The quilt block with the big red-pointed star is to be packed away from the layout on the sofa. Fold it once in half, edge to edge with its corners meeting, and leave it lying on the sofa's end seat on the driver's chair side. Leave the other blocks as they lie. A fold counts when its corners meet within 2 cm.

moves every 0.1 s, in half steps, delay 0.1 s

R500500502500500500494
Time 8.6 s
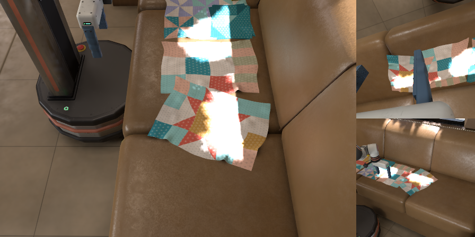C556 R443654427500600500501500600096e386570405

R509500494498498499500
R522502478493492496500
R532502464488488493500
R542502451484484492500
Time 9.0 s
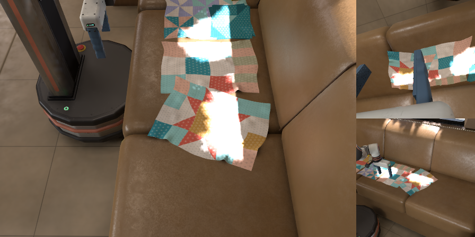C556 R446654424502600497497503600090e386571406

R549500437479480491500
R553498430477478489500
R554494425475478491500
R552492424474478494500
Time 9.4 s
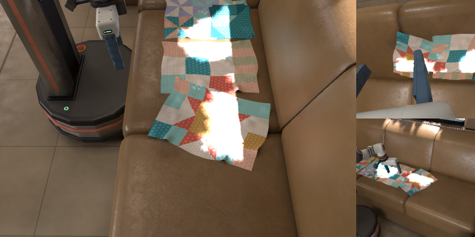C556 R457654410510598483483518597090e387576408

R548490425473476498500
R544490426471476501500
R541488431472476505500
R536488434473478508500
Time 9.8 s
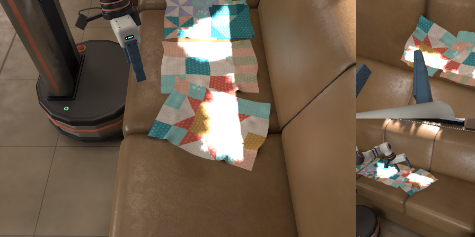C556 R467652393515593467466536587090e392584412

R533490439474478510500
R530490446476476512500
R528490452479476515500
R525492459480478519500
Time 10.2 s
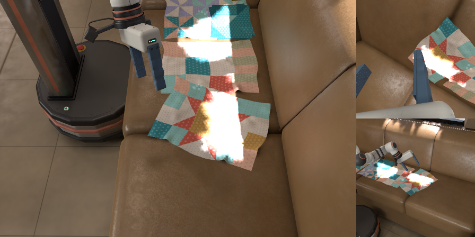C556 R474650380514588455447545572090e399591417

R523494468482478521500
R523494474485478524500
R522496480488478526500
R522496489491476525500
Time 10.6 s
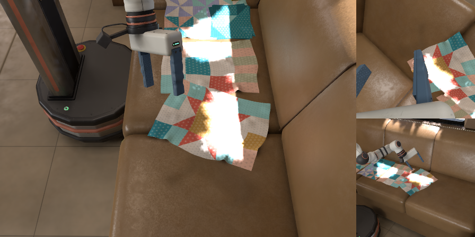C556 R479649373507584447429541557090e410596422

R521496495493476524500
R522496499493478524500
R524494505495476524500
R525494509498476525500
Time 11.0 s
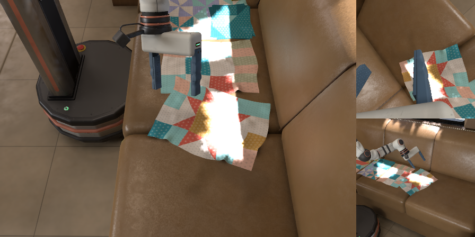C556 R484649371500583444413528541090e420598428

R523494511500476525500
R526492512500476525500
R524492513499478523500
R520492514500482518500
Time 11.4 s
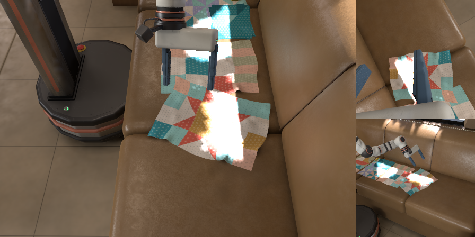C556 R490647373494582443403510523090e430598432

R515492513501486512500
R511494510500490510500
R505496505501494506500
hold
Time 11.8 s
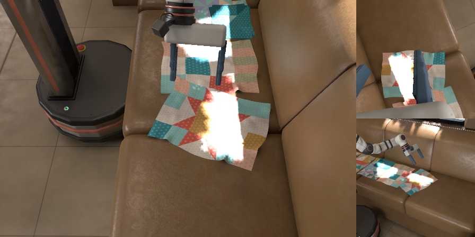C556 R493646375491582443401499514090e437597435

R499498502
hold
hold
hold
hold
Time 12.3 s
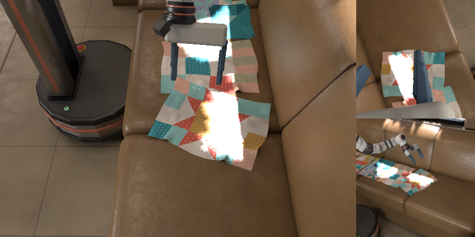C556 R493646376492582443401499513090e437596435

R499498502
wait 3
R499504502
R499514502e500516500
R499524502e498530499
R498532500e500538498
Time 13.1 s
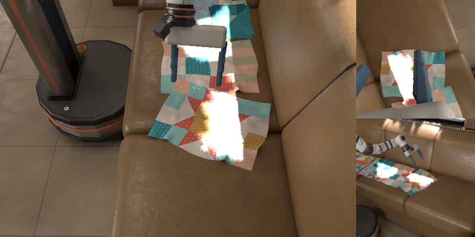C556 R493649376492582443401499513090e437598436

R498540500e500540500
R499548502e502542501
R499550502e503542503
R500542502e502540501
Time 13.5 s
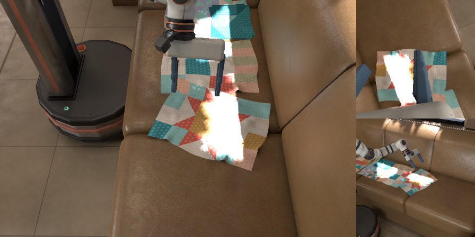C556 R493659376492582444401499513090e437607436

R500538502e500540500
R499538502e500542500
R498540500e500542500
R498542500e500542500
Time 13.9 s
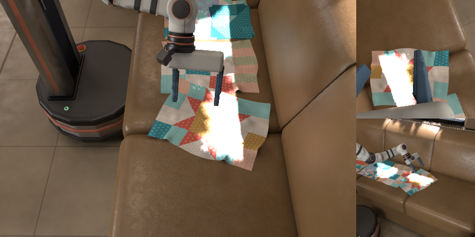C556 R493668376492582443401499513090e437616436

R499542502e500542500
R499542502e500542500
R499540502e500542500
R499538502e500540500
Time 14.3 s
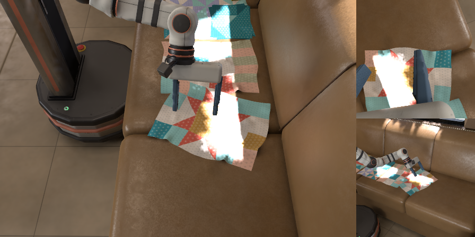C556 R493678376492582443401499513090e437625436

R498538500e500538500
R500534500e500538500
R500538502e502540500
R499538502e500542500
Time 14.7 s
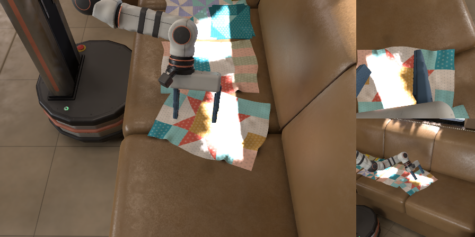C556 R493686376492582443401499513090e437634436

R498538500e500542500
R498540500e500540500
R500538502e500540500
R500536502e500542500
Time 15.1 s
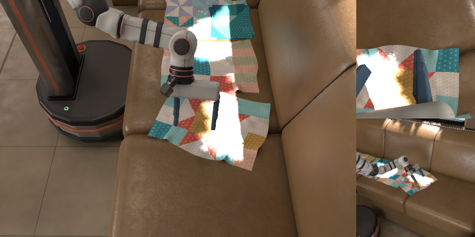C556 R493696376492582443401499513090e437643436

R498532500e500542498
R498526500e497536497
R498516500e500522498
hold
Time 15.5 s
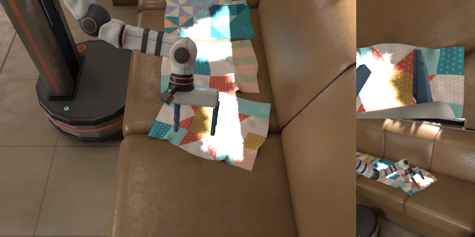C556 R493702376492582444401499513090e437652435

R499500502
hold
hold
hold
R500508502
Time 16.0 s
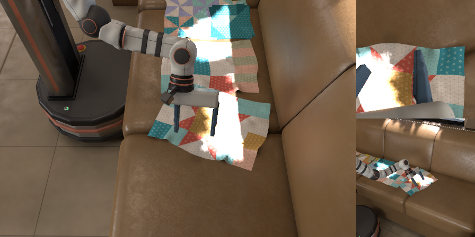C556 R493703376492582443401499513090e436653435

R499518502
R498524500498500500500
R498528500
R499524502
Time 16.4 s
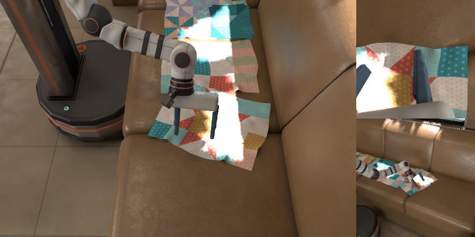C556 R493707376491582443401499514090e437653436

R499516502
R499508502
hold
hold
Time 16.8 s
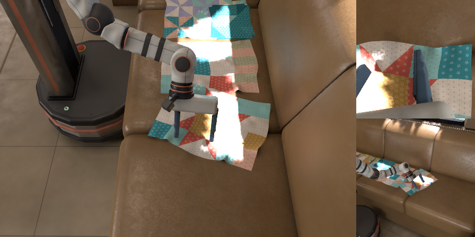C556 R492710376491582443401499513090e438653438

hold
R498502500
R498506500500498500500
R500506500
R499504502
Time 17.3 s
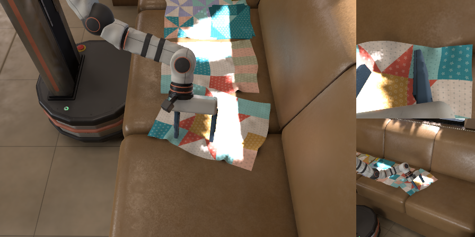C556 R492711376492582443401499513090e438653438

hold
hold
hold
R500500500
R500504500
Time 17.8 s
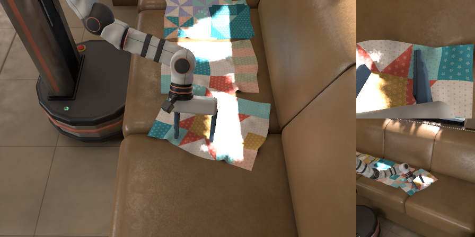C556 R492712376492582443401499512090e438653438

R499504502
R499504502
R498504500
hold
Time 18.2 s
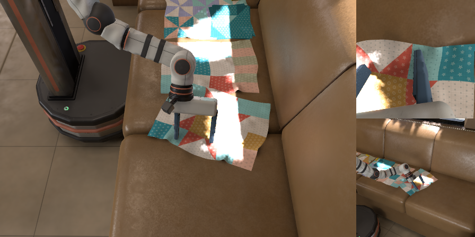C556 R492713376492582443401499513090e439653438

hold
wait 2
R498504500
R498506500
hold
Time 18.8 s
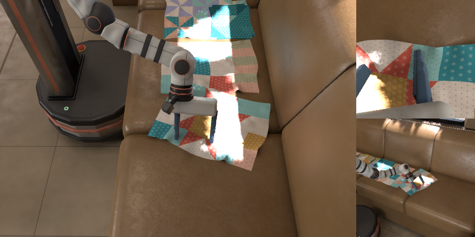C556 R493713376493582443401500512090e439653438

R498508500
R498508500502500501500
hold
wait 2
R494506491
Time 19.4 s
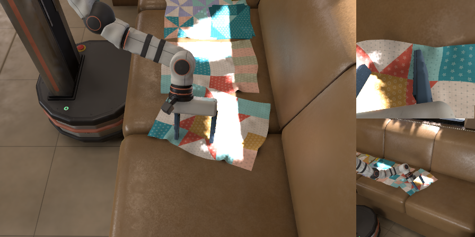C556 R493713376493582443401500513090e439652438

R491506481501498504500
R489508470501494504500
R488508466500494502500
R487508470500496502500
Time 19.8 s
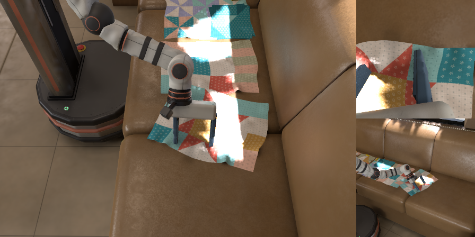C556 R492713371495582443400500509090e439652436

R489508478501496504500
R493508487
hold
hold
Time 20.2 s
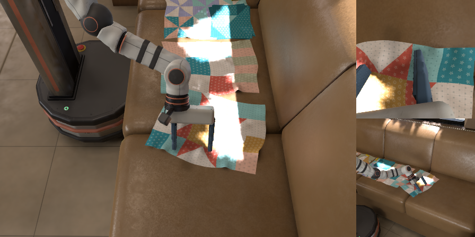C556 R491713368496582443400500507090e439651434

R493508497
R489506490
R485506479
R480508470499500504500
R479508464499498504500
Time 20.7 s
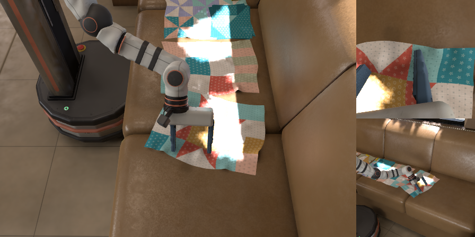C556 R490713365496582443400500507090e438650433

R478508458501496504500
R474508453501496504500
R475508457501498504500
R479506464501498504500
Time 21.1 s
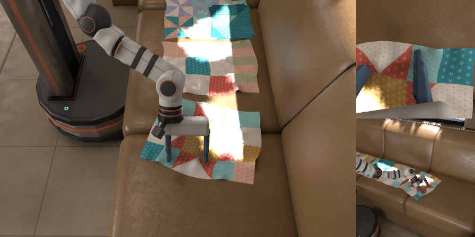C556 R487713357498582442400500503090e439648429

R483506471
R485506479
R488506491
R491506496
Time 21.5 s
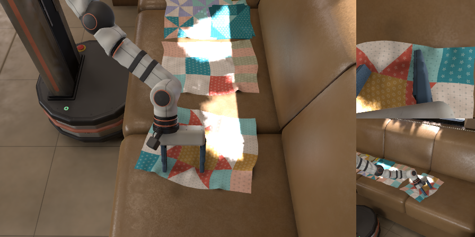C556 R484713350499582443400500502090e442643427

R492506500501500504500
hold
hold
R492490508495498505500
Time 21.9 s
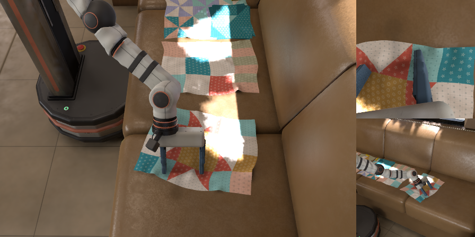C556 R484713349499582443400500502090e443643427

R492472516493492506500
R494462528491484504500
R493464541488478501500
R493472547487472499500
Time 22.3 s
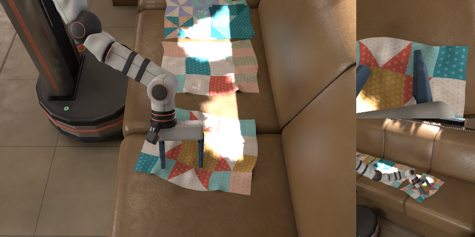C556 R484708352501579439400498495090e430650425

R495478548489468496500
R496484550491466496500
R496486552493466496500
R496488552493466496500
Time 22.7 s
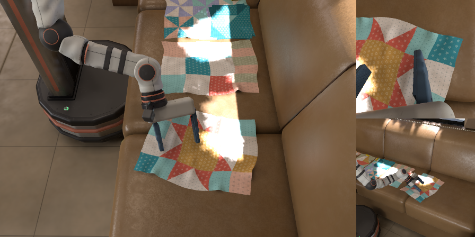C556 R483703363518573435404499472090e410653423

R496492550493466496500
R497494548495466495500
R496494550495466495500
R496494552497464495500
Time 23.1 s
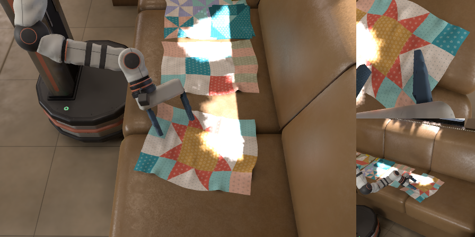C556 R482701374538569438414501448090e396650420

R498496552497464497500
R497500550497464497500
R498502552498464499500
R498502554498464499500
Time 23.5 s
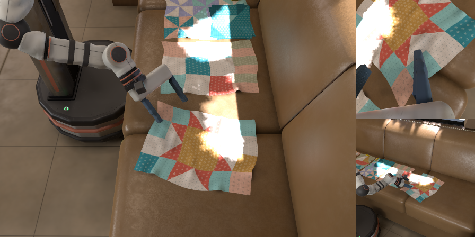C556 R481701385555566449431501427090e387644417

R498504554498464499500
R497508548496468501500
R498510542496472501500
R500512533498480500500
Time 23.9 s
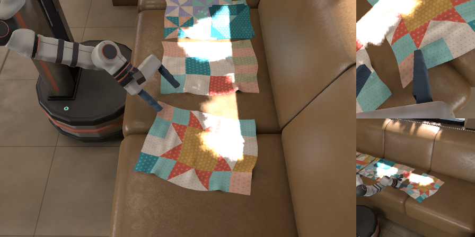C556 R480702396567564463452499412090e382640416

R501514522498486500500
R501510512
hold
hold
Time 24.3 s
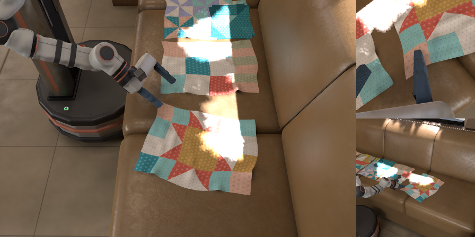C556 R480704401571564469462498407090e380642419

hold
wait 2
R502500501
hold
R502500500
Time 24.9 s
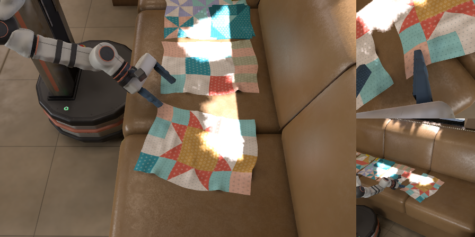C556 R480704401571564470462498407090e380642419

hold
R500498502500498500500
R500500502500498500460
R502508500500500500460
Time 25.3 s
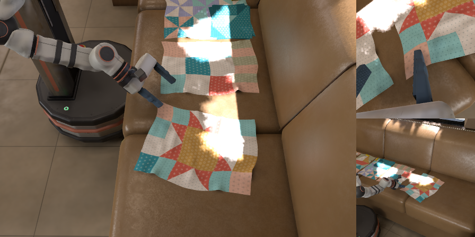C556 R480704401571564470463498407090e380642419

R502516500502502500460
R500524500
R500526500502500500500
R500522500
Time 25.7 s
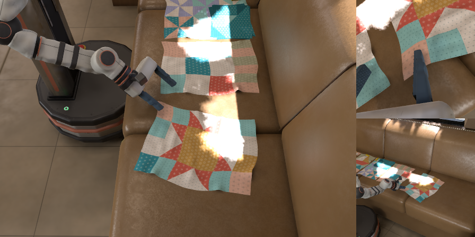C556 R480709400571564470462499408090e381645422

R500516500
R500510500500500500460
R500502502500500500478
hold
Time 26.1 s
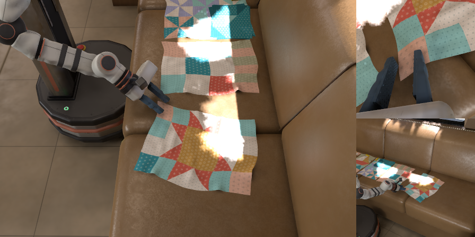C556 R480712400571564471462500407029e381648425

hold
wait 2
R500504500
R500508500
R500510500
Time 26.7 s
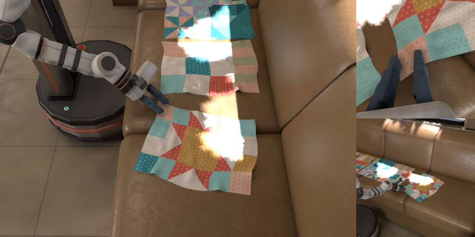C556 R480712400571564471462500407028e381648425

R498508500500502502500
hold
hold
R500508500500500502472
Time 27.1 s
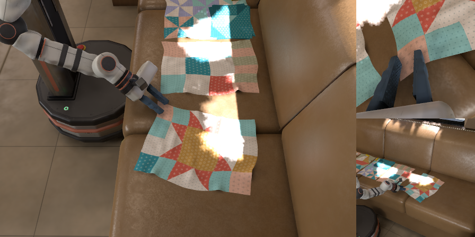C556 R480712400571564470461500408028e382649426

hold
hold
R498506499
hold
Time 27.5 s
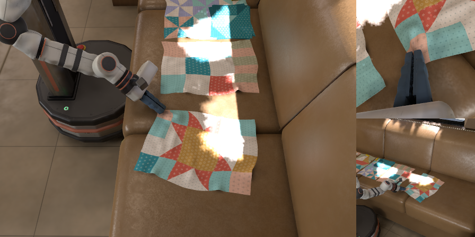C556 R480712401571564471462500408001e382649426

hold
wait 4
R498504499506504499500
R497502497512506497500
R497500497518508496500
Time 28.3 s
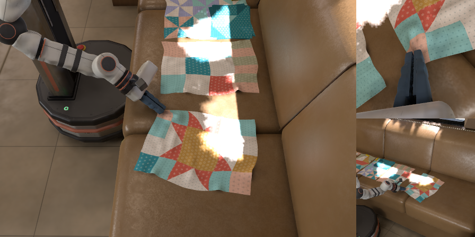C556 R480712400571564472460504408001e382649425

R500498498523512493500
R500494500529514491500
R500492500531514491500
R502492500531512493500
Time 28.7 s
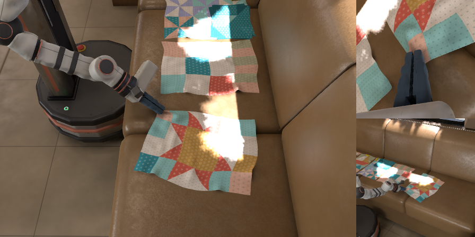C556 R480712400573565478453523415001e381646422

R501492498531512493500
R501490498532514495500
R501492498530514497500
R503492497530514497500
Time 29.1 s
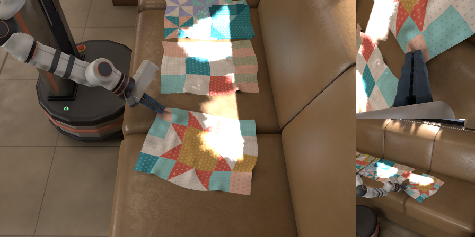C556 R480710399574566486447545428001e382640416

R503492497530516497500
R503492495531516499500
R503492495531516501500
R503492495531516501500
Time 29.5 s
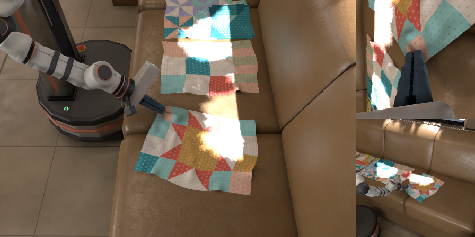C556 R481708398574567494440561448001e384636411

R503492495529516501500
R505494495531514501500
R504494493531514501500e516490488
R506494492533510498500
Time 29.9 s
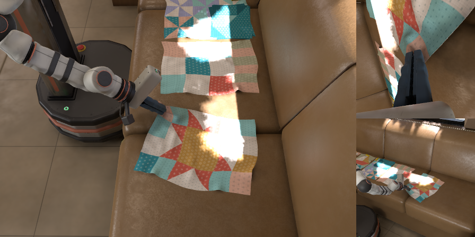C556 R482706396573568502435571471001e387631407

R503494493534508496500
R505490488533508492500
R505490486531510491500
R507490486531512493500
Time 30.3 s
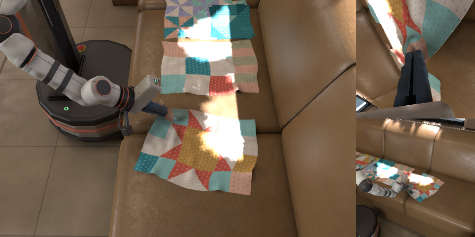C556 R483705394576563514437577494001e389632407

R508488482531514493500
R510486473531516493500
R510484465529518493500
R510486455525518494500
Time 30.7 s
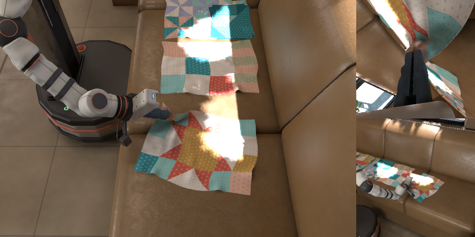C556 R485702389581555519442579520001e392636409

R506492445521518493500
R497498443515516494500
R491502443509514494500
R483506446503510495500
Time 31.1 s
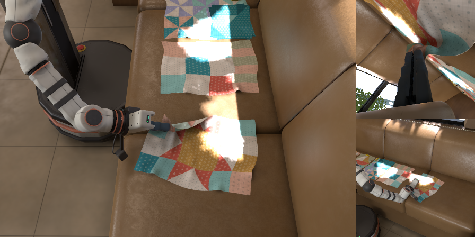C556 R485701376586548517450577539001e398641411

R474510453500508498500
R463514466
R453514476
R453512484
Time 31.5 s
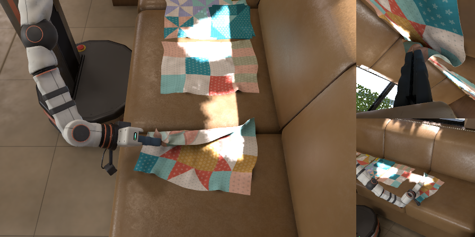C556 R478704367588546513453578541001e406644413

R461510493
R471508499500502502500
R480504503
R488500503
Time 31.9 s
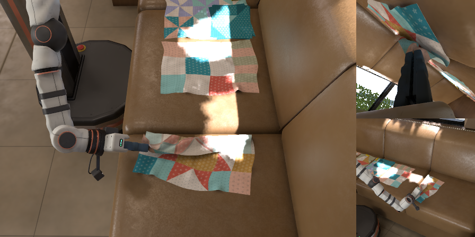C556 R470706364588547512453578542001e412645414

hold
hold
hold
hold
R499498504500500500526
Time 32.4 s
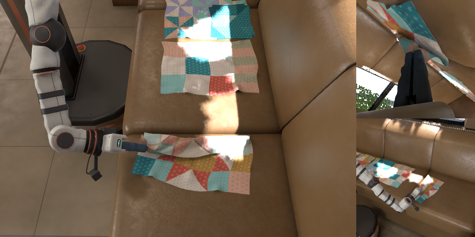C556 R469706364587547512453577542001e411645414

hold
hold
R501496504
hold
hold
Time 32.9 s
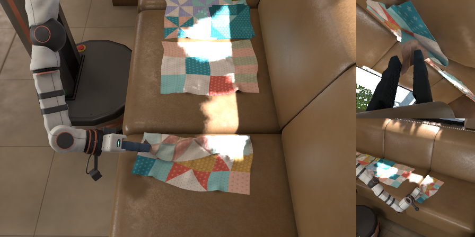C556 R469706365588547512453577542028e411645414

R500496500
R496490484497504503500
R492480467495508505500
R497462453493508504500
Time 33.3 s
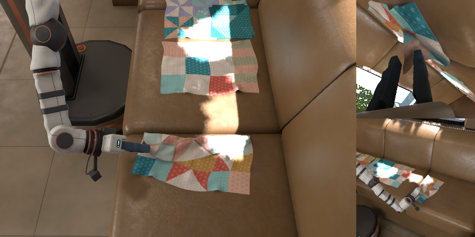C556 R469706363587548511453577542028e412645414

R509446453490504502500
R523442466484494502500e522472480
R533446484477482499500e531470484
R536454498473478498500e522478487
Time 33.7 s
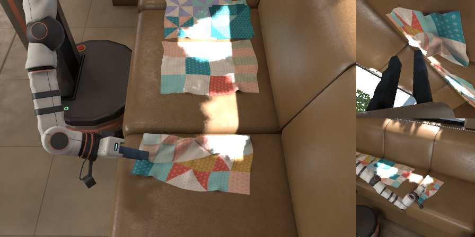C556 R471696353586550506451579536028e414640410

R534462504473478498500e514482489
R532464507475478498500e517482492
R533466509475478500500e518484490
R535468508473478500500e517482494
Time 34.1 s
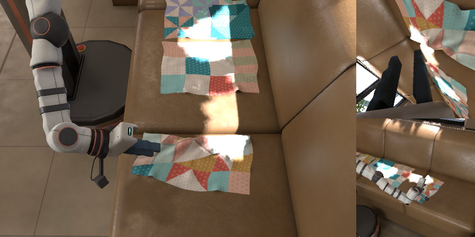C556 R478688352585551510448585511028e418635407

R533470511473478498500e519484495
R534470513475478498500e519484495
R536470512475478498500e518484496
R536470512473478500500e516484496
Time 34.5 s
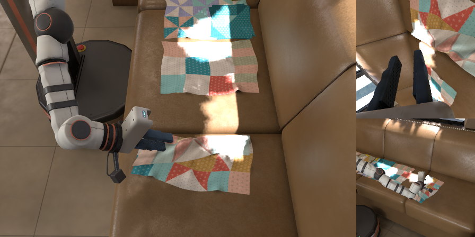C556 R486681353584553514449585485028e422631406

R536470514473478500500
R536470514473478500500
R536472514473480500500
R536472514471482501500
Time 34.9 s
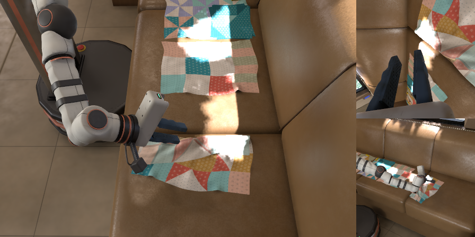C556 R495676355581556517454579459028e425628405

R537472516471482501500
R539474516471482499500
R541472515471482499500
R539474516469484499500
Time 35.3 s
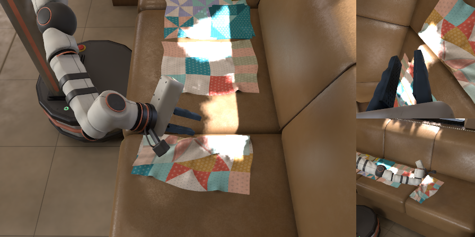C556 R504670357578560515461567437028e426626405

R539474516469484499500
R541474517471484499500
R543472517470486497500
R543474517470486497500
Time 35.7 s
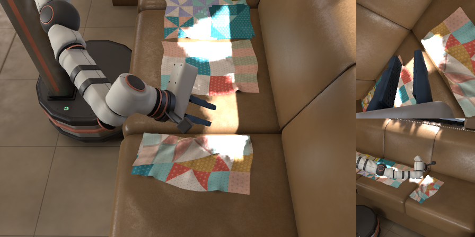C556 R513665360577563510470550419028e428625405

R543472517470484497500
R543472517470482497500
R543474517470482497500
R545474518470484497500
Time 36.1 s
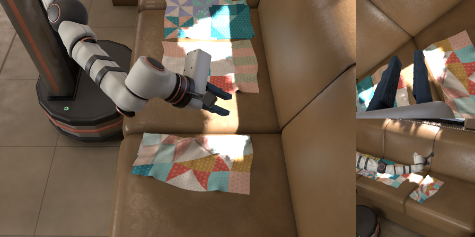C556 R523659363577563505482530406028e433624407

R545474518470484497500
R541476517474486496500
R536480514479488497500
R527484510483490498500
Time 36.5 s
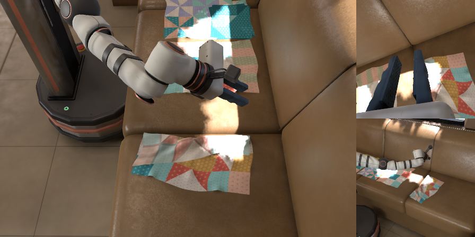C556 R533654366578562501494509401028e440622409

R517488510489492498500
R508492506
R501496504498500500500
hold
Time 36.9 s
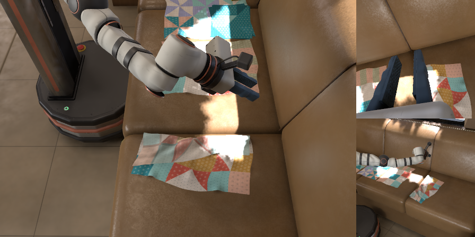C556 R538652368579561500500500400028e444619411

hold
hold
hold
R494498501
hold
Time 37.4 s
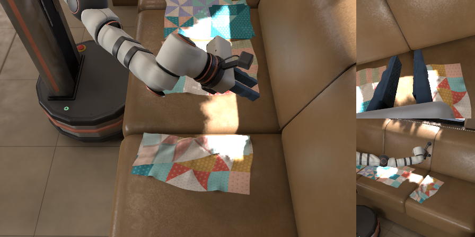C556 R538652368579562499500499400028e444619411

hold
hold
R497500503
R497506503e498512499
R499518502e500522500
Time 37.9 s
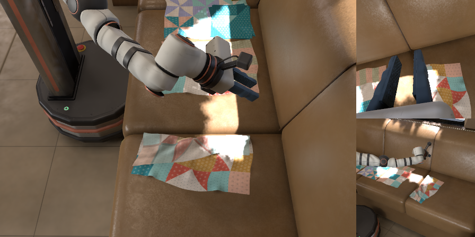C556 R538652368579562499500499400028e443620411

R499528502e500530500
R499536502e500536500
R497546503e500542502
R499550502e502542501
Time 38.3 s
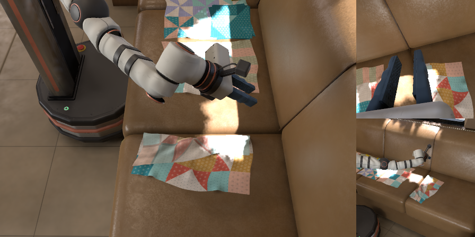C556 R538659368579562499499499400028e443626411

R499548502e502542501
R499542502e500542500
R499538502e500542500
R499540502e500542500
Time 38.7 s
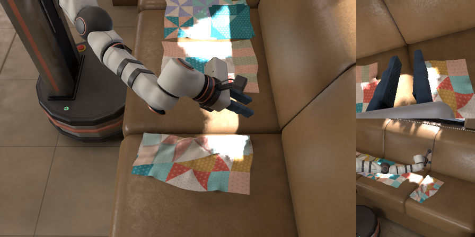C556 R538670368579562499500499400028e444636411

R497542503e500544500
R497542503e500542500
R499538502e500538500
R499538502e502538500
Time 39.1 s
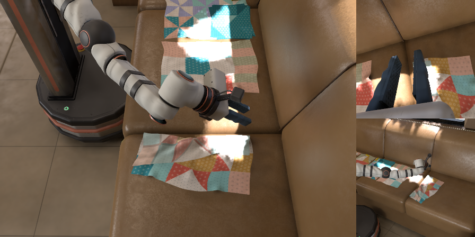C556 R537679368579562499500499400028e443646411

R499538502e500540500
R499538502e500542500
R499540502e500542500
R499540502e500542500
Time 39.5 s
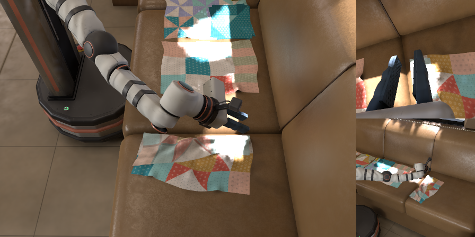C556 R538688368579562499499499400028e444655411

R499542502e500542500
R499540502e500542500
R499540502e500542500
R496536501e500542498
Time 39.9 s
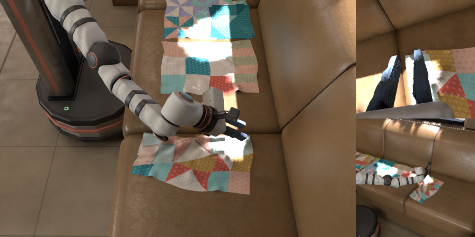C556 R538698368579562499499499400028e444665411

R496526501e498538499
R499516502e500524498
hold
hold
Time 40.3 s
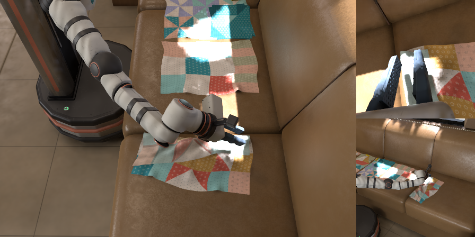C556 R538704368579561499499499400028e443673411

hold
hold
hold
R499502502500506500500
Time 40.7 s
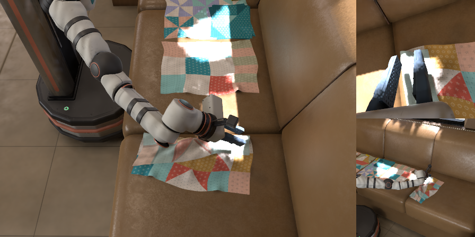C556 R538705368579562499499499400028e443673411

R499504502500512500500
R498506500500516500500
R497508497501516498500
R497514488500510498500
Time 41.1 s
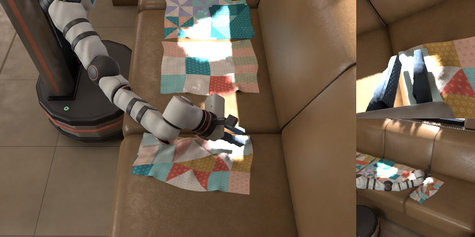C556 R538706368578562492490500401028e441676411

R496520482500504500500
R496518484
R497514486
R498510490
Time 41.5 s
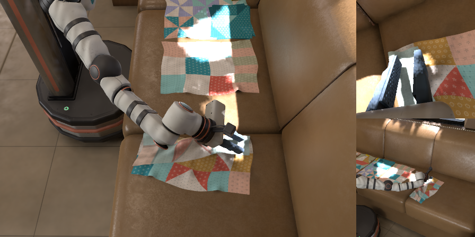C556 R537710364578561490487500401028e442676411

R497508495
hold
hold
hold
hold
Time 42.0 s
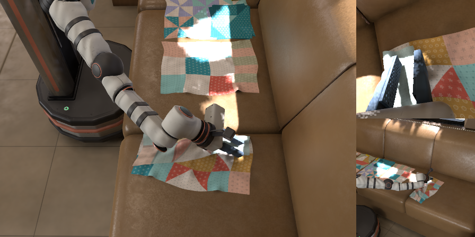C556 R537712363578561490487500401028e444674412

hold
R500502500
R500506500
R499506502
R499506502
R499508502
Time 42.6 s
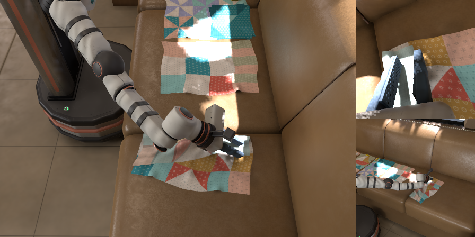C556 R537712362579561490487500401028e445673412

hold
hold
R499508502499500502472
hold
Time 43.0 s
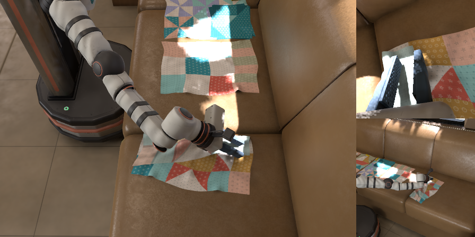C556 R537712362579561490487500401028e445673412

R499506502
hold
hold
hold
R498508500
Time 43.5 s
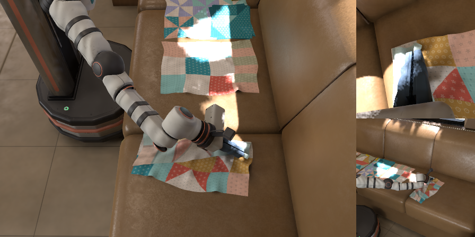C556 R537712363579561489487500401001e445673412

hold
R498506500
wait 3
R498500499500502500500
R497492497500504500500
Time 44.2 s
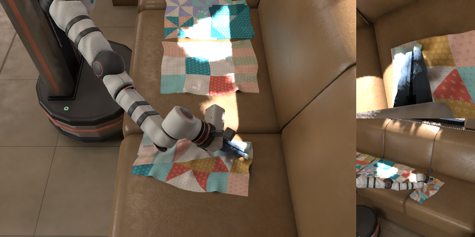C556 R537712362579561489487500401001e445673412

R497484488500510498500
R496478482499514494500
R497478480499516494500
R497484480499516494500
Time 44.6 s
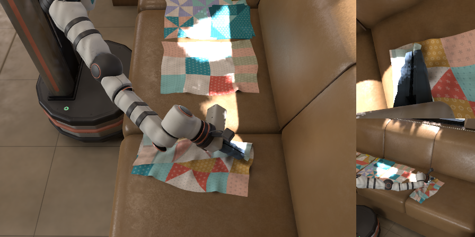C556 R537710360579559484480500402001e443675411

R496488484499514494500
R497492488499510496500
hold
hold
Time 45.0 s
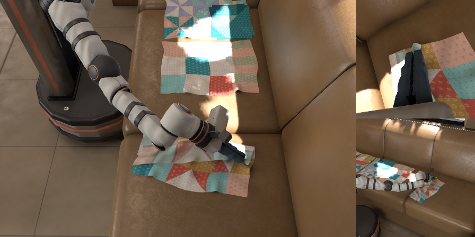C556 R536708356579557476470500405001e442675411

hold
hold
hold
R497490497498504499500
R496484491497510497500
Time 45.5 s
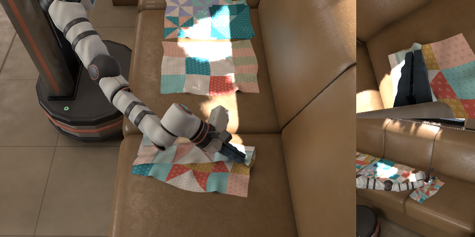C556 R537707355579557475470500405001e442675411

R493486481497514495500
R492492473494520491500
R490500467493526489500
R490502465493526489500
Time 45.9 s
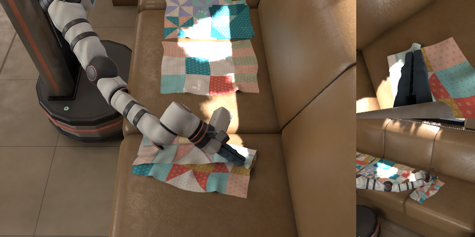C556 R535705351578553465460499408001e440676410

R490504465493526487500
R489506463493528487500
R490508467493524489500
R492506473494520491500
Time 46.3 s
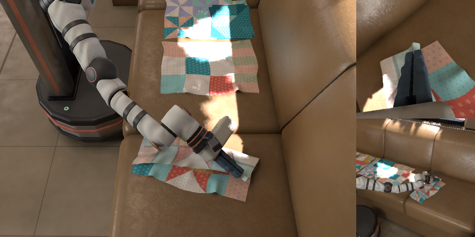C556 R533707343573544448442499419001e440678411

R493504481494516493500
R495506489497512495500
hold
hold
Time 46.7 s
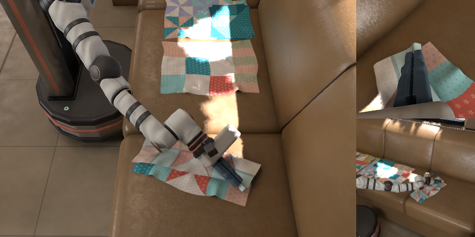C556 R532708338568538437433500426001e442677412

hold
hold
hold
R499496502
hold
R499496502
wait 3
R499496502
Re495508497
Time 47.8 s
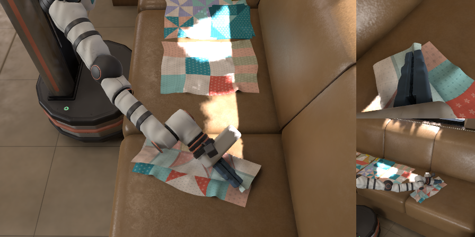C556 R532709338568537437432500427001e443676412

R499496504e490518494
Re488524493
Re490526492
Re490530492
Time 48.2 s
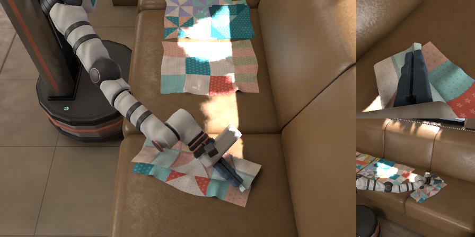C556 R533708338568537437432500427001e441680411

Re492530492
Re494530493
Re496528493
Re497526495
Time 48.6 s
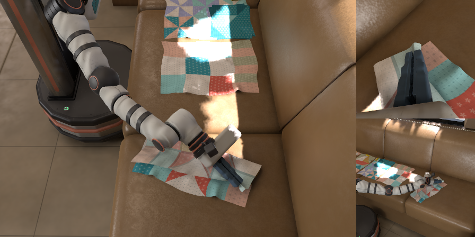C556 R532708338568538437432500427001e439686409

Re499522496
R498498500e500516498
R498500500e500510498
hold
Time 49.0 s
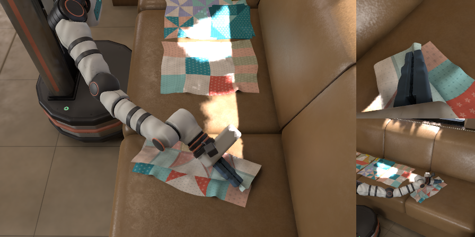C556 R532708338568538437432500427001e439691408

R499498502
hold
hold
R499490502
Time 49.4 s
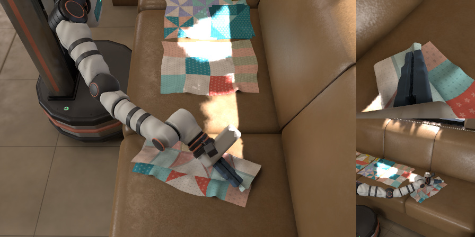C556 R532708338568537437432500427001e439692408

R498480500
R498472499
R499468494
R498468484500502500500
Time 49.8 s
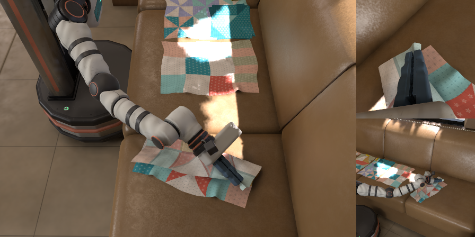C556 R532704337568537437432500427001e439691408

R496478476500504498500
R496502476500506498500
R497524480498506500500
R497530488
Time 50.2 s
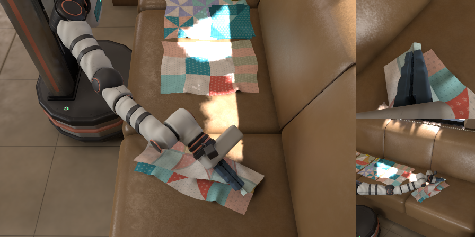C556 R532702332566537435430501428001e442686408

R499528494500504500500
R498522499
R499516502498502500500
R497508503
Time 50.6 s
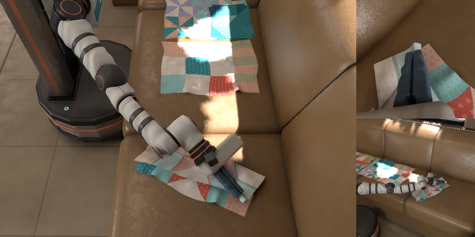C556 R532708330565537434429500430001e445684410

hold
hold
hold
R497488507502500500500
R497476513502498501500
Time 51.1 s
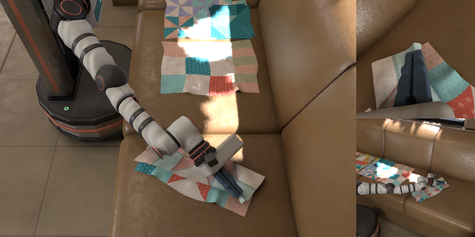C556 R532709331565537433428500430001e445685410

R496468517502496501500
R497462521502494501500
R498456527503492503500
R499452529503492503500
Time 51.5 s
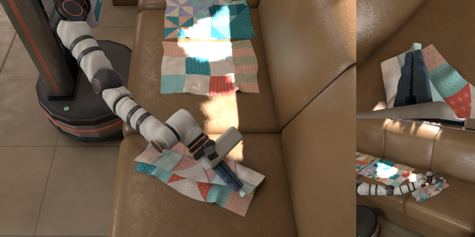C556 R532703334566539436431500428001e441687408

R502452533503490503500
R502452534503488503500
R505454538503486503500
R506458542502486501500
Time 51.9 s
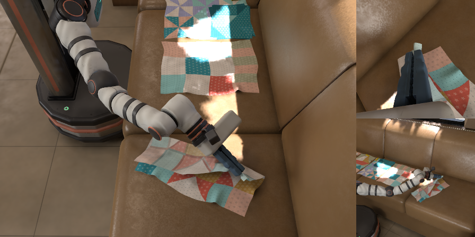C556 R532693340570542442436500423001e439687406

R507460546503486503500
R507464546503484503500
R506470544503486503500
R505478538503488503500
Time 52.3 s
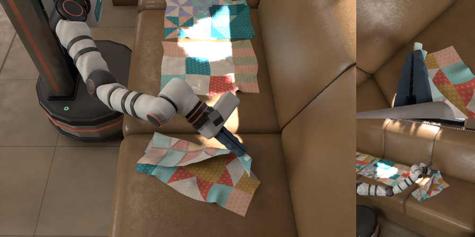C556 R534685350575545451445500416001e438685406

R503484530503490503500
R501490522500492502500
R501494512500496500500
hold
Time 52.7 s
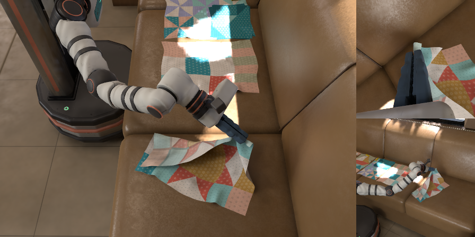C556 R534681356577547457451500413001e439685406

hold
hold
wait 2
R500498500
hold
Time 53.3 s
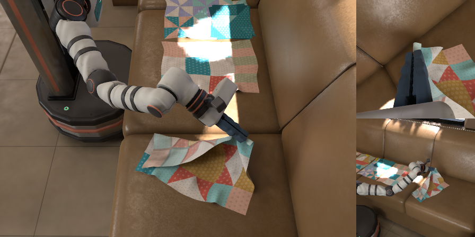C556 R535681357577547457452500412001e439685406

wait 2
R499498502
hold
R496496509500498500500
R495492515500494500500
R492490520500492500500
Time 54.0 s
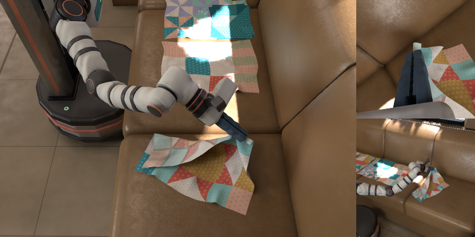C556 R534681358578547458453500412001e438685406

R492488527500492500500
R491486531500490500500
R491486533500488500500
R491486531500490500500
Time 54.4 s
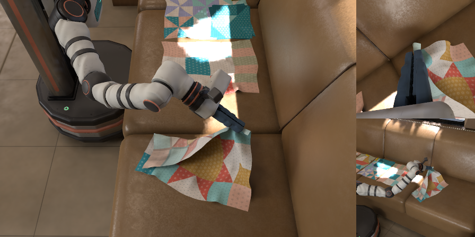C556 R533678363580547464459500409001e435686404

R491488525500492500500
R494492520500492500500
R495494514500494500500
R497496507
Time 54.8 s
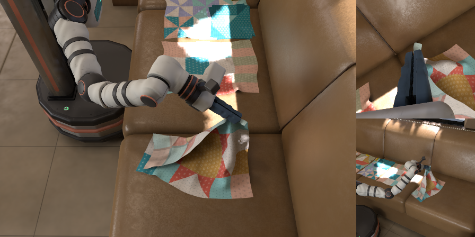C556 R531676368583547469465500407001e433685403

R499496504
hold
hold
R503502493500502500500
R505506485500504500500
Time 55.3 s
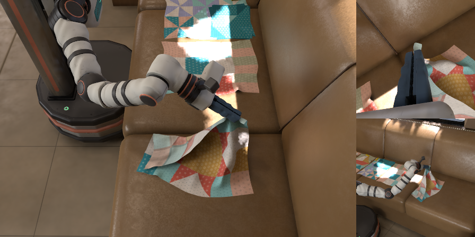C556 R531676369583547469465500406001e432685403

R507510478500508500500
R508512473500510500500
R509516469500510500500
R508518465500512500500
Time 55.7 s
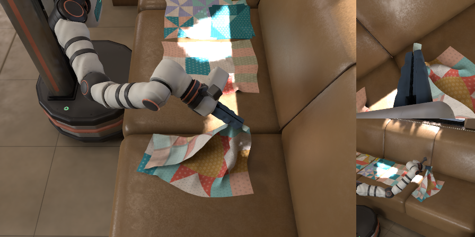C556 R533678364581547465460500408001e435685404

R508520465500512498500
R506522466498512499500
R507524468498512499500
R505526470498510499500
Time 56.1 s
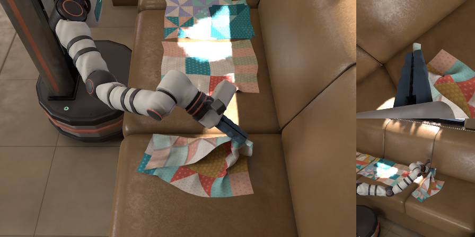C556 R535683356578547458452500412001e438685406

R504524472498508499500
R503520477500508498500
R503514485500506498500
R500510490500504498500
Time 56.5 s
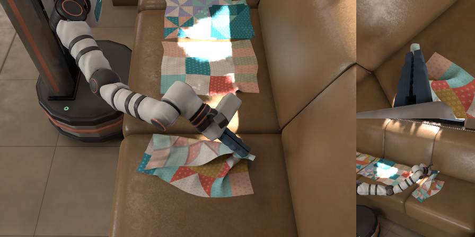C556 R536689349575546453447500415001e441685407

hold
hold
hold
hold
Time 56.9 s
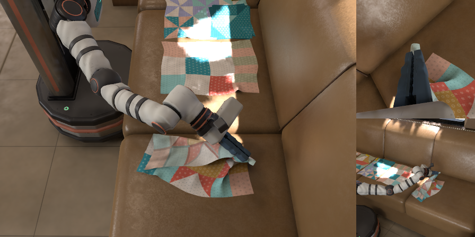C556 R536690348575546451445501416001e441686408

R501502496498504500500
R504506489498506499500
R507512486498508499500
R506514482498510499500
R506512480497510497500
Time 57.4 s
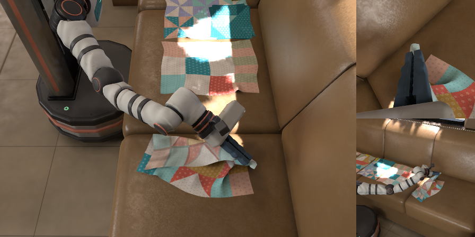C556 R537692345573545448442500419001e443685409

R504510483497508497500
R503508485498506499500
R502506489498506499500
R501502498
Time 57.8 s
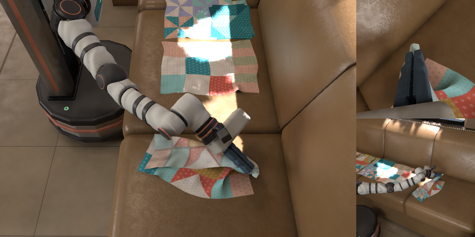C556 R539695341570543443437500422001e446683410

hold
hold
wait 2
R496504501
R496512499
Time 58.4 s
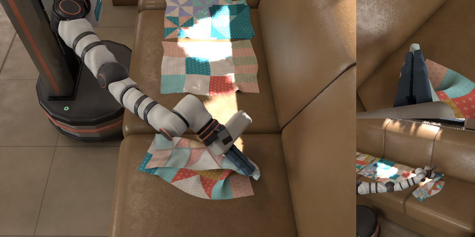C556 R539696341570542442436500423001e446682411

R495520497500498500500
R495526497
R495530495500498498500
R495532497
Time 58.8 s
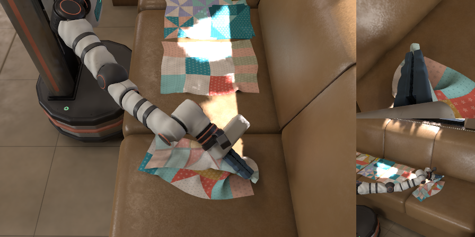C556 R538700340570542442437500423001e446683410

R493528497
R496524499
R496518499
R496512499498500499500
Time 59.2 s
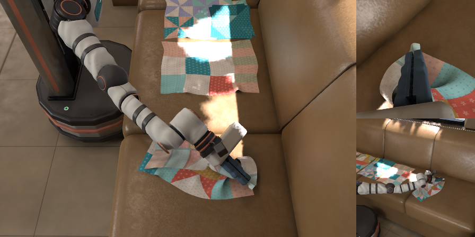C556 R538707339571542443437500422001e446685411

hold
R498500500500500500500
hold
hold
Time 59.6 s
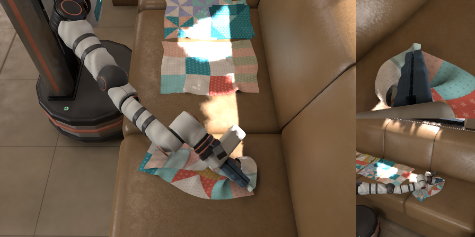C556 R537709338571541443438500422001e446686411

hold
hold
R497496505
hold
hold
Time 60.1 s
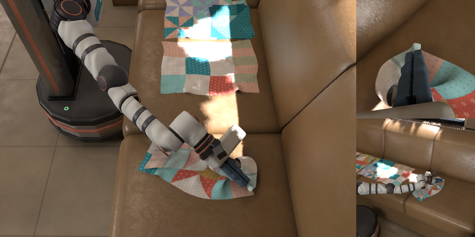C556 R537709338571541443438500422001e446686411

hold
R500488508500498500500
R504480516500496500500
R505474521502494501500
R506470527502492501500
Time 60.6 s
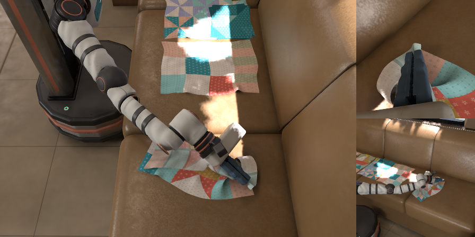C556 R538707340572541444439500421001e445687410

R508464533502488501500
R509464537503486503500
R510468541503486505500
R511472547504484507500
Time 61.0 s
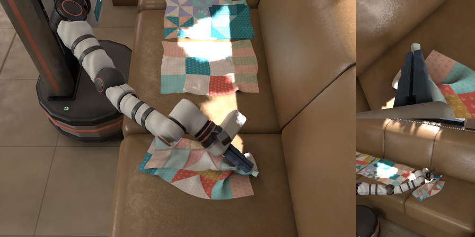C556 R540700346575544451445500416001e444687410

R510476551504482507500
R511484553504480507500
R509492555504478507500
R509500555503478505500
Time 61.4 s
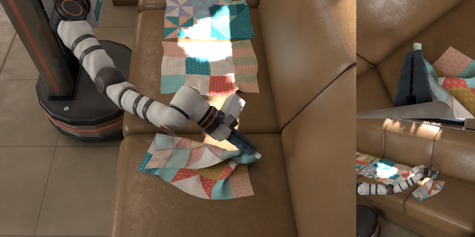C556 R542696357579549462457500410001e444687410

R508512552503478505500
R506524544504478507500
R504538526504482507500
R500546508502486508500
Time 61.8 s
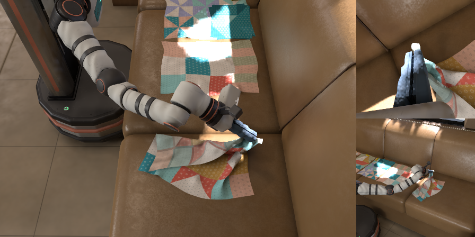C556 R544698367581554477472500404001e444689411

R497542495501492506500
R495532487501496504500
R495520487500496502500
R496514491500498502500
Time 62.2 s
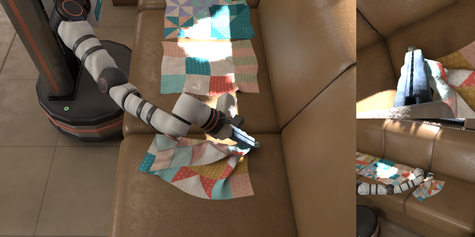C556 R544707367580558483479501402001e445688411

hold
hold
hold
hold
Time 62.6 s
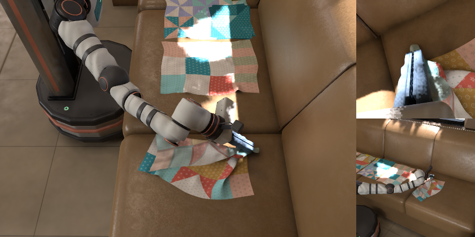C556 R544709365580558484480501402001e446687412

R498486500e502486500
R498470500e502470500
R499456502e502458500
R499454502e500456500
R499460502e500458500
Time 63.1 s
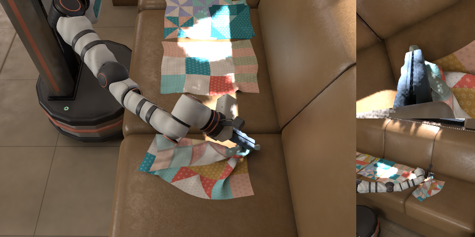C556 R544704365580558484480501402001e446682412

R499474502e500472500
hold
hold
hold
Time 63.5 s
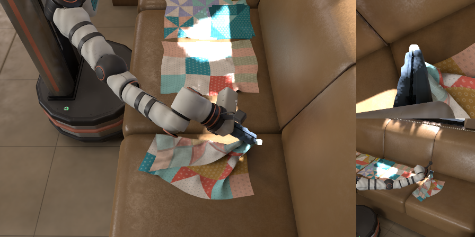C556 R544698365580558484480501402001e446676412

hold
hold
R502496510498498500500
R507496519
R511496528500496500500
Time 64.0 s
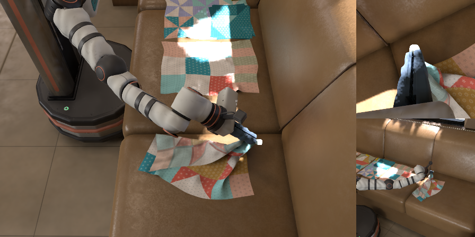C556 R544698366580558484480500402001e446676412

R514494534
R516492539500496500500
R517494545498494500500
R515496546500492500500
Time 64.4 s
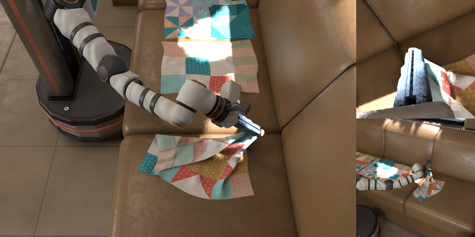C556 R547697373580559486483500402001e447678413

R515498546500492502500
R513500548500492502500
R513500546500494502500
R510502541500494502500
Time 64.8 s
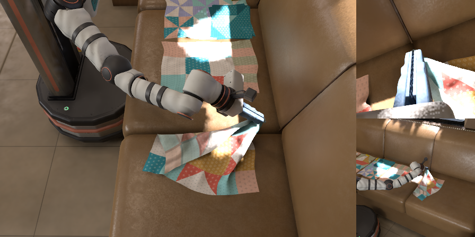C556 R551697383580559490488499401001e449681416

R508500535500494500500
R506500527500496500500
R503500520
R500498510500498500500
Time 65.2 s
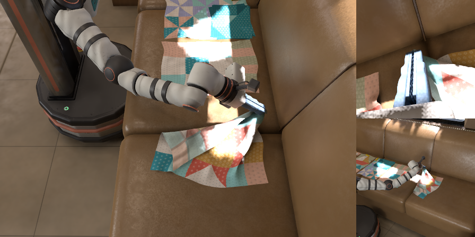C556 R553698390580560493491499400001e450683418

hold
hold
hold
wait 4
R499488494500502500500
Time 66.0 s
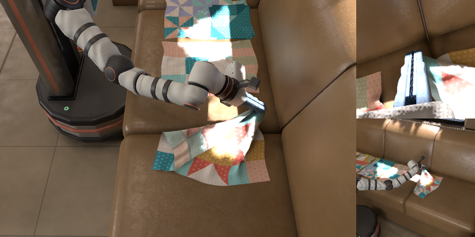C556 R554698391580560493492500400001e450683418

R497478488500504498500
R494470485501506498500
R495464479501508498500
R495460470499512496500
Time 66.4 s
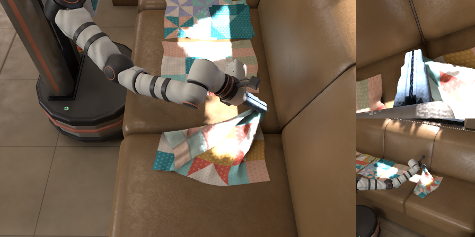C556 R553694388580559491488501401001e450681417

R494460465499516494500
R492462457498518492500
R491468453498520492500
R492478448496522491500
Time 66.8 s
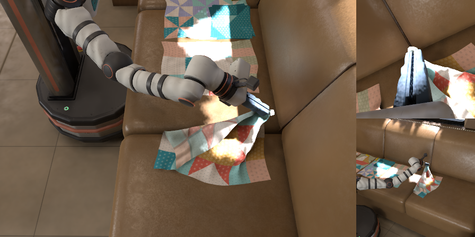C556 R552686379581556481476501403001e450677416

R493488444496524491500
R493498444496524491500
R494508448496524491500
R495514454496520493500
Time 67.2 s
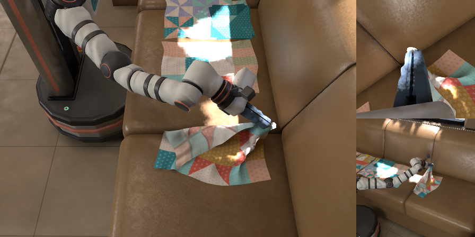C556 R551684367579550465460501408001e450675414

R498514464497514495500
R498510474495512495500
R498508484497508497500
R498506492
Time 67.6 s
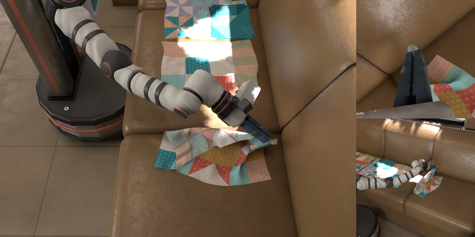C556 R550687359577546456450500413001e450675415

R498500499
hold
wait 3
R498504509500498500500
R499514515500496502500
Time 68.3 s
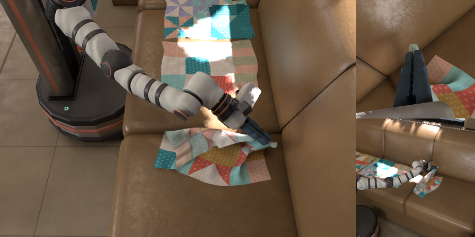C556 R550688358577546456450500413001e450674415

R498524519501492504500
R499528523501488506500
R500536525501486506500
R500542525503484505500
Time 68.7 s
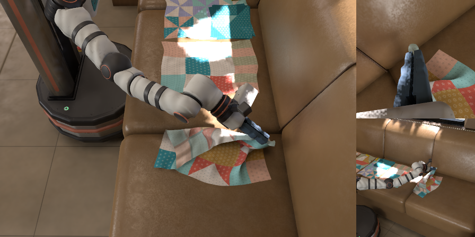C556 R550693362578548460455500411001e449677415

R499544521504484507500
R498542517502486508500
R499538515501488506500
R500534510501488504500
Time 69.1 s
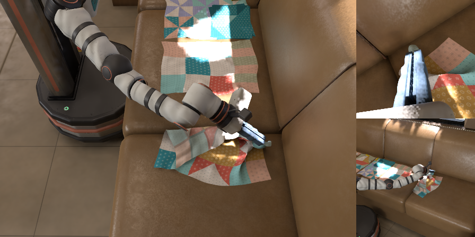C556 R550703366580553471466499406001e449679415

R500524508501492504500
R499516506500494502500
R497508505
hold
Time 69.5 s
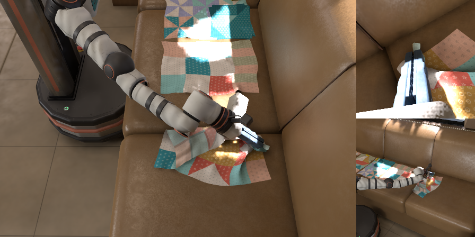C556 R551709368580556477472499404001e451678416

hold
hold
R498488500500502500500
R499478502
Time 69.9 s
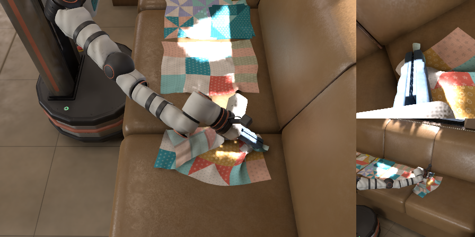C556 R551709368580555477472500404001e451679416

R497468503501502498500
R497462503501502498500
R497456503500502500500
R499452502500504500500
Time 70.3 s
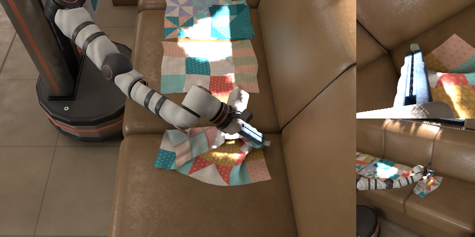C556 R551702368580555476471500404001e450678415

R498450500
R498452499500504498500
R498460492497508497500
R501470485497514495500
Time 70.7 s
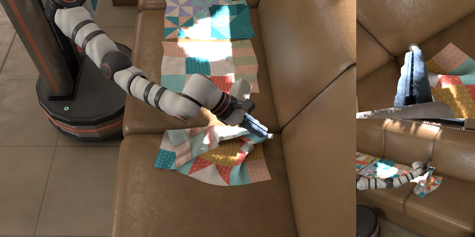C556 R550692367579554473467500406001e450676415

R500498482496516491500
R500526482496516491500
R500540484496516491500
R501542487496512493500
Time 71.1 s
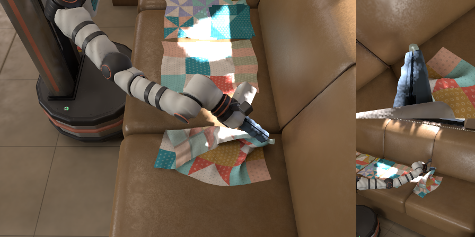C556 R551694363578549462456500410001e450677415

R500542490497508497500
R498542492500506498500
R499538496
R498532499500500500500
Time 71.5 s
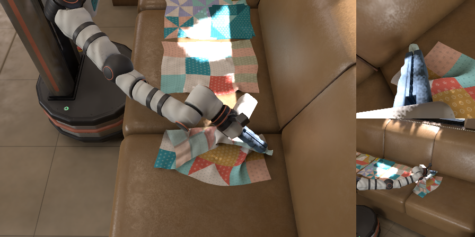C556 R551704361577546457451501413001e450680416

R496524499500498502500
R496518501
hold
R499500502
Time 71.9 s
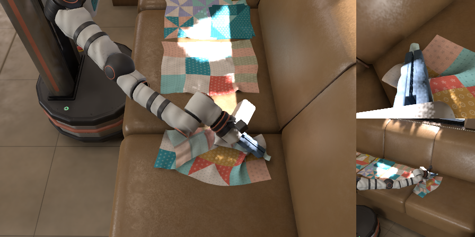C556 R551709360577547458452500412001e451680417

hold
hold
R499498502500500500520
hold
hold
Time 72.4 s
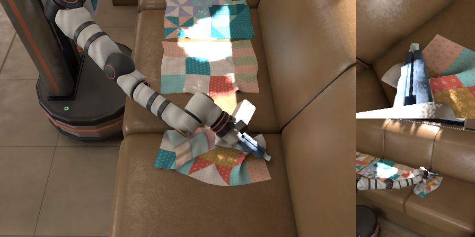C556 R551709360577547458452500412002e451680417

hold
hold
hold
R498492500
R497484503
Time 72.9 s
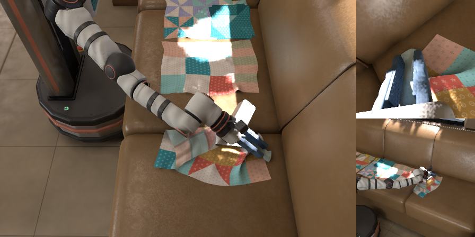C556 R551709360577547458452500412022e451680417

R493476504
R491470504
R493470504
R495476505
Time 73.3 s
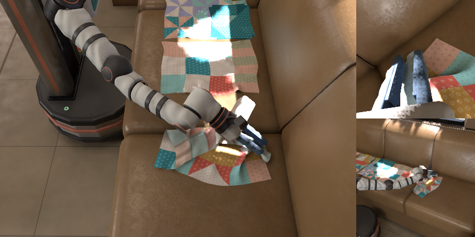C556 R550704360577547458452500412022e449681416

R495484505
hold
R498496500
hold
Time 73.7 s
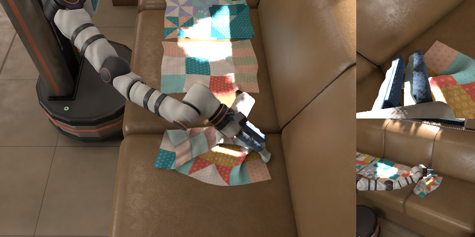C556 R549702361577547458452500412022e448681415

hold
R499494502
R499488502e502490500
R498478500e502478500
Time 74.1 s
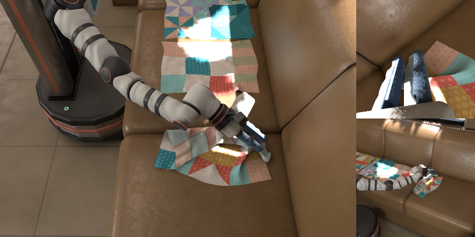C556 R549702361577547458452500412022e448681415

R499468502e500470500
R499460502e500462500
R499454502e500456500
R499446502e500452500
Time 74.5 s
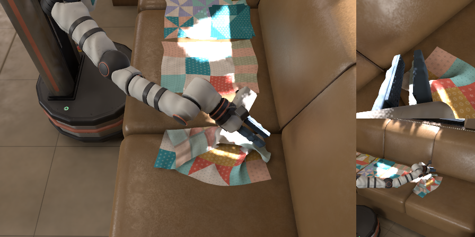C556 R549694361577547458452500412022e448675415

R499444502e500452498
R496448501e500454498
R496454501e500456500
R499456502e500456500
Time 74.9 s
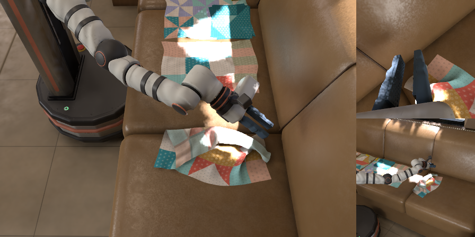C556 R549683361577547458452500412022e448665415

R499452502e502454500
R499452502e502454500
R499454502e500456500
R499458502e500458500
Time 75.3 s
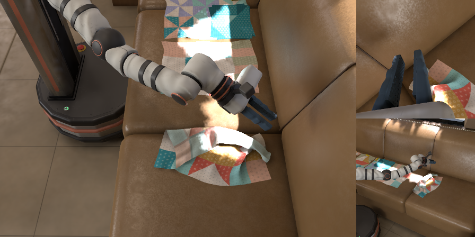C556 R549673361577547458452500412022e448655415

R499458502e500458500
R499456502e500458500
R499454502e500458500
R497458503e500458500
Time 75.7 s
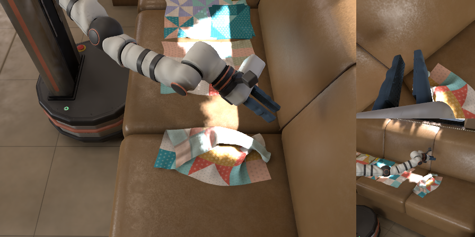C556 R550664361577547458452500412022e448646415

R496458501e500458500
R498456500e500456500
R499456502e502456500
R499454502e500456500
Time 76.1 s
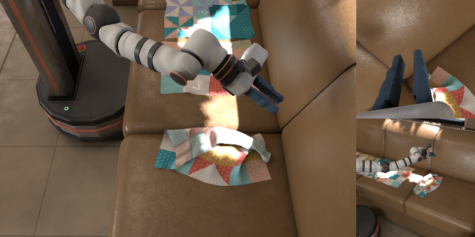C556 R549655361577547458452500412022e448636415

R497454503e500458500
R497458503e500458500
R499466502e500458502
R499474502e500468502
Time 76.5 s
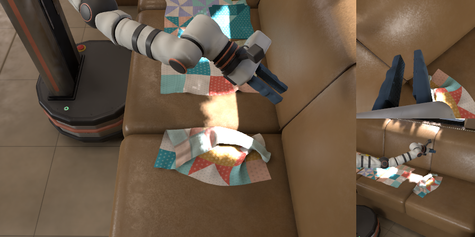C556 R549646361577547458452500412022e448627415

R497484503e500484500
hold
R499496502
hold
hold
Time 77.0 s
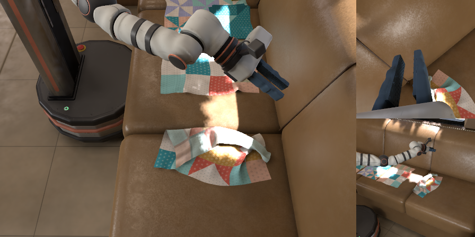C556 R549644361577547458452500412022e448623415

R506486507499498494540
R513476513499496486540
R518466516497494478540
R519458518495494472540
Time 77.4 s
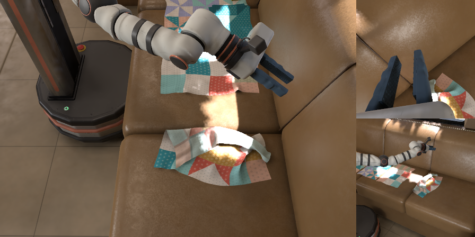C556 R552640362581541459454503411039e448623415

R518450516497496468537
R513444513496500464500
R505444505496504464500
R497446497498508464500
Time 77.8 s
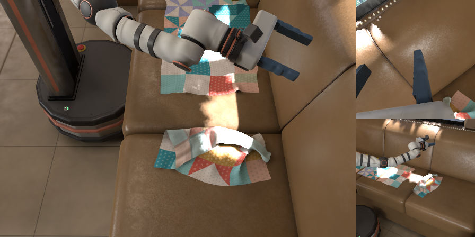C556 R556630365589519460457511410090e448626416

R487452489500514465500
R478456485502518467500
R470466476503520469500e497524515
R462478468506526474500
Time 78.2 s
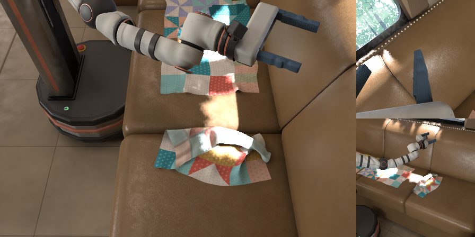C556 R553620361587497450453524415090e446629417

R455498459508530480500
R449504459510532481500
R445514458513532487500
R443528458514532490500
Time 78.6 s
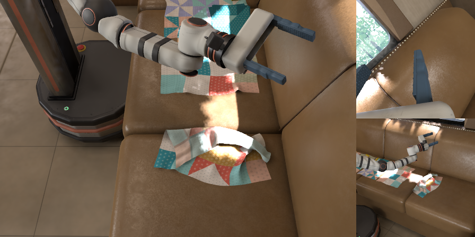C556 R543620351573489433440538429090e446634420

R441538460517534494500
R442548464520534497500
R444556470521532503500
R442562473522530505500
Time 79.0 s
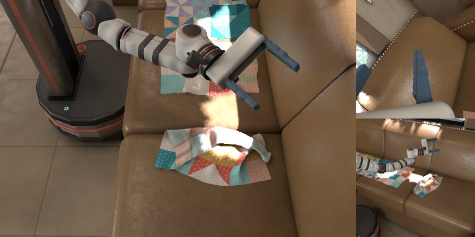C556 R531630343555498416428549452090e444638421

R442568479523528509500
R443572485525526510500
R445576493526524512500
R444578499526524512500
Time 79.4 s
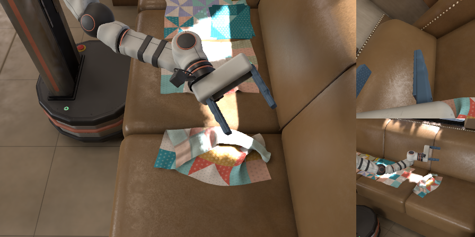C556 R519645338536517408417550476090e442641422

R446578505526522514500
R447578509528520516500
R450578514529518518500
R451578520529516518500
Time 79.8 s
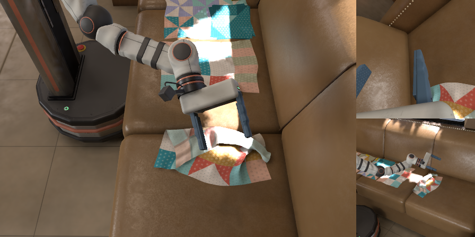C556 R508663339519538410410543499090e441644424

R451576526529514518500
R452574530531512519500
R453570536531510519500
R456568539531510517500
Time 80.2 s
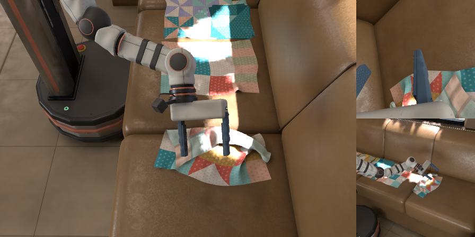C556 R497680344504559420405528516090e439646425

R455566544531508519500
R457560545529506520500
R463550542526506516500
R468540538524504513500
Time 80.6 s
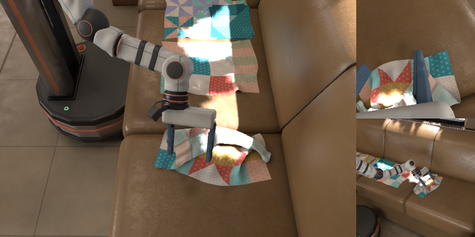C556 R488694353490575435404509526090e437648426

R476528530519502510500
R484520520512502507500
R493510512507502504500
hold
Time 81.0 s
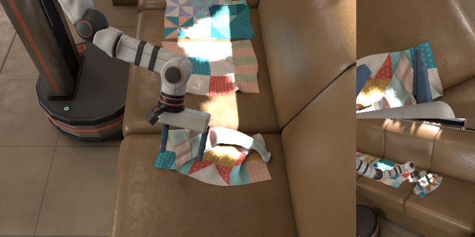C556 R484701359483582445404499528090e437649427

hold
hold
R498506500
R498516500
R498526500500500498500
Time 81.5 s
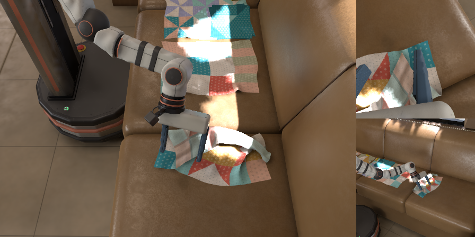C556 R483702359483582445404499528090e437649427

R499532502
R499532502
R500528500
R500522502
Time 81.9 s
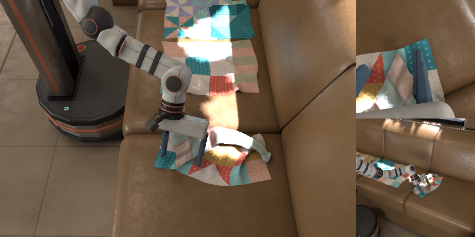C556 R483709359483582445404499529090e440649429

R500514502498500499500
R498506500
hold
R499498502500500500500
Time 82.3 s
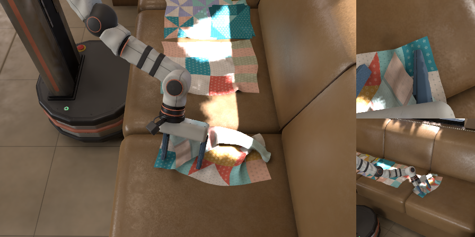C556 R483712359483582445404500529090e443648430

hold
R500500502
R500504502
R500508502
R499510502
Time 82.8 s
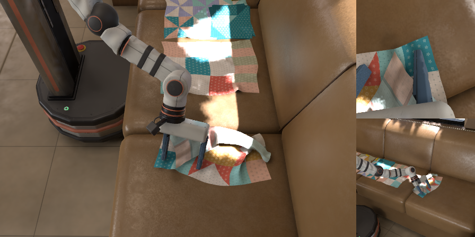C556 R484713359483582445404500529090e444647430

R499510502502500501500
hold
hold
hold
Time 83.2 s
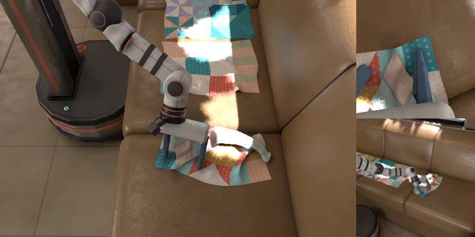C556 R484713359483582445404500529089e447645431

R491508504
R482508504502496501500
R474506504503494503500
R468506503503494503500
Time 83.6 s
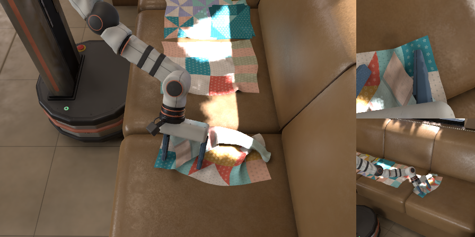C556 R483713359484582445404500527090e442648430

R465506500503492503500
R461506501501490504500
R461508501501492504500
R465508500503494503500
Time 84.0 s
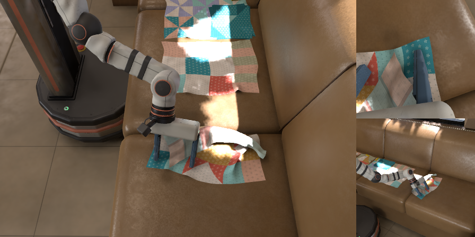C556 R477713359488582444402500521090e429653427

R471508499503494503500
R478508501
R484508502503498503500
hold
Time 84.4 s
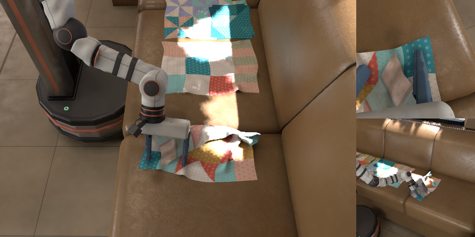C556 R472713359491582443401500516090e421654424

hold
hold
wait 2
R491508498501498504500
R490508494501496506500
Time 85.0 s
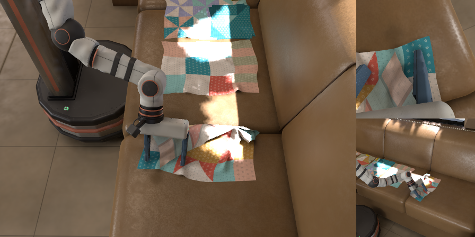C556 R472713359491582444401500515090e420654423

R489508488501494506500
R488508484501492504500
R488506484501490506500
R490506486501490506500
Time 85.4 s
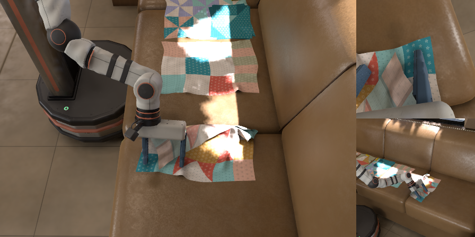C556 R471713356495582443400500509090e418653422

R491508488501494504500
R492508492501496504500
R493508496501498506500
hold
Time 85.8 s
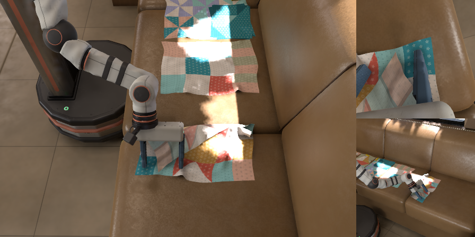C556 R470713354498582443400500504090e416652420

hold
R494494501
R498480500499502506500
R509462504
R516450508499502502500
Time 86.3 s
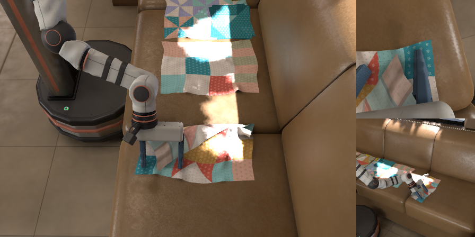C556 R470711353496582443400498504090e415652419

R521452511
R525460510
R523472509
R516480508502502500500
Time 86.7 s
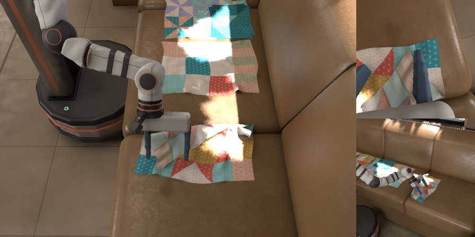C556 R475702355495582442400497504090e417650418

R507490504
R502496501
hold
hold
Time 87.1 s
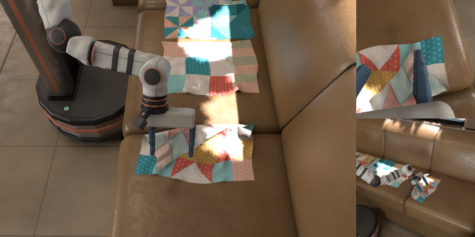C556 R477699356495582443400498505090e420650418

hold
hold
hold
R500500502
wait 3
R509490494495498495460
R519478485489498490460
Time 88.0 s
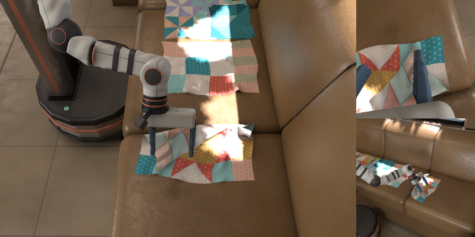C556 R477699356495582443400497505090e420650418

R531466476484496485460
R538458470479496482460
R546448469476494479476
R550440468476492477500
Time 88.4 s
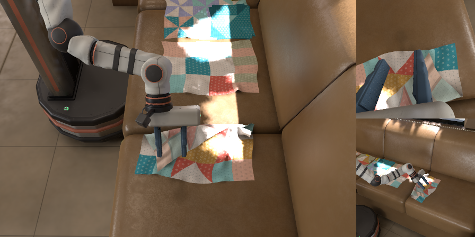C556 R484693351504575434400508503047e421649418

R552434469474490475500
R551432473474490475500
R552430477474488477500
R551426482474486477500
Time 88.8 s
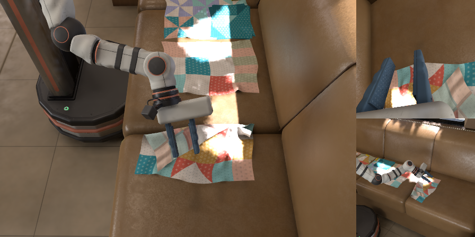C556 R495679344521560423403525493040e424648417

R551426488475486479500
R552424492475484479500
R552424496475482479500
R551422500475482481500
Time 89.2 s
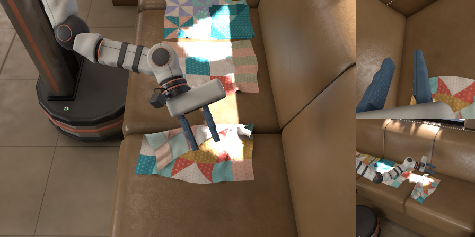C556 R507663341538540416410537478040e426646417

R549422507475480481500
R548422513475478483500
R550422519476476485500
R549426523476474487500
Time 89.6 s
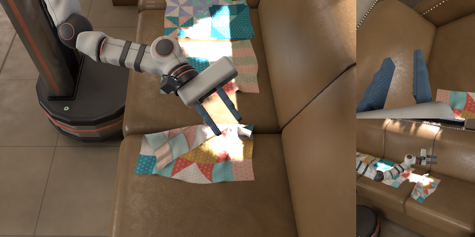C556 R518646342554519418420543458040e429644417

R548430530477474489500
R548434536477472491500
R547438540480470492500
R546444545480470494500
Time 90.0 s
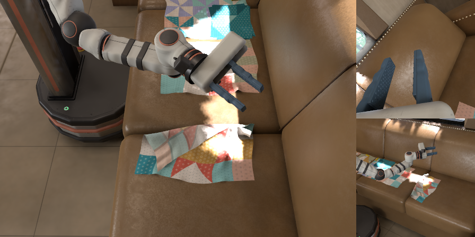C556 R529631347570500428434540436040e432642416

R545450549479470499500
R543456551482470502500
R537468551485470506500
R532478550485472508500
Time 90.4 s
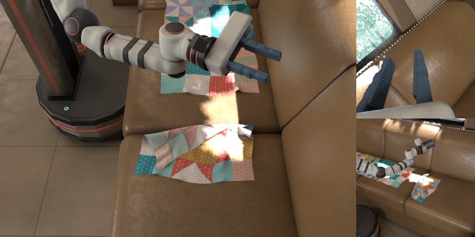C556 R539621357583490446451530418040e435639415

R530482550486472510500
R531492552487472513500
R527502551488472519500
R522512548491474523500
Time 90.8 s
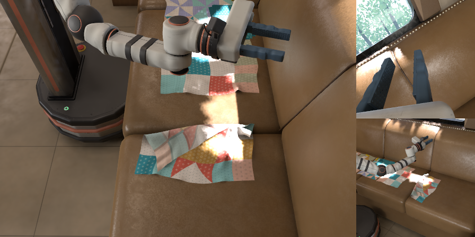C556 R547618368593493465467517407040e437637415

R518522543491476525500
R513528538492478529500
R507534531495480530500
R500540525497482531500
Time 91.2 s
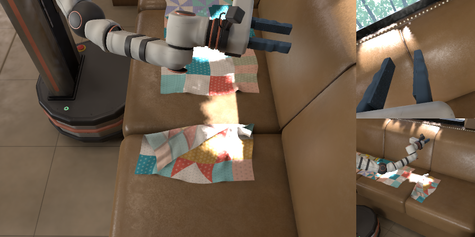C556 R552623377598509482482506402040e439633414

R494542520500486533500
R489544513500490535500
R483546508500492535500
R479546505501496537500
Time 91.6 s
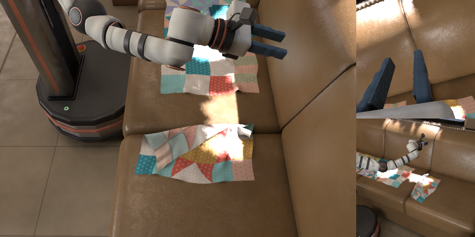C556 R551632381594532492491501400040e441630413

R475542500502498534500
R475536498503500528500
R477526497501500522500
R481518498502500516500
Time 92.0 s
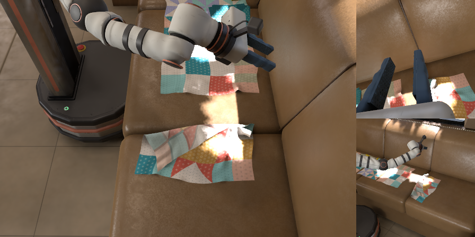C556 R546642380584554494493500400040e442627412

R487510499500502510500
hold
R499498502500500502500
hold
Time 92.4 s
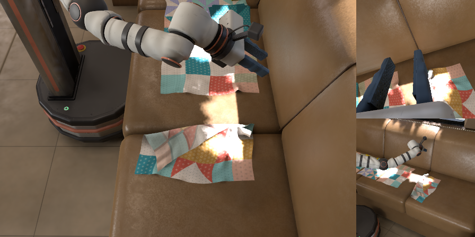C556 R544645380579561494492500400040e443626412

hold
R498500500
R498508500e500510500
R499518502e500522500
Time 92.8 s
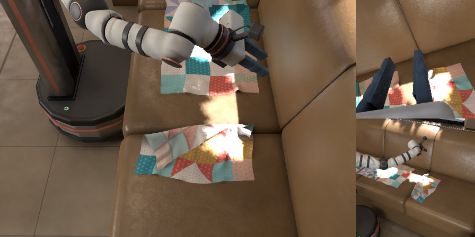C556 R544646380579561494492500400040e443626412

R499528502e500532500
R499536502e500538500
R499546502e498544500
R499552502e498546500
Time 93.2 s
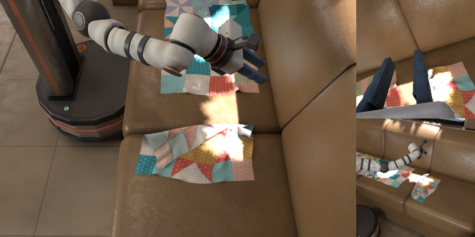C556 R544653380579561494492500400040e443632412

R499548502e498544500
R499540502e500540500
R499536502e500540500
R498538500e500542500
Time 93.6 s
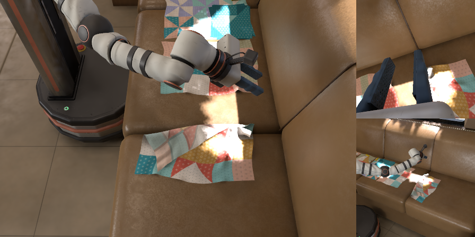C556 R544664380579562494492500400040e443642412

R498540500e500542500
R499540502e500542500
R499540502e500542500
R499542502e500542500
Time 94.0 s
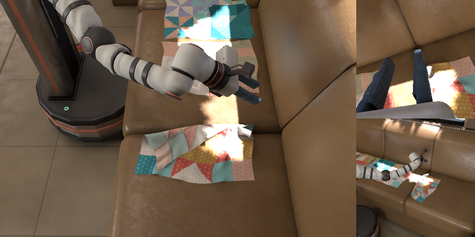C556 R544673380579561494492500400040e443651412

R499538502e500540500
R499536502e500540500
R498536500e500540500
R498540500e500542500
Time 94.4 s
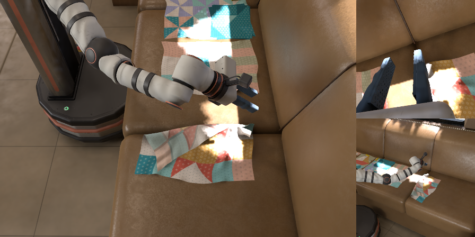C556 R544682380579561494492500400040e443661412

R498542500e500542500
R499540502e500542500
R499538502e500542500
R499540502e500542500
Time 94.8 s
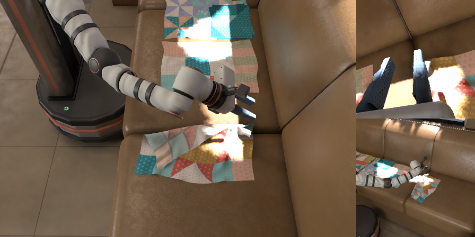C556 R544692380579561494492500400040e443670412

R498536500e500540500
R499530502e502538500
R499520502e502528500
Re504512499
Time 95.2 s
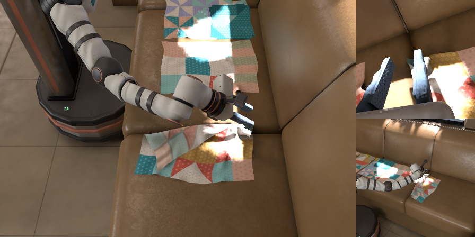C556 R544700380579562494492500400040e443679412

R498500500
hold
hold
hold
R500500502500500500494
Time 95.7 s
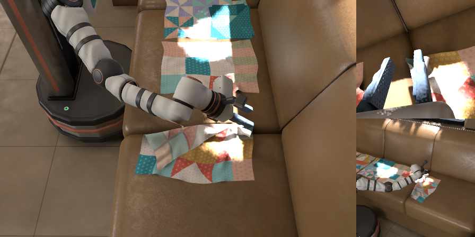C556 R544700380579561494492500400040e443681412

R502502508500494500500
R501504512499488502500
R501506512499484504500
R501508512499478506500
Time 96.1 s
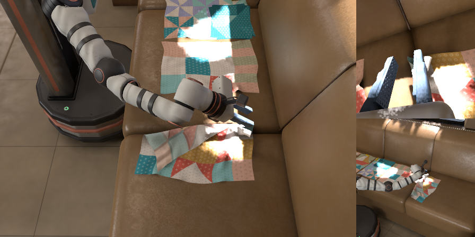C556 R544701381578562499498500400034e444680413

R501514512500474508500
R501518512500476508500
R498524511499486504500
R497530507
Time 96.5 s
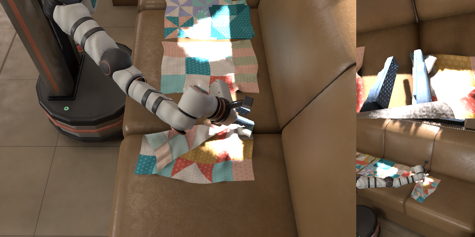C556 R545705383574566512516501401034e450673415

R498530500
R498524500
R499518502
R499512502
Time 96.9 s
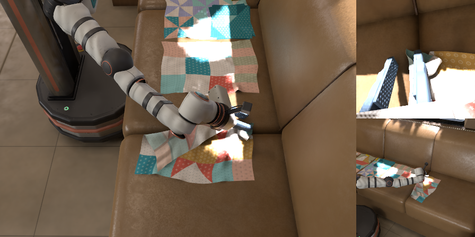C556 R545711383574567512516500401034e451674416

R499506502
hold
hold
hold
R498498500500500500466
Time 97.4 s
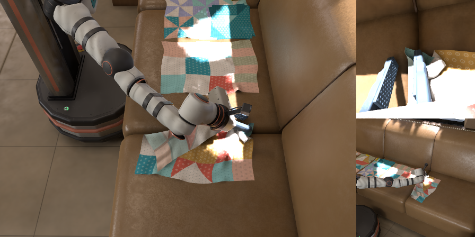C556 R545712384574567512516500401034e451674416

hold
hold
hold
hold
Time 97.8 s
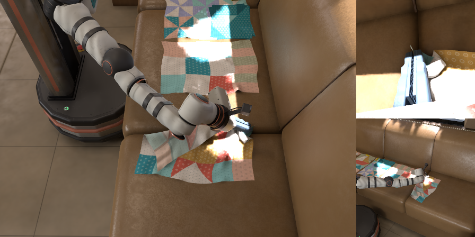C556 R545712383574567512516500401001e451674416

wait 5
R499488502
R496474501500502500500
R495460497500506500500
R493452496500508498500
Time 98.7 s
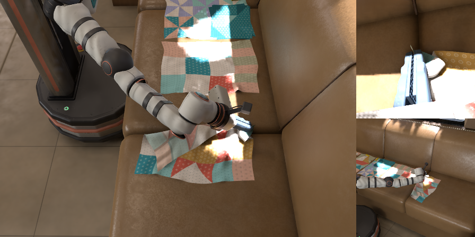C556 R545710383574567512516500401001e450674415

R490444492501512496500
R489440488501516494500
R488440482500520492500
R485442481500522490500
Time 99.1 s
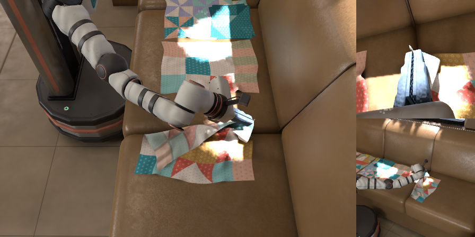C556 R543698381576565505506500400001e446676413

R486452477499520488500
R490464476499518488500
R493476479500516490500
R494484485499512494500
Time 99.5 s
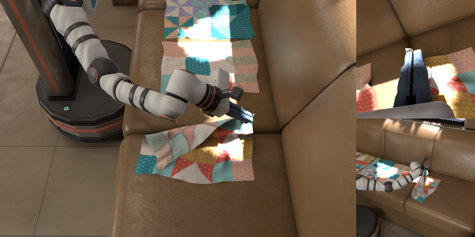C556 R540688376581559492491500400001e440677409

R498492490
R500498498500502498500
hold
R498498500
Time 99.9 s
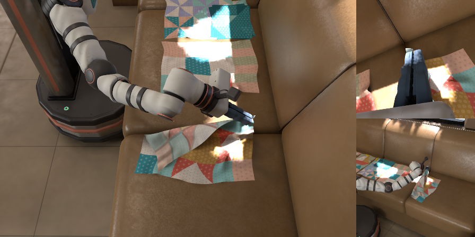C556 R540686374582556488485500401001e439677408

hold
hold
R499498502
R498496499
R498490492500502500500
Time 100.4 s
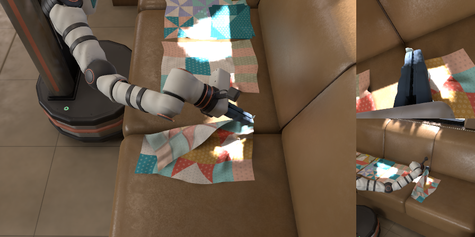C556 R540686373582556488485500401001e439677408

R500494484500506498500
R500508473500510498500
R500520465499514496500
R499528461497514497500
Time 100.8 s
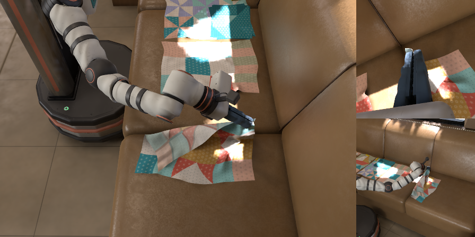C556 R540687370582555485481500402001e440676408

R499532459497514497500
R499534459499516494500
R499536461498518492500
R499536463496518493500
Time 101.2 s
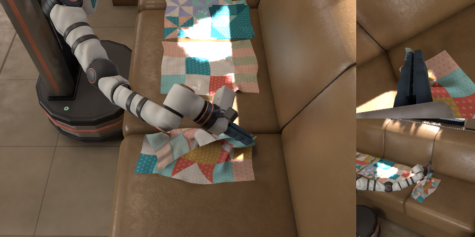C556 R540694360581553475471500404001e440677409

R500538467497518495500
R499540469497518495500
R500538473497516497500
R499534480498512499500
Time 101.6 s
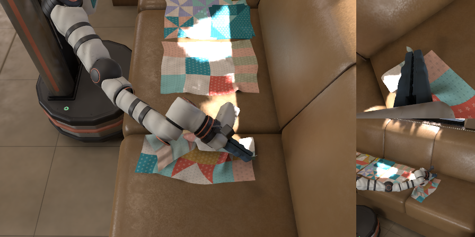C556 R540703353580548464458500409001e442679411

R499528486498510499500
R499520488500508498500
R499512494500506500500
hold
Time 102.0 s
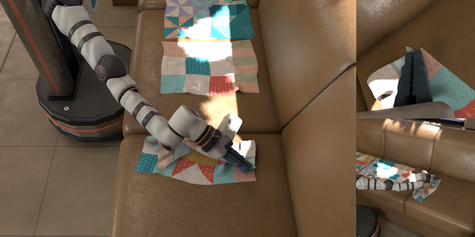C556 R540709348577547458452500412001e447677413

hold
R499498502
hold
hold
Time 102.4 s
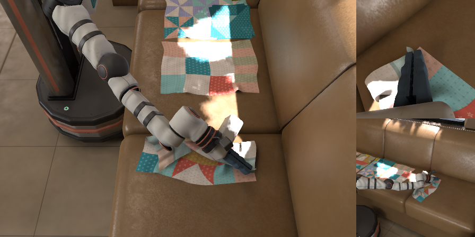C556 R540710348576547456451500413001e447676414

R499498496500500498500
R499502494e525466510
hold
hold
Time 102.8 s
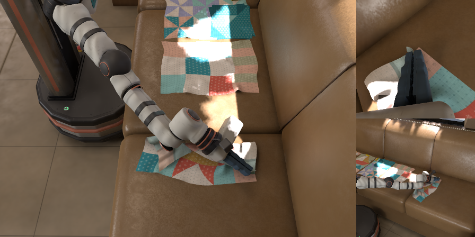C556 R541711347577547457451500413001e450673415

hold
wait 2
R499496502
hold
hold
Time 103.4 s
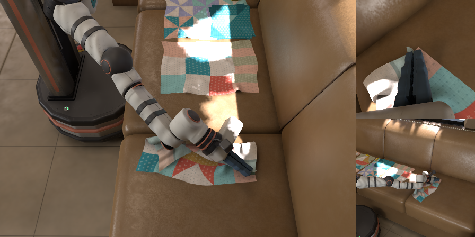C556 R541711347577547456451500413001e451672415

hold
R499496502500500500516
hold
hold
hold
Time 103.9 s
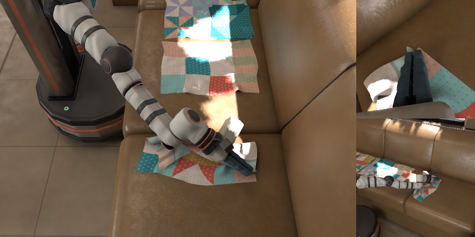C556 R541711347577547456451500413007e451671415

hold
hold
R497492503e490516492
R495482503
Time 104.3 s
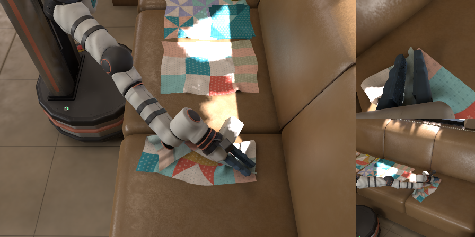C556 R541710347577547456451500413018e451671415

R491474504
R491468506
R491470506
R493476506
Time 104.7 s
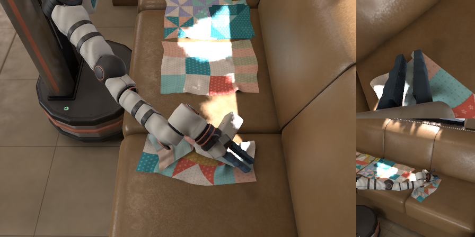C556 R540705348577547456451500413018e445677412

R495482505
hold
hold
hold
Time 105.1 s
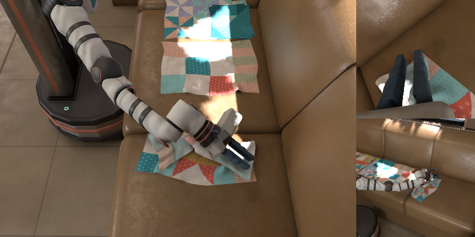C556 R539703348577547456451500413018e443678411

R499496502
R499488502e502490501
R499478502e502478501
R499468502e502468501
R499460502e502462500
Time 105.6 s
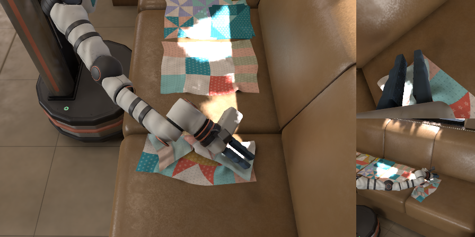C556 R539700348577547456451500413018e443675411

R499452502e500458500
R499444502e500454498
R497446503e500454498
R497450503e500456500
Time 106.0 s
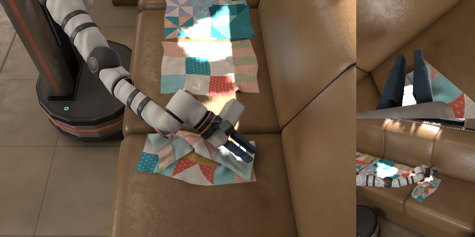C556 R539690348577547456451500413018e443666411

R499456502e502456500
R499456502e502456501
R499456502e502456500
R499454502e500456500
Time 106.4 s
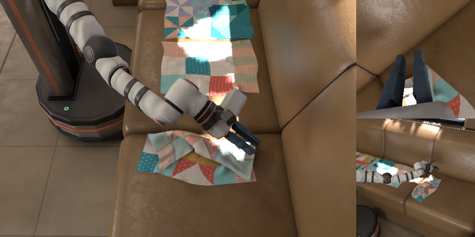C556 R539680348577547456451500413018e443657411

R499454502e500456500
R499454502e500456500
R497458503e500458500
R497456503e500458500
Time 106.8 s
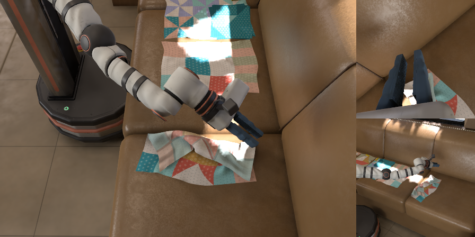C556 R539671348577547456451500413018e443647411

R499454502e500456500
R499456502e502456500
R499456502e500458500
R497458503e500460500
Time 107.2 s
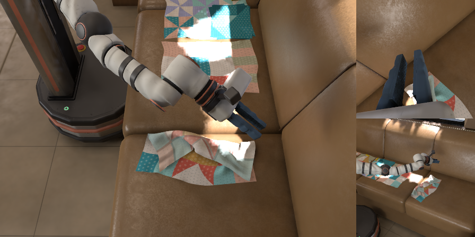C556 R539661348577547456451500413018e443638411

R497458503e500458500
R499454502e502456500
R499456504e502458500
R497462505e500460502
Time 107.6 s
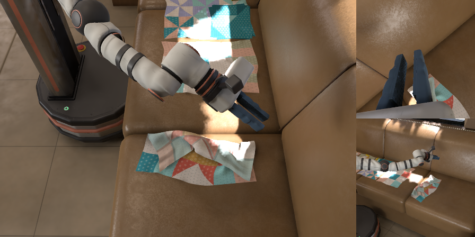C556 R539652348577547456451500413018e443628411

R497472503e502462501
R499482502
R499490502
hold
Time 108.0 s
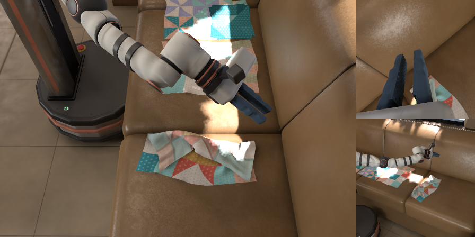C556 R539646348577547456451500413018e443621411

hold
hold
R507490511499498494510
R515484519495494487500
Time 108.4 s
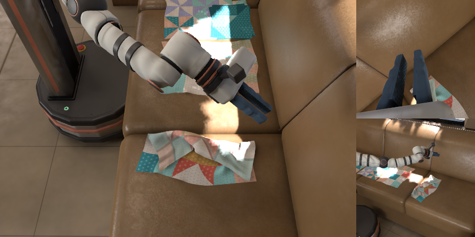C556 R539646348577547456451500413018e443621411

R519478528493494481500
R520474532494494475500
R516472531493496469500
R508472527492500465500
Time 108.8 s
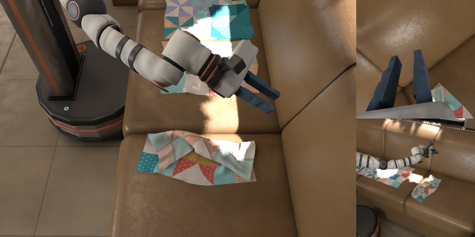C556 R544642353584534458455503411028e442626412

R494478518496508466500
R480488509501516469500
R471502499502518475500e476534510
R468504493503518479500e484534518
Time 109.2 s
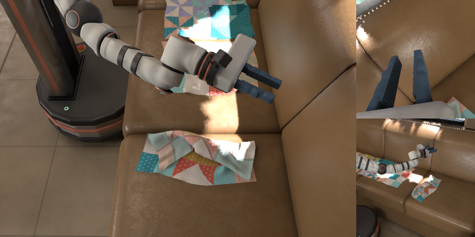C556 R543638356587512453452512413028e437634413

R460518489507524486500e482540521
R446540482511530493500
R437558476514534499500
R435564476517534502500
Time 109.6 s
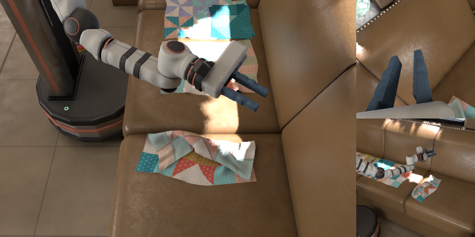C556 R535644353579507439440523424028e432642417

R434570481518532506500
R433576485517530512500
R432578489518528514500
R431580494520526516500
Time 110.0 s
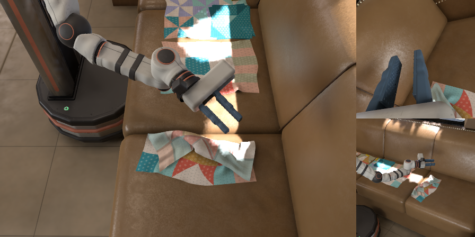C556 R520659348563519425423528443028e426647419

R430580498521526518500
R429582504522524522500
R431580510522522524500
R432578516522520524500
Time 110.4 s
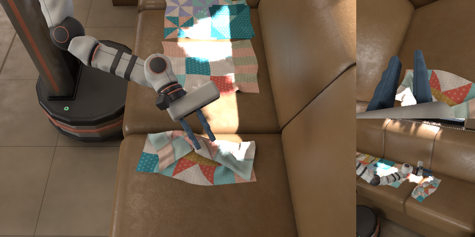C556 R505677347545538419411525463028e421650421

R431576521522518524500
R430574525522516525500
R433568528522514524500
R440558526520512522500
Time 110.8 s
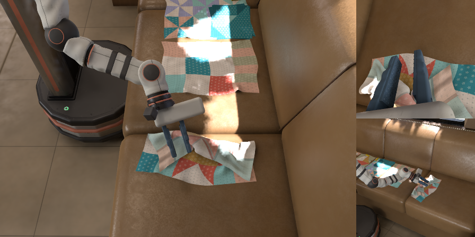C556 R490694351526558422403513478028e416652422

R450546524517510519500
R464532521512508516500
R475520514509506510500
R487508507
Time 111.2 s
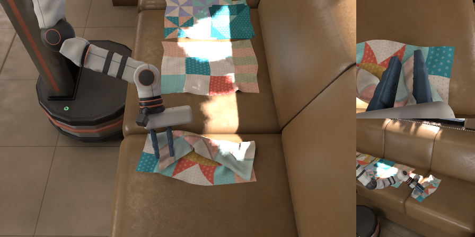C556 R479705356511569429401501486028e413654423

hold
hold
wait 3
R502500500
hold
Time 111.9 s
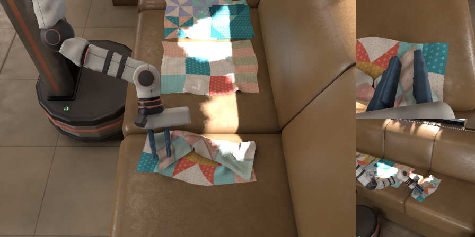C556 R478706357509571430401500487028e413654423

R500500502
hold
hold
R500506502502500501500
R500512502504500501500
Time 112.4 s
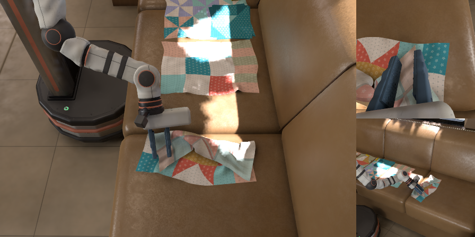C556 R478706357509571430401500487028e414654424

R500518502506498501500
R500520502506498501500
R500516502506500501500
R500512502
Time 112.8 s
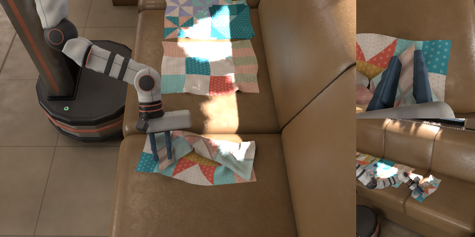C556 R478710357509574433401500487028e415654424

R500506500502500500500
hold
hold
hold
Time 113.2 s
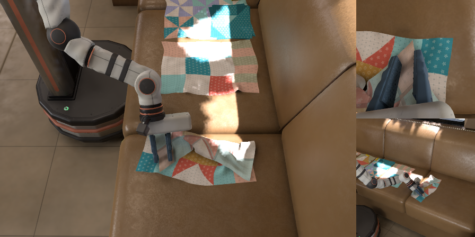C556 R478712357509575435401500487028e417654425

R499500502
R499504502
R500504500
hold
R499502502
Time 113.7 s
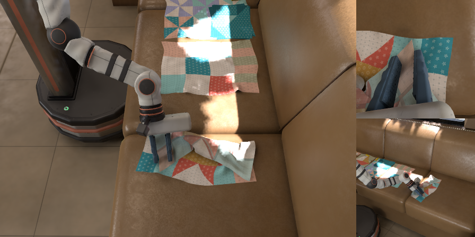C556 R478713357509575435401500487028e417654425

hold
hold
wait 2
R500504502
hold
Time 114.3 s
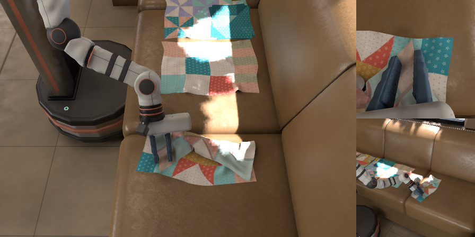C556 R478713357509575435401500487028e417654425

hold
R498506500
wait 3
R495506497502496501500
R494506491503492503500
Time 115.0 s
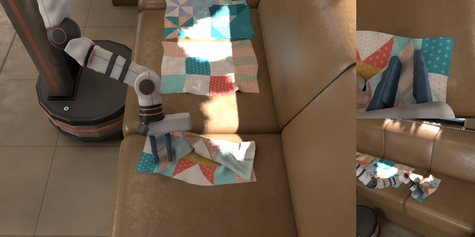C556 R478713357509575435401501486027e417654425

R490506486501488504500
R488506482500484502500
R488506482500484502500
R488506482500486502500
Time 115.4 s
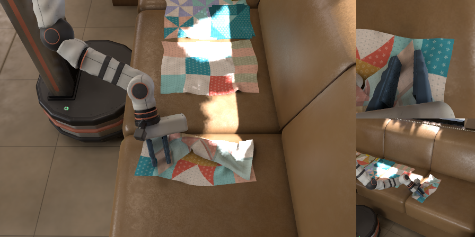C556 R477713354516575436403500476028e413653422

R490506486500488502500
R491506490500492502500
hold
R495506497
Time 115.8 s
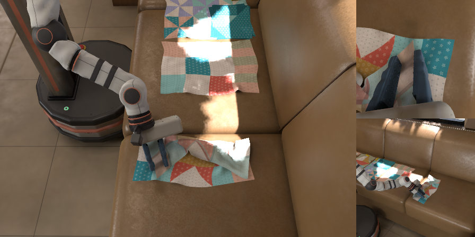C556 R476713351521575438405501468028e410651419

hold
hold
R498506499501500504472
hold
hold
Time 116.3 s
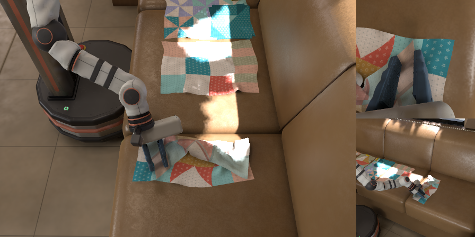C556 R476713351521576438405500468028e410651419

hold
R496506501
hold
hold
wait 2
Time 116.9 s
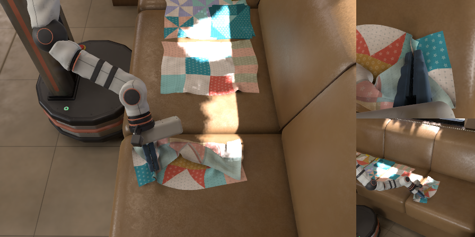C556 R476713351520576438405499468002e410651419

hold
R497508503
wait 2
R496502501
R494496501
R494488501
R496480501
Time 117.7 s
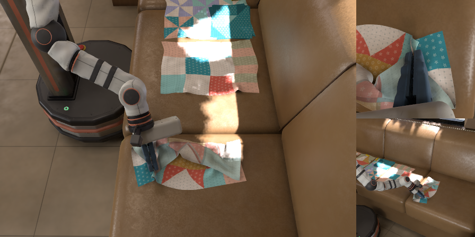C556 R475712351520576438405499469002e409650419

R499482502
R499488502
hold
hold
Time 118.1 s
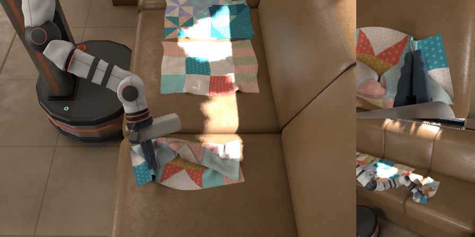C556 R475709351520576438405499468002e407648416

hold
R502504501500500498512
R502508501
R502506501
hold
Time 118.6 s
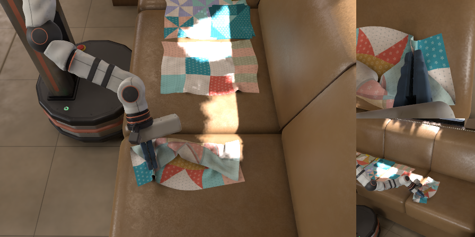C556 R475710351520576438405500469003e407649417

hold
hold
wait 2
R503490493
R504484489
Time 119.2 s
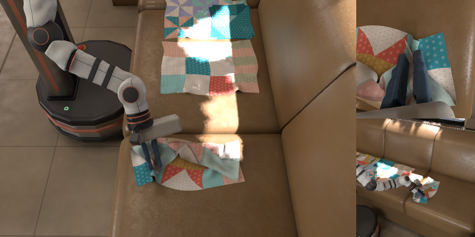C556 R475710351520576438405500468014e408649417

R502488491
R501494498
hold
hold
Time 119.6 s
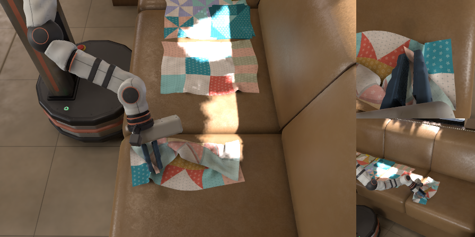C556 R476708349520576438405500468014e408648416

R500498502500500500486
hold
hold
hold
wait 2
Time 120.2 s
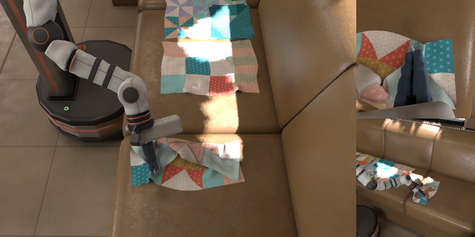C556 R476708349520576438405500468001e408648416

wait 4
R499490502
R497480503498502500500
R490472509498508500500
R484468512496514499500
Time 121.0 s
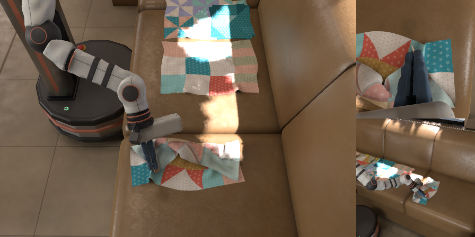C556 R475706349520576438405500469001e407647415

R477466518496518499500
R472466519496520501500
R467466518498520500500
R467468516498522500500
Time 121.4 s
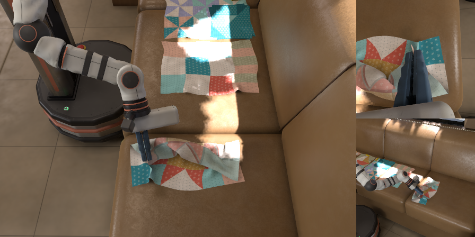C556 R471699353513574434402500480001e402642411

R466474514496522501500
R467482510494520501500
R473488506494516501500
R481492505496512501500
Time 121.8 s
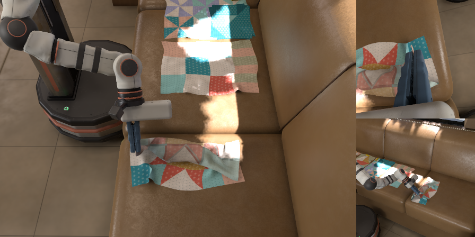C556 R464694356503572431400500495001e399636407

R488494503
hold
R500500502500502500500
R500500502
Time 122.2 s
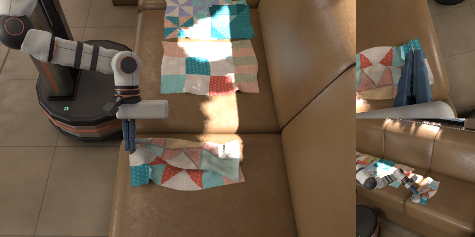C556 R461693356499571429400500500001e398634406

hold
hold
hold
hold
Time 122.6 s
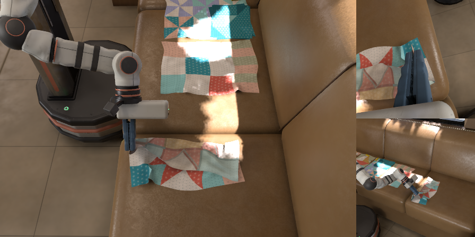C556 R461693356499571429400500501001e398635407

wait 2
R497496495
R493496487
R490508482500498500500
R488520476
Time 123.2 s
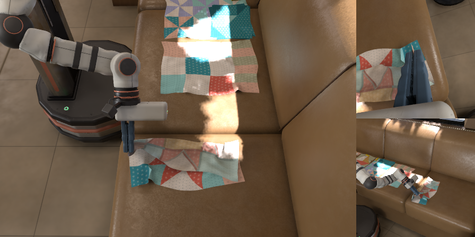C556 R460693354499571429400500501001e398632405

R490530474500496498500
R494536473
R498540474498494500500
R505542478498492500500
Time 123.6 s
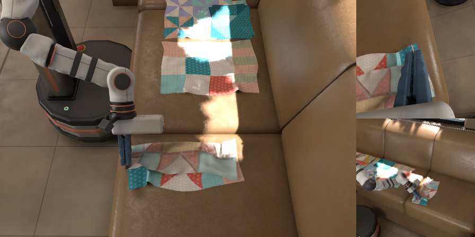C556 R458700348501571429400500499001e398637408

R511538487500492498500
R513534495500492498500
R512526497
R508516498498496500500
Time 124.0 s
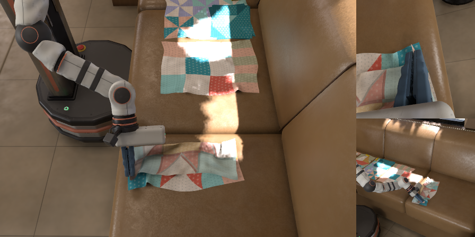C556 R460708345505571429400500493001e402646414

R504508501
hold
hold
hold
R499498494
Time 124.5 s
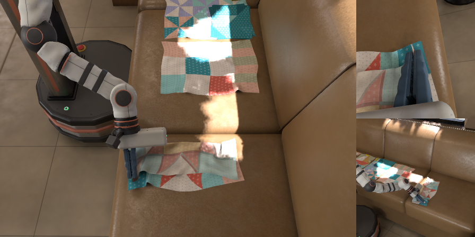C556 R461710345506570429400500492001e404648416

R497498488
R495500489
R496500491
hold
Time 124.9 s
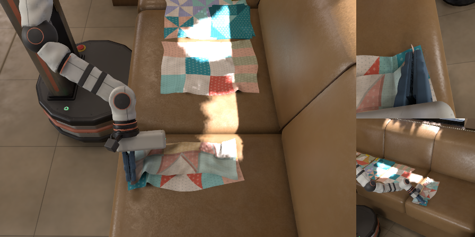C556 R460711342506570429400500492001e405648416

hold
hold
hold
R499500502500500500513
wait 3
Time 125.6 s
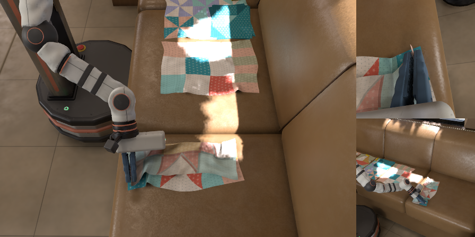C556 R460711342506570429400500492012e405648416

R500494500
R498486500
R497478503
R497470503
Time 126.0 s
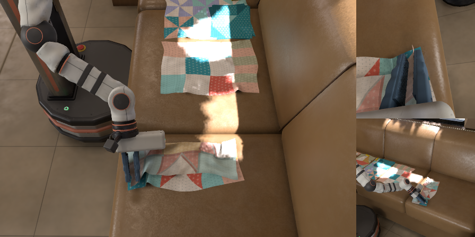C556 R460709342506570429400500492015e404647415

R495468503
R495470503
R496472501
R498478500
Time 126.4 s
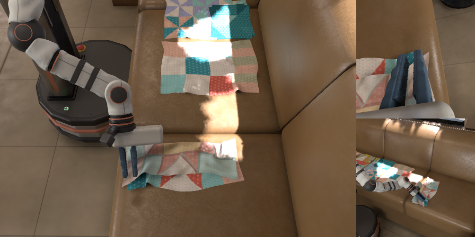C556 R459703342506570429400500492015e400641410

R499486502
hold
hold
hold
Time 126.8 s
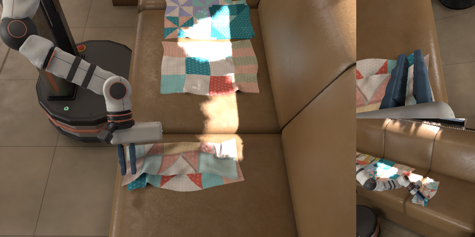C556 R459700342506570429400500492015e398637408

R511484493495500497515
R525470484490498492500
R538456477485496487500
R544444471480496484500
R552432469475494481500
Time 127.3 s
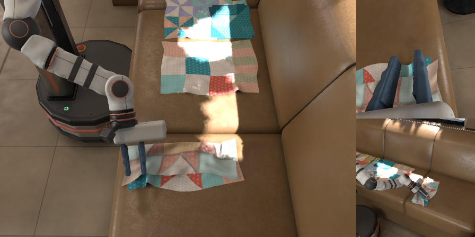C556 R464695339510565425401505490030e400637407

R557426470473492480500
R560420474473490480500
R560416477473488480500
R560416484473486480500
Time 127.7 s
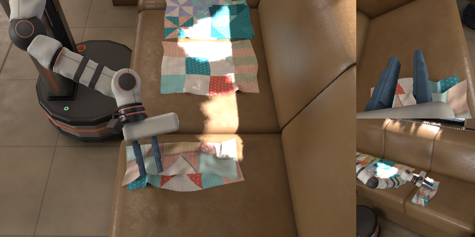C556 R476679332523547415403517483030e405637407

R561414488473486482500
R562414492474484484500
R561414498474482484500
R563414504474478486500
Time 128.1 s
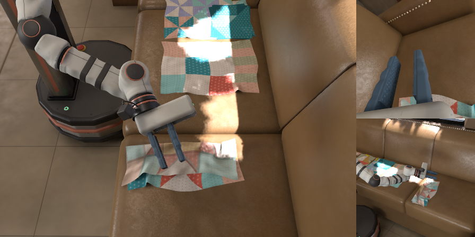C556 R490660328537526411408525469030e410637407

R566416509474476488500
R565420515477474489500
R567428521478472493500
R568434525479470499500
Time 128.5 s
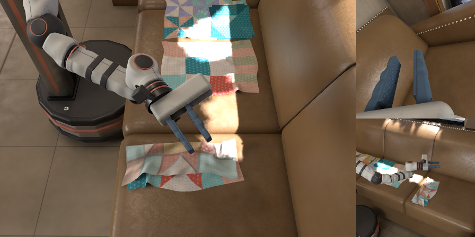C556 R504642330553506416418527450030e416636407

R569444529484470502500
R566458534488470509500
R557474534491470514500
R541488527495476514500
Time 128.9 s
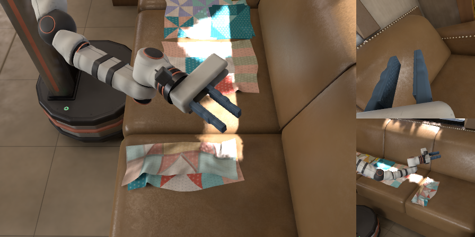C556 R519631335570498429430517431030e423634408

R530494522498482511500
R529490526498482509500e511486495
R524502521499484515500e505474488
R518520514506486523500e508474490
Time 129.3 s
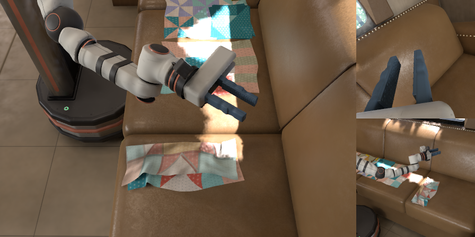C556 R527629340580502441441510420030e427632408

R516528515508486527500
R515534519509486529500
R509538519511486530500
R499540515514490532500
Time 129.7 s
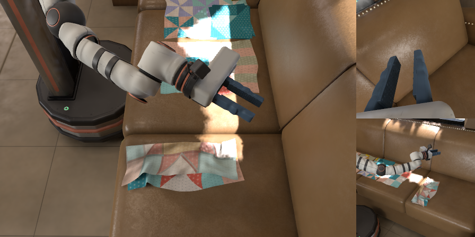C556 R531634342584517448447503415030e430628407

R493540512514492532500
R488536511513496528500
R486530510512498524500
R487522507510498518500
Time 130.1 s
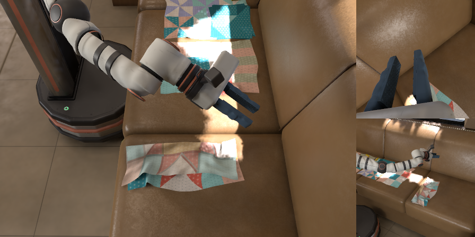C556 R531645344579543457453500412030e433624407

R489514507507498511500
R493508506503500505500
R497500503
hold
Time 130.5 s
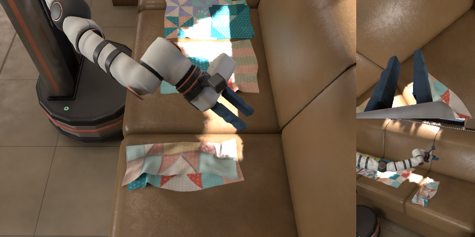C556 R529649345575553461454500411030e434623406

hold
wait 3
R499496504
hold
hold
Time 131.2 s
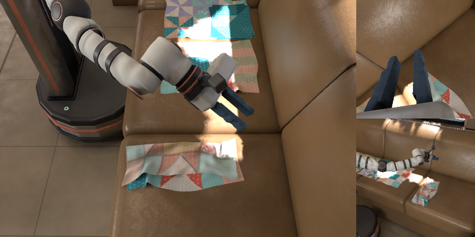C556 R529648345575553461453500412030e434623407

R497498503
hold
R499500502
R499508502e502508501
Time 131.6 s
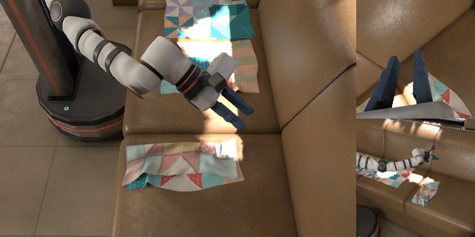C556 R529648345575553461453500411030e434623406

R499518502e502518501
R499526502e502530500
R499534502e502538500
R499542502e502542501
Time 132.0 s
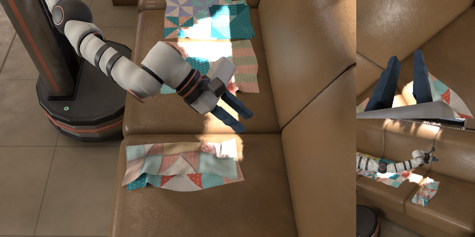C556 R529653345575553461453500412030e434627407

R499548502e503542503
R499544504e502540501
R499538504e502538501
R499534502e502536500
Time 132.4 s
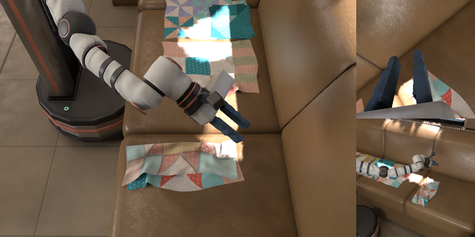C556 R529663345575553461453500412030e434636407

R499536502e502538500
R499536502e502538500
R499538502e502538500
R497536503e502538500
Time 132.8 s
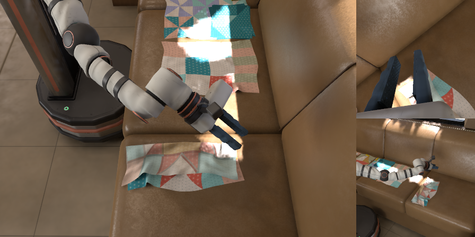C556 R529671345575553461453500412030e434645407

R497534503e500538500
R499534502e502536500
R499534502e502536501
R499534502e502536500
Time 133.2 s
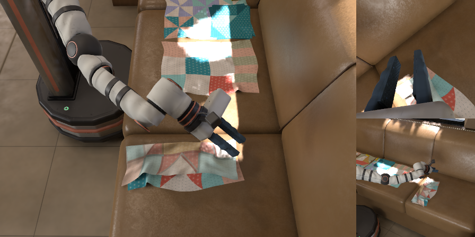C556 R529680345575553461453500412030e434653407

R499534502e502536500
R499534502e502536501
R499534502e502536500
R499534502e502536500
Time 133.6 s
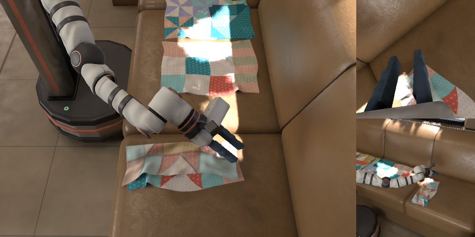C556 R529688345575553461453500412030e434661407

R499534502e502536500
R499532502e502536500
R499534502e502538500
R499536502e502538500
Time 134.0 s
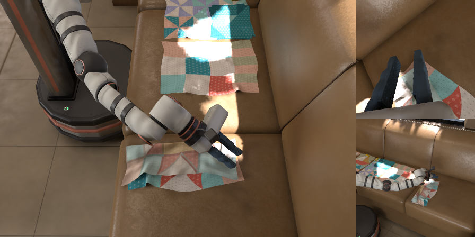C556 R529696345575553461453500412030e434669407

R499534502e502536500
R499530502e502534500
R499522502e501532498
R499512502e501522498
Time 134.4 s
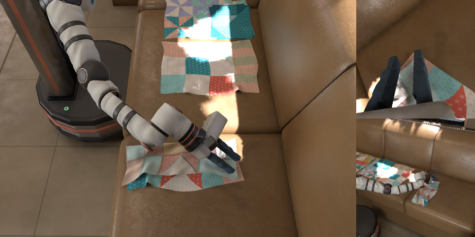C556 R529704346575553461453500412030e434677407

hold
hold
hold
hold
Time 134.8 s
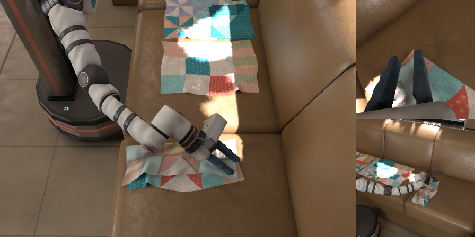C556 R529705346575553461453500411030e434680406

hold
R498504500500498500500
R498508500
R498514499500498502500
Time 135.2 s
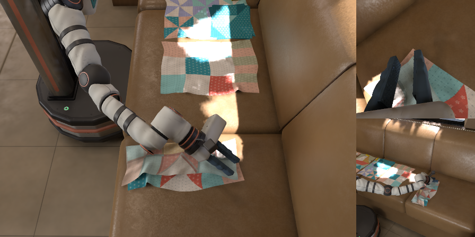C556 R529706345575553461454500411030e434680407

R498518499500498502500
R500518498500496502500
R498516499
R498512500500498500500
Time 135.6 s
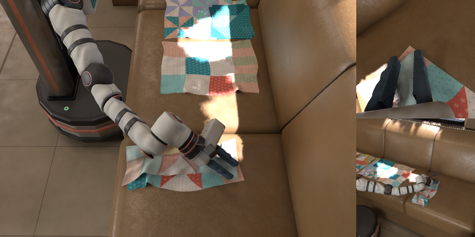C556 R528710344575555463456500410030e436680408

R498508500500498500500
R498504500
hold
hold
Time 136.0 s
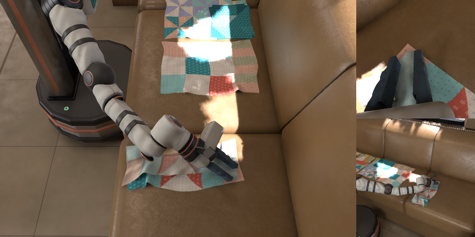C556 R528712344576555464457500410030e437680408

hold
R499496502
R499494502
hold
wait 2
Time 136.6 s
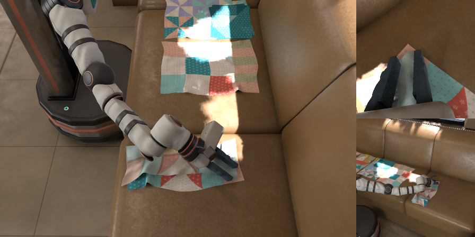C556 R528712344576555464457500410030e437680408

R499498502500500500470
hold
hold
hold
hold
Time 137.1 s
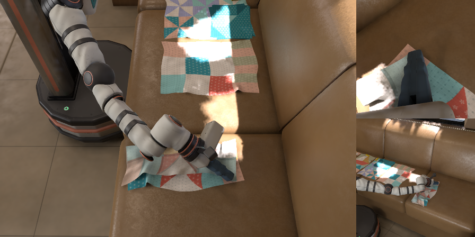C556 R528712344576555464457500410000e437680408

hold
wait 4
R499492502500504502524
R496486501501508504500
R494484501503514505500
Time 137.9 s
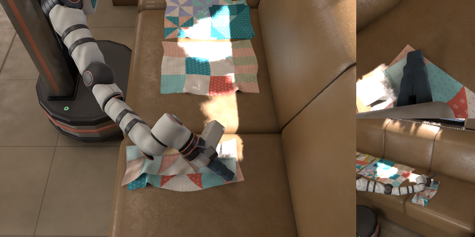C556 R528711344574556463455500411006e437680408

R492484500504520507500
R489488498506526507500
R489492498506530509500
R489498498506530509500
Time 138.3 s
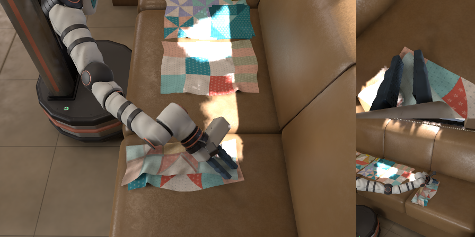C556 R527709344564561453441500419024e436679407

R487500497506530507500
R487502499506526507500
R490502500505522505500
R492504500505516503500
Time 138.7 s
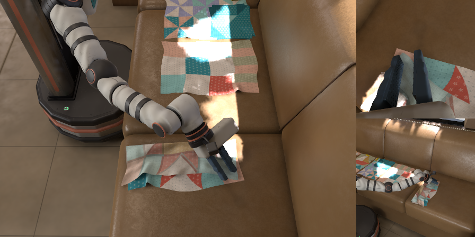C556 R524709343550566444425500434024e440677409

R494502501505512503500
R496500501
hold
hold
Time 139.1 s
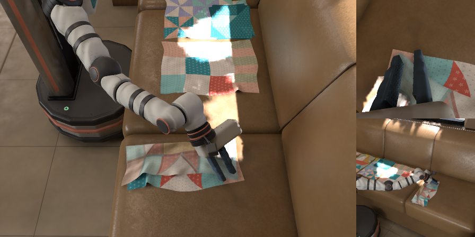C556 R524710342544568442421500439024e442676410

hold
R499502502
R497506503
R499508502
R499506502498500500500
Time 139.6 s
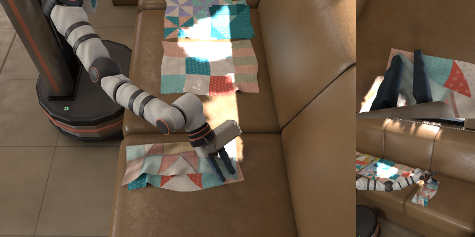C556 R523711342544568442421500439024e442677410

R499504502
hold
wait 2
R499498502
R499502502
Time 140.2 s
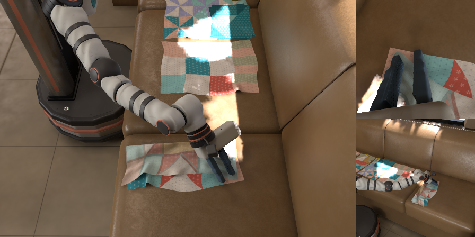C556 R523712343544568442421500439024e442677410

R500504502
R500502502502500500500
hold
R498502500500500500500
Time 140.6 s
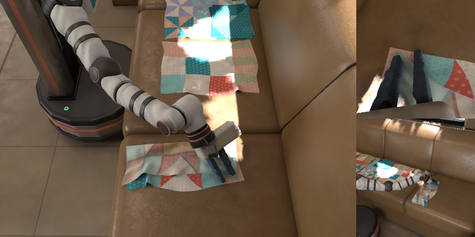C556 R524712343545568442421500439024e442677410

hold
R499502502
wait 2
R499504502
hold
R498506500
hold
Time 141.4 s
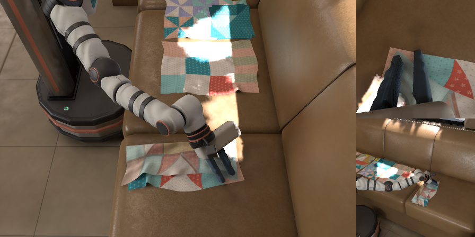C556 R523712343545568442421501439024e442677410

hold
hold
R499506502500500502520
hold
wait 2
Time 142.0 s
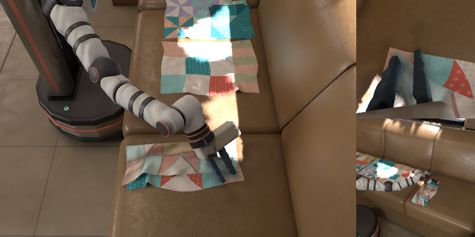C556 R523712343545568442421501439038e442677410

R500508502
hold
hold
R499506502
hold
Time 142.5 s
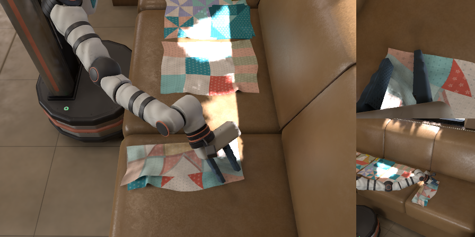C556 R523712343545568442421501439044e442677410

hold
R500506502
R506506501498500500500
R513506501494498499500
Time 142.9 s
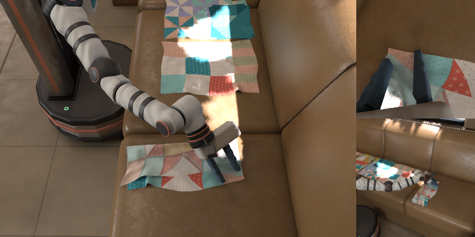C556 R523712343545568442421501439044e442677410

R519506502491496498500
R523506501490494494500
R525506500490494492500
R523506501490494494500
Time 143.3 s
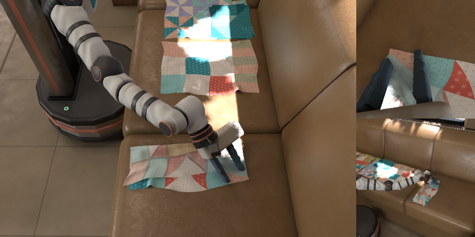C556 R527712342549563439422500437044e444677411

R519506502491494496500
R513506501493496497500
hold
hold
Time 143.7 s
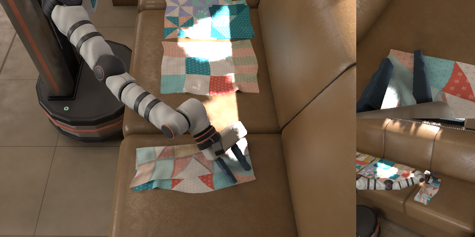C556 R531712342555556438425500434044e445677412

hold
R500498502
R499486502
R499470502500494502500
R495454505500488500500
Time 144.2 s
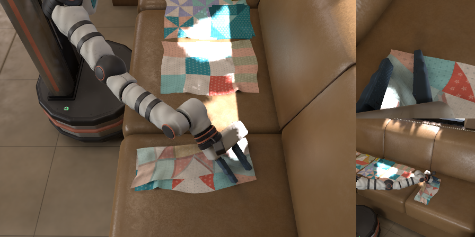C556 R532711342554556438425500434044e445677412

R493444512500480500500
R490442517498472500500
R484442528498470500500
R478446538500472500500
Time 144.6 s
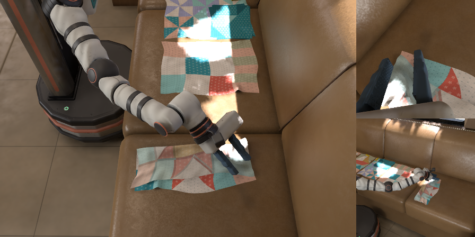C556 R531700344563556446435499424044e440677408

R477456542500480500500
R481470540500488500500
R485482532502494500500
R488488526502496500500
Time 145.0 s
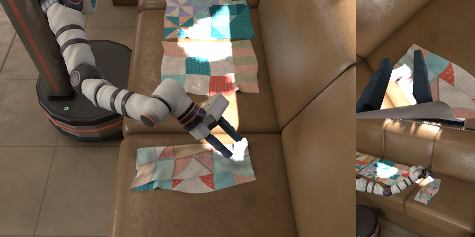C556 R526691352570556456448498415044e429676403

R494492516
hold
hold
hold
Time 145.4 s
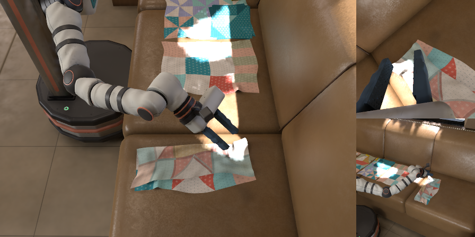C556 R525689356571556458449499414044e426675402

hold
hold
hold
hold
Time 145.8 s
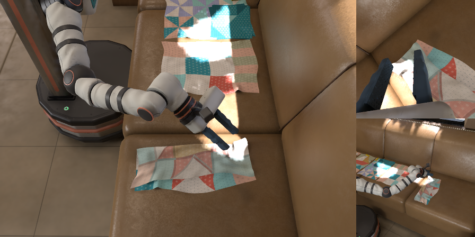C556 R525690356571556458449499414044e426675402

hold
hold
hold
hold
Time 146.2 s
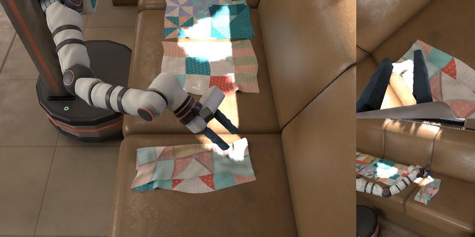C556 R525690356571556458449499414044e426675402

done
